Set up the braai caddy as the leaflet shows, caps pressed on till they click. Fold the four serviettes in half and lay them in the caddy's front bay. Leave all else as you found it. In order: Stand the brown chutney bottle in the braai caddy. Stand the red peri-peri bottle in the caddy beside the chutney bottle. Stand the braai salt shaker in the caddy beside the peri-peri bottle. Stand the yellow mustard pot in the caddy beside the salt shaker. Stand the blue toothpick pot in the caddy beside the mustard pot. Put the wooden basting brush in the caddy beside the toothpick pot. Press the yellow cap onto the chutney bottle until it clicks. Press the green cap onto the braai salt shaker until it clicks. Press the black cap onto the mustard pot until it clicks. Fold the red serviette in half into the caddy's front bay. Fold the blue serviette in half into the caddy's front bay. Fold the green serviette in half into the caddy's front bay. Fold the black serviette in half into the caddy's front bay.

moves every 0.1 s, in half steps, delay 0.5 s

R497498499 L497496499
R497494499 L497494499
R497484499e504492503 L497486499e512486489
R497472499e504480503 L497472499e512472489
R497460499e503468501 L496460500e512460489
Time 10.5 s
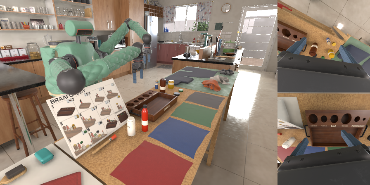C521 R498578508500600500539500592110e422546411 L519566611500600500539500592110e471473722

R496454500e504462503 L496452500e510456490
R497444499e504456503 L497442499e508452489
R497444499e504458503 L497442499e508454489
R497454499e504464503 L497454499e512456489
R497456499e504464503 L497456499e514456488
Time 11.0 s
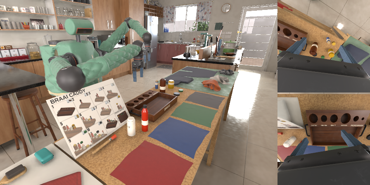C521 R499574508500600500539500592110e423543411 L520562611500600500539500592110e470471722

R497454499e504462503 L497454499e512454489
R497452499e504460503 L496452497e512454489
R496454500e504462503 L496452497e512454489
R497454499e504462503 L497454499e511454487
R496460497e504466503 L497458499e512458489
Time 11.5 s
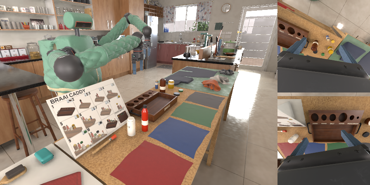C521 R498561508500600500539500592110e423531411 L519549611500600500539500592110e470459723

R496458497e504464503 L497456499e512458489
R497460499e504466503 L496458500e512458489
R497456499e505464502 L496456500e512456489
R496454500e504462503 L497456499e514456488
R496454500e504462503 L497454499e514456488
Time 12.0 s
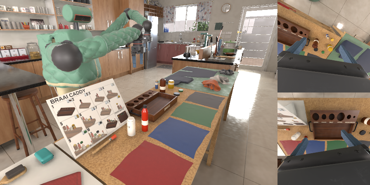C521 R499549508500600500539500592110e423519411 L519538611500600500539500592110e470448723

R497456499e504464503 L496456497e513454486
R497466499e504468503 L496464497e516458487
R496478497e503478501 L497476499e517468486
R496488497
hold
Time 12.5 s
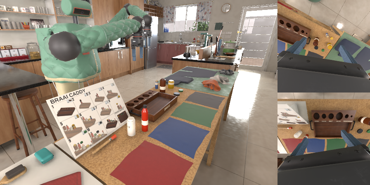C521 R498538508500600500539500592110e422508411 L520527611500600500539500592110e470437723

L495496498
hold
hold
R498496483501516502500
R499496469504532503500
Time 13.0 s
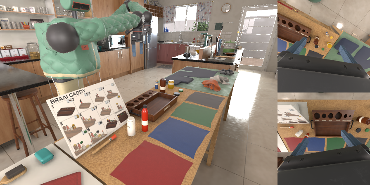C521 R498533508500600500539500592110e422500411 L520521611500600500539500592110e471428722

R498498460504538503500
R498498460502538504500
R499498462501538506500 L497496499
R499496462501538506500
R499496464500536504500
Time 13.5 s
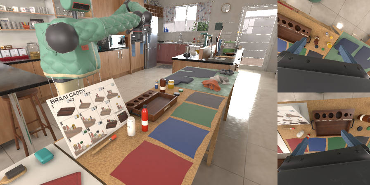C521 R499533506499600500546500589110e422500410 L519521611500600500539500592110e470428723

R496498463500538504500
R496498463501538506500
R495500462501538506500e482498492
R496500463500536504500
R496500463500536504500
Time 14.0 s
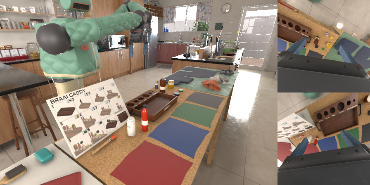C521 R499533496495600503573502568110e415501407 L519521611500600500539500592110e470428723

R494500464499538507500
R493502463499538507500
R492504465499538507500
R492504465499536507500
R491504466498538508500
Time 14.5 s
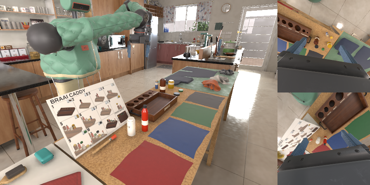C521 R499533487492599506592505539110e409501404 L519521611500600500539500592110e470429723

R488504466498538508500
R488506466498536508500e485498494
R489508467497536506500
R487508468495536507500
R485510469496536509500
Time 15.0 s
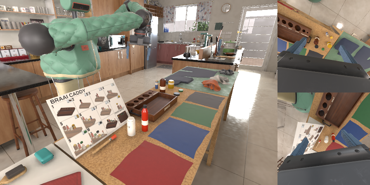C521 R498535477487599509599512506110e403501401 L519521611500600500539500592110e470429723

R485508469496536509500
R484510470496536509500
R483512468496538509500
R482512471496536509500
R480514472496536509500
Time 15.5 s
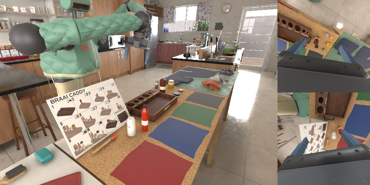C521 R495537469483598511594519472110e397501399 L519521611500600500539500592110e470428723

R480514472496536509500
R479516470494538510500e481500495
R477516471494536510500
R476516472492536511500
R475518475492536511500
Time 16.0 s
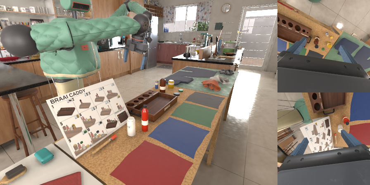C521 R491541461479597514577525442110e391502397 L519521611500600500539500592110e470428723

R475520475494534510500
R474520473494536510500
R472522474492536511500
R471522477492536511500
R471522477493536513500
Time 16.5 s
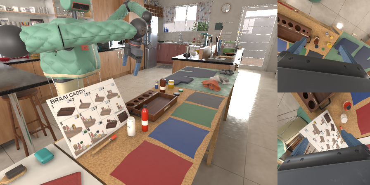C521 R486546453475595517551527418110e384503395 L519521611500600500539500592110e470428723

R471522477492534514500
R469524476491534512500e483500498
R470524478491534512500 Le512498489
R470524478491534512500
R470524478491536512500
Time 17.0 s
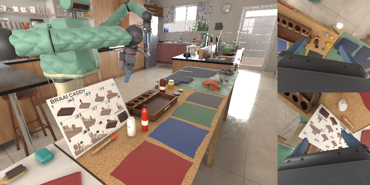C521 R479552446472594520518525405110e376505393 L519521611500600500539500592110e470428723

R467528477491534512500
R467526477491534512500
R465526478490534515500
R466526480490534515500
R469526481489534513500
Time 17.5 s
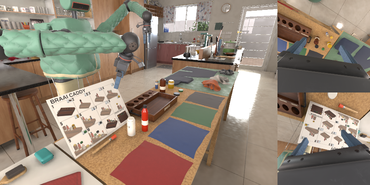C521 R472559440467592522485518403110e369504392 L519520611500600500539500592110e470428723

R469524481489532513500
R480514488493518508500
hold
R499496503
R500496504500500500500
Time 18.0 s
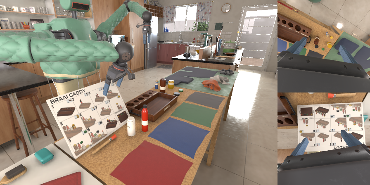C521 R463567433464590525453506412110e361507392 L519521611500600500539500592110e471429723

R500496504500500500460 L499500503500502500470
R505496504501494497460 L504506498500508500500
R511498503502486495460 L509516495500516500500
R521502505501480493478 L517526489500526500500
R526502506500474491500 L522534486499534498500
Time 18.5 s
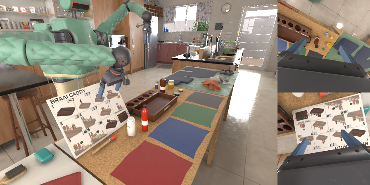C521 R460570431462589526443499418110e357508391 L519521611500600500539500592110e471428723

R530502509501472490500 L525536484499536498500
R527502508501472490500 L524538485500536500500
R527502508501472490500 L521536484500538500500
R527502508501472490500 L521534484498536501500
R524502507501472490500 L521534484497536499500
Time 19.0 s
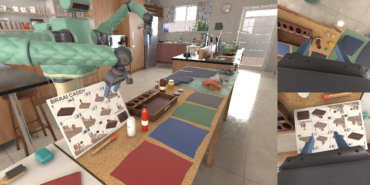C521 R463571431463590522453502412065e360508391 L522525608500600501552500586080e474430720

R526502506501472490500 L521536484499536498500
R529500507501472490500 L523536483499536498500
R529500507501472490500 L523536483500534500500
R529502507501472490500 L523536483500536500500
R529502507500472488500e532498505 L523536483500536500500
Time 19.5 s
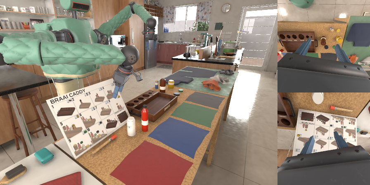C521 R471572433466593514478507403065e367509392 L529535604499600500577500564080e484434715

R528502510500472488500 L523536483499536498500
R527500508501472490500 L521536484499536498500
R527502508501474490500 L521534484499536498500
R529502507503472489500 L523536483498536501500
R528502510503472489500 L523536483498536501500
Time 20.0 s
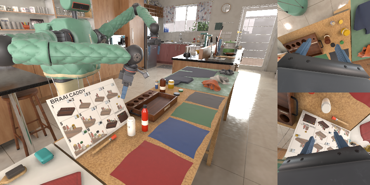C521 R479574434471596508504509401065e373509393 L535546598500600500594500535080e493439708

R530502509501472490500 L523536483499536498500
R530502509501472490500 L524536482499536498500
R530502509501472490500 L523536483500536500500
R527500508501472490500 L523536483500536500500
R527500508501472490500 L523534483499536498500
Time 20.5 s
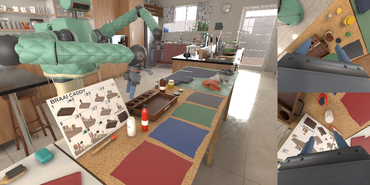C521 R487575436479598503530510405065e378509394 L541556593499600500600501502080e502444701

R529502507501472490500 L524534485499536498500
R530502509501472490500e529502507 L521538484500536500500
R528502510501472490500 L519542485500534500500
R528500510501472490500 L516546487499530498500
R525500509501476490500 L512554493499520498500
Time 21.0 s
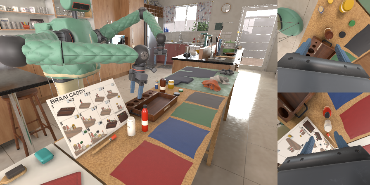C521 R495576437487599500554507416065e383510395 L548566588499600500595501469080e509450694

R520500507501480490500 L505560497
R515498506501486493500 L500550500
R509498504501490497500 L498534501e520532482
L497516504e515528490
L497504504e510516490
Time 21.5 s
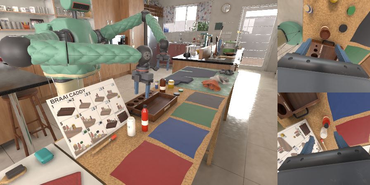C521 R504578439496600500574503433065e386511396 L554578584500600500581500442080e515457688

R499496503499500498500 Le508508486
hold
hold
hold
hold
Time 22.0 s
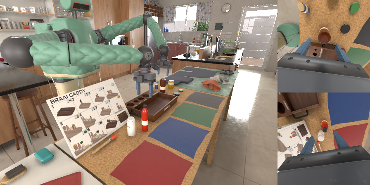C521 R507578440499600500581501441065e388511396 L554588584500600500581500441080e519463684

R497494504
L497496504
R497494504
L497496504
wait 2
L501514502
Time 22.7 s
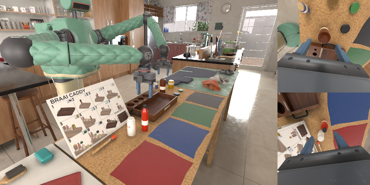C521 R507578440500600500581500441065e388511396 L554588583500600500581500441080e519463684

L503534501
L503554501
L500566500498500501500
L498572501
L499570503e525530450
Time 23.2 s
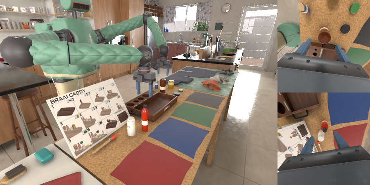C521 R507578440500600500581500441065e388511396 L554588584500600500581500441080e519463685

L497556504e521512443
L498532501e514502451
L498514501
hold
hold
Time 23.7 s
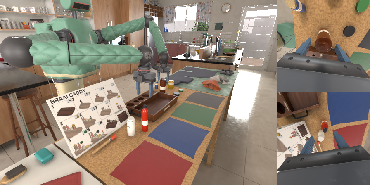C521 R507578440500600500581500441065e388511396 L555605583499600500581500441080e523470680

hold
L499498503500500500460
L498498501500500500460
L498498501500500500460
L496498502500500500460
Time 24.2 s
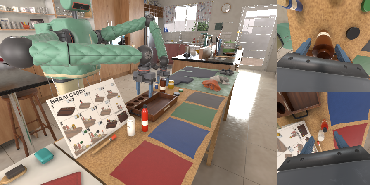C521 R507578440500600500581500441065e388511396 L555612583500600500581500441080e525470673

L499498503500500500490
L499498503500500500490
L499498503500500500490
hold
hold
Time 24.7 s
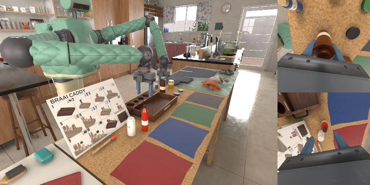C521 R507578440500600500581500441065e388511396 L555612583500600500581500441053e525470672

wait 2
L498474501
L498446501
L498414501
L495396503
L497386504
L499388503
L498390501502500499500
L500392500
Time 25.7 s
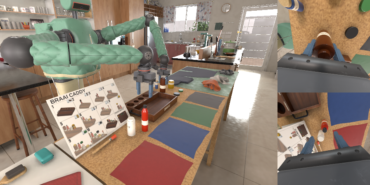C521 R507578440500600500581500441065e388511396 L555607583499600500581500441053e524467674

L498404501
L499418503
L499436503
L499454503
hold
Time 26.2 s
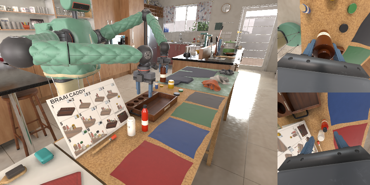C521 R506577440500600500580500441065e387511396 L555580583500600500581500441053e516454683

L498490501
hold
hold
hold
L498494505
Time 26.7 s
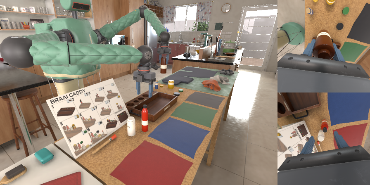C521 R507578440500600500581500441065e388511396 L555561583500600500581500441053e510446687

L500492509
L501490513500498500500
L502488517
L504486523499498498500
L505484529499496498500
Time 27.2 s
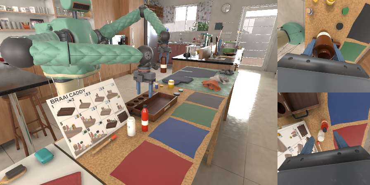C521 R507578440500600500581500441065e388511396 L555560583500600500581500441053e510446688

L503482535500496500500e496500509
L504480541500496500500e493498513
L506478544500496500500e491498516
L506476549500494500500e489504522
L506474552500494500500e486502524
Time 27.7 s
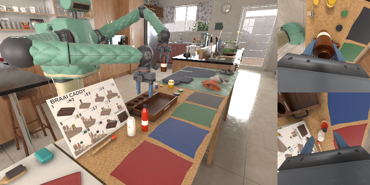C521 R507578440500600500581500441065e388511396 L556559587501600500582500442053e509446691

L503474555500494500500e484500525
L502472558500494500500e481500529
L502474561500492500500e481502529
L501474564500492500500e479504532
L498474563502492499500e478504530
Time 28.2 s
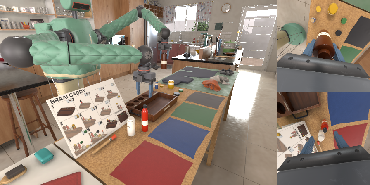C521 R507578440500600500581500441065e388511396 L558554599500600500584500446053e503445700

L495474565502492499500e476504531
L493474566500494500500e474504532
L491476567500494500500e474504532
L490480565500492500500e474508532
L487480564500492500500e473510533
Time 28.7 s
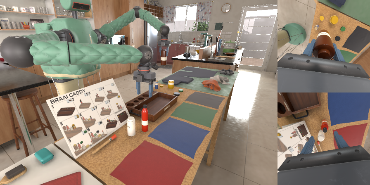C521 R507578440500600500581500441065e388511396 L559548614500600500587500451053e495445712

L485482563500492500500e474512531
L484484562503492501500e474510531
L483486560503492501500e475514530
L479488557500492500500e474516531
L477492554500494500500e473516529
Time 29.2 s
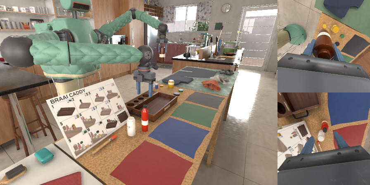C521 R507578440500600500581500441065e388511396 L557544631500600499590499457053e484447726

L476494552502494499500e474518528
L476496548502494499500e479520523
L475498541500494500500e479520523
L474502540e480522522
L475502537500496500500e482526521
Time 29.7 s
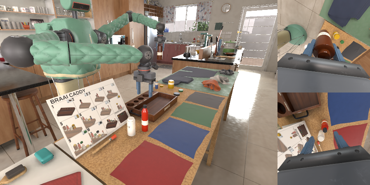C521 R507577440500600500581500441065e388511396 L553542647500600500593500464053e473452738

L473504533
L472506527
L472506524503498501500e488522516
L470508521e492526514
L473512517e493528513
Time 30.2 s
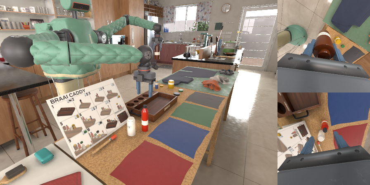C521 R507577440500600500581500441065e388512396 L548543659500600500595500468053e463461749

L473512513e495530512
L470516508e498538513
L470518503500502500500e501546513
L469520497500504500500e505558513
L468520488500506500500e509572516
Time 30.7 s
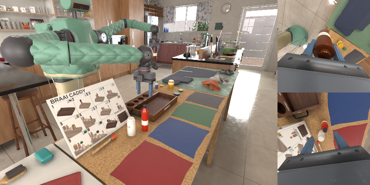C521 R507577440500600500581500441065e388512396 L542546666500600500595500470053e456469756

L469522481500506500500e519584510
L473518476500508500500e524592507
L476516472500508500500e526596506
L479512470500508500500e529594502
L480510468500508500500e536588494
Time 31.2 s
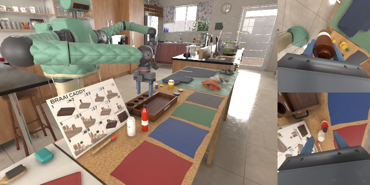C521 R507577441500600500581500441065e388512396 L535552667500600500595500468053e451476760

L480508468500510500500e534586495
L484504470500510500500
L484502468500510500500
L484502468500508500500
L485502469500508500500
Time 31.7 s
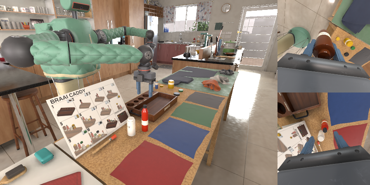C521 R507577441500600500581500441065e388512396 L529558660500600500592500462053e454491762

L488500470500508500500
L488498470500508500500
L488496470499508498500e535540481
L487496473499508498500e531530481
L489494472499508498500e532530480
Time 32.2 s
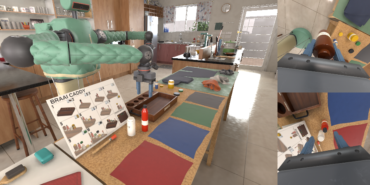C521 R507578440500600500581500441065e388512396 L526560651500600500589500454053e460505760

L490494474500508500500e534536479
L490494478500506500500e531532478
L491494480500506500500e530528479
L492494482500506500500e528526480
L493494483500504500500e525524484
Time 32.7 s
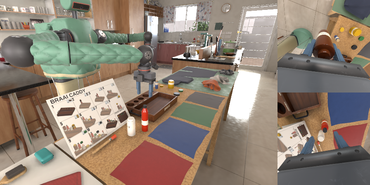C521 R507577441500600500581500441065e388511396 L523561644500600500585500448053e465513757

L492494486500504500500e524520482
L493494488
L494494489500502500500
L494494494500502500500
L495494496
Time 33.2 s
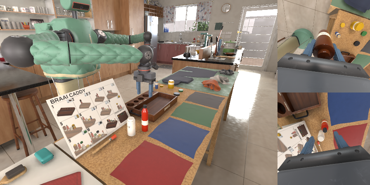C521 R507577440500600500581500441065e388511396 L522561639500600500582500443053e470518754

hold
hold
hold
hold
hold
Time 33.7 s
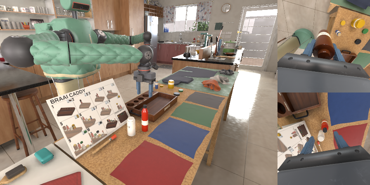C521 R507578440500600500581500441065e388512396 L521561636500600500581500441053e473520752

L495494498
hold
L496494497
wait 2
L489498476
L482502451
L478510423
L474512407e584578417
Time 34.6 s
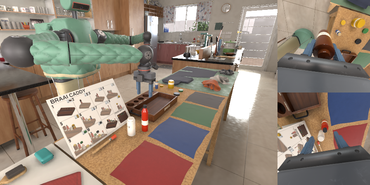C521 R507577440500600500581500441065e388512396 L521561636500600500581500441053e473520752

L469514398
L468512397
L467514399e578550402
L466514398e579518404
L470512400e576502406
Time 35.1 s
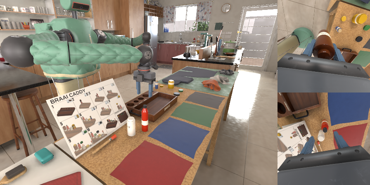C521 R507577440500600500580500441065e388512396 L518562627500600500581500441053e481528745

L469512398e575496399
L470514400e566502397
L470514400e564496396
L470514400e556504391
L471512402e548514389
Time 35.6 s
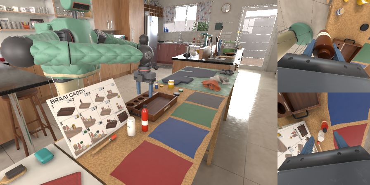C521 R507578440500600500581500441065e388511396 L511567600500600500581500441053e501541722

L469512403e546496390
L469514403e542492390
L471512402e533506386
L471514402e523522384
L471514402e517524386
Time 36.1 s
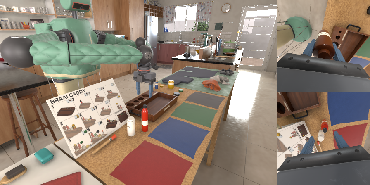C521 R507578440500600500581500441065e388511396 L504572573500600500581500441053e518541695

L469514403
L471512406
L472514404
L471514402
L471514402
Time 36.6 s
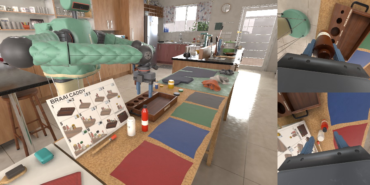C521 R507578440500600500581500441065e388511396 L496577546500600500581500441053e528542666

L471514402
L473518410
L481534437
L488548466
L497544490
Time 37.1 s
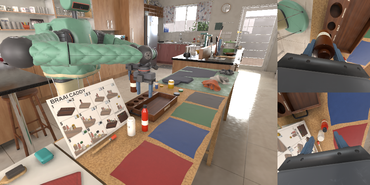C521 R507578440500600500581500441065e388511396 L489582520500600501581500441053e530547637

L499530503
L500514504
hold
hold
hold
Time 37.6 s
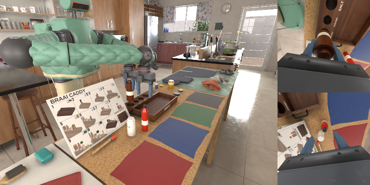C521 R507578440500600500581500441065e388511396 L483591499500600500581500441053e526552617

hold
hold
L500494504
L501494506
hold
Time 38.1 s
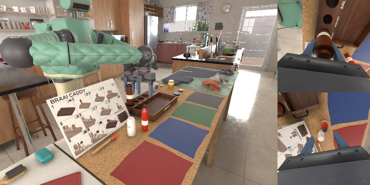C521 R507578440500600500581500441065e388511396 L483596499500600500581500441053e525555617

L500496504
hold
hold
L498498501
L498500501
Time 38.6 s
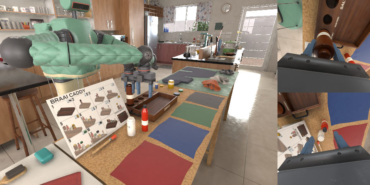C521 R507578440500600500581500441065e388511396 L483596499500600500581500441053e525555617

L498502501
L498500501499502498500
L498498501
hold
hold
hold
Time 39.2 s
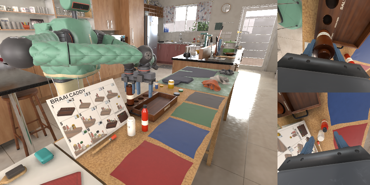C521 R507578440500600500581500441065e388511396 L483597499500600500581500441053e525555617

L499496503
L499500503
L499502503
L497504504
L497506504
L499508503
L499506503
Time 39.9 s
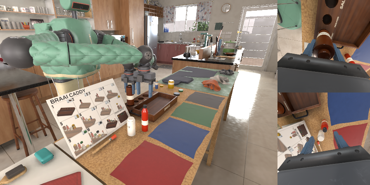C521 R507578440500600500581500441065e388511396 L483597499501600500580499440053e525555617

L499506503
L498506501
L498506501501498502500
L497506504
L499508503500500500500
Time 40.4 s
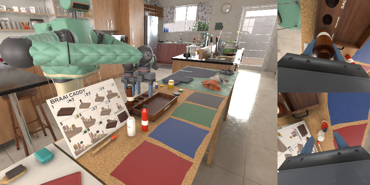C521 R507578440500600500581500441065e388511396 L483600499501600500580499440053e525557618

L499508503
L499506503
L499506503
L499506503
L499506503e499500494
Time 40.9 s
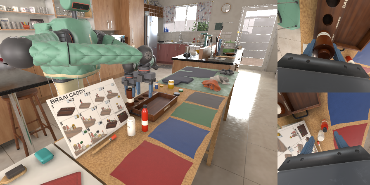C521 R507578440500600500581500441065e388511396 L483603499500600500581500441053e524558618

L499506503
L499506503
L497508504
L498506501
L499494503
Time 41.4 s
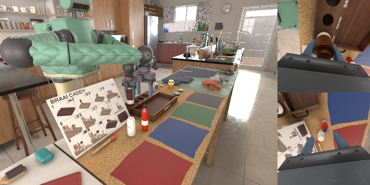C521 R507578440500600500581500441065e388511396 L483606499500600500581500441053e523560618

hold
hold
hold
hold
hold
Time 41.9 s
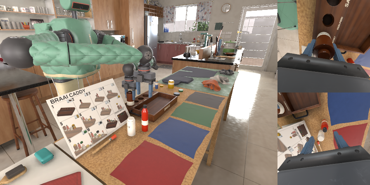C521 R507578440500600500581500441065e388511396 L483609499500600500581500441053e523560618

L499496503500500500526
L498498501
hold
hold
hold
hold
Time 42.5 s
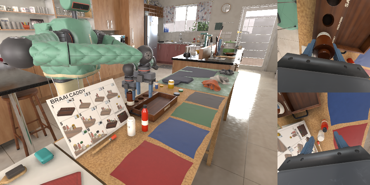C521 R507578440500600500581500441065e388511396 L483609499500600500581500441053e523560619

hold
L499492503500500500508
R499500503 L499472503
R499506503 L499446503
R499510503 L497416504
R498512501 L498400505
R498514501 L509396516
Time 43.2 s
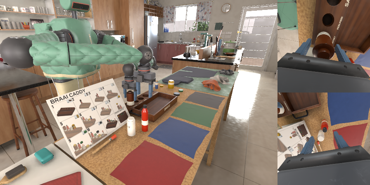C521 R507578440500600500581500441065e388511396 L483609499500600500581500441079e523560618

R499516503 L522406531e527428519
R500514504 L543444556e531422556
R499514503 L560478576e522454586
R499514503 L570498589e511486603
R499514503 L570502589e504496603
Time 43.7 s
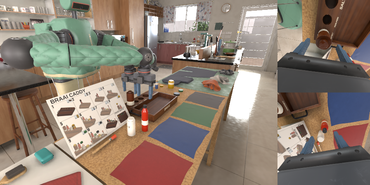C521 R507580440500600500581500441065e388512396 L483593499500600500581500441087e526553617

R498514501 L570500589
R498516501 L566500587
R498516501 L569502588
R498516501 L569502588
R498516501 L570502589
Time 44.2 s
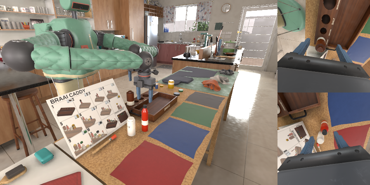C521 R507585440500600500581500441065e388514396 L495581514500600500581500441087e532540634

R499516503 L567500589
R499514503 L566500587e482486583
R499514503 L568502586e480484580
R499514503 L569502588
R499516503 L567502589
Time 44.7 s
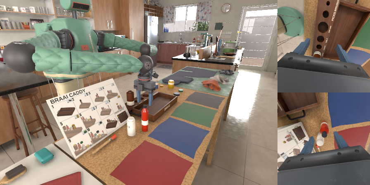C521 R507590439500600500580500441065e388516396 L514582537500600500581500441087e530537661

R498516501 L566500587
R498516501 L570500589
R498514501 L569500588
R499514503 L569500588e476486552
R498514501 L568502586e478484547
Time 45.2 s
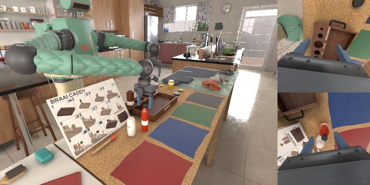C521 R507595440500600500580500441065e389518397 L533583560500600500581500441087e524533686

R498514501 L568500586e477498540
R498514501 L568500586e476506536
R498516501 L566502587
R497516499 L569502588
R497516499 L567504584
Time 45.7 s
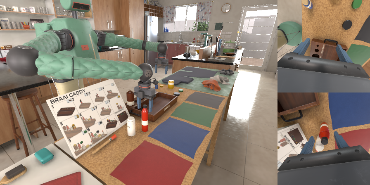C521 R507600440500600500581500441065e389520397 L551584582499600500581501441087e516530704

R498516501 L563512582
R498516501 L557526574
R498514501 L538548548
R497510499 L514562517
R497508499 L501556502e509516484
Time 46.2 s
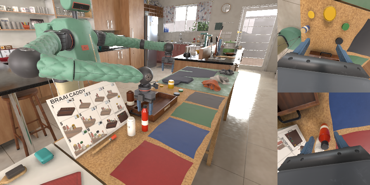C521 R507604440500600500580500441065e390522397 L570585605499600500581501441087e509528717

R497504499 L497536499e508510486
L497516499e508510486
R496498500
hold
hold
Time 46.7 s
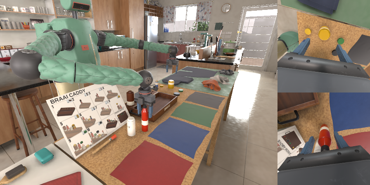C521 R507609440500600500580500441065e390524398 L582595620499600500581501441087e505531721

hold
L497496499
R497500499 L496496497
R496500497 L495496496
R496498497 L495496496
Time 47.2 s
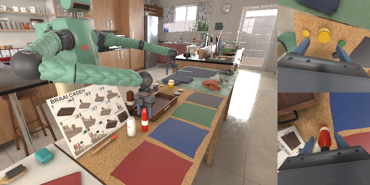C521 R507610440500600500581500441065e390524398 L582601620500600500581500441087e505531721

hold
hold
R497498499500500500460 L497496499
R497498499500500500460
R498498501500500500460
R498496501500500500460
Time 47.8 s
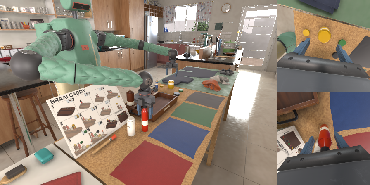C521 R507610440500600500581500441065e390525398 L581600620500600500581500441087e505531721

R497498499500500500490
R497498499500500500490
R497498499500500500490
hold
hold
hold
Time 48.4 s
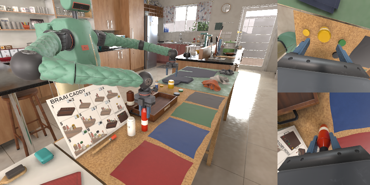C521 R507610440500600500581500441037e390525398 L581600619500600500581500441087e505531720

hold
R497474499e513488502
R497448499
R499418503
R499404510
R501410536
R505434568
R509466591500498500500e558494518
R511488599e564500522
R510496604e565506523
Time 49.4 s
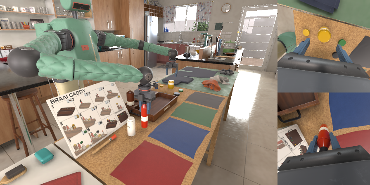C521 R507601440500600500581500441037e390520397 L582600619500600500581501441087e505531721

R509498603e570510528
R508496601
R507496604
R505496605
R501498600
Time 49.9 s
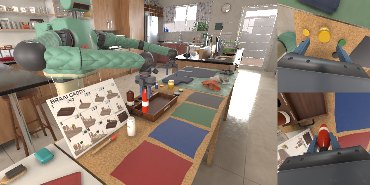C521 R509587458500600500581500441037e397516399 L581600620500600500581500441087e505531720

R483500597
R461502590e540510523
R437504576e525506516
R422506566
R427512550
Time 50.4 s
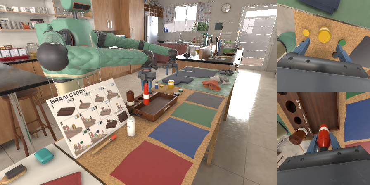C521 R512587485500600500581500441037e413518406 L582600620500600500581500441087e505531720

R443518538
R467524523
R488524507
R496516500
hold
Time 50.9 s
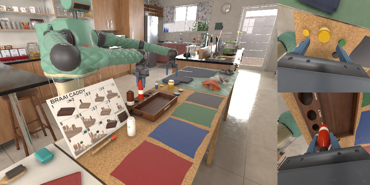C521 R500589507500600500581500441037e421519410 L581601620500600500581500441087e505531720

hold
hold
hold
R499498498
R499502498
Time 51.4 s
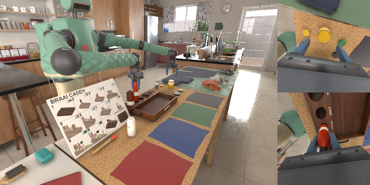C521 R493595513500600500581500441037e421524411 L582601620500600500581501441087e505532720

R498504496500502500500
R498506496
R497508499
R497508499
R497508499
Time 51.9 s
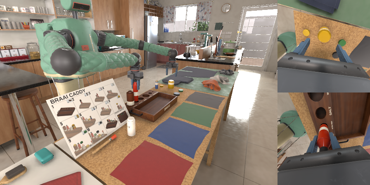C521 R493595513500600500581500441037e421524410 L581600620500600500581500441087e505531720

R497510499
R497510499
R497508499
R497508499
R497508499
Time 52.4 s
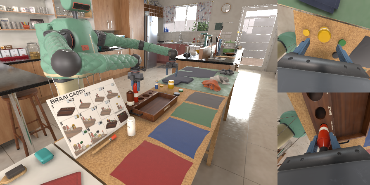C521 R493597513500600500581500441037e421525411 L581600620500600500581500441087e505531720

R497508499
R497508499
R499508498
R497508499
R497508499
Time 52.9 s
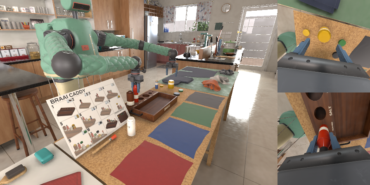C521 R493601513500600500581500441037e421527411 L582600620500600500581500441087e505531720

R497508499
R497510499e507504505
R496510500
R497508499
R497508499
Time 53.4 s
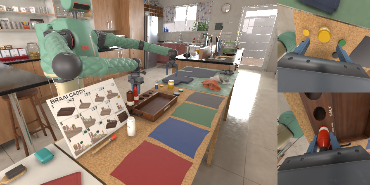C521 R493604513500600500580500441037e421529411 L581600620500600500581500441087e505531720

R497496499
hold
hold
hold
hold
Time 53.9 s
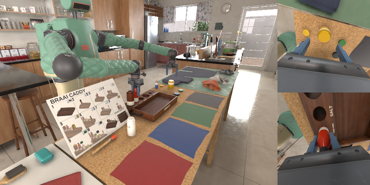C521 R493607513500600500581500441037e421529411 L581600620500600500581500441087e505531720

hold
R497496499500500500532
R497498499
hold
hold
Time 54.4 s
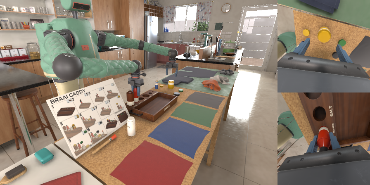C521 R493607513500600500581500441037e421529411 L582600620500600500581500441087e505531720

hold
hold
hold
hold
R497472499499500498500
R497444499
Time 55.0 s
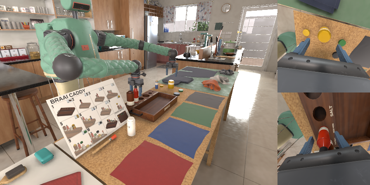C521 R493607513500600500580500441069e421529411 L581600620500600500581500441087e505531720

R497416499
R498400496
R501394486e498446492
R504404470
R515436439
R521472410
R525492392
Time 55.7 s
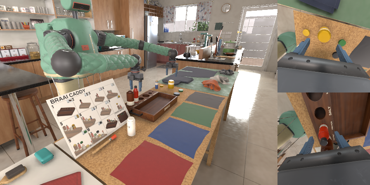C521 R493594513501600500581499441069e421525411 L581600620500600500581500441087e505531720

R522498392
R513502392e448498476
R500506393e444496476
R485508394
R474510395
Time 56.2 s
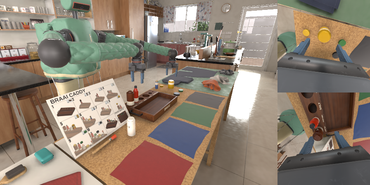C521 R497578498500600500580499441069e413514406 L581600620500600500581500441087e505531720

R469512394
R467514395
R467514395e437500485
R470514396e443496488
R470516400
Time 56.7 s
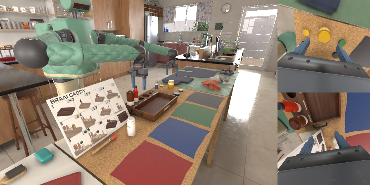C521 R498580470500600500581500441069e396513399 L581600620500600500581500441087e505531721

R470526405
R479546436
R489558467
R496554493
R500538500
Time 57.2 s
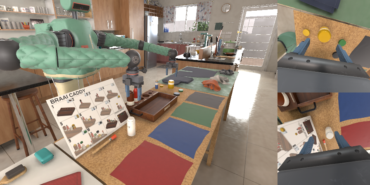C521 R491584442500600500581500441069e376514393 L581600619500600500581500441087e505532720

R499518503
hold
hold
hold
hold
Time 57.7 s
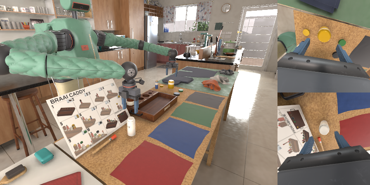C521 R487596430500600500581500441069e368517392 L581600619500600500581501441087e505532720

hold
hold
hold
hold
R500530500
R503564501502498499500e528520505
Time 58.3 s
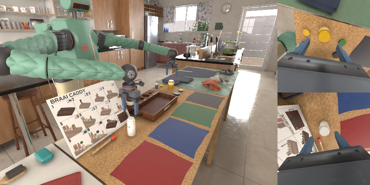C521 R487598431500600500580499441069e368518393 L581600619500600500581500441087e505531720

R500582500
R498574501500500500500
R498546501
hold
hold
hold
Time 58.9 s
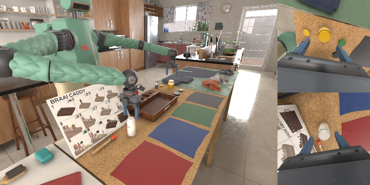C521 R488607431500600500581500441069e370520393 L581600620500600500581500441087e505532720

hold
hold
R498498501500500500460
R497498499500500500460
R496498500500500500460
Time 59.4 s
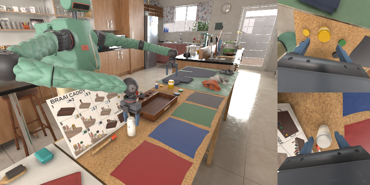C521 R488615431500600500581500441069e371524393 L581600619500600500581500441087e505531720

R498496501500500500460
R498496501500500500490
R498496501500500500490
R497496499500500500490
R498496501
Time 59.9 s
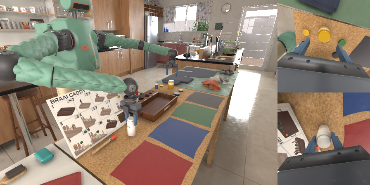C521 R488615430500600500581500441045e372524393 L581600619500600500581500441087e505532720

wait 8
R496496500
hold
hold
hold
R498472501
R498446501
R502418504
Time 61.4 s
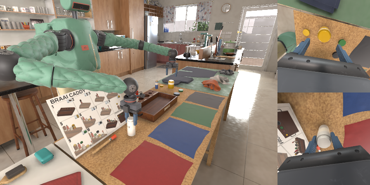C521 R488615431500600500581500441045e371524393 L581600619500600500581500441087e505531720

R504406511
R517414534e536474503
R531434560
R543462579
R547484586
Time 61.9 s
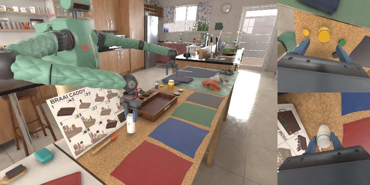C521 R488608431500600500581500441045e370522393 L581600619500600500581501441087e505531720

R548494590
R550494594
R546494591e597508531
R546494591e596504534
R546494591
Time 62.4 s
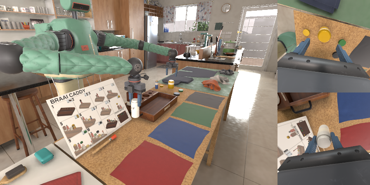C521 R495592444500600500581500441045e378517394 L581600619500600500581500441087e505532720

R547494593
R545496589
R541496591
R540496592e591510553
R538496593e586504553
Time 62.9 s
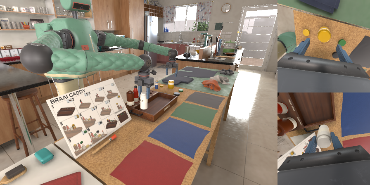C521 R508592468500600500581500441045e400518400 L581600619500600500581500441087e505531720

R529496598
R512500596
R481502586
R450506578
R424508565
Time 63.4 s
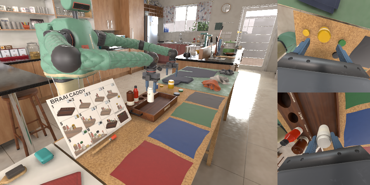C521 R521591493500600500581500441045e422520411 L582600620500600500581501441087e505531720

R415510556
R424514544
R440518533e503518505
R467524518e507514508
R489524506
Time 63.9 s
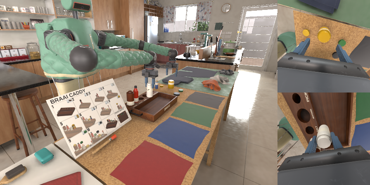C521 R517593516500600500581499441045e435522420 L582601620500600500581500441087e505531720

R496516500
hold
hold
hold
hold
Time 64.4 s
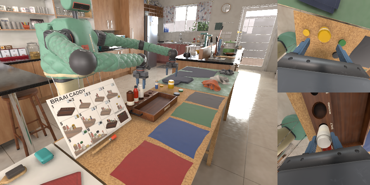C521 R503599526500600500581500441045e435526420 L581600620500600500581500441087e505531720

hold
R499498498
hold
hold
hold
R497498499
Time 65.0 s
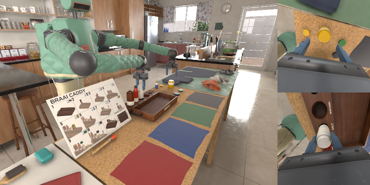C521 R503600526500600500581500441045e434527420 L581600620500600500581500441087e505531720

R497502499
R496506500
R496508500
R497508499
R499508498
R497508499
R497508499
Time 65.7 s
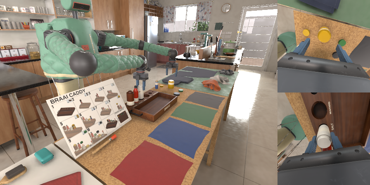C521 R503601525500600500581500441045e434528420 L581600620500600500581500441087e505531720

R497508499
R497508499
R496508497
R496508497
R497508499
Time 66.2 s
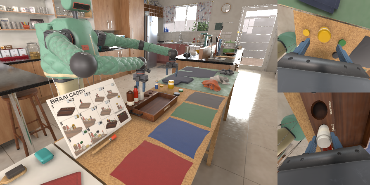C521 R503604526500600500581500441045e434529421 L582600620500600500581500441087e505531720

R497508499
R497508499
R497508499
R497508499
R497508499
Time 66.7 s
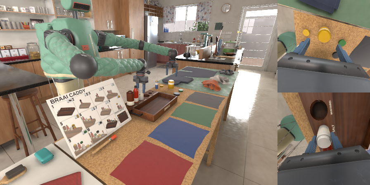C521 R503607525500600500581500441045e434531421 L582600620500600500581500441087e505531720

R497508499
R497508499
R497508499
R497506499
R497496499
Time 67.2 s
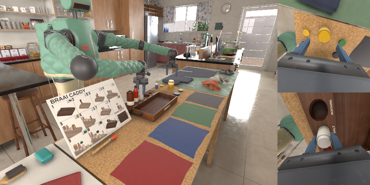C521 R503610525500600500581500441045e434533421 L582600620500600500581500441087e505531720

hold
hold
hold
hold
hold
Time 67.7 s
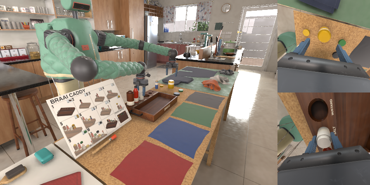C521 R503612525500600500581500441045e434534422 L581600620500600500581500441087e505531720

R497498499500500500521
hold
hold
hold
hold
hold
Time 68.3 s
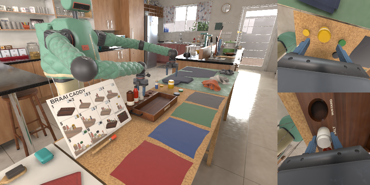C521 R503612525500600500581500441045e434534422 L581600620500600500581500441087e505531720

R497472499 L497498499
R497444499 L497502499
R501416497500502500500 L497506499
R509404491 L498508501
R533412473 L498510501
R557434455 L500510500
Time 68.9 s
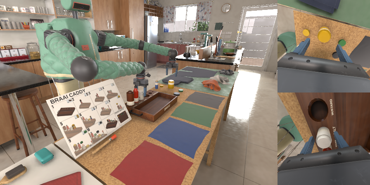C521 R503612525500600500581500441066e434534422 L582601620500600500581500441087e505531720

R574458443e508476502 L499510498
R579474436e509482504 L499508498
R571482426e503490501 L498508501
R554484415e492494493 L498510501
R520486404e469494476 L497510499
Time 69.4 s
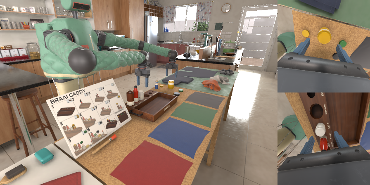C521 R508591522500600500580500441066e434525420 L582603620500600500581500441087e505532720

R487492398e447496463 L496508500499500498500
R467496395 L496508500
R462498398 L497508499
R455502402498500501500 L499510498
R448506401497500504500 L500510500
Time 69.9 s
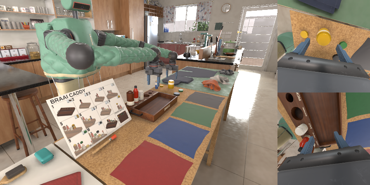C521 R526586503499600500580501441066e433519418 L582607620500600500581501441087e505533720

R437510407492500507500 L498510501
R428514412489500509500e443492475 L498510501
R425514414489500509500 L497510499
R425514414489500509500 L497510499
R427516417489500509500 L497508499
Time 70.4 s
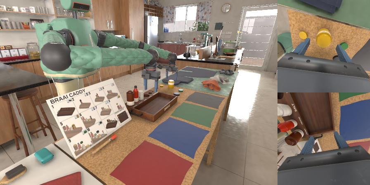C521 R517586476499600500580500441066e414518406 L582610620500600500581500441087e505535720

R423516415487500509500 L498510501
R424516416489500509500e441496485 L497510499
R425516414489500509500e439492485 L497510499
R427514417489500509500 L497510499
R425514418489500509500 L500510500
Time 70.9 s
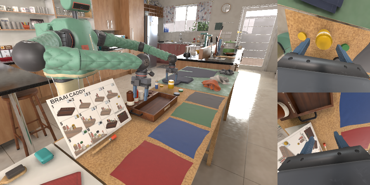C521 R499590453492599490580500441066e394516398 L582614620500600500581500441087e505536719

R424516416487500509500 L499510498
R427514417487500509500 L497508499
R437512427489500506500 L498508501
R446510439491500505500 L498508501
R457506455493500504500e479498500
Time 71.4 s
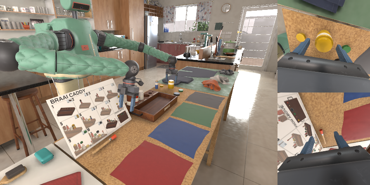C521 R479595430485597480580500441066e375514393 L582617620500600500581500441087e505537719

R471504473496500505500e493496499 L498502501
R485500485
R495498496498500501500
hold
hold
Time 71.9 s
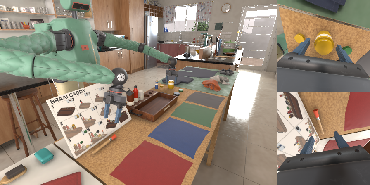C521 R463599411479594472581500441066e357515392 L582620620500600500581500441087e505539718

hold
hold
R499498503 L499498503
hold
R499496503
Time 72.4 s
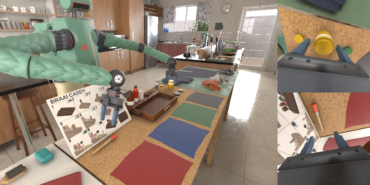C521 R460599408478593470580500441066e354514391 L582621620500600500581500441087e505539718

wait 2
R496498502
L498498501500500500460
L498498501500500500460
L498498501500500500460
L498496501500500500460
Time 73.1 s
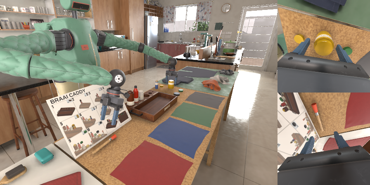C521 R460599408478593470581500441066e355514391 L582621620500600500581500441087e505539718

L498496501500500500490
L498496501500500500490
L498496501500500500490
hold
hold
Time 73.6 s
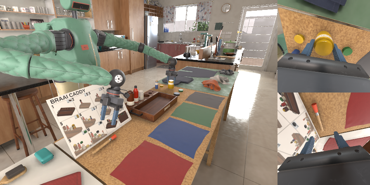C521 R460599409478593470580500441066e355514391 L582621620500600500581500441059e505539718

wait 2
L498472501
L498446501
L497416499
L489404492
L473412472e515478490
L453438448e521488477
L439468431e525504466
L432488423e524514461
L431500421e526520456
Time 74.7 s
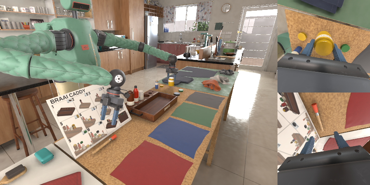C521 R460599409478593470580500441066e354514391 L582612620500600500581500441059e505536719

L428500419e528518452
L429498421
L429496421
L430496422
L429498421
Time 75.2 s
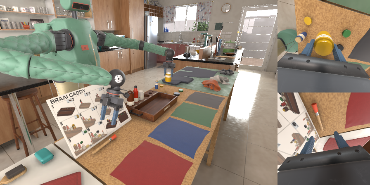C521 R460599408478593470580500441066e354514391 L570598606500600500581500441059e508533717

L430498422
L429498421
L430496422e528520427
L429496421e528520423
R499496503 L432496423e527518421
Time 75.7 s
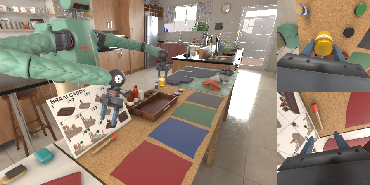C521 R460599408478593470580500441066e354514391 L552599585500600500581500441059e514537705

L431500424
L430498422
L432500426
L444508440
L457518455
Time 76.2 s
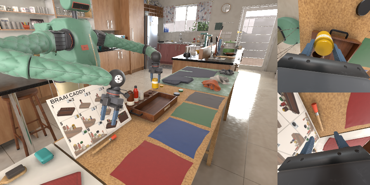C521 R460599408478593470580500441066e354514391 L533599563500600500581500441059e521543689

L477524479
L490524494
L500514504
hold
hold
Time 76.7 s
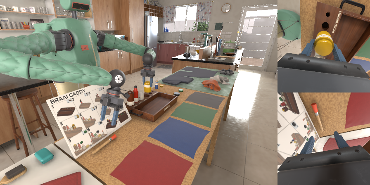C521 R460599408478593470581500441066e355514391 L516600543500600500581500441059e526549669

L498496501
hold
L499500503
L499504503
L497506504
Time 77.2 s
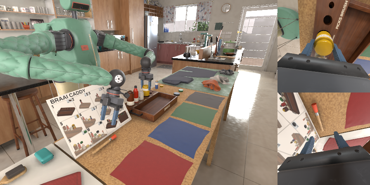C521 R460599409478593470581500441066e355514391 L513606540500600500581500441059e525552666

L497506504
L499506503
L498508501
L498508501
L499508503
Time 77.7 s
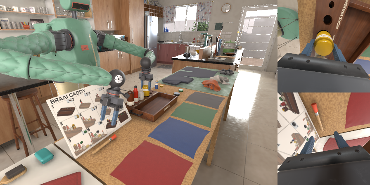C521 R460599408478593470580500441066e355514391 L513607540500600500581500441059e525552666

L499508503
L499508503
L499508503
L499508503
L496508502
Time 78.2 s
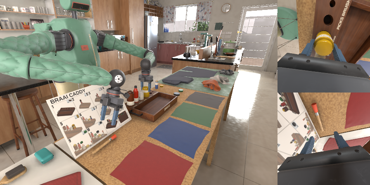C521 R460599408478593470581500441066e355514391 L513610540500600500581500441059e525554666

L496508502
L499508503
L499508503
L499508503
L499508503
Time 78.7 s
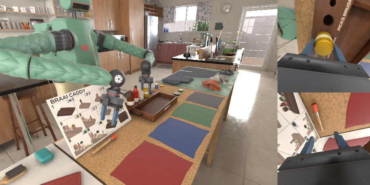C521 R460599408478593470580500441066e355514391 L513613540500600500581500441059e524555666

L499508503
L498508501
L498506501e501500490
L499504503
L499496503
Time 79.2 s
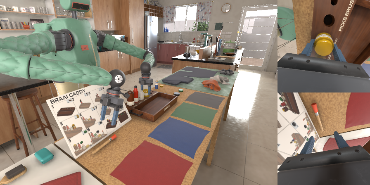C521 R460599408478593470580500441066e355514391 L513616540500600500581500441059e523557666

hold
hold
hold
hold
hold
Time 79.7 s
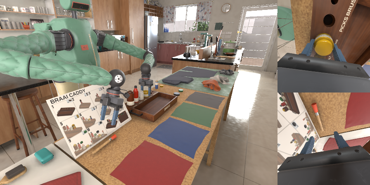C521 R460599408478593470581500441066e355514391 L513618540500600500581500441059e523557666

L499496503500500500521
L499498503
hold
hold
hold
hold
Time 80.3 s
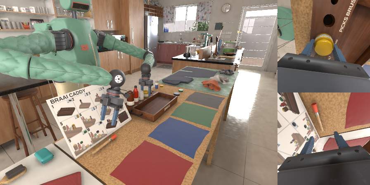C521 R460599408478593470580500441066e355514391 L513618540500600500581500441059e523557666

L496472502
L497446504
L501418506
L504410516
L516426546
L531456577
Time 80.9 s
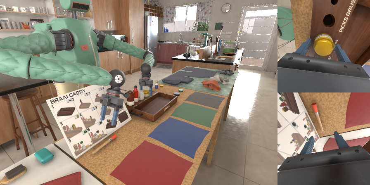C521 R460599408478593470580500441066e355514391 L513618540500600500581500441080e523557666

L538482598
L540494601
L540498601
L538498598e471474584
L538498598
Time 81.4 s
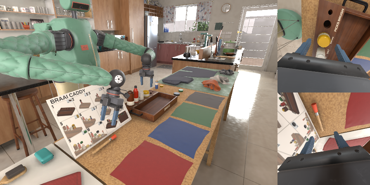C521 R460599408478593470581500441066e355514391 L516599546500600500581500441080e525549670

L539498600
L540498601
L540498601
L540498601
L539498600
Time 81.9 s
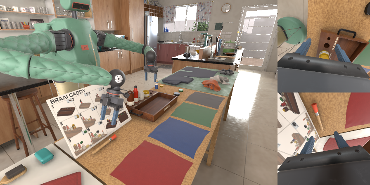C521 R460599408478593470580500441066e354514391 L526598572500600500581500441080e518542695

L538498598
L536502594e461472554
L529518573
L519534547
L507540521
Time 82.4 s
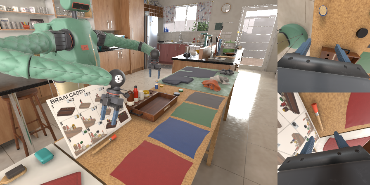C521 R460599409478593470580500441066e355514391 L537598598500600500581500441080e506536718

L502532508
L498516501
hold
hold
L498498501
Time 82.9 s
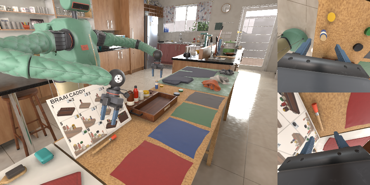C521 R460599409478593470580500441066e355514391 L545603617500600500581500441080e496530732

hold
L498498501
L498512501500500500472
L498538501
L496558502
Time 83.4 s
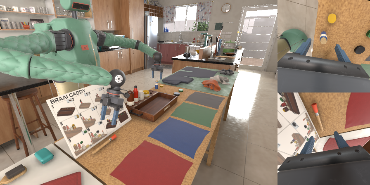C521 R460599409478593470581500441066e355514391 L545607617500600500581500441080e495531732

L496566502
L496550502499498498500
L498524501
hold
L498496501
hold
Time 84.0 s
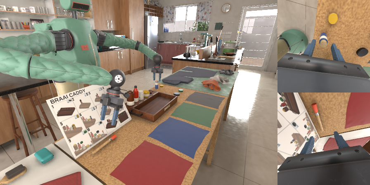C521 R460599409478593470580500441066e355514391 L545614617500600500581500441052e495534731

L498496501500500500460
L498498501500500500460
L498498501500500500460
L498498501500500500460
hold
hold
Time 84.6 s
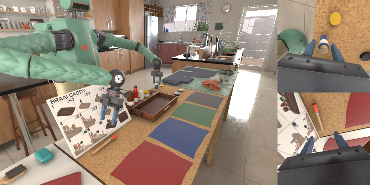C521 R460599409478593470580500441066e355514391 L545621617500600500581500442052e495537730

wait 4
L499474503
L498450501
L497424499500502500500
L494414489e511476496
L488420466e526486477
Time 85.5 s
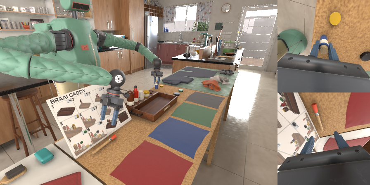C521 R460599409478593470580500441066e355514391 L545621617500600500581500441028e495537730

L478442439e541502454
L472470420
L469490412
L465498407
L465498407
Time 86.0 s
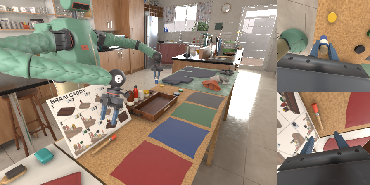C521 R460599409478593470580500441066e355514391 L544605615501600500581499441028e495532732

L467498411
L467498406e549524411
L468498408
L467498406
L467500411
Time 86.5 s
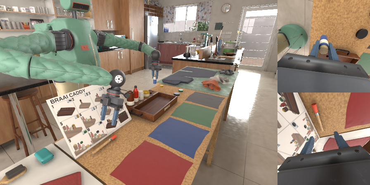C521 R460599408478593470581500441066e355514391 L537600593500600500581500441028e506536718

L467502411
L472508429
L479516445
L487522473
L493524492
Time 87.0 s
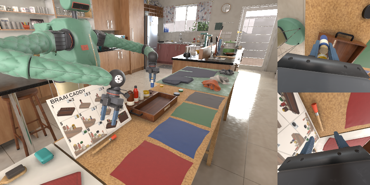C521 R460599408478593470581500441066e355514391 L528600568500600500581500441028e517542697

L499514503
hold
hold
hold
hold
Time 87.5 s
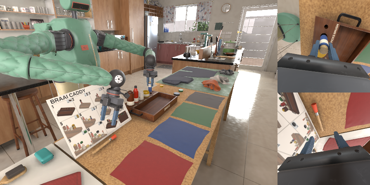C521 R460599408478593470581500441066e355514391 L523604553500600500581500441028e522548680

hold
L500498504
hold
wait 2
L498500501
L498502501
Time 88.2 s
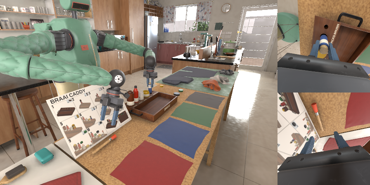C521 R460599408478593470580500441066e355514391 L523606553500600500581500441028e522549680

L498506501
L499508503
L497510504
L497510504
L499510503
L499508503
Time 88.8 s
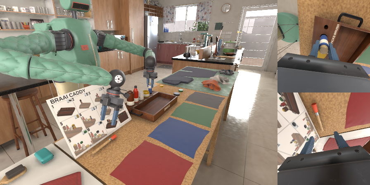C521 R460599408478593470581500441066e355514391 L523607553500600500581500441028e522550680

L498508501
L498508501
L499510503
L499510503
L499508503e502502492
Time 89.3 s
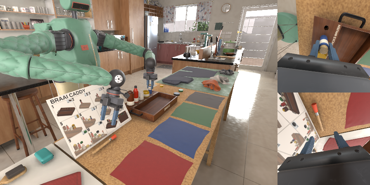C521 R460599408478593470581500441066e355514391 L523610553500600500581500441028e521551680

L499508503e502502492
L499508503e501504490
L499510503
L499510503
L499510503
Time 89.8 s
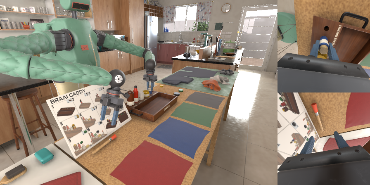C521 R460599408478593470580500441066e355514391 L523613553500600500581500441028e521553680

L498508501
L498508501
L499510503
L499508503
L499498503
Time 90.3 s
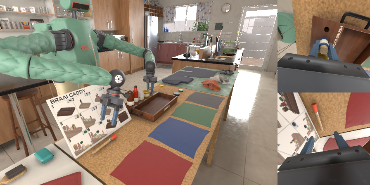C521 R460599408478593470580500441066e355514391 L523616553500600500581500441028e521553680

hold
hold
hold
hold
hold
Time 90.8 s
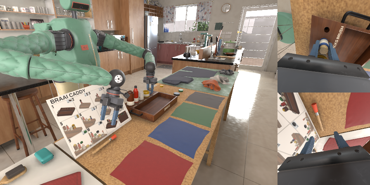C521 R460599408478593470580500441066e355514391 L523618553500600500581500441028e521554680

L497498504500500500529
hold
hold
hold
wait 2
R497502504500500500466 L499472503
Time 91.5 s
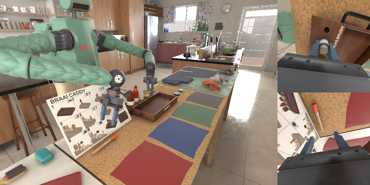C521 R460599408478593470580500441066e355514391 L523618553500600500581500441036e521554680

R496508505 L500444504
R496516505502500499500 L505418513
R494520506503500496500 L511416528
R494522506 L526438559
R494522506502500499500 L539472588
R494522506502500499500 L544494601499498503500
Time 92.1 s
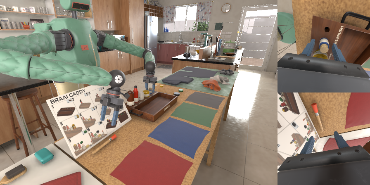C521 R460600409478593470580500441059e355514391 L523614554500600500581500441057e521553680

R494522506504500498500 L547498602e468476579
R495524503 L548498599500500500500e468472575
R495524503501500497500 L547496597e467474569
R495524503503500496500 L546498600e464474568
R494522506 L547498602
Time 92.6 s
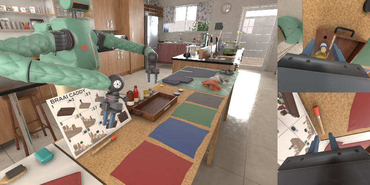C521 R459606409479594472580500441032e354516392 L530600567500600500581500441057e519545691

R494522506 L546498605
R494524506502500499500 L548498604
R496524505 L548498604
R497524504 L547500602
R497524504 L544512597
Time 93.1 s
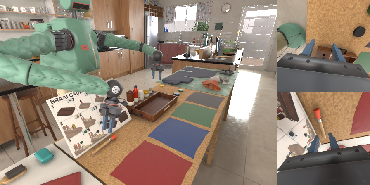C521 R458613410481595474580500440032e353518392 L542600593500600500581500441057e509537713

R496522502 L537526584
R496520502 L523546554
R496516502 L511562524e503514494
R496512500 L500558504
R497508499 L500536500
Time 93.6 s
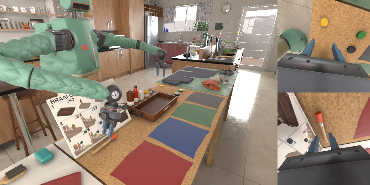C521 R457620411481595475580500440032e354520392 L555601620499600500581500441057e497531730

L497518499
hold
hold
hold
hold
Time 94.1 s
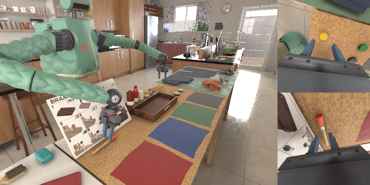C521 R457625411481595475580500441032e355522392 L560614630499600500581500441057e493531734

hold
hold
R498498501 L497498499
hold
L497496499
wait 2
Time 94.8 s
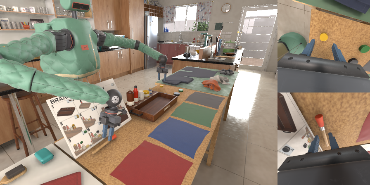C521 R456626411481595475580500441032e355522392 L560616630500600500581500441057e493532734

R497500499
R497502499
R498504501
R500506500
R500508500
R498508501
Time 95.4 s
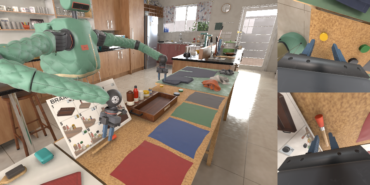C521 R456626411481595475580500441032e355522392 L560615629500600500581500441057e493532734

R497508499499502498500
R497508499e516500500
R498508501
R500508500
R500508500
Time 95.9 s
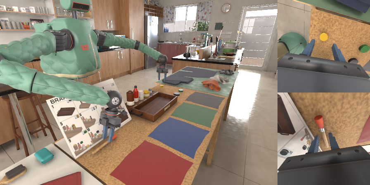C521 R457628411481595475580500441032e356523392 L560615629500600500581500441057e493532734

R498506501
R498504501
hold
R498500501
hold
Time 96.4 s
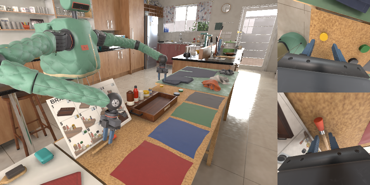C521 R457631411482595475580500440032e357523392 L560615629500600500581500441057e493532734

hold
hold
R498498501500500500468
hold
hold
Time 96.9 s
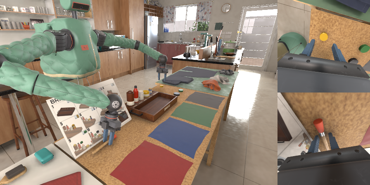C521 R457632411482595475580500440032e357524392 L560615629500600500581500441057e493532734

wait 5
R503474496
R508448493
R514420492
R519404494502500499500 L498498501
R533404509508498498500
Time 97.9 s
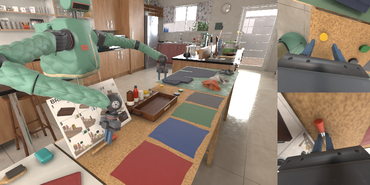C521 R457632411482595475580500440013e357524392 L560615629500600500581500441057e493532734

R549416530514494497500e534480499
R567430550520492496500e553484501
R571446562522492495500e561494503
R574452569526490493500e565502505
R574452569527490492500e566502507
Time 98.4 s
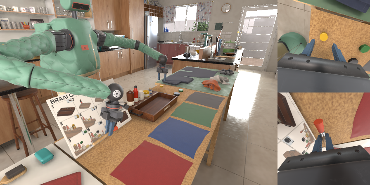C521 R460615409483596476580500440013e355520392 L560615629500600500581500441057e493532734

R574452569527490492500e566500507
R573452570525490491500e569504510
R574450569525490491500e573504512
R575450570527490492500e574502514
R572456572527490492500
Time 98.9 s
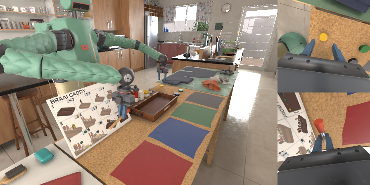C521 R479599424488599494585507447013e364516392 L560616629499600500581500441057e493532734

R568460581527490492500
R558472589529490491500
R549482596529488491500
R543490602532488492500e560532522
R540492601532488492500e561532523
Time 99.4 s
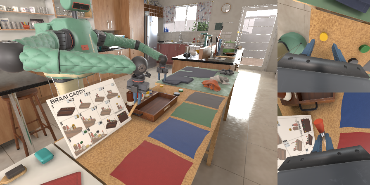C521 R499587442495598517590512457013e379516394 L560616629500600500581500441057e493532734

R533494589527490492500e554534523
R527496574523492492500e547536522
R519496556518494495500e537526518
R511498537511496496500
R503496519
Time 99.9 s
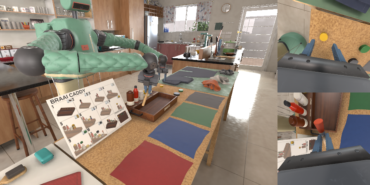C521 R514582467498591542594515471013e394521398 L560616629500600500581500441057e493532734

R499496507504500498500
hold
hold
hold
hold
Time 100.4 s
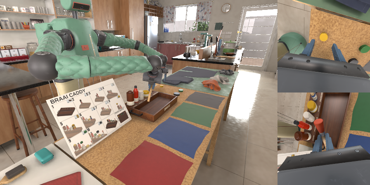C521 R520582483500583556597515479013e403526402 L560616629499600500581500441057e493532734

hold
R496498497
hold
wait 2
Re515494506
Re518472504
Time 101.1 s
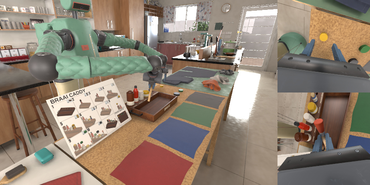C521 R520582483500582557597514479013e403527402 L560616629499600500581500441057e493532734

Re523452504
R497496499e520450503
Re521450505
Re522452506
Re525450509
Re524450510 Le509510488
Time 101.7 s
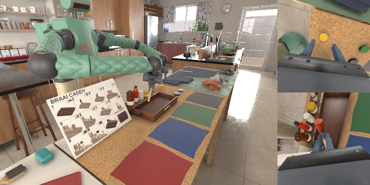C521 R520582483500582557597515479013e403524402 L560616629500600500581500441057e493532734

Re525450512
Re526450513
Re527450515
Re528452517
Re529452519
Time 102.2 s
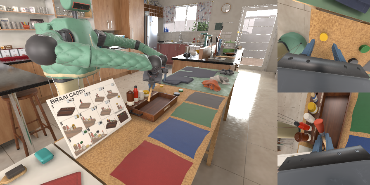C521 R520582483500582557597514479013e406509402 L560616629499600500581500441057e493532734

Re529454520
Re529462520
hold
hold
hold
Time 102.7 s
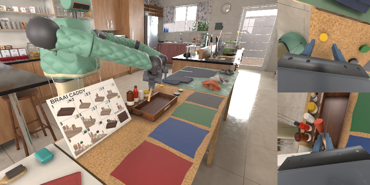C521 R520582483500582557597514479013e409495404 L560616629499600500581500441057e493532734

hold
R505496522506498499500
R516494550513494495500
R527496579521492493500e549548519
R535492597527490492500e559560524
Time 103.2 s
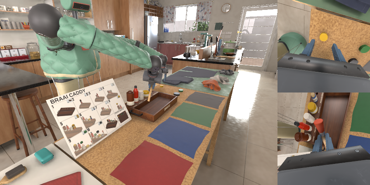C521 R520582483500582557597515479013e412486407 L560616630499600500581500441057e493532734

R538492607530488493500e564572529
R536492606531488490500e563578531
R526496609529490491500e560578533
R515500610527492492500e556576535
R502506611526492493500e552576535 Le510502490
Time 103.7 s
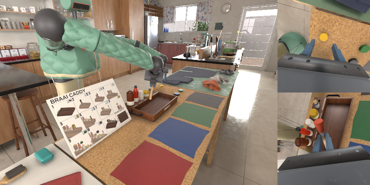C521 R523581492500577563598513484013e416490408 L560616630500600500581500441057e493532734

R493508611524492494500e544578535
R489510611523492492500e544576538
R487512608521492493500e544578542
R488510607522492495500e544578547
R486512604519494494500
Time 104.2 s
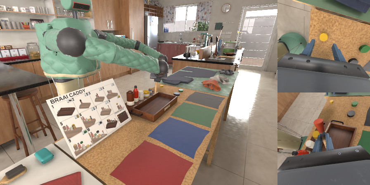C521 R532581521497559581600509497013e430506415 L560616629499600500581500441057e493533734

R490524581516496496500
R492534555511496496500
R495536528
R494532510
R496516497
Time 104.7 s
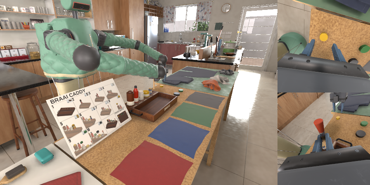C521 R530584551493542591600503506013e440524424 L560616630500600500581500441057e493531734

hold
hold
hold
hold
R499500498503500501500
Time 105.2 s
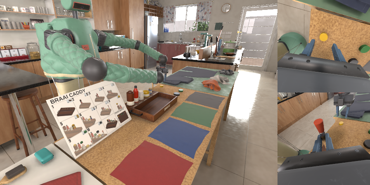C521 R529593564492534594600500509013e443537430 L560616629499600500581500441057e493531734

R499502498
R497506499
R497508499
R497510499e509510511
R497508499e512508514
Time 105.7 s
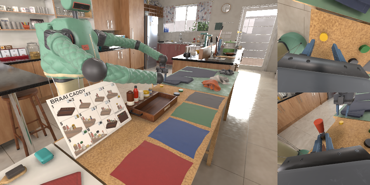C521 R529593564492534594600500509013e443538430 L560616630499600500581500441057e493531734

R498508501
R497510499
R497510499
R496508497
R497508499
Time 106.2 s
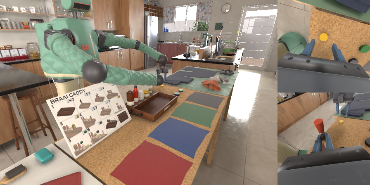C521 R529596563492533594600500509013e443540431 L560616629499600500581500441057e493531734

R497508499
R497508499
R497508499 L497496499
R497508499
R497508499
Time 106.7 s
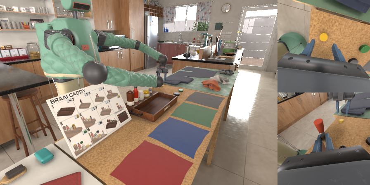C521 R529599564492533594600500509013e443541432 L560616629499600500581500441057e493531734

R497510499
R497510499
R497508499
R496508497
R496508497
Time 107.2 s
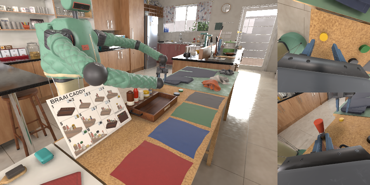C521 R529602564492533594600500509013e443543432 L560616629499600500581500441057e493531734

R497506499
hold
R497500499
hold
hold
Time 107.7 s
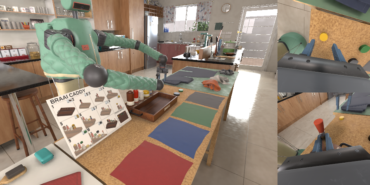C521 R529606564491533594600500509013e443545433 L560616629499600500581500441057e493531734

R497496499
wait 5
R497498499500500500519
hold
hold
hold
hold
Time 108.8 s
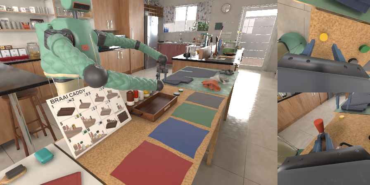C521 R529606564492533594600500509013e443546433 L560616629499600500581500441057e493531734

hold
hold
R499484478 L497498499
R502470453 L497502499
R506456428497502499500 L497506499
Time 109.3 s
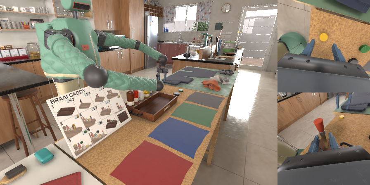C521 R529607564491533594600500509032e443546433 L560616629499600500581500441057e493531734

R506446416494504501500 L496508497
R509440413489506504500e483434466 L497508499
R512440414482508505500e491420471 L496510500
R513436413480508504500e490414474 L496510502
R512440414481510506500e487422477 L498510501
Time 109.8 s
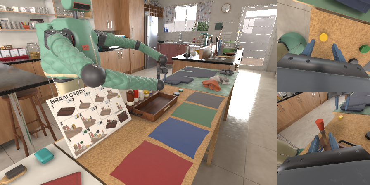C521 R530603557492533594600500509032e441545431 L560616629499600500581500441057e493532734

R510442410479510507500e484424479 L497508499
R507450405476512506500e479422479 L497508499
R498466401472514507500e480422481 L497508499
R491484400470514508500e482426487 L497510499
R489492397468516508500e481428490 L497508499
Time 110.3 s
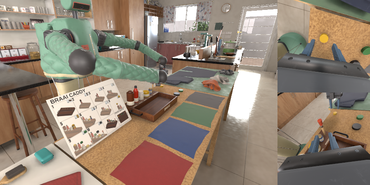C521 R533588535497546589600504502032e434526420 L560620630499600500581500441057e493533734

R488498395466516509500e480432493 L498508501
R487496393466516509500e482434496 L500508500
R486498396466516509500e487440501 L497510499
R486496396466516509500e491440505 L497508499
R482496393466516509500e492444507 L497510499
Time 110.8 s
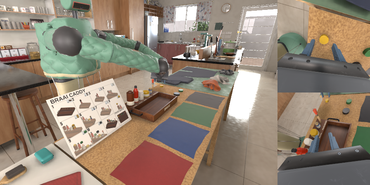C521 R534580509503565576599510488032e426504413 L559623629499600500581500441057e494534733

R483496395466516509500e490464503 L497508499
R484496392466516509500e490484499 L497510499
R485496394466516509500e490502494 L497508499
R484494392466516509500e493504495 L496510497
R483496391466516509500e492512493 L497510499
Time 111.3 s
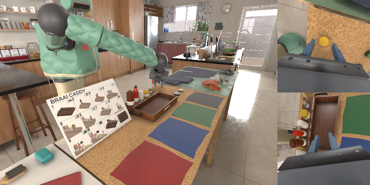C521 R531579481507585552594512469032e418485410 L560626630500600500581500441057e494535732

R483494395466516509500e499506498 L499508498
R482496405470514508500e500518496 L497506499
R487494423474512507500e506518499 L497506499
R489496442481510506500e514510504 L498504501
R494494460486506503500e518500508
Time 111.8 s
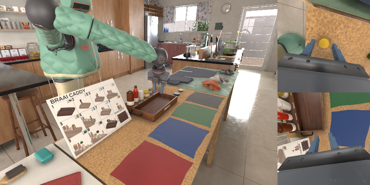C521 R527579453505597524588508452032e410478408 L559630629499600500581500441057e494536732

R494496481e518500508
L497498499
hold
hold
hold
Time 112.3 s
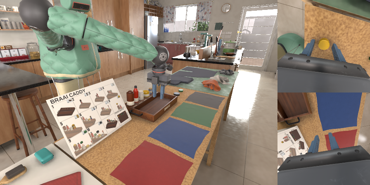C521 R524578432500600502581501442032e406479406 L559632630499600500581500441057e494537731

hold
R497498499
L497494499
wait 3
L497496499502500499460
L497496499502500499460
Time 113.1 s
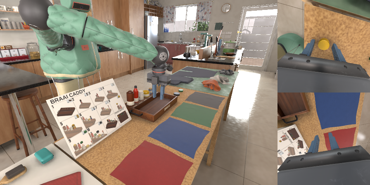C521 R524578431500600500581500441032e406478406 L559632629499600500581500441057e494537731

L497498499500500500460
L497498499499500498460
L497496499499500498490
L497496499500500500490
L497496499500500500490
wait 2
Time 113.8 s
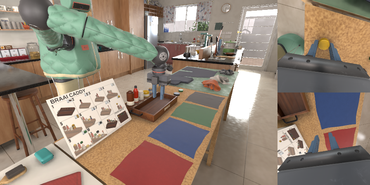C521 R524578431500600500581500441032e406478406 L559632629500600500581500441035e494537731

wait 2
L497472499
L497444499
L498414496
L497398490501500502500
L491396471
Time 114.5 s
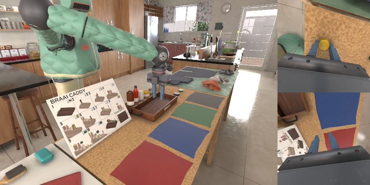C521 R524578431500600500581500441032e406478406 L559632629500600500581500441035e494537732

L487402448e532486471
L482418430
L482426423
L480428418
L480426415
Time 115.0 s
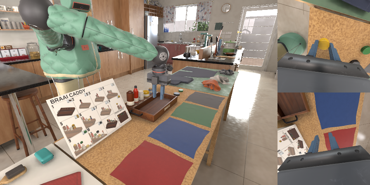C521 R524578431500600500581500441032e406478406 L559617629500600500581500441035e493533734

L478426414
L474432416e553498430
L465444412e552498425
L455460411
L443478408
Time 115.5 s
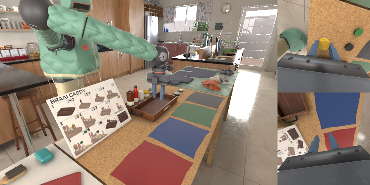C521 R524578431500600500581500441032e407478406 L556595611500600500581500441035e501530726

L435492410
L433498411
L433498411
L434498413e536518412
L433498411e535514405
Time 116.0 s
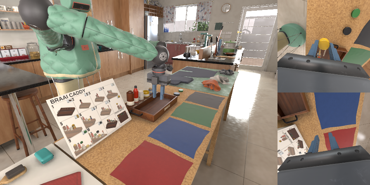C521 R524578431500600500581500441032e406478406 L548580588500600500581500441035e513529710

L432496410
L432496410
L434498413
L435498415
L432496414
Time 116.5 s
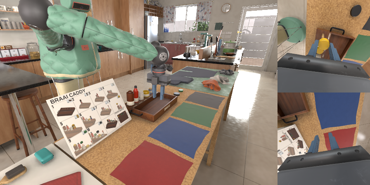C521 R524578431500600500581500441032e406478406 L531579565500600500581501441035e522534690

L433496416
L435496415e509510392
L434498413
L434496413
L435498415
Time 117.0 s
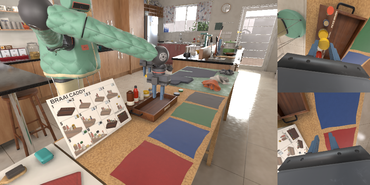C521 R524578430500600500581500441032e406478406 L514579540500600500581501441035e529538665

L436498417
L435504419
L455524443
L473544467
L490546490
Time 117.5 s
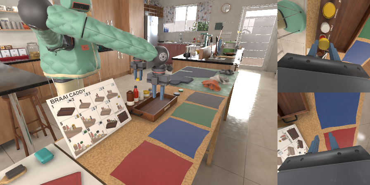C521 R524578430500600500581500441032e406478406 L496579517500600501581501441035e531541636

L496534500
L500518504
hold
hold
hold
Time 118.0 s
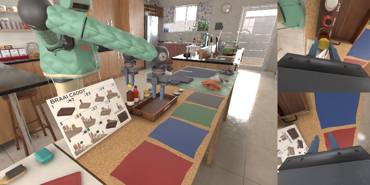C521 R524578430500600500581500441032e406478406 L484585499500600501581501441035e528546615

hold
hold
hold
L499496507
hold
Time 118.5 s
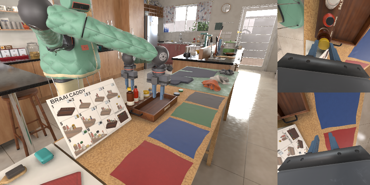C521 R524578430500600500581500441032e406478406 L483590499500600500581500441035e527549616

hold
hold
L499498503
L499500503
L499502503
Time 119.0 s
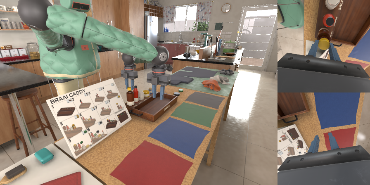C521 R524578430500600500581500441032e406478406 L483590499500600500581500441035e527548616

L499504503
L499506503
L498506501
L498506501
L497506504
L497506504
L499506503
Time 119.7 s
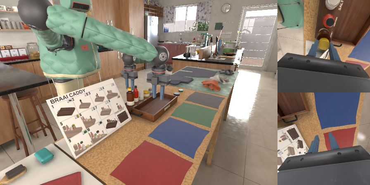C521 R524578430500600500581500441032e406478406 L483591499500600500581500441035e527549616

L499506503
L499506503
L498506501
L498506501
L499506503499502498500e500498496
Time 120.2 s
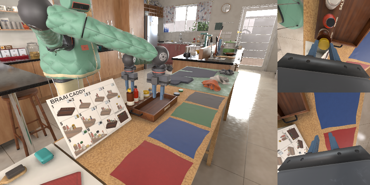C521 R524578430500600500581500441032e406478406 L483593499500600500581500441035e527550617

L499498503500500500500e498504496
L499496503500500500500
hold
hold
hold
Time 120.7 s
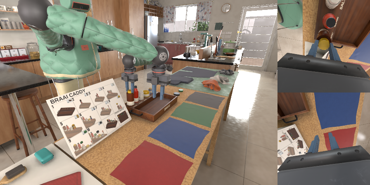C521 R524578430500600500581500441032e406478406 L483595499500600500581501441035e526551617

hold
hold
L499500503
L499502503
L499504503
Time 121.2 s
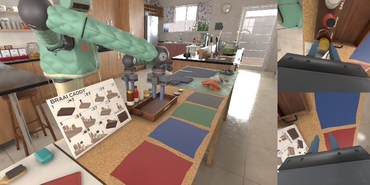C521 R524578430500600500581500441032e406478406 L483595499500600500581500441035e526551617

hold
L499506503
L499508503
L499510503
L499510503
L499512503
L499514503
L499516503
L499516503
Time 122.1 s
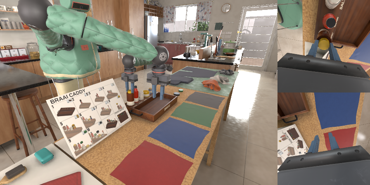C521 R524578430500600500581500441032e407478406 L483595499500600500581500441035e526551617

L499514503
L499514503
L499516503
hold
hold
L499512503
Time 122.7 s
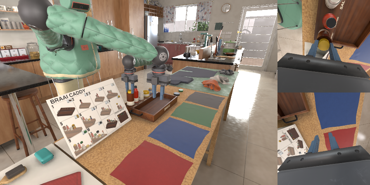C521 R524578430500600500581500441032e407478406 L483596499500600500581500441035e526552617

L499508503
L499502503
L499498503
L499494503
L497492504
L497492504
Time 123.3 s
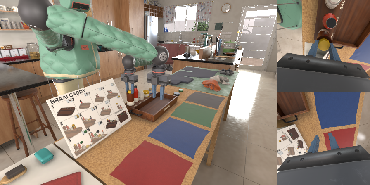C521 R524578430500600500581500441032e407478406 L483597499500600500581500441035e526552617

hold
hold
hold
hold
L498498501
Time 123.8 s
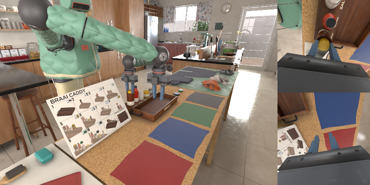C521 R524578430500600500581500441032e406478406 L483596499500600500581500441035e526552617

L499500503
L499500503
hold
hold
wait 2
L498498501
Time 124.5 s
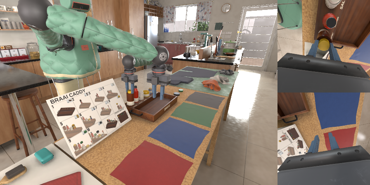C521 R524578430500600500581500441032e406478406 L483596499500600500581500441035e526552617

hold
hold
hold
L499498503500500500531
hold
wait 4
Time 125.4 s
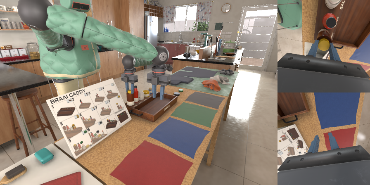C521 R524578430500600500581500441032e406478406 L483596499500600500581500441035e526552617

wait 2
L496474502
L499448503
L507420508497500499500
L519414517
L543434536
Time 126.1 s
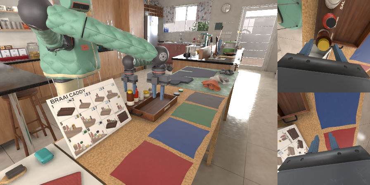C521 R524578430500600500581500441032e406478406 L483597499500600501581500441066e526552617

L567466555
L581490565
L586498565
L586500564e506488577
L584500565
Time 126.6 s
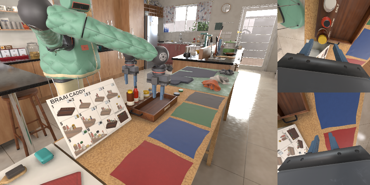C521 R524578430500600500581500441032e406478406 L486581501500600499580499441066e528545617

L583500564
L581502565
L584500565
L584502565
L584502565
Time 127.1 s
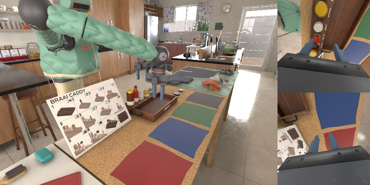C521 R524578430500600500581500441032e406478406 L508579517500600499581500441066e531541638

L584500565e493488554
L584500565
L584504565
L578514567
L576520568
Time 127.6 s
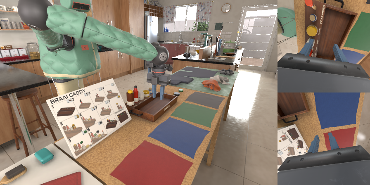C521 R524578430500600500581500441032e406478406 L531580534500600500581500441066e531538658

L578526571
L575528570e490504531
L573530570e490500528
L573530570
L572528568
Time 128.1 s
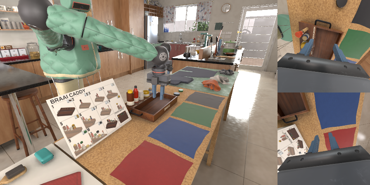C521 R524578430500600500581500441032e406478406 L553582550500600500581500441066e528536673

L572528568
L573530570
L574530569
L572528568e500504500
L571532566
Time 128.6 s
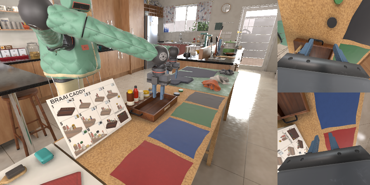C521 R524578431500600500581500441032e406478406 L573591568500600499581500441066e524536685

L561548557
L547566545
L525574525
L508570510
L498554501
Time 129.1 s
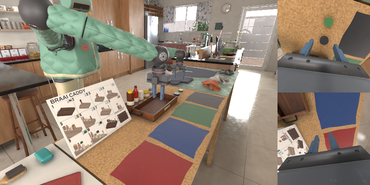C521 R524578431500600500581500441032e406478406 L593600587500600500581500441066e521537692

L497534499
L497516499e509508475
hold
hold
hold
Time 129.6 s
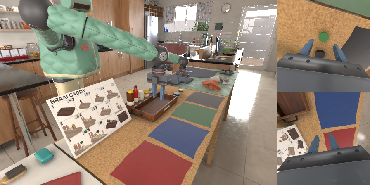C521 R524578431500600500581500441032e406478406 L601617595500600500581500441066e520542691

hold
hold
L497496499
L496494497
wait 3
L498520501
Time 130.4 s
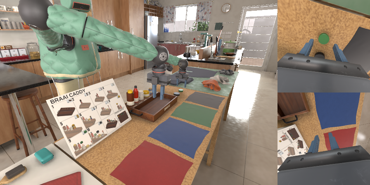C521 R524578431500600500581500441032e406478406 L601621594500600500581500441066e520544691

L499542503
L497552504
L499544503
L498528501502498499500
L497508499
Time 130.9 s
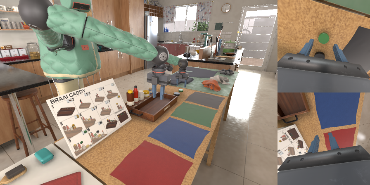C521 R524578431500600500581500441032e406478406 L601621594500600499581500441066e520544691

L497496499500500500500
hold
hold
L498496501500500500460
L498496501500500500460
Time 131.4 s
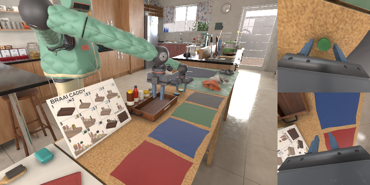C521 R524578431500600500581500441032e406478406 L601632594500600500581500441066e519549688

L498496501500500500460
hold
L497496499499500498460
L497496499499500498490
L498498501500500500490
L498496501500500500490
hold
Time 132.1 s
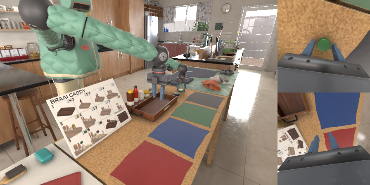C521 R524578431500600500581500441032e406478406 L601632595500600500581500441045e519549688

hold
hold
hold
hold
L498474501
L498446501
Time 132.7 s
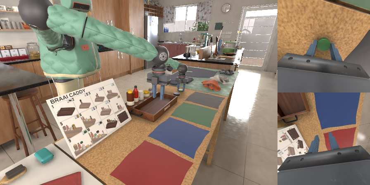C521 R524578431500600500581500441032e406478406 L601632595500600500581500441042e519549689

L498416501e512472493
L495400498e513464495
L485396485e515466490
L468412467501500502500
L451438445
L438466429
L430480422
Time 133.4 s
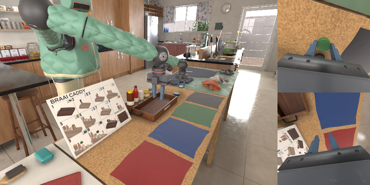C521 R524578431500600500581500441032e406478406 L601620595500600500581499441042e519545691

L429484421e517508452
L426482420e518506446
L427482422e517510445
L427484422e517514440
L428484419e517514436
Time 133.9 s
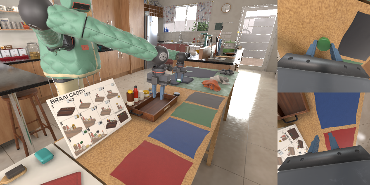C521 R524578431500600500581500441032e406478406 L590603582500600500581500441042e521539690

L429484421e516512434
L427484422
L431484424
L430482422
L426482420
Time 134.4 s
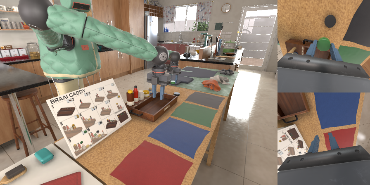C521 R524578431500600500581500441032e406478406 L572600561500600500581500441042e525540680

L428484423
L430484422e511506416
L428484423
L423482435
L411486451
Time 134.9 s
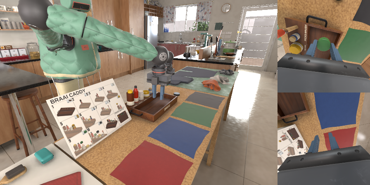C521 R524578430500600500581500441032e406478406 L553596539500600500581500441042e528542665

L404490484
L397494511
L396496530e495514507
L400500534
L418514529
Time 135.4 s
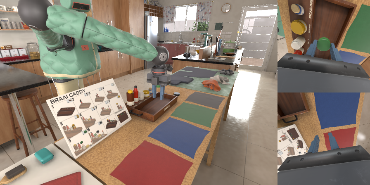C521 R524578430500600500581500441032e406478406 L534592520500600500581500441042e530544647

L443528520
L472532511
L489528506
L497516504
hold
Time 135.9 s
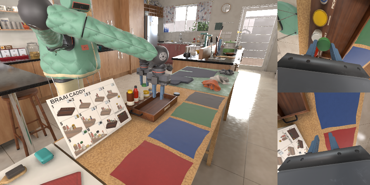C521 R524578431500600500581500441032e406478406 L508592523501600500581499441042e529547647

hold
hold
hold
hold
L499498503
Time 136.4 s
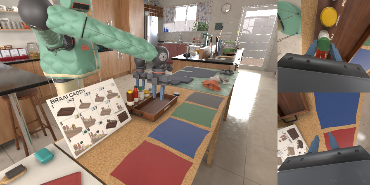C521 R524578430500600500581500441032e406478406 L502599525500600500581500441042e528552648

L500498504
hold
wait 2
L498498501
L498500501
L499504503500502500500
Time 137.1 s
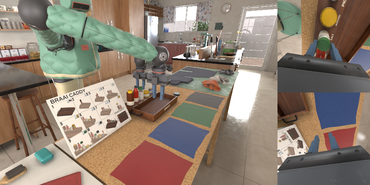C521 R524578430500600500581500441032e406478406 L502599525500600500581500441042e528552648

L499504503
L498506501
L496506502
L497506504
L499504503
L499506503
L498506501
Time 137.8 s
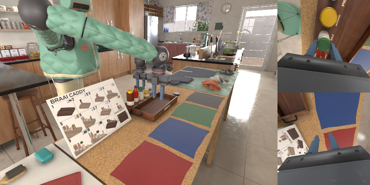C521 R524578430500600500581500441032e406478406 L503600525500600500580500440042e527552648

L499506503
L499506503
L499506503
L497506504
L497506504
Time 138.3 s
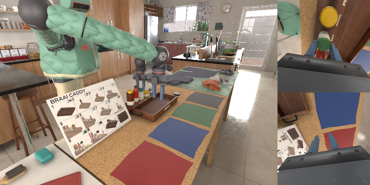C521 R524578430500600500581500441032e406478406 L502602525500600500580500440042e527553648

L499506503
L498504501
L499498503
hold
hold
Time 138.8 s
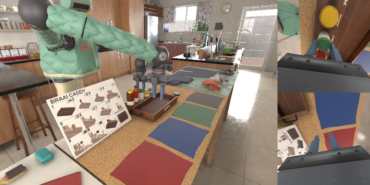C521 R524578430500600500581500441032e406478406 L502604525500600500580500440042e527555649

hold
hold
hold
hold
hold
L498500501
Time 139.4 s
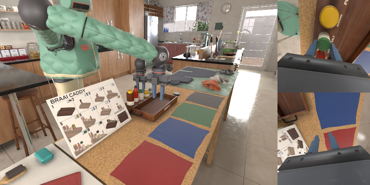C521 R524578430500600500581500441032e406478406 L502605525500600500580500441042e527555649

L498502501
L499504503
L499506503
L499508503
L499510503
L499510503
L499512503
L499514503
L499516503
L497518504
L497520504
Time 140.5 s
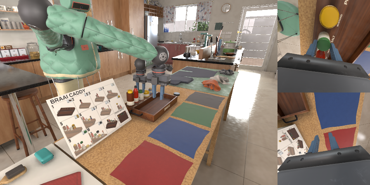C521 R524578430500600500581500441032e406478406 L502605525500600500580500441042e526555649

L497520504
L497520504
hold
hold
hold
L497510504
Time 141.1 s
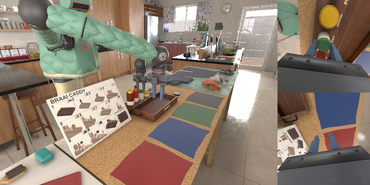C521 R524578430500600500581500441032e407478406 L502606525500600500580500440043e526555649

L497506504
L497502504
L497496504
L497494504
L496492502
L498492501
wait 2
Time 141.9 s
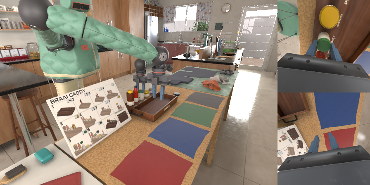C521 R524578430500600500581500441032e407478406 L502606525500600500580500440042e526556649

hold
L499496503
hold
hold
hold
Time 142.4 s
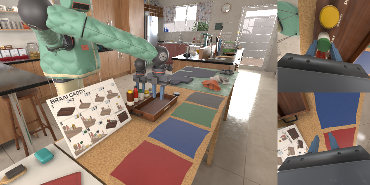C521 R524578430500600500581500441032e406478406 L502606525500600500580500441042e526555649

L499500503
L499502503
hold
hold
L496498502500500500536
hold
hold
L499496503
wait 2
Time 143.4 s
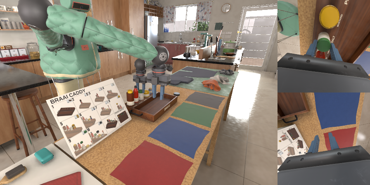C521 R524578430500600500581500441032e406478406 L502606525500600500580500441042e526556649

L499498503
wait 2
L499474503
L503446501
L519428497
L541426491500498500500
L572452485
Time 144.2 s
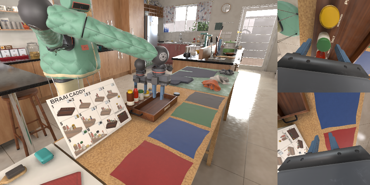C521 R524578430500600500581500441032e406478406 L502606525500600500580500441078e526556649

L595484482
L607504482
L608506488e505486488
L601508513
L596510541
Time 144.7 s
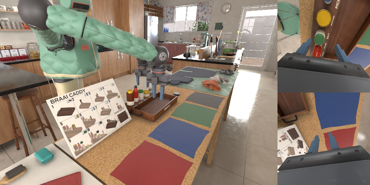C521 R524578430500600500581500441032e406478406 L509592523500600500581500441078e529549647

L586512565
L577510578
L575510582499500498500
L574512580e492496552
L575514582e493490550
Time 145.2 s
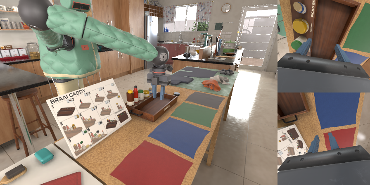C521 R524578430500600500581500441032e406478406 L536594522499600501581501441078e530545647

L573514583
L572512581
L573510583
L573510583
L570516578
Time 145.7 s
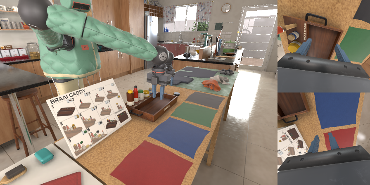C521 R524578430500600500581500441032e406478406 L557597542500600500581500441078e528543664

L565534572
L553552560e494514506
L531566535e496522493
L510568515e498530480
L498556501
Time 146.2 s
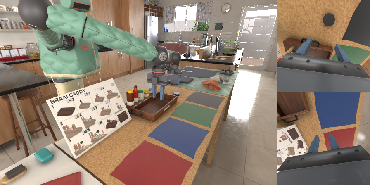C521 R524578430500600500581500441032e406478406 L576601563500600500581500441078e525541678

L497536499
L497516499
hold
hold
hold
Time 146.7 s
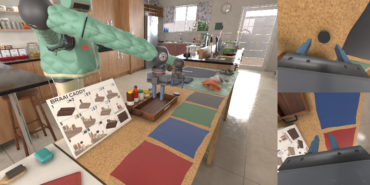C521 R524578431500600500581500441032e406478406 L586617573500600500581501441078e523545683

L498498501
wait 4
L498518501
L498540501
L496554500
L498546501497500499500
L496530502
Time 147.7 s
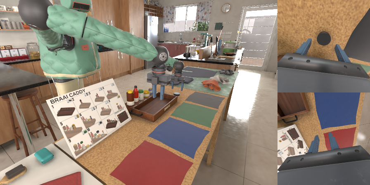C521 R524578431500600500581500441032e406478406 L586621573500600500581500441078e522547682

L498508501
hold
hold
L498496501500500500460
L499498503500500500460
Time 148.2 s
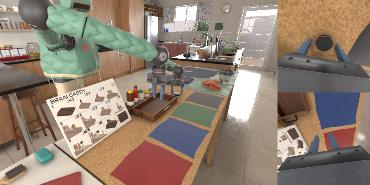C521 R524578430500600500581500441032e406478406 L586632573500600499581500441078e521551680

L499498503500500500460
L498496501500500500460
L498496501500500500490
L498496501500500500490
L498498501500500500490
hold
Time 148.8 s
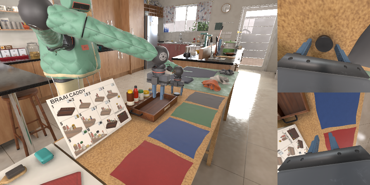C521 R524578431500600500581500441032e406478406 L586632573500600499581499441067e521552680

hold
hold
L498496501
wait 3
L498472501
L498444501e512478489
L498416501
L494400497502502499500
L478404480
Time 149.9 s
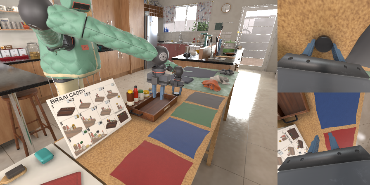C521 R524578431500600500581500441032e406478406 L586632573500600499581500441055e521552680

L457424460
L438448438
L429474430e515506448
L422484424e515508444
L424484425e514510442
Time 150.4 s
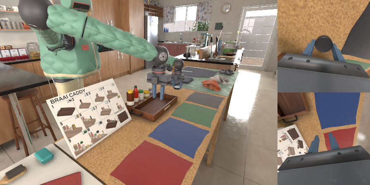C521 R524578431500600500581500441032e406478406 L585614572501600500580499441055e522545683

L424482425e514512438
L423482426e512514434
L423482426e511514430
L424484428e510514431
L420484434e507514434
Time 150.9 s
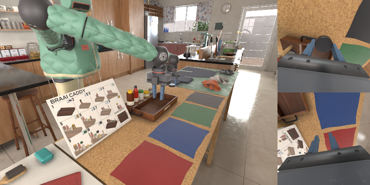C521 R524578430500600500581500441032e406478406 L568605555501600500580500441055e525543676

L414484447e504514445
L405490482e499514478
L400494517
L401494541
L404498549
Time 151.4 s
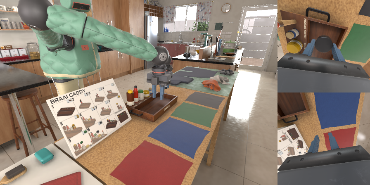C521 R524578430500600500581500441032e406478406 L548601535501600500580500441055e528545662

L422512541
L442526532
L470530516
L488528507
L497516504
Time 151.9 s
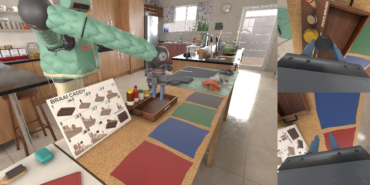C521 R524578431500600500581500441032e406478406 L523599535501600500580499441055e527548660

L499504503
hold
hold
hold
hold
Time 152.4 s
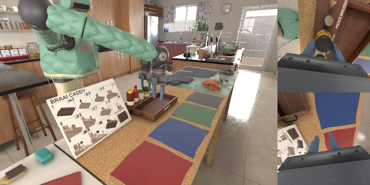C521 R524578430500600500581500441032e406478406 L513606540500600500580500440055e525553665

hold
L500498504
hold
hold
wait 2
L498500501
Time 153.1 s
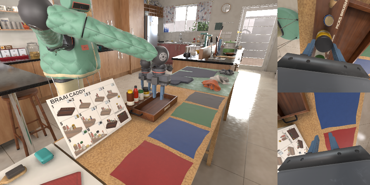C521 R524578430500600500581500441032e406478406 L513606540501600500580500440055e525553665

L498502501498498501500
L496504502
L497506504
L497506504
L499506503
L498506501
L498506501
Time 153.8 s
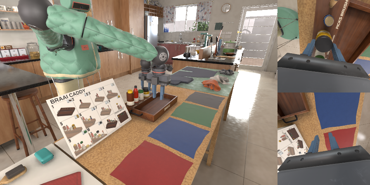C521 R524578430500600500581500441032e406478406 L513607540500600500581500441055e525553666

L499506503
L499506503
L497506504
L498504501500500500500
L498504501
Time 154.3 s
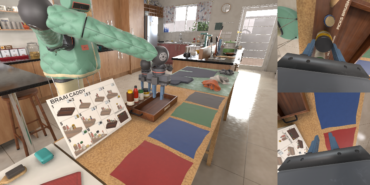C521 R524578430500600500581500441032e406478406 L513609540500600500581500441055e524555666

L498506501
L499506503
L499498503
hold
hold
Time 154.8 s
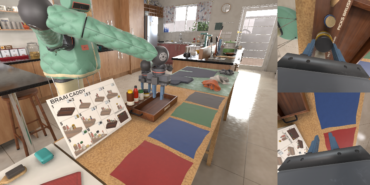C521 R524578430500600500581500441032e406478406 L513611540500600500581500441055e524556666

hold
hold
hold
hold
hold
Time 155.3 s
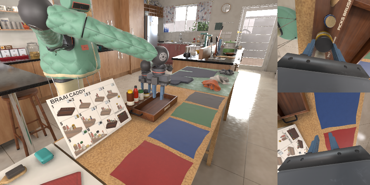C521 R524578430500600500581500441032e406478406 L513611540500600500581500441055e524556666

L499502503
L499504503
L499506503
hold
L499508503
L499510503
L499512503
L498512501
L498514501
L498516501
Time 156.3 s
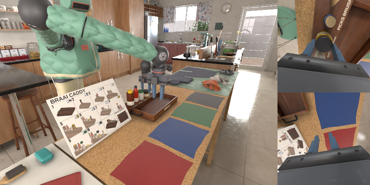C521 R524578430500600500581500441032e406478406 L513611540500600500581500441055e524556666

L499518503
L499518503
hold
L499516503
hold
hold
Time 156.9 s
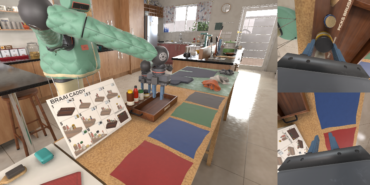C521 R524578430500600500581500441032e407478406 L513612540500600500581500441055e523556666

L499510503
L499506503
L499500503
L499496503
L499494503
L496492502
L496492502
hold
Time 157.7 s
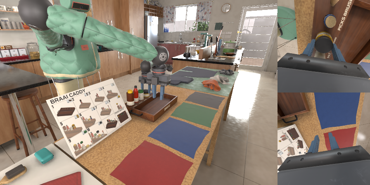C521 R524578430500600500581500441032e407478406 L513613540500600500581500441055e523557666

L499494503
hold
hold
hold
L499500503
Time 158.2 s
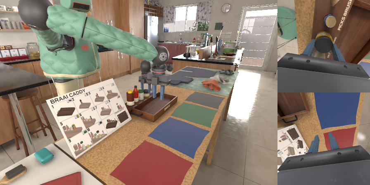C521 R524578430500600500581500441032e406478406 L513612540500600500581500441055e523556666

L499502503
hold
hold
hold
L498498501500500500520
hold
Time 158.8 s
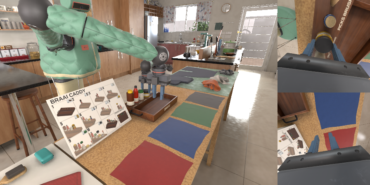C521 R524578430500600500581500441032e406478406 L513612540500600500581500441055e523556666

hold
hold
hold
hold
hold
hold
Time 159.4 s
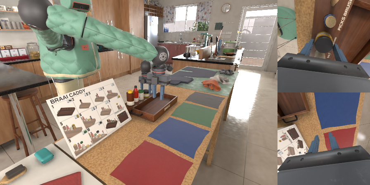C521 R524578430500600500581500441032e406478406 L513613540500600500581500441074e523557666

L497474504
L497448504
L499420503
L503408501
L518404488
L534414474
L554432461e520462453
L564448455
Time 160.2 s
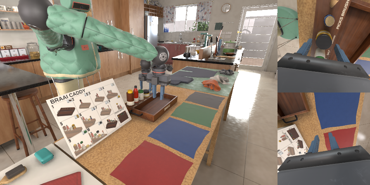C521 R524578430500600500581500441032e406478406 L513606540500600500581500441075e524555666

L563456456
L551464465
L538472474
L524482485
L511490494
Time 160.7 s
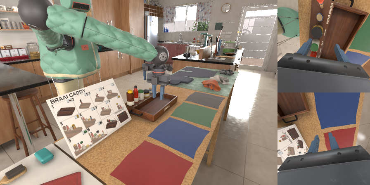C521 R524578430500600500581500441032e406478406 L522585533500600500581500441075e529544660

hold
hold
hold
hold
B501499499
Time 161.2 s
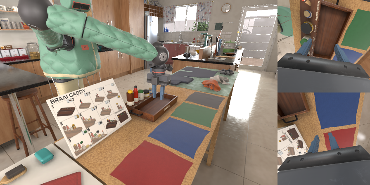C521 R524578430500600500581500441032e406478406 L533578525500600500581500441075e531539651

B504498495
B509495490
L500498500 B513492486
B517490482
B520488477
B523486473
B525485472
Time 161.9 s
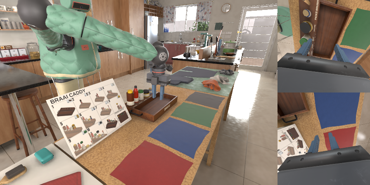C521 R523578429500600500581500441032e406478405 L533578524500600500581500441075e532539649

B526485470
B525485471
B524485472
B523486474
B520488477
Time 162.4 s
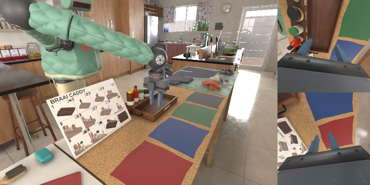C521 R518578409500600500576500435032e398478393 L535578502500600500576500435075e542539627

B516490481
B512493486
B508495490
hold
hold
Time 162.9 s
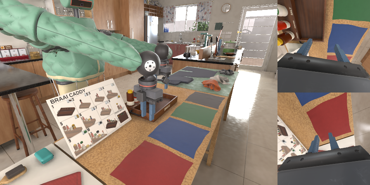C521 R507578381500600500569500428032e386478378 L533578472500600500569500428075e554539596

hold
R499510496500498500514 L498508480500498500471
R495524486500494500500 L497520455500496500500
R493540477500492500500 L492530429500494500500
R494546473500490500500 L493534415500492500500
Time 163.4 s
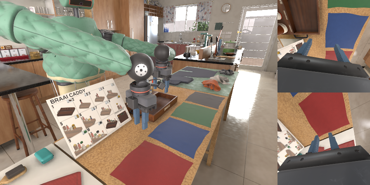C521 R501578369500600500566500425032e380478372 L531578459500600500565500424075e558539582

R494548473500490500500 L492536410499490499500
R491546475499488499500 L492538410499490499500
R491544475499488499500e524532500 L492536413499492499500
R491544475499490501500 L490536412499492499500
R494546476499490501500 L491538409499490499500
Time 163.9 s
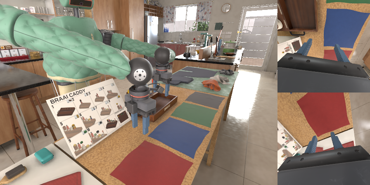C521 R500583366500600500568500427046e380481371 L531582451499600500567500426075e556541574

R493550474500488500500 L492540408497490500500e451512401
R493552477499488499500e516566497 L492538408497492500500e447508402
R494552481499490499500e516572497 L492538408499492499500e440508401
R495554488 L489540410499490499500e433510402
R497552494 L492544419499490499500
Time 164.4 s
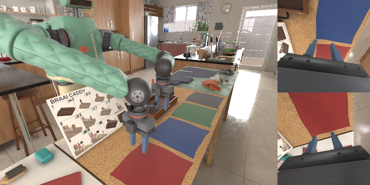C521 R499596359500600500575500434046e382487370 L529592426500600501573501432046e548545551

R499554501 L495562437
R500554503 L498578462499496499500
R500548503 L501582483
R500540503 L500570497
R500528503 L498552504
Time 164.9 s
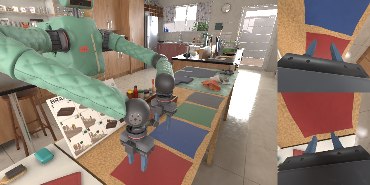C521 R497611352500600500581500441046e383499369 L527604401500600501579501438046e535547528

R498516504 L498532504
R497504503 L498516504
R497500503
hold
R500496503
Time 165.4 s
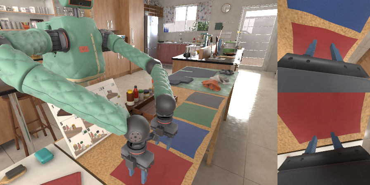C521 R497625352500600500581500441046e386507370 L526623391500600501581501441046e524554518

hold
hold
R500494503
R501494504
hold
hold
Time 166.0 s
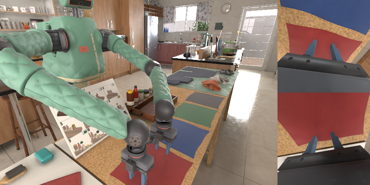C521 R497628352500600500581500441046e387508370 L526628391500600501581500441046e523557518

hold
R501504501 L503502503
R503512500 L506510503497500500500e484502482
R503516497499500501500 L508516503
R503514497 L508514503
R503508500
hold
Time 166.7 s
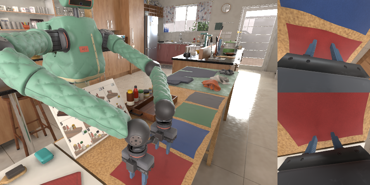C521 R497628352500600500581500441046e387508370 L526628391500600501581500441046e523557518

hold
hold
L500498503
R500498503 L500500503
R500502503 L500502503
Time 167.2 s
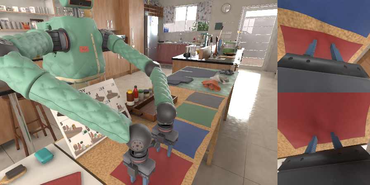C521 R498632351500600500581500441046e390511371 L528632391500600500581500441046e523557518

R500502503 L500502503
R499502501 L499502501
R497502503 L497502503
L498504504
R499504501
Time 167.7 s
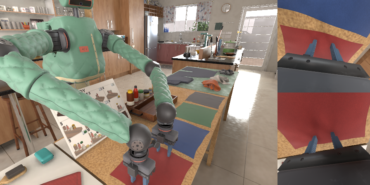C521 R498632351500600500581500441046e390511371 L528632391500600499581500441046e522558518

hold
hold
R499502501500500500497 L500504503500500500497
hold
L498504504500500500497
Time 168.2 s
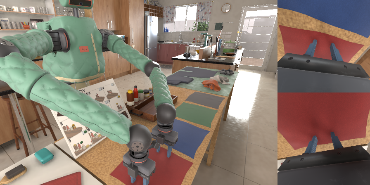C521 R498633351500600500581500441045e390511371 L528633391500600499581499441045e522558518

R497504503500500500497 L498502504500500500497
hold
R497502503500500500497 L500502503499500501497
hold
R497502503500500500497 L500504503500500500497
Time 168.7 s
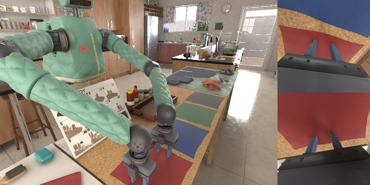C521 R498633351500600500581500441043e390512371 L528633391500600500581500441043e522558517

L498502504
R499502501500500500497 L498502504500500500497
hold
R497502503500500500497 L500502503499500501497
hold
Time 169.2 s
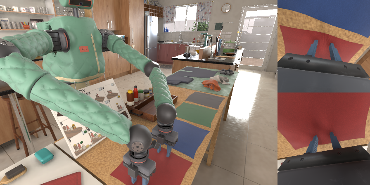C521 R498633351500600500581500441040e390512371 L528633391500600500581500441039e522558517

R497502503500500500497 L498504504500500500497
hold
R499502501500500500497 L498502504500500500497
hold
R499502501499500501497 L500502503499498501497
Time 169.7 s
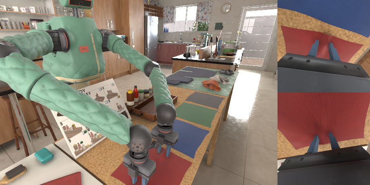C521 R498633351500600500581500441034e390512371 L528633391500600500580500441033e522558517

hold
R497502503500500500497 L501504504500500500497
hold
R497502503500500500497 L498502504500500500497
hold
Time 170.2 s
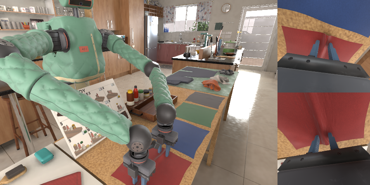C521 R498633351500600500581500441030e390512371 L528633391500600500580500440029e522558517

R497504503500500500497 L500504503500500500497
hold
R497502503500500500497 L498502504500500500497
hold
R499504501500502500497 L501504504499500501497
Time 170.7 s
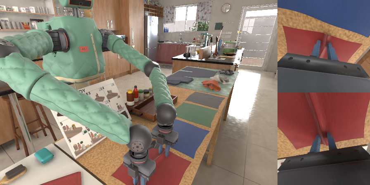C521 R498633351500600500581500441024e390512371 L528633391500600500580500441023e522558517

hold
R499502501500500500497 L501502504500498500497
hold
R497502503500500500497 L498504504500500500497
hold
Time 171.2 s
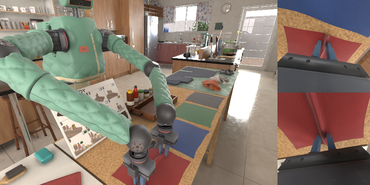C521 R498633351500600500581500441020e390512371 L528633391500600500580500440019e521558517

R497502503499500501497 L498504504500500500497
hold
R500504503500500500497 L501502504500500500497
hold
R497502503500500500497 L500502503500500500497
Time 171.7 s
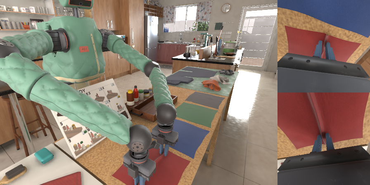C521 R498633351500600500581500441014e390512371 L528633391500600500581500441013e522558517

L498504504
R497502503500500500497
hold
L500502506499498501497
R497504503
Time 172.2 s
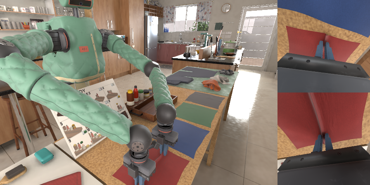C521 R498633351500600500581500441010e390512371 L528633391500600500580500440008e521558517

L498504504500500500500
R497502503500500500507 L498504504500500500507
hold
hold
hold
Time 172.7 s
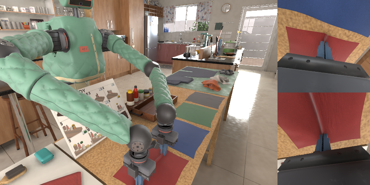C521 R498633351500600500581500441002e390512371 L528633391500600499580500441002e522558517

R499504501 L500502506
hold
R497502503
L498504504
hold
hold
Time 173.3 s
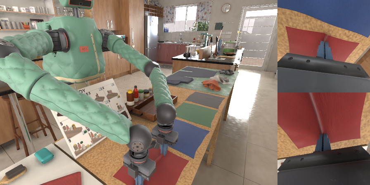C521 R498633351500600500581500441002e390512371 L528633391500600499581499441002e522558518

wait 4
R497492503 L500492506
R497478503 L500478506
R499460501 L498460504
R500446503 L498446504
R498440504 L500442506501500499500
R497440503 L498442504
R499444501 L498446504
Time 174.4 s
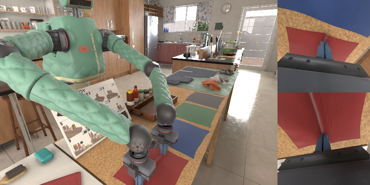C521 R498633351500600500581500441002e390512371 L528633391500600499581500441002e522558518

R500446500 L500444503501500501500
R499448501e511486503 L501444501e494472478
R499444501500502500500 L500446503e495472480
R497442503 L500444506
R497442503 L500444506
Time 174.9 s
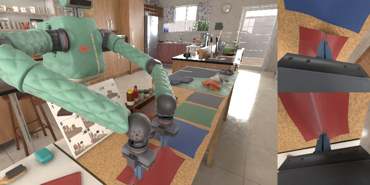C521 R498620352500600500581500441002e386506370 L528621391500600500581499441002e525554519

R497444503 L500444503
R500444503 L500446503
R500446503 L500446503
R500446503 L500446503
R499448501 L498450504
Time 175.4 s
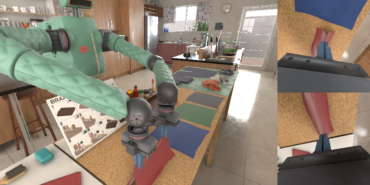C521 R498607351500600500580500441002e382499369 L528607391500600500581500441002e528547519

R499458501e517494504 L498458504
R499470501e520498504 L500468503
R500478503e522500504 L500478503
R498488504 L498488504
hold
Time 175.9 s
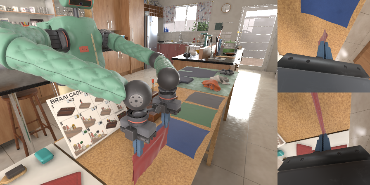C521 R498593351500600500580500441002e379493369 L528593391500600500581500441002e530541519

hold
R499496501
hold
hold
hold
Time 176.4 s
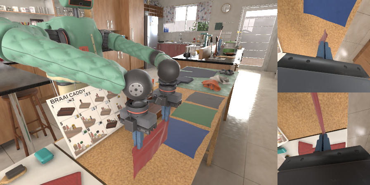C521 R498586351500600500580500441002e378490369 L528586391500600500581500441002e531538519

hold
R500496506 L501496507e489494485
R503496521 L504496523
R508496541 L511496542
R515494565 L516498566
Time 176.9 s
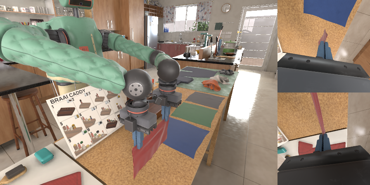C521 R498586351500600500580500441002e378490369 L528586391500600500581500441002e531538519

R518494580 L520496582
R518494586 L519496587
R518496586e543498509 L519496587
R518496583 L518496586e529510560
R517496584 L518496586e529506562
R518498586 L518496586
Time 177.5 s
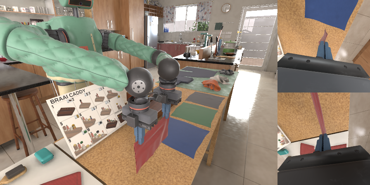C521 R500586359500600500580500441002e379489370 L529586399500600500581500441002e536539526

R518498586 L520498587
R518498586 L521496586
R519496587 L521496589
R519496587e559502517 L519496587
R518498586e560500519 L519498587
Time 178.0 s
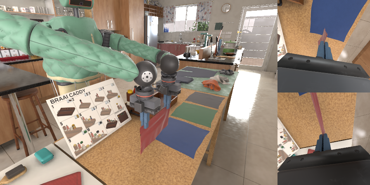C521 R505586381500600500580500441002e385486371 L534586421500600500581500441002e547542547

R518498586 L519496587
R518498586 L518496586
R518498586 L518498586e510500571
R517498584 L520498585e509496573
R518496586 L521496586
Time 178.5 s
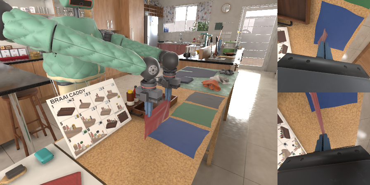C521 R510586403500600500580500440002e395484374 L540586443500600500581500441002e553544568

R518496586 L520496585
R518496583e566502532 L520498585
R518498583500498500500 L518496583
R517498584 L517496584
R517498584 L517496584
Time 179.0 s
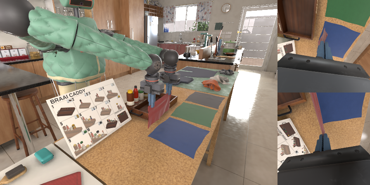C521 R516586425500600500580500440002e407483379 L545586465500600500581500441002e557544590

R517496582 L518498583501500499500
R518496583e569506543 L518496583
R517498582 L517496582
R514496581 L515496583e486486574
R506498584 L506498584e483484574
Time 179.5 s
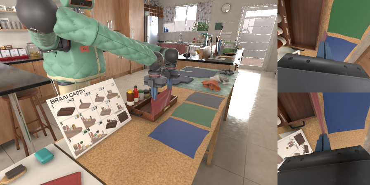C521 R521586447500600500581500441002e421481386 L550586487500600500581500441002e557542613

R494500583 L496500582e481486571
R476506578 L476504578e478490568
R458510570 L457508569
R442512558 L442510558
R434516552 L434516552
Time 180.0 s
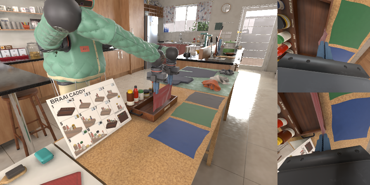C521 R526586469500600500581500441002e435481395 L555586509500600500581500441002e554539635

R432524547e516510512 L432522547
R438532542499500501500e519518512 L438532542
R452538533e519528510 L453540534
R463542525e519532510 L463544525
R474536516e516526509 L475534514
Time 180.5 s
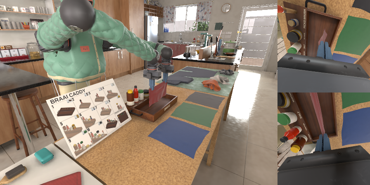C521 R519588489500600500581500441002e443480402 L548588529500600500581500441002e548536655

R481526509 L482524510
R488510505
L494500503
hold
hold
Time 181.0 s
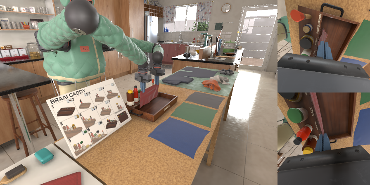C521 R506597499500600499581500441002e447483404 L535597539500600500581500441002e542537664

hold
hold
hold
hold
hold
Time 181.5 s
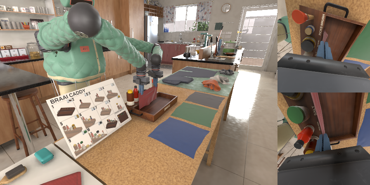C521 R503601500500600500581500441002e448485405 L533601541500600500581500441002e541538666

hold
R502502496501500501500 L502500496501500501500
R506506492504500504500 L506506492503500503500
R511512488505500506500 L511510488505500506500
R512514486507500507500 L514514485507500507500
R514516485508500509500 L514514485507500510500
R513514488509500510500 L512514486507500510500
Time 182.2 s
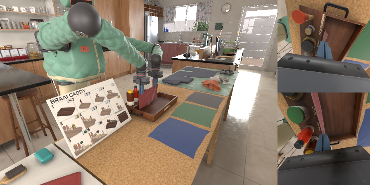C521 R503601500500600500581500441002e448485405 L533601541500600500581500441002e541538666

R513514488509500510500 L513514488508498509500
R513514488507500510500 L515514487509500510500
R513516488507500510500 L515514487509500510500
R513516488508500512500 L513514488508500512500
R515516487509500510500 L512516486507500510500
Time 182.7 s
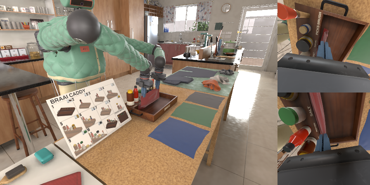C521 R507605497493600506580509441002e447491403 L536605537492600505580509441002e544541660

R513516488508500509500 L513516488508500509500e512510465
R513516488507500507500 L513516488508500509500
R512516489505500509500 L513514488507500507500
R513518488507500510500 L512516489505500509500
R513516488508500509500 L513516488507500510500
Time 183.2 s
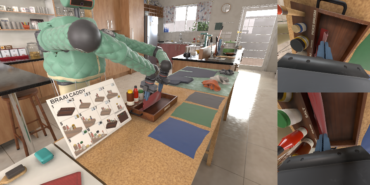C521 R512609494482598513579522443002e447499401 L541609534482598513579522442002e546544653

R512516486508500509500 L513516488508500509500
R512516486505500509500 L513516488508500509500
R513518488507500510500 L513516488508500509500
R513518491508500509500 L513518488507500507500
R513516488505500506500 L513518488505500506500
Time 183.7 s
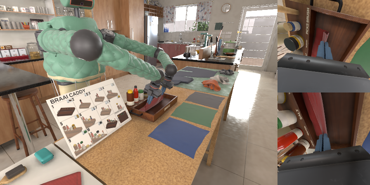C521 R516615491474594519576533444002e447507402 L545614531474595519577532444002e548547646

R512518489504500507500 L513516488505500506500
R513518488503500506500 L513516488504500507500
R513518488504500504500 L513516488504500504500
R512516489504500504500 L512516489504500504500
R508514490504500504500e512528516 L508512490503500503500
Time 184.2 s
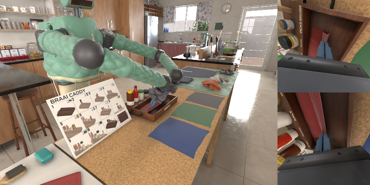C521 R520620488466590526573543447002e448515403 L549620527466591525573542447002e550550638

R505508493e515518516 L505508493503500503500
R502504496501500501500e513514515 L504504496
R501500499e508516512
Re507516510
hold
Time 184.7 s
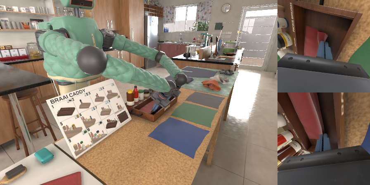C521 R524625485461587529571549449002e450522405 L553625525461587529571548449002e550553632

hold
hold
hold
R496498498 L496498498
R494498497 L496498496
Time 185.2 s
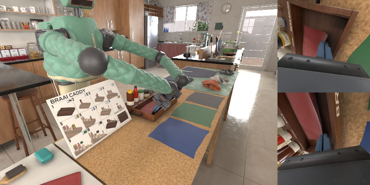C521 R525626484460587529570550449002e451523406 L554626524460587529570550449002e551554630

hold
hold
hold
R497498500500500500511 L497496500500500500511
hold
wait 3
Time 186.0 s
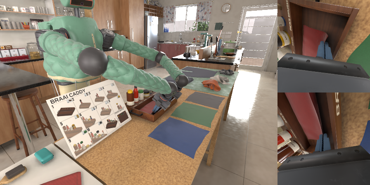C521 R525627484460587529570550449002e450523406 L554627523460587529570550449002e551554629

hold
R500490497 L501490499
R505480493 L504480496
R509470492 L507470493
R510466491 L509466489
R512462489 L512462489
R512462489 L512464489
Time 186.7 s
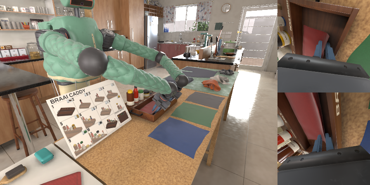C521 R525627484460587529570550449013e450523406 L554626523460587529570550449013e551554629

R507470493 L509470492
R503480494 L503478494
R500490497
hold
hold
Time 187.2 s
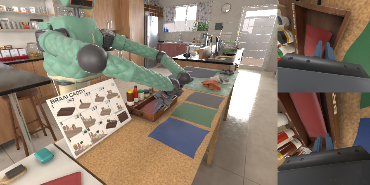C521 R528620482460587529570550449013e450519405 L557620521460587529570550449013e552552628

hold
R503484479496500496533 L503484479496500496533e507496472
R508472455492500488500 L510472454492500488500e511494458
R512462427488500481500e483460481 L514462426487500482500e513492443
R513464410486502478500 L516464407484502479500
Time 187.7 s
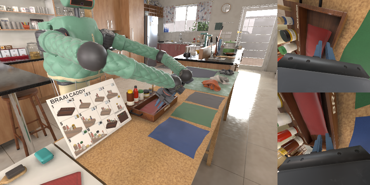C521 R530616480460587529570550449013e450517405 L559616520460587529570550449013e552551627

R517474396484502479500 L515476395484502479500
R512496397485502484500 L515496395487502482500
R511508393487504485500 L516508392488502484500
R510512394488504484500 L516512392488504484500
R510512394487502482500 L514512390487504482500e497510401
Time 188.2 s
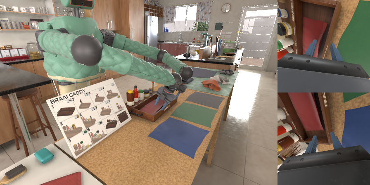C521 R532611469468592523574540446046e447512402 L561611509468592523574540446046e554549622

R510510394487502482500e478504485 L513510392487504482500e494506403
R510510391487504482500e481506488 L513510392487502482500e491506400
R509514393488504484500 L516514395487502482500
R508530407488502487500 L514528402488504484500
R506546420489502488500 L511546417489504485500
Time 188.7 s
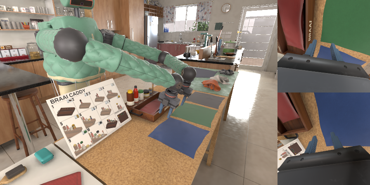C521 R536611442483598513577521440046e437505393 L566611480483598513577522440046e555550601

R505560452492502491500 L507562448492502491500
R501564483 L502566482
R499554501 L501556501
R498534504 L500538506
R498514504 L498514504
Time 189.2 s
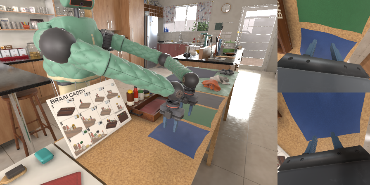C521 R539618415497600502577504437046e429505388 L570617453497600503577504436046e553551579

L496504501
R499498501
hold
hold
hold
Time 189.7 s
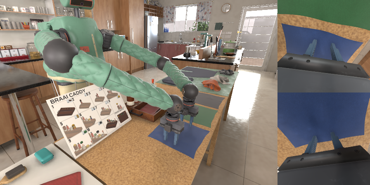C521 R539631410500600500577500436046e429514388 L571631448499600500577501436046e550558573

hold
L498496504
R499494501
hold
L499498501
R499498501
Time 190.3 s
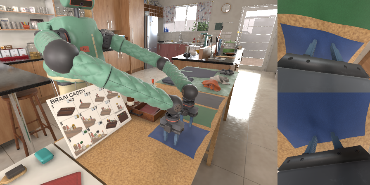C521 R540632410500600500577500436046e429514388 L571632448500600500577500436046e549559573

R499500501
R499500501 L499500501
R499502501 L499502501
R499504501 L499504501
R497504503 L499504501
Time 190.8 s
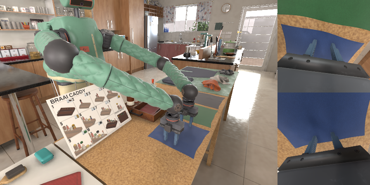C521 R540631410500600500577500436046e429514388 L571632449500600500577500436046e550559573

R497502503 L499504501
R499502501 L499502501
hold
hold
R499502501500500500497 L499502501500500500497
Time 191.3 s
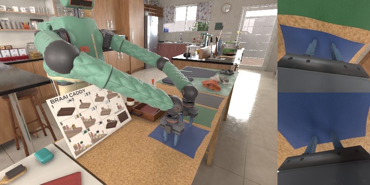C521 R540633410500600500577500436046e430515388 L571633449500600500577500436046e549559573

hold
R499504501 L499504501
R497504503501500499497 L499504501500500500497
hold
R497504500500500500497 L499502501500500500497
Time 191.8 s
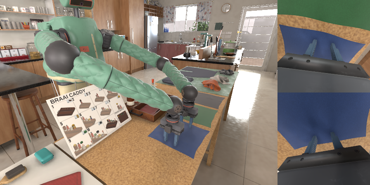C521 R540633410500600500577500436046e430515389 L571633449500600500577500436046e549559573

hold
R497504503500500500497 L499504501500500500497
hold
R497502503500500500497 L499502501500500500497
hold
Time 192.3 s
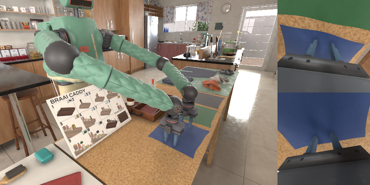C521 R540633410500600500577500436040e430516389 L571633448500600500577500436040e549559572

R499504501500500500497 L499502501500500500497
hold
R496502501500500500497 L497504503500500500497
hold
R496502501500500500497 L497502503500498500497
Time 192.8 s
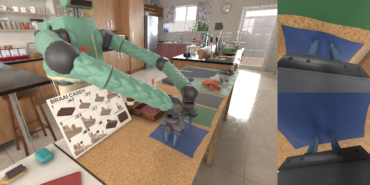C521 R540633410500600500577500436036e430516389 L571633448500600500577500436036e549559572

hold
R497504503500500500497 L499504501500500500497
hold
R497504503500500500497 L499502501500500500497
hold
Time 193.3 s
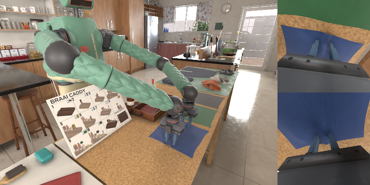C521 R540633410500600500577500436030e430515389 L571633448500600500577500436031e549559572

R497502500501500499497 L499504501500500500497
hold
R496504501500500500497 L499502501500500500497
hold
R497504503500500500497 L499502501500500500497
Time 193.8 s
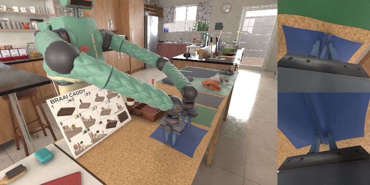C521 R540633410500600500577500436026e430516389 L571633448500600500577500436027e549559572

L497504503
R499504501500500500497 L497504503500500500497
hold
R497502503500500500497 L499502501500500500497
R496504501
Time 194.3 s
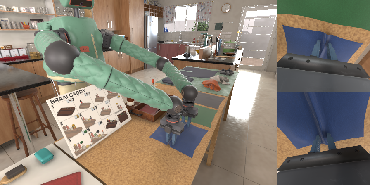C521 R540633410500600500577500436020e430516389 L571633448500600500577500436021e549559572

R496504501500500500497 L499504501500500500497
hold
R499502501500500500497 L500502503500500500497
hold
R497504503500500500497 L499504501500500500497
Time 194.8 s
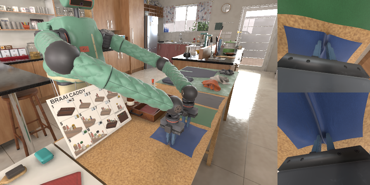C521 R540633410500600500577500436016e430516389 L571633448500600500577500436017e549560572

hold
R496504501500500500497 L499504501500500500497
L499502501
R497502503500500500497 L500502503500500500497
hold
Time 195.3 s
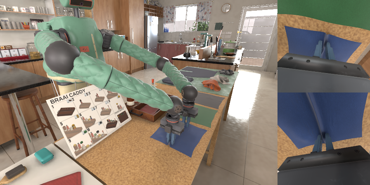C521 R540633410500600500577500436010e430516389 L571633448500600500577500436011e549560572

R497504503 L498504504500500500497
hold
hold
R496502501500500500507 L497502503501500501507
hold
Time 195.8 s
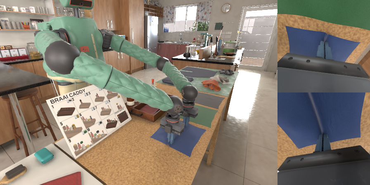C521 R540633410500600500577500436002e430516389 L571633448500600500577500436002e549560572

L497504503
R497504503
hold
L498502504
hold
hold
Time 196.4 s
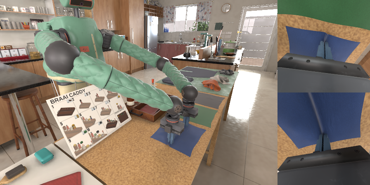C521 R540633410500600500577500436002e430515389 L571633448500600500577500436002e549560572

R496488501 L497488503
R496472501 L497472503
R499448501 L499448501
R499434501 L499434501
R499426501 L498428504
R497430503 L498430504
R499432501 L499432501e506472486
R499434501 L500432500
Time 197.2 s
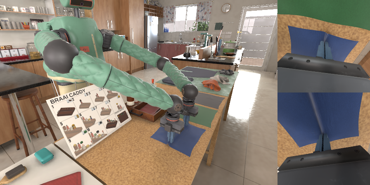C521 R540630410500600500577500436002e429514388 L571630448500600501577501436002e549559573

R499432501e507476505 L500430500
R499434501e504476504 L499434501
R499440501e504484504 L499440501
R497450503e508490506 L497450503
R499462501 L499462501
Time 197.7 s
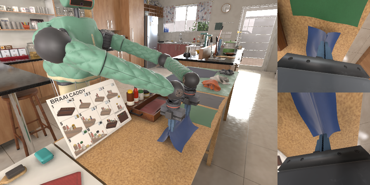C521 R540612410500600500577500436002e426505386 L571612449500600500577500436002e552552574

R499472501 L499472501
L499486501
hold
R497498500
hold
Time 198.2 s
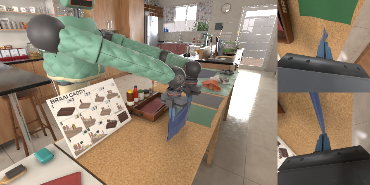C521 R540597410500600500577500436002e423496385 L571597449500600501577501436002e555545575

hold
R499496501
hold
hold
R496484514 L496484514
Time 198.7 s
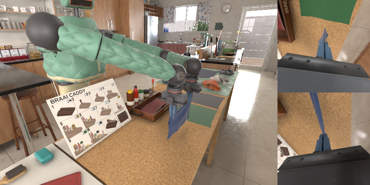C521 R540595410500600500577500436002e423494385 L571595448500600501577501436002e555543574

R494468529 L493470531499500499500
R492454548 L490454549
R488450562 L487450563
R488460573500498500500 L486460574500498500500
R487474579 L485478578
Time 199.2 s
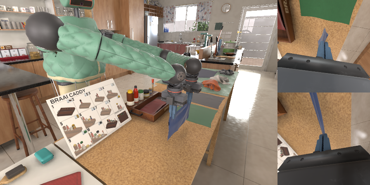C521 R540595410500600500577500436002e423494385 L571595449500600501577501436002e555543574

R487490581501498501500 L484490581501498501500
R487496581e534502520 L486496583e502500568
R486500583500496500500e536502522 L484500584500498500500
R484498581e536504522 L483498583500498500500
R484498584e537506523 L481498584501496501500
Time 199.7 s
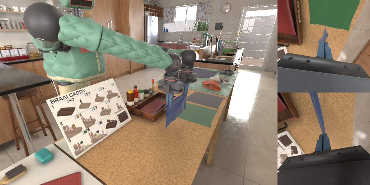C521 R537585425500600500577499437002e423488386 L568585464501600499577499437002e558541588

R484498581501498499500e538508525 L482500581
R486500583e540510526 L481500584500498500500
R484500581501498501500e541510528 L483498583500498500500
R483500580501496501500e542510529 L483498583
R483500580 L480500580501498501500
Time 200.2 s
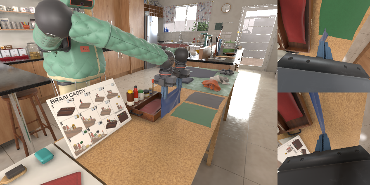C521 R534585447500600499579500438002e429485390 L565585485501600499579499438002e558540610

R476500578 L475500577500496500500
R466504576500498500500 L466502576
R457506569 L457506571
R446510565e520504517 L446510565
R438512556 L438512556
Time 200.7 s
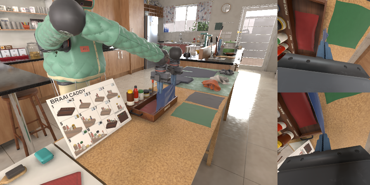C521 R531585469500600500580500440002e437483396 L561585508500600499580499440002e555538632

R434514549 L434514552
R435520545 L434520546
R438530542 L437530543
R450538534 L449536536e485504525
R465538526 L463538525e489506515
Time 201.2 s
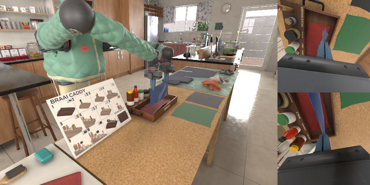C521 R521587488500600500581500441002e442482401 L550588527501600499581499441002e549536652

R475532517 L475532514e494508508
R482524510 L482522510
R490510504 L490510507
hold
hold
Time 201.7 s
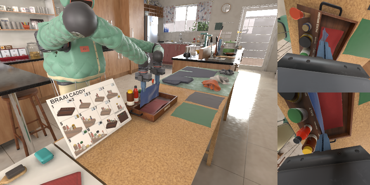C521 R506595498500600500581500441002e445485402 L535595538501600499581499441002e543536663

hold
hold
L497496497
R497498497
L497496497
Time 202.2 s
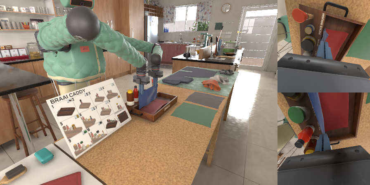C521 R503600501500600500581500441002e446489403 L532600540500600499581499441002e542537666

hold
hold
hold
hold
hold
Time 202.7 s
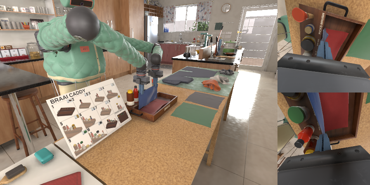C521 R504600500500600500581500441002e446489403 L532600540500600499581499441002e542537665

hold
R502502496501500501500 L502502496503500503500
R508506490504500504500e503514500 L508506490505500506500
R515512487507500507500 L515512487507500507500
R518516484508500509500 L518516484508500509500
R518518484509500510500 L518518484509500510500
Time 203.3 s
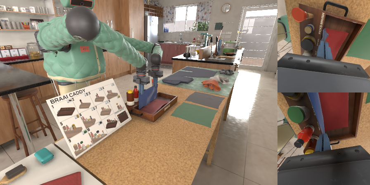C521 R503600500500600500581500441002e446489403 L532600540500600499581499441002e542537665

R519518485509500510500 L518516484511500512500
R518518487508500512500 L516516485509500513500
R516518485509500513500 L518518487509500513500
R516518485509500513500 L518518487508500512500
R516520485509500510500 L518520484509500510500
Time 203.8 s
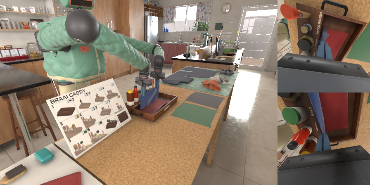C521 R507603498495600504581507441002e446492402 L536603537495600504580507441002e544540660

R516522485509500510500 L516520485509500510500
R516522485508500512500 L516520485509500510500
R516520488508500512500 L516520485508500512500
R516520488509500510500 L516520485508500512500
R516522485509500510500 L516520488509500510500
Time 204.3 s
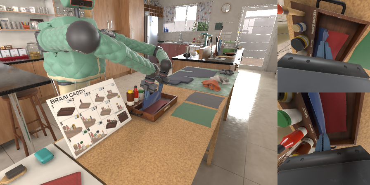C521 R512608494483598513579521442002e446501400 L541608533483598512579521442002e547544652

R516522485507500510500 L516520485509500510500
R515522487507500510500 L516522485508500509500
R515520487508500509500 L515522487507500507500
R515522487507500507500 L515522487507500507500
R515522487505500506500 L515522487505500509500
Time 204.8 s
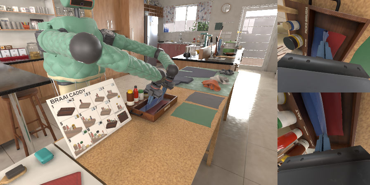C521 R517614490473594521576534445002e446510401 L546615529472594520576534444002e549548643

R513522488504500507500 L513520488504500507500
R510518491503500506500e516528521 L510516491504500504500
R507510493503500503500e517518519 L506510492
R503506494e513518515 L504506496501500501500
hold
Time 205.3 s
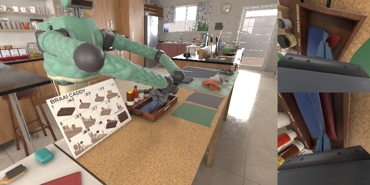C521 R522621486464589527572545447002e448519403 L551621526464589527572545447002e550552635

R499498499500500500500
L499496499
R497498500
R497498500500500500511 L497498500500500500511
L497496500e504498483
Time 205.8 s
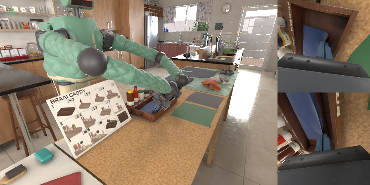C521 R526626484460587529570549449002e450523406 L554626524460587530570550449002e551555630

L497496500
hold
hold
hold
R500488497 L500488497
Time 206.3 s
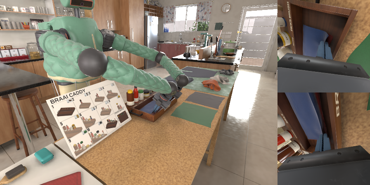C521 R526626484460587529570550449002e450524406 L554626523460587530570550449002e551555629

R503478494 L506478495
R509468492 L510468491
R512462489 L512462489
R513460488 L512460486
R512460486 L513460488
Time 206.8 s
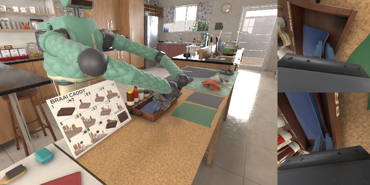C521 R526626484460587529570550449013e450524406 L554626523460587530570550449013e551554629

R508468490 L509468492
R506478495 L503476494
R501488499 L500486497
hold
hold
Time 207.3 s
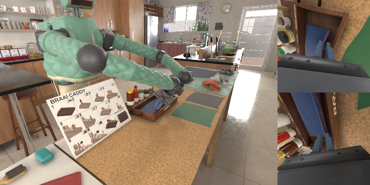C521 R529618481460587529570550449013e450520405 L558618521460587529570550449013e552551627

hold
R516486494496500496533 L516486494497500494533
R540478488492500488500 L539476486492500488500
R565470482487500482500 L563470481487500482500
R582472477484500479500e539476540 L582474480484500477500e509480484
R592486477484500477500 L590486478484498477500e508484482
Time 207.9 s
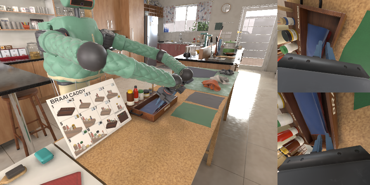C521 R530614481460587529570550449013e450518405 L559614520460587529570550449013e553550626

R596502475484500477500 L596500475483498478500e507494475
R593514475483498478500 L595514477484498479500
R596516475483498478500 L598514477484500477500
R595518477484498477500 L596516478483500475500
R590520478486500478500 L589518479484498477500
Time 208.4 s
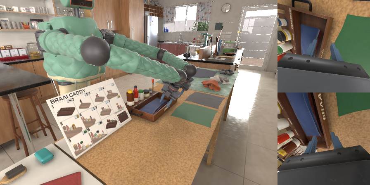C521 R543609477470593522575538445046e455512409 L572610517470593522575537445046e554546626

R579534480487500479500 L576536483487498479500
R563554483488498484500 L563554483490500482500
R534566490492498488500 L534566490493500490500e496528466
R510564496 L510562496
R499548499 L500548500
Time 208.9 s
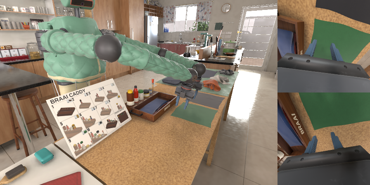C521 R570613471488599508581514443046e465512421 L598613510489599508580514442046e555545623

R494532500 L497530500
R494514500 L494514500
R496504501
hold
hold
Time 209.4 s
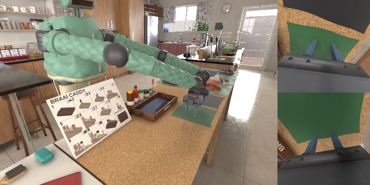C521 R584627467500600500582501442046e471521431 L612627507499600501582501442046e554550619

R497474500500500500460
R496448501500500500460
R494420503500502500460e507466505
R487406509
R469416531503500503500
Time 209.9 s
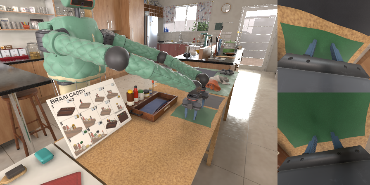C521 R583631467500600500582500443046e471524432 L612631507500600500582500442046e554552618

R446446554504500507500
R431470567505500509500
R425486575507502510472
R425496575507502510500
R424496577507502510500e505504506
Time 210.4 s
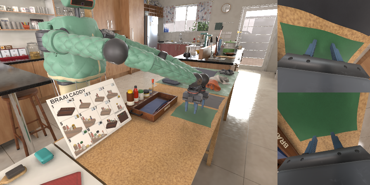C521 R583617468500600500581500442046e470514429 L612631507500600500582500442046e554551618

R424496577507500507500
R424496577507500507500
R425504573505502509500
R426514570505502509500
R439530555
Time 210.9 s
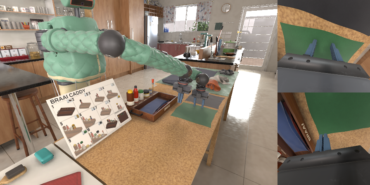C521 R566610485493600505581508441002e467507424 L612632507500600500582500442046e554552618

R453540537
R465538524
R478526514
R487510506
hold
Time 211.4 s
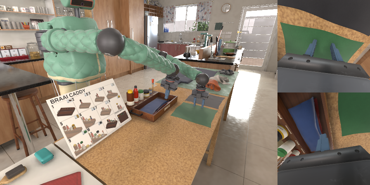C521 R547611505487599509579516441000e466506423 L612631507500600500582500442046e554552618

R497496500
hold
R497498500
R499500499
R500502497
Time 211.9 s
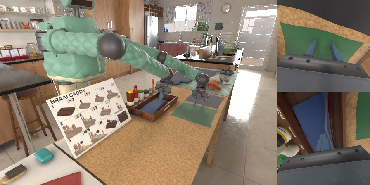C521 R540619511486598510579517441000e467510424 L612632507500600500582500442046e554552618

R502504496
R503504494
R503506494
R504506496
R504506496
R503506494
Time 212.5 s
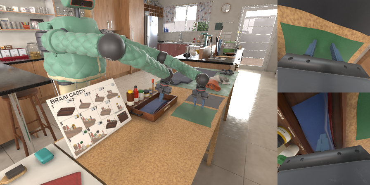C521 R540620511486598510579517441000e467510424 L612632507500600500582500442046e554552618

R503506494e508516512
R503504494e506514513
R504504496500498500500
R506504495 L497494500
R503510495
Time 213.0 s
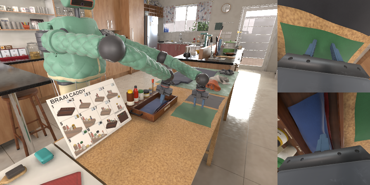C521 R542622510486598510579518441000e467512424 L612632507500600500582500442046e554552618

R503506495
R504506496
R504506496
R504504496
R502506496
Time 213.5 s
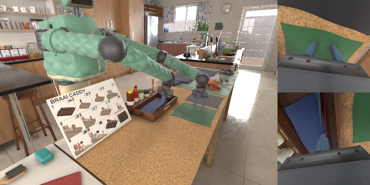C521 R543624508485598510580518442000e467513425 L612632507500600500582500442046e554551618

R500506497
R500508497
R500508497
R499506499
R497504500
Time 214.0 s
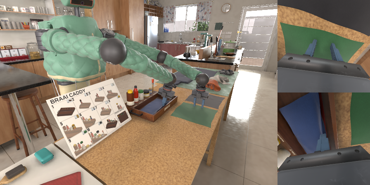C521 R545627507485598510579518442000e468515426 L612632507500600500582500442046e554551618

R497496500
hold
hold
hold
hold
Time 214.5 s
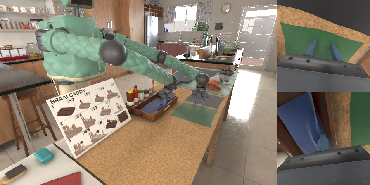C521 R546629506485598510580518442000e468517426 L612632507500600500582500442046e554551618

hold
R499488499 Le501516483
R500476497
R502464496
R504454496
R502456496
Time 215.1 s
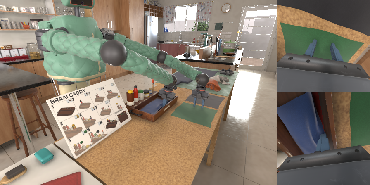C521 R546629506485598510580518442000e468517426 L612632507500600500582500442046e554551618

R503456494
R503464494
R500476497
R497488500
hold
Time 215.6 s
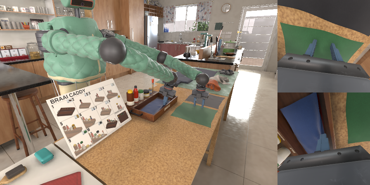C521 R547623506486598510580518442000e467514425 L612631507500600500582500442046e554552618

hold
hold
hold
hold
hold
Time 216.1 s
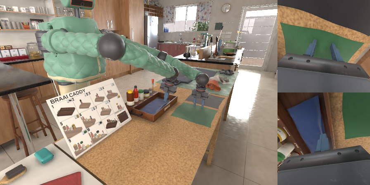C521 R548616505486598510580518442000e467510424 L612632507500600500582500442046e554552618

hold
R509492483500500497540
R523486463499500496540
R537480442497500494540
R546478432496500493536
R555480426495500494500
R558486427495498494500e512512516
R563494430495498491500e513514521
R567502434493500490500
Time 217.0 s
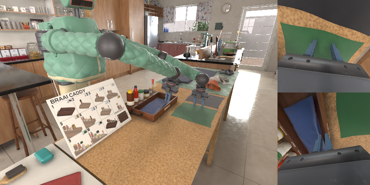C521 R551614500487599509580516442020e466510423 L612632507500600500582500442046e554552618

R570510437493500490500
R567520440493498490500
R559536447495498491500
R546552459495500491500
R525564477
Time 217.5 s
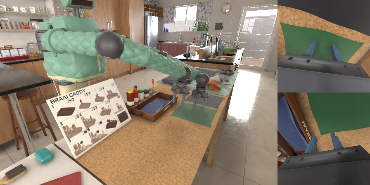C521 R567612481493600505581509442046e466509422 L612631507500600500582500442046e554552618

R506562492
R497550503
R496532501
R497514500
R497502500
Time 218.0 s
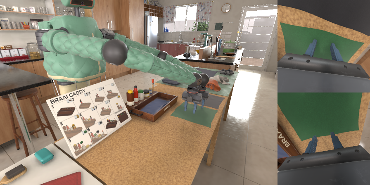C521 R583621467500600501581501442046e470517429 L612632507500600500582500442046e554551618

hold
hold
R497498500 L497498500
R497500500 L497500500
R497502500 L497502500
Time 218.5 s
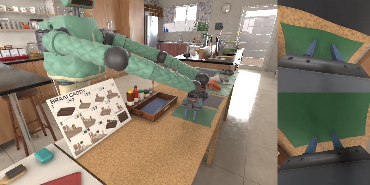C521 R583632467501600500582500442046e471524432 L612632507500600500582500442046e554551618

R497502500 L497502500
R496502501 L497502500
R496502501 L497502500
R497502500 L497502500
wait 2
R497502500500500500497 L497502500500500500497
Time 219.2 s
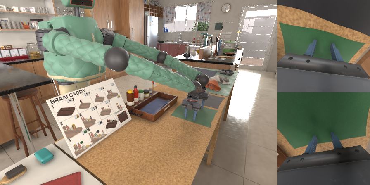C521 R583633467501600500582500442046e471525432 L612633507500600500582500442046e553552618

hold
hold
R497504500500500500497 L499502501500500500497
hold
R496502501499500499497 L497502500500500500497
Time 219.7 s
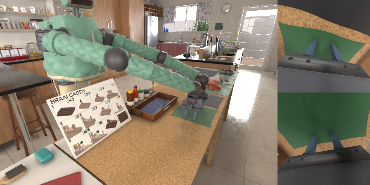C521 R583633467500600500582500442045e471526433 L612633507500600500582500442046e553552618

hold
R496502498500500500497 L496504501500500500497
L496502501
R499502499501500499497 L497502503500500500497
hold
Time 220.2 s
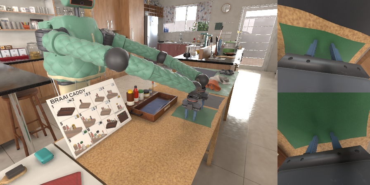C521 R583633467500600500582500442041e471526433 L612633507500600500582500442042e553552617

R497504500499500499497 L499502501500500500497
hold
R497502500500500500497 L497502500500500500497
hold
R497502500501500499497 L497504500500500500497
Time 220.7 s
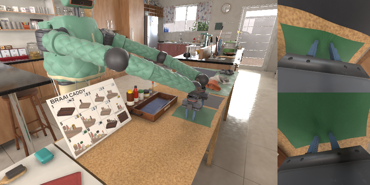C521 R583633468500600500582500442034e471526433 L612633507500600500582500442036e553552618

hold
R497504500499500499497 L496502501500500500497
hold
R497502500500500500497 L499502501500500500497
hold
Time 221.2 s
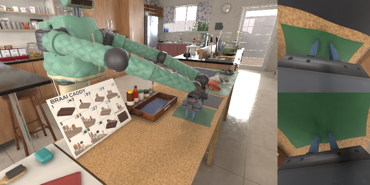C521 R583633468500600500581500442030e471526433 L612633507500600500582500442032e553552618

R497502500501500499497 L497502500500500500497
hold
R496502498499500499497 L496502501501500499497
hold
R497504500500500500497 L497502503500500500497
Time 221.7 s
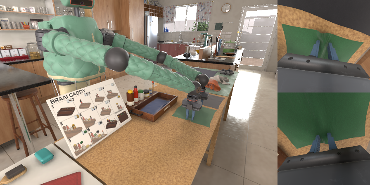C521 R583633468500600500581500442024e471526433 L612633507500600500582500442027e553552618

hold
R497502500500500500497 L499502501500498500497
hold
R496502498500500500497 L499504501500500500497
hold
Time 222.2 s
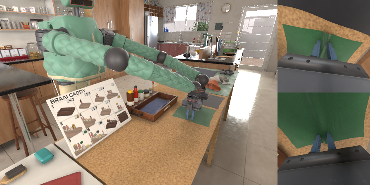C521 R583633468500600500582500442020e471526433 L612633507500600500582500442022e553552618

R496504498499500499497 L499502501500500500497
hold
R496504498500500500497 L499502501501500499497
hold
R497502497501500499497 L497504503500500500497
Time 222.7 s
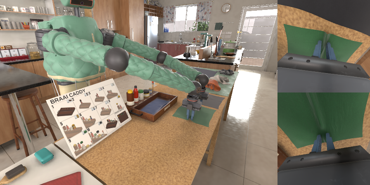C521 R583633468500600500582500442016e471526433 L612633507500600500582500442017e553552618

hold
R496502498499500499497 L497502503500500500497
R496504498
R496504498500500500497 L499502501500500500497
hold
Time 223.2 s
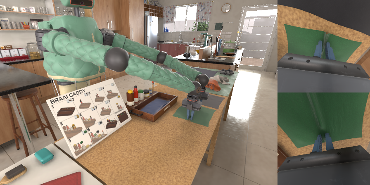C521 R583633468500600500582500442013e471526433 L612633507500600500582500442013e553552617

R497502497500500500497 L499504501
hold
hold
R497504497 L499502501
hold
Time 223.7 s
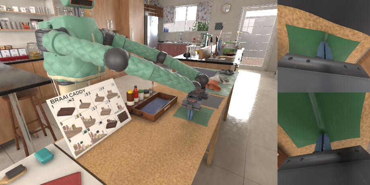C521 R583633468500600501582500442003e471526433 L612633507500600500582500442002e553552618

R497504497499500499507
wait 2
R497502497
L499504501
hold
R497504497 L499502501
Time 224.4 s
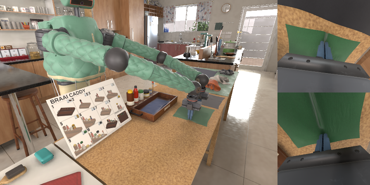C521 R583633468500600500582500443002e471526433 L612633507500600500582500442002e553552617

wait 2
R497488497 L499488501
R497472497 L499470501
R496450498 L499448501
R494434500 L496434501
R494426500 L494426503
R494430500 L494430503
R496432498 L499430501
R497432497 L500432500e511476482
R497432497 L499432499
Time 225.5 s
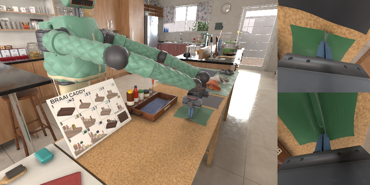C521 R584626468501600500582499443002e470522431 L612627507500600500582500442002e554551619

R497434500 L497430500
R497440500 L496438501
R497448500 L499446501
R496460498 L499460501
R494474500 L497474500
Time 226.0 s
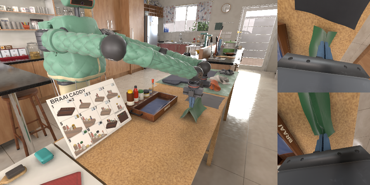C521 R583609468501600500582499443002e469511427 L612609508500600500582500442002e555544621

R496486498 L497486500
hold
hold
hold
hold
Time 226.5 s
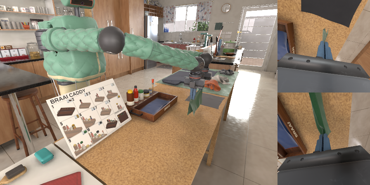C521 R583596468501600500582499443002e467504425 L612596508500600500582500442002e557538623

hold
R486482502 L487482504501500499500
R474468504 L476468506
R459452508 L460452509
R444448513e488474484 L446446511
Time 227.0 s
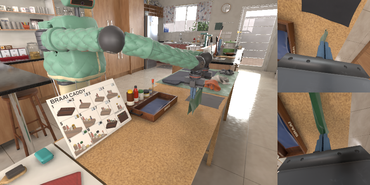C521 R583595468501600500582500443002e467503425 L612595507500600500582500442002e557538623

R434458516e481472479 L435456515
R427474517500502503500 L430474518
R424488517 L424490517e495502521
R423496519 L424496517e495502521
R421498520 L421498517e493504522
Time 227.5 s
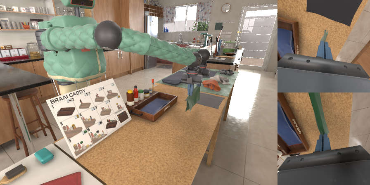C521 R578589469501600500582499442002e464498421 L606589509500600500582500442002e557536625

R420498518 L420498518
R421498520 L420496518500502500500
R418498520501502501500 L420498518
R420498521 L421498520
R424500520499502501500 L422498521
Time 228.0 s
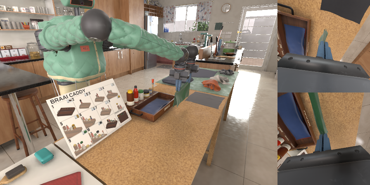C521 R559584474500600500581500442002e456489412 L588584514501600500582500442002e555534635

R425502524e489496491 L424502526
R425506530e490496492 L423508529
R429508534e496504496 L427510533501502501500
R430512539e500510497 L429512537
R434514540e504508502 L431514540
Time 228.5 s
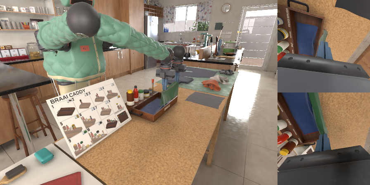C521 R539584479500600500581500441002e447485404 L568584519501600500581499442002e552535643

R435518542e508508506 L435518542
R438524542 L438522542
R441528539 L443530541e483504532
R452534533 L452534533e486504523
R465536524 L465534524e489508515
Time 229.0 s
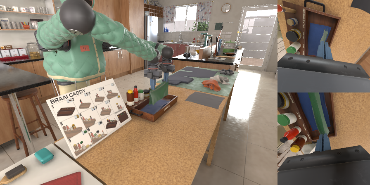C521 R521587488500600500580500441002e443483401 L549587527501600500581500441002e549535652

R475530514 L475528514e494510508
R481520509 L482518510
L490508507
R494500503
hold
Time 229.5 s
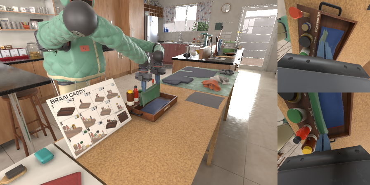C521 R507595498500600500580500441002e445484402 L536595537500600500581500441002e544535662

hold
hold
hold
hold
hold
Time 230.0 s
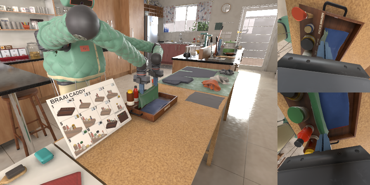C521 R504599500500600500581500441002e446487403 L533599539500600500581500441002e542536664

hold
hold
hold
hold
hold
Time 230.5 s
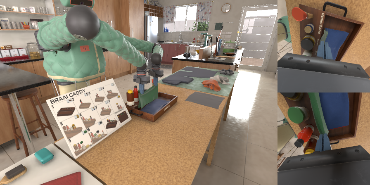C521 R504599500500600500580500441002e446488403 L533599539500600500581500441002e542536664

hold
R496498498
L499498501
R496498496
L499496501
L499496501
R496496498
hold
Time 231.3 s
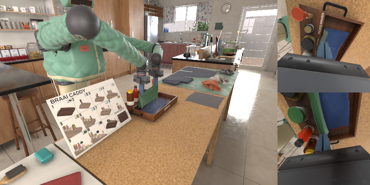C521 R504599500500600500580500441002e446487403 L533599539500600500581500441002e542536664

hold
R496498498
hold
hold
hold
R500502494503500503500 L503500497504500502500
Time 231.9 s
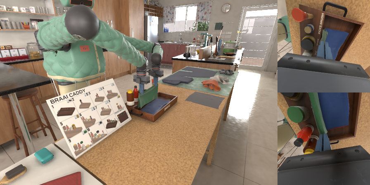C521 R504599500500600500581500441002e446488402 L533599539500600500581500441002e542536665

R506508492504500507500 L507506493505500506500
R512512486507500510500 L516512488508500509500
R516516485509500513500 L519514485509500510500
R516518482511500515500 L519516485512500513500
R517518482511500515500 L518516487512500516500
R515520484512500516500 L518516487511500515500
R516520485510500518500 L518516487512500513500
R515520487509500516500 L518518487513500515500
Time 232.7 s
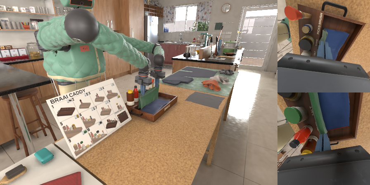C521 R506601498495600504580507441002e445490401 L536601538495600504580507441002e544538662

R515518484511500515500 L519518485512500513500
R514520485511500515500 L516520485512500513500
R514522485511498515500 L516520485512500513500
R515522487511498515500 L518520487509500513500
R516522485509500513500 L516520488509500513500
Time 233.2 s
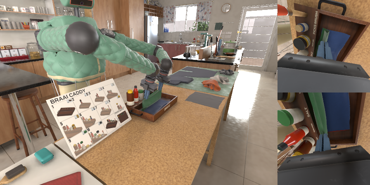C521 R512607494480597514578524442002e445501400 L541606534481597514578524443002e547542653

R515522487509500513500 L516520488512500513500
R514522485509500513500 L518520487512500513500
R514522485511500515500 L516520485511500512500
R514522485509500513500 L516520488509500510500
R512522486508498512500 L515520487509500510500
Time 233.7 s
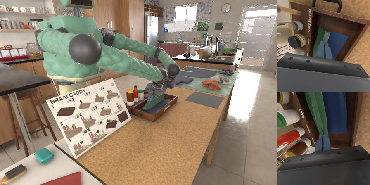C521 R517612490468592524574540446002e446511400 L546612530468592523574539446002e549546643

R515522487508498512500e523538528 L515522489509500510500e507514451
R512520489507500510500 L512518489508502509500e508506452
R509516489505500509500 L512514492507502507500e509500457
R506510492503500506500 L507508493504500504500e509494462
R502506496503500503500 L504506496503500503500e509492471
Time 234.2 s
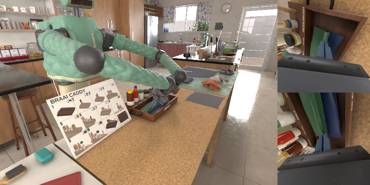C521 R521619486457585532568553450002e448521403 L551619527457585531569553450002e551551633

R500502497501498501500
L500498500
hold
hold
R499496499 L499494501
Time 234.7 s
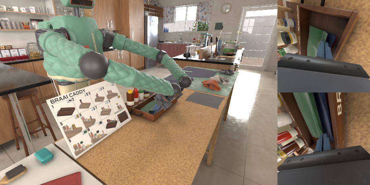C521 R525623484451579536564561453002e451527407 L554623524451579536564561453002e552551625

R500492497 L500492500
R503488494 L500490500
R505488493 L499490499
R505488493 L499488499
R505486493 L500486500
R506486495 L501486499e505494482
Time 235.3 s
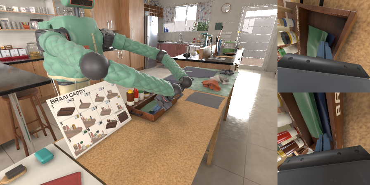C521 R525624484450579536564562454002e451528408 L555624524451579536564561453002e553550624

R506488495 L501488499e508486479
R503490494 L500490500e508484482
R500492497 L497492500e508486482
R497494497 L497494500e505494482
hold
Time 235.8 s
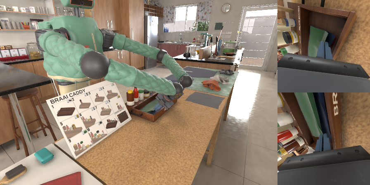C521 R527621482450579536564562454002e451526408 L555622523451579536564561453002e553549624

hold
R497498500
hold
R497498500500500500511 L499498501500500500511
hold
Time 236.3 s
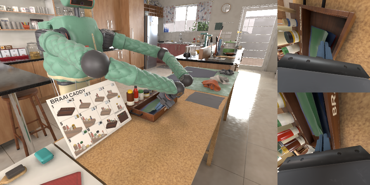C521 R529620482450579536564561454002e452526408 L555620523451579536564561453002e555544623

hold
hold
hold
hold
hold
hold
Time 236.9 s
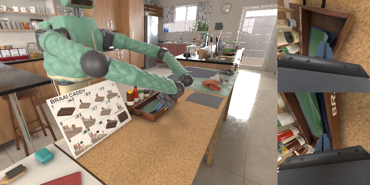C521 R529620482450579536564562454005e452526408 L556620523451579536564561453013e555544623

L496496501
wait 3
R500490497 L502490496
R505482493 L506482492
R510472491 L510472491
R513468488 L513468488
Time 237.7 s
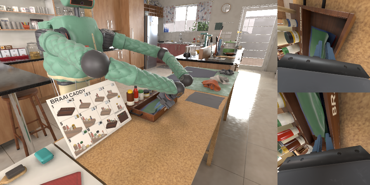C521 R529620482450579536564562454013e452526408 L555620524451579536564561453013e555544624

R515464487 L515464487e512476468
R515466487 L512466486e515464465
R512472489 L512470489e511472471
R506484495 L505482493
R502490496 L502488496
R499494499 L499494499
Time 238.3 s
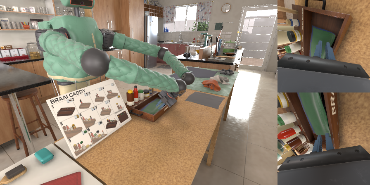C521 R531615480450579536564562454013e452523408 L558616522451579536564561453013e556543622

hold
hold
hold
B500504500
B500511500
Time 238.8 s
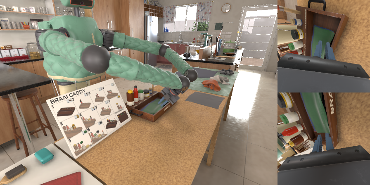C521 R534610478450579536564562454013e453521408 L561610519451579536564561453013e558536619

B500518499
B500526499
B500533499
B500539499
B500544500
B499547500
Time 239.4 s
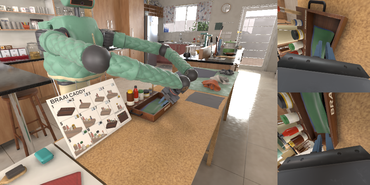C521 R535610479450579536564562454013e454521410 L562610520451579537564561453013e559536621

B499552499
B500553499
B500553499
B500551499
B500549500
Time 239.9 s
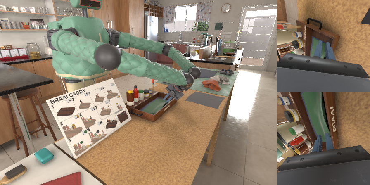C521 R546610493450579536563562453013e464521424 L573610535451579536564561453013e569536635

B500548500
B500544499
B500537499
B499531500
B499523500
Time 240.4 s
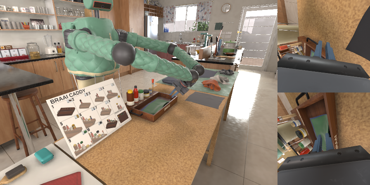C521 R562610515450579536563562453013e479521446 L588610556451579537563561453013e586536656

B500516500
B500509500
hold
hold
hold
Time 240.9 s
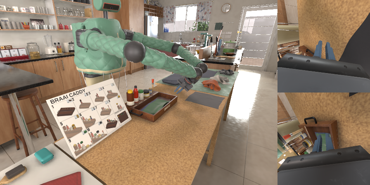C521 R574610532450579536563562453013e491520463 L601610573451579537563561453013e598536673

hold
R518500499495500494533 L520500498495500494533
R541502495491500487500 L544502492491500487500
R564504493484502479500 L569504486484502479500
R580508489481502474500 L584508482481502474500
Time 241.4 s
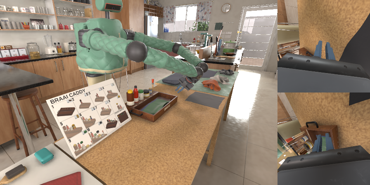C521 R576610535450579537563562453013e494521466 L603610576451579537563561453013e601536676

R586508487479502471500 L593508483480502472500e503492486
R587508485479502471500 L594506481479502471500
R587506488479502471500 L594504481479502471500
R587506488479502471500 L594506481477500472500
R588506487476502471500 L597506482476502471500
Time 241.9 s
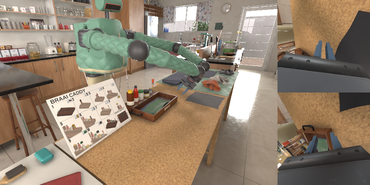C521 R584611534457585531568553449046e498519470 L612611575458585532568552448013e601535677

R586510487477502472500e544504566 L593508483479502471500e501504486
R574524489481500474500 L580524484481502474500
R558542490485500478500 L563540486485500478500
R531558493491500487500 L533558492
R511562498 L512560495496500496500
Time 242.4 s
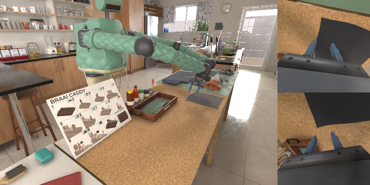C521 R608614531481597515576524440046e506515480 L637614570481597515576524440046e601534678

R499550499 L499550499
R494534500 L497532500
R494514500 L496514501
hold
hold
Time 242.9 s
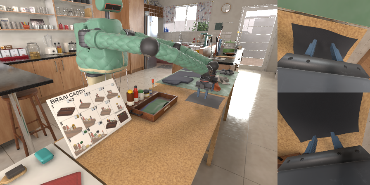C521 R626623528499600500578501438046e513518491 L656623566499600501578501438046e601537677

hold
hold
hold
R499496501
R499496501 L497496500
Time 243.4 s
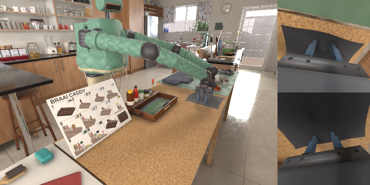C521 R626631528500600500578500438046e514523493 L656632566499600500578500438046e600541676

hold
hold
R497498500 L499498499
R496504501 L500502497
R496506501 L500506497
R497504500 L499504499
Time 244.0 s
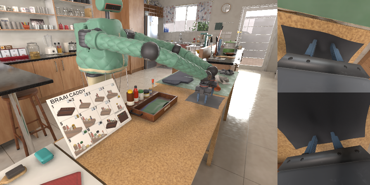C521 R626632528500600500578500438046e514523493 L656632566499600500578500438046e600541675

R497502500 L497502500
L497504500
hold
hold
R497502500500500500497 L497504500500500500497
hold
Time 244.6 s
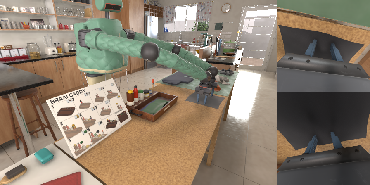C521 R626633528500600500578500438046e514524494 L657633566500600500578500438046e600541674

L497502500
R497502500500500500497 L497502500500500500497
L496502501500500500497
R496502501500500500497
L497502500500500500497
R496500501500500500497
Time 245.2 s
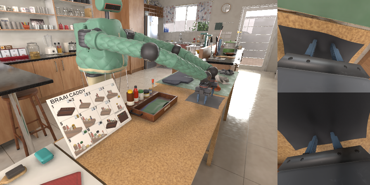C521 R626633528500600500578500438044e514525494 L657633566500600500578500438045e600542674

L496502501500500500497
R497502500501500499497
L496502501500500500497
R494500500500500500497 L497502500
L497502500500500500497
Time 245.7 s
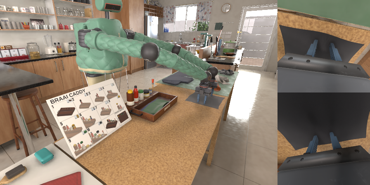C521 R626633528500600500578500438040e514525494 L657633566500600500578500438040e600542674

R497502500500500500497
L496502501500500500497
R496502501500500500497
L497504500500500500497
R496502501500500500497
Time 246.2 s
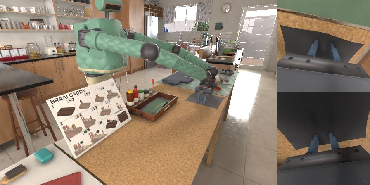C521 R626633528500600500578500438034e514525494 L657633566500600500578500437036e600542674

L497502500500500500497
R497502500500500500497
L497502500500500500497
R496502501500500500497
L496504501500500500497
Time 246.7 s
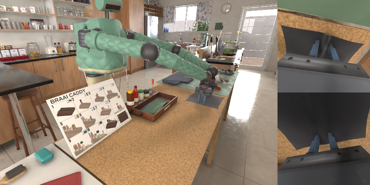C521 R626633528500600500578500438029e514525494 L657633566500600500578500437030e600542674

R496502501501500499497
L496502501500500500497
R497500500500500500497
R497502500 L497502500500500500497
R496502501500500500497
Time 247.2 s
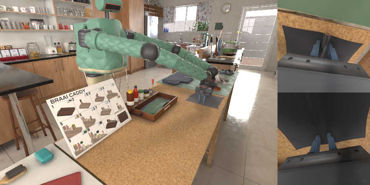C521 R626633528500600500578500438024e514525494 L657633566500600500578500437026e600542674

L497504500500500500497
R496502501500500500497
L496502501500500500497
R497502500500500500497
L499502501500500500497
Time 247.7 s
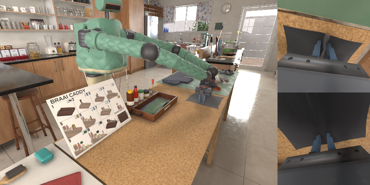C521 R626633528500600500578500438020e514525494 L657633566500600500578500437020e600542674

R496502501500500500497
L497504500501498499497
R496500501501500499497
R496502501 L496502501500500500497
R497502500500500500497
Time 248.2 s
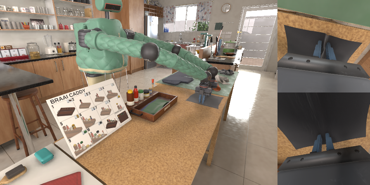C521 R626633528500600500578500437014e514525494 L657633566500600500578500437016e600542674

L499502501500500500497
R496502501500500500497 L499504501
L496504501500500500497
L496502501
hold
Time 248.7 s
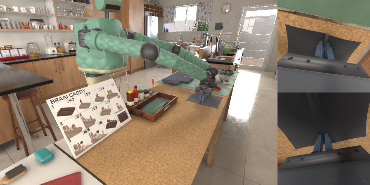C521 R626633528500600500578500437009e514525494 L657633566500600500578500438009e600542674

L496504501
hold
L496504501500500500507
hold
L496502501
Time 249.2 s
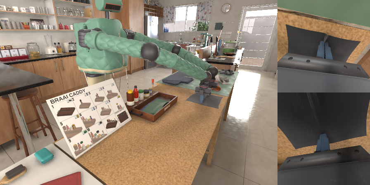C521 R626633528500600500578500437000e514525494 L657633566500600500578500438002e600542674

hold
L496504501
hold
hold
R496492501
R496488501
hold
R497494500
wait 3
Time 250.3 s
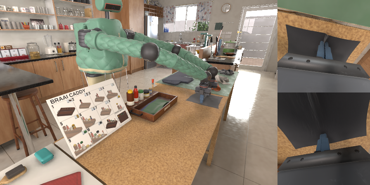C521 R626633528500600500578500437000e514524494 L657633566500600500578499438002e600542674

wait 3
R497496497500500500540
R500496497500500500540
R499496499500500500540
R497498500499500499536
hold
R497500500
hold
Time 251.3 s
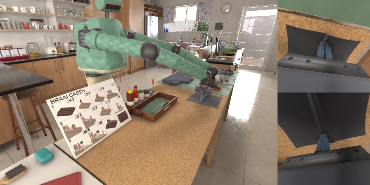C521 R626632528500600500578500437001e514524494 L657633566500600500578499438002e600542675

hold
hold
hold
R497500500
R497502500
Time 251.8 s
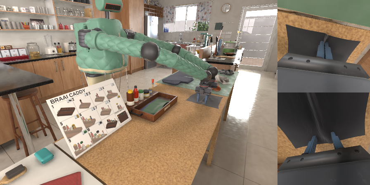C521 R626632528500600500578500437048e514524494 L657633566500600500578499438002e600542675

R497504500
R497504500
R497506500
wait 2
R497504500500500500497
hold
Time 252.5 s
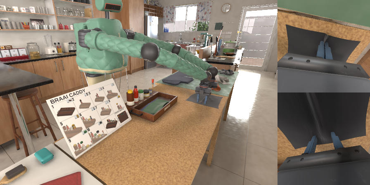C521 R626633528500600500578500437048e514525494 L657633566500600499578499438002e600542675

R496504501501500499497
R496504501
R496504501500498500497
hold
R496504501500500500497
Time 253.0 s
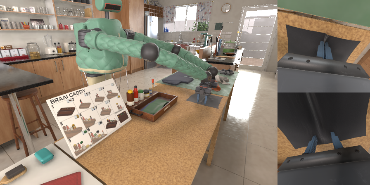C521 R626633528500600500578500437046e515525495 L657633566500600499578499438002e600542674

hold
R496504501500500500497
hold
R496504501500500500497
hold
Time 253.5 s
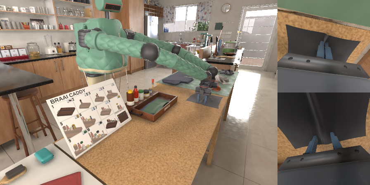C521 R626633528500600500578500438042e514525494 L657633566500600500578499438002e600542674

R496504501501500499497
hold
R497504500500500500497
hold
R496504501500500500497
hold
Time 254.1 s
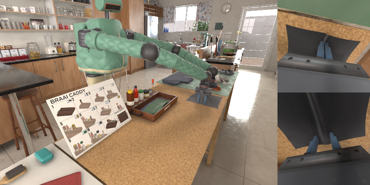C521 R626633528500600500578500438039e515525495 L657633566500600500578499438002e600542674

R496504501500500500497
hold
R496504501500500500497
hold
R496504501501500499497
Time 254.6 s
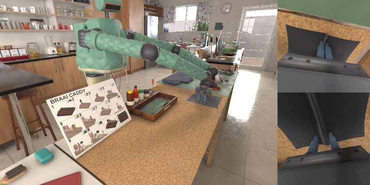C521 R626633528500600500578500438033e514525495 L657633566500600499578499438002e600542674

hold
R494504500500500500497
hold
R497504500500500500497
hold
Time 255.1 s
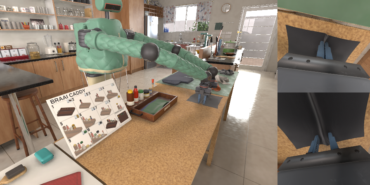C521 R626633528500600500578500438030e515525495 L657633566500600500578499438002e600542674

R496504501500500500497
hold
R496502501500500500497
hold
R497504500500500500497
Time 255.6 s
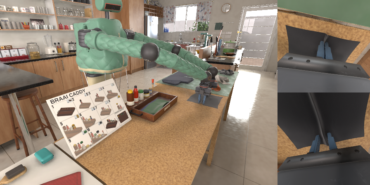C521 R626633528500600500578500438025e514525494 L657633566500600499578499438002e600542674

hold
R496502501501500499497
hold
R494502500500500500497
hold
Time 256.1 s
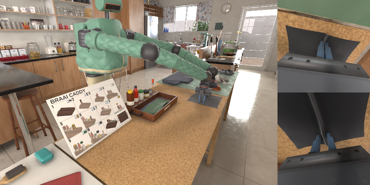C521 R626633528500600500578500438022e514525494 L657633566500600500578499438002e600542674

R497502500500500500497
hold
R496502501500500500497
hold
R496504501500500500497
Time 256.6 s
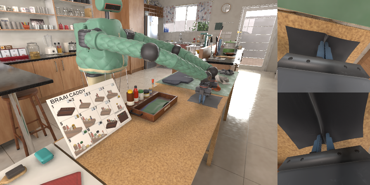C521 R626633528500600500578500438016e514525494 L657633566500600500578500438002e600542674

hold
R496504501500500500497
hold
R494504500500500500497
hold
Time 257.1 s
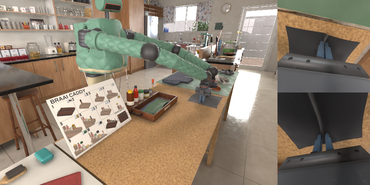C521 R626633528500600500578500438011e514525494 L657633566500600500578499438002e600542674

hold
hold
R496502501
R496504501500500500507
hold
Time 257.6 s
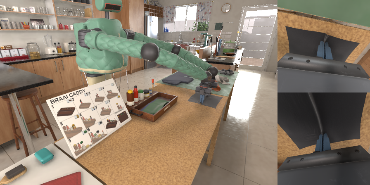C521 R626633528500600500578500438002e514525494 L657633566500600500578499438002e600542674

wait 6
R494488500 L496488501
R494472500 L496472501
R496450501 L496450501
R496434501 L496432501
R494428500 L497426503
R496428498 L497428500
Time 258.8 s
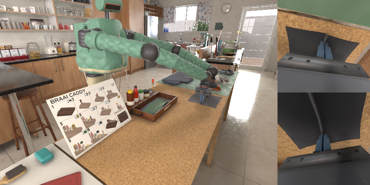C521 R626633528500600500578500438002e514525495 L657633566500600500578500438002e600542674

R497430500 L497432500e508478485
R499432499 L499432499
R497432500 L497432500
R497434500 L497434500
R496440501 L497440500
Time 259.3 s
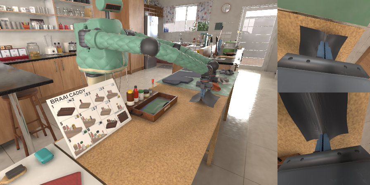C521 R626619528500600500578500438002e513517490 L657619566500600499578499438002e600537678

R497448500 L497446500
R496462498 L497460500
R496474498 L497474500
R497486500 L497486500
hold
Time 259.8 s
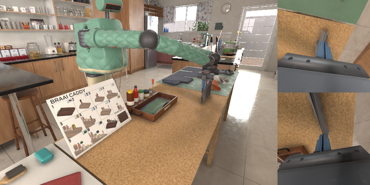C521 R626602528500600500578500438002e512506487 L657602566500600500578500438002e601530680

R497496500
hold
hold
hold
hold
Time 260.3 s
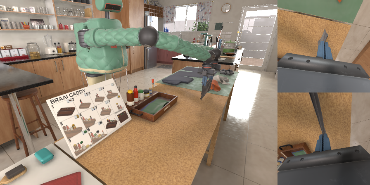C521 R626595528500600500578500438002e511502486 L657595566500600500578500438002e602527681

R482486492 L483486494e505498476
R467476484 L468474486
R450462475e480480472 L450460478
R439456472 L437456473
R432456467 L429458470
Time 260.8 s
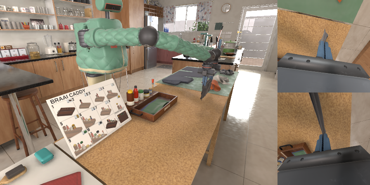C521 R626595528500600500578500438002e511502486 L657595566500600500578500438002e602527681

R426468467 L428466469
R425480466 L426478467
R425488463 L424488464501498501500
R425494463 L422496465e504506463
R422496463 L422496465
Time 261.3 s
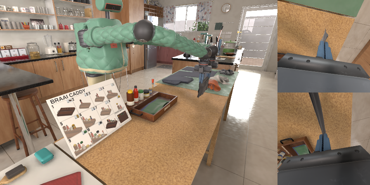C521 R616588523500600500578499438002e504494477 L646588561500600499578499438002e602524681

R422496465500498500500 L422496465
R421496464e449496460 L421496467
R424496464 L422496468500498500500
R424498464 L421496467
R425498466501500501500 L424498467e502512452
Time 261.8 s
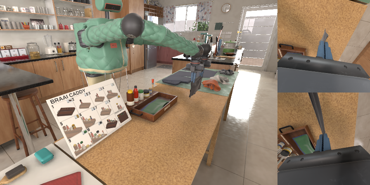C521 R597584514500600500578500438002e489488462 L627584552500600500579500438002e603524678

R422498463 L421498464e502508449
R422498463500498500500 L421498464e501512448
R422498465 L422496465500498500500e501510448
R422496465 L422496465
R424496464 L422496465
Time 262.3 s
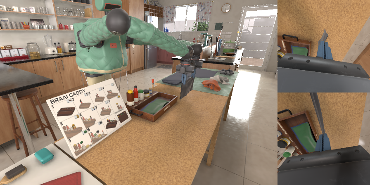C521 R577584504500600500579499439002e473484450 L607584543500600500579500439002e603526671

R424496464e436502472 L422498465
R424498464500498500500e436500475 L424498467500498500500
R424498464 L422498468
R424498467 L422498468
R420500475 L419500477
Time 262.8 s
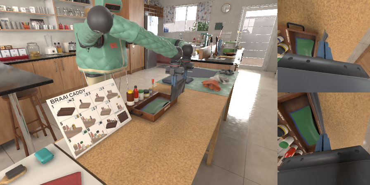C521 R557584495501600500580499439002e454482440 L587584534500600500580500440002e604527661

R418502488 L418502488
R419506506e447508486 L419506506
R423508522e459506491 L421510523501498501500
R429512538500498503500e471508492 L426512538
R431514547e482514495 L431514547500500500500
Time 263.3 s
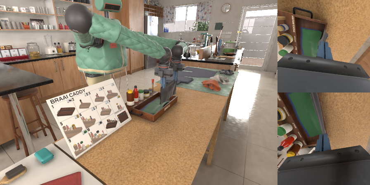C521 R537584486501600500580499440002e434482433 L567584525500600500580500441002e603530647

R434518549e483516494 L436518548
R438524548500500500500e486518494 L438524548
R449532539e496522496 L447530540
R460534531e506524497 L460534531
R474526522e510520499 L474528522
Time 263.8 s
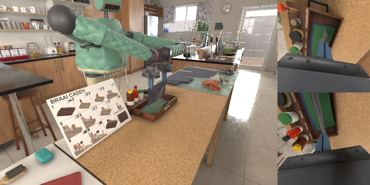C521 R517587489501600500581500441002e418483429 L546587529500600500581500441002e602534642

R484516515e506516497 L484518515
R490508509e508508500 L491508511
Re504504499
hold
hold
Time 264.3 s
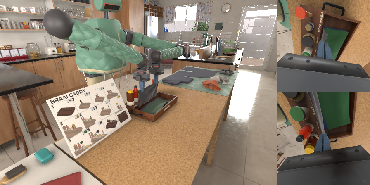C521 R504595499501600500581500441002e414487428 L533595539500600500581500441002e601539644

hold
R500498503
R501498504
R503500506 L503500506
hold
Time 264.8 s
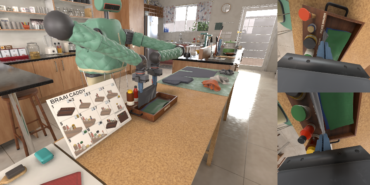C521 R502597500501600500581500441002e414488428 L531597540500600500581500441002e600541645

hold
hold
hold
hold
hold
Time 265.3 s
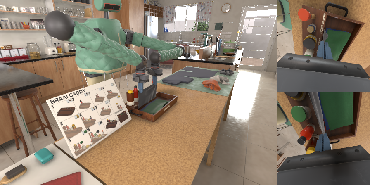C521 R503597501500600500581500441002e415488428 L531597540500600500581500441002e600541645

hold
R504500499501500501500 L504502499501500501500
R510506493501500504500 L510506493503500503500
R515512489504500507500 L515512486504500507500
R519514485505500509500 L519514485505500509500
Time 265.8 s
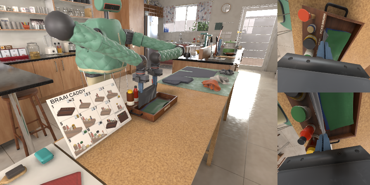C521 R503597501501600500581500441002e415488428 L531597540500600500581500441002e600541645

R522514485508500512500 L522514485508500512500
R522514485509500513500 L522514485509500513500
R520514487511500515500 L520516487509500513500e496506487
R519516488511500515500 L519516488511500515500
R519516488511500515500 L519514488511500515500
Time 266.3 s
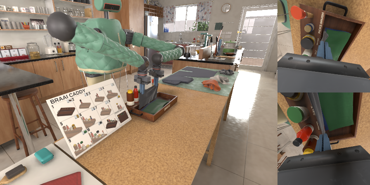C521 R505599499497600503581504441002e417489428 L534599538497600503581504441002e600542645

R519518488512500516500 L519518488512500516500
R519516488512500516500e542520507 L519518488511500515500
R519518488511500515500 L519518488511498515500
R519518488509500513500 L519518488509498516500
R517518489509500513500 L519518488508500514500
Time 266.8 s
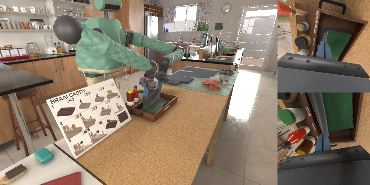C521 R511604494484598512579520442002e423492428 L540604534484598512579520442002e599544643

R517518489509500513500 L517520489509500513500
R517520489509500516500 L517520489511500512500
R519518488509500513500 L519520488509500513500
R519518488509500513500 L519518488511500515500
R519518488509500513500 L519518491511500515500
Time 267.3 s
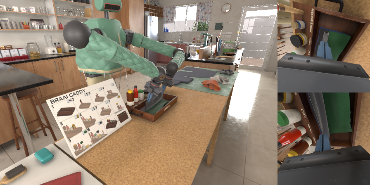C521 R516609490471593522575536445002e431497430 L545609530470593521575537446002e597548639

R520516490509500513500 L517516489509500513500
R516514491508500512500 L517514489508500512500
R513510493507500510500 L514512492507500510500
R509508495505500509500 L510508496505500506500
R507504496503500506500 L506504497503500503500e493502474
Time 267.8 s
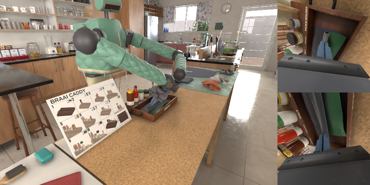C521 R521615487459586530569551449002e439504432 L550615526458586530569552450002e595552634

L501500499
hold
hold
L500496503501500501500
hold
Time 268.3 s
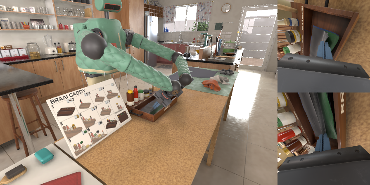C521 R525619484451579536564561453002e446510434 L554619523451579536565561454002e593556629

hold
hold
hold
R499496501500500500511 L500498503500500500511
hold
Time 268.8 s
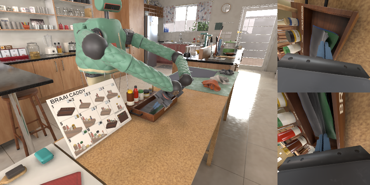C521 R525619484451579536564561453002e447510435 L554619523450579536564562454002e593555628

hold
hold
hold
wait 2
R503490500 L503490500
R509482498 L507482496
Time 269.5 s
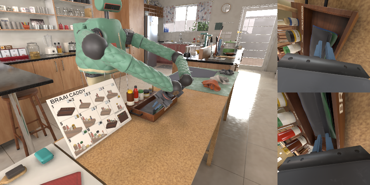C521 R525619484451579536564561453013e447510435 L554619523450579537564562454013e593555628

R513474493 L513474493
R516468491 L516468491
R517464489 L517464489
R516466491 L516466488
R512472492 L513474493
R507482496 L507482496
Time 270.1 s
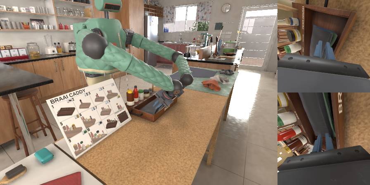C521 R527617483451579536563561453013e447510435 L555617522450578537564562454013e593554627

R503490500 L503490500
L501494501
hold
hold
R501496510497500497487 L511490517496500496540
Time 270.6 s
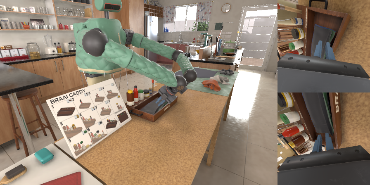C521 R531610480451579536564561453013e448506435 L560610519450579537564562454013e593551625

R505496520496500493500 L523480534492500491540
R507494531493498490500 L535470552489500485540
R508494539491500487500 L542466564487500482540
R507494540488500484500 L548462570485500481540
R507494537488500484500 L548462567485502481540
R507496537489500485500 L547462566485502481536
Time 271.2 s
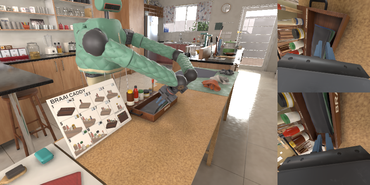C521 R531610480451580536564561453013e448506435 L561609520451579536564561454013e594550626

R510500537491500487500 L547462566485500481500
R510502540489500485500 L547460569487500480500e512466581
R510502540489500485500e522498509 L539460570488500481500e508466577
R508506539489500485500 L532458571488500484500
R508508539491500487500 L525452575489500485500
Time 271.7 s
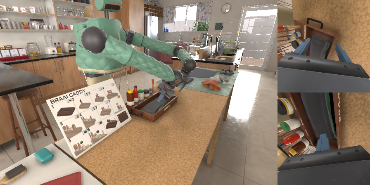C521 R533609489461588528571548448000e447503435 L572601536465590526572544447094e600542648

R507514540491500487500 L519452574489500485500
R508514539491500487500 L517450574489500485500
R508516536491500487500 L514452571491500487500
R508520533491500487500 L514454571491500487500
R503522521492500488500 L511458563492500488500
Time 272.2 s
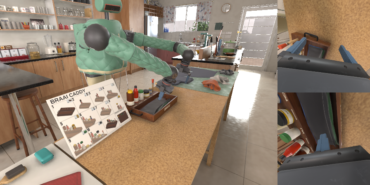C521 R536610499473594520576533444000e450500436 L583591553481597514578524442110e602533672

R500526511495500491500e518512508 L509462554493500490500e485474560
R497522503 L505472538495500491500e488482541
R497512500497500497500 L503480524497500494500
R496506498499500499500 L500490511
hold
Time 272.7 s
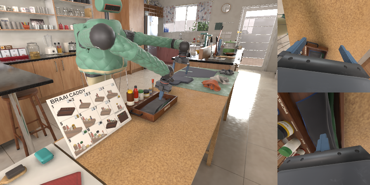C521 R539615509484598511579520442000e456500439 L588579573494600504580508441110e598526697

R497498500 L496498501500500500500
hold
hold
hold
R496498498 L496496498
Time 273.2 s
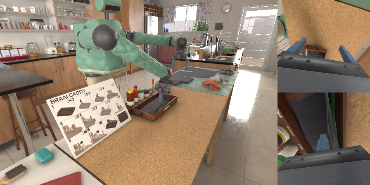C521 R539620510488599508580514442000e458501440 L591573582500600500580500441110e595522709

R494496497 L494496497
hold
hold
R497498500
hold
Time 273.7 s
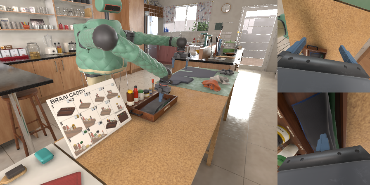C521 R539620510488599508580514442000e458501440 L591573583500600500581500441110e595522709

R499500499
R502502496
R506504495
R510508491
R512510489
R513510488
R515510489500500497500
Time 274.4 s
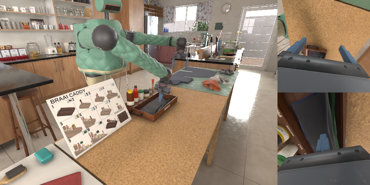C521 R539620510488599508580514442000e457501439 L590573582500600500581500441110e595522709

R513510488
R510510491
R507506493
R504504496
hold
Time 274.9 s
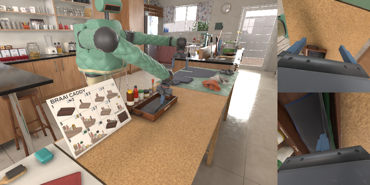C521 R542623507488599508580514442000e459504440 L590573582500600500581500441110e595522709

hold
hold
hold
hold
R499500499
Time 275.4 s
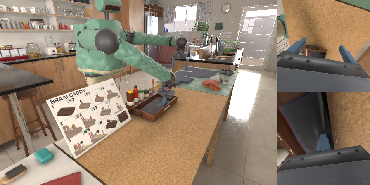C521 R545625505489599508580514442000e460506440 L590573582500600500581500441110e595522709

R499504499
R497506500500502500500
R497506500
R497508500
R497508500
R497508500
R497508500
R497506500
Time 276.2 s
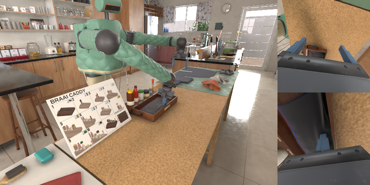C521 R545626505489599508580514441000e460507441 L590573582500600500581500441110e595522709

R497498500
hold
hold
R497498500
hold
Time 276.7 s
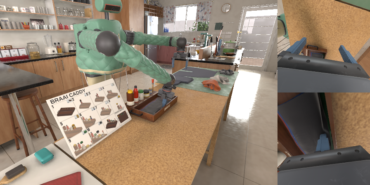C521 R545629505489599508580514441000e461508441 L590573582500600500581500441110e595522709

hold
hold
R497488500
R494476500
R493462501
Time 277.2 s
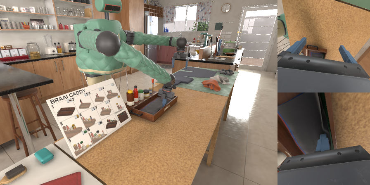C521 R545629505489599508580514441000e461508441 L590573582500600500581500441110e595522709

R494454503500498500500
R496450501
R496452501
R496450501
R497452500e503478503
R497462500
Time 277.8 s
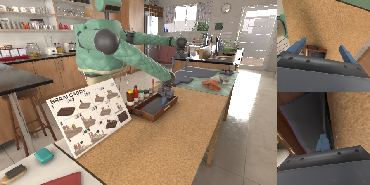C521 R545623505489599508580514441000e459506440 L590573582500600500581500441110e595522709

R497474500
hold
R497494500
hold
hold
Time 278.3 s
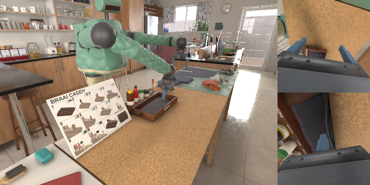C521 R544611506489599508580514442000e456499439 L590573582500600500581500441110e595522709

R493480495497500497540
R489458491493500493540
R485436484492500488540
R478422479491500487540
R473418473492500488540e455452490
R471420472493500493540
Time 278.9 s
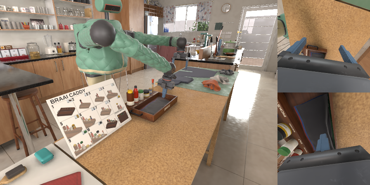C521 R544609506489599508580514442000e456497439 L590573582500600500581500441110e595522709

R468422465496502496532
R463428463
R461430460500500500500
R461430460e442474490
R465436464e451476494
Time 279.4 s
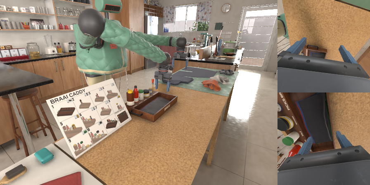C521 R540591501499600501581501441088e445486436 L590573582500600500581500441110e595522709

R469448472e461484495
R477460478
R484474485
R492486494
hold
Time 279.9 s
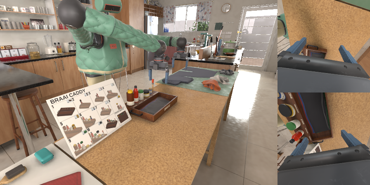C521 R531573491500600500581499441110e427477432 L590573582500600500581500441110e595522709

hold
R497498500
hold
hold
hold
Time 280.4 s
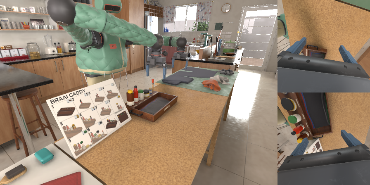C521 R527566487500600500581500441110e418474431 L590573582500600500581500441110e595522709

hold
hold
hold
hold
hold
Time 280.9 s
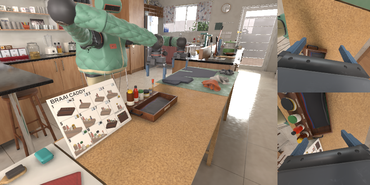C521 R527566487500600500581500441110e418473432 L590573582500600500580500441110e595522709

hold
hold
hold
hold
hold
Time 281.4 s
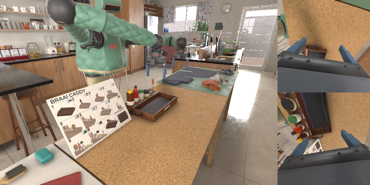C521 R527566486500600500581500441110e418473432 L590573582500600500581500441110e595522709

done
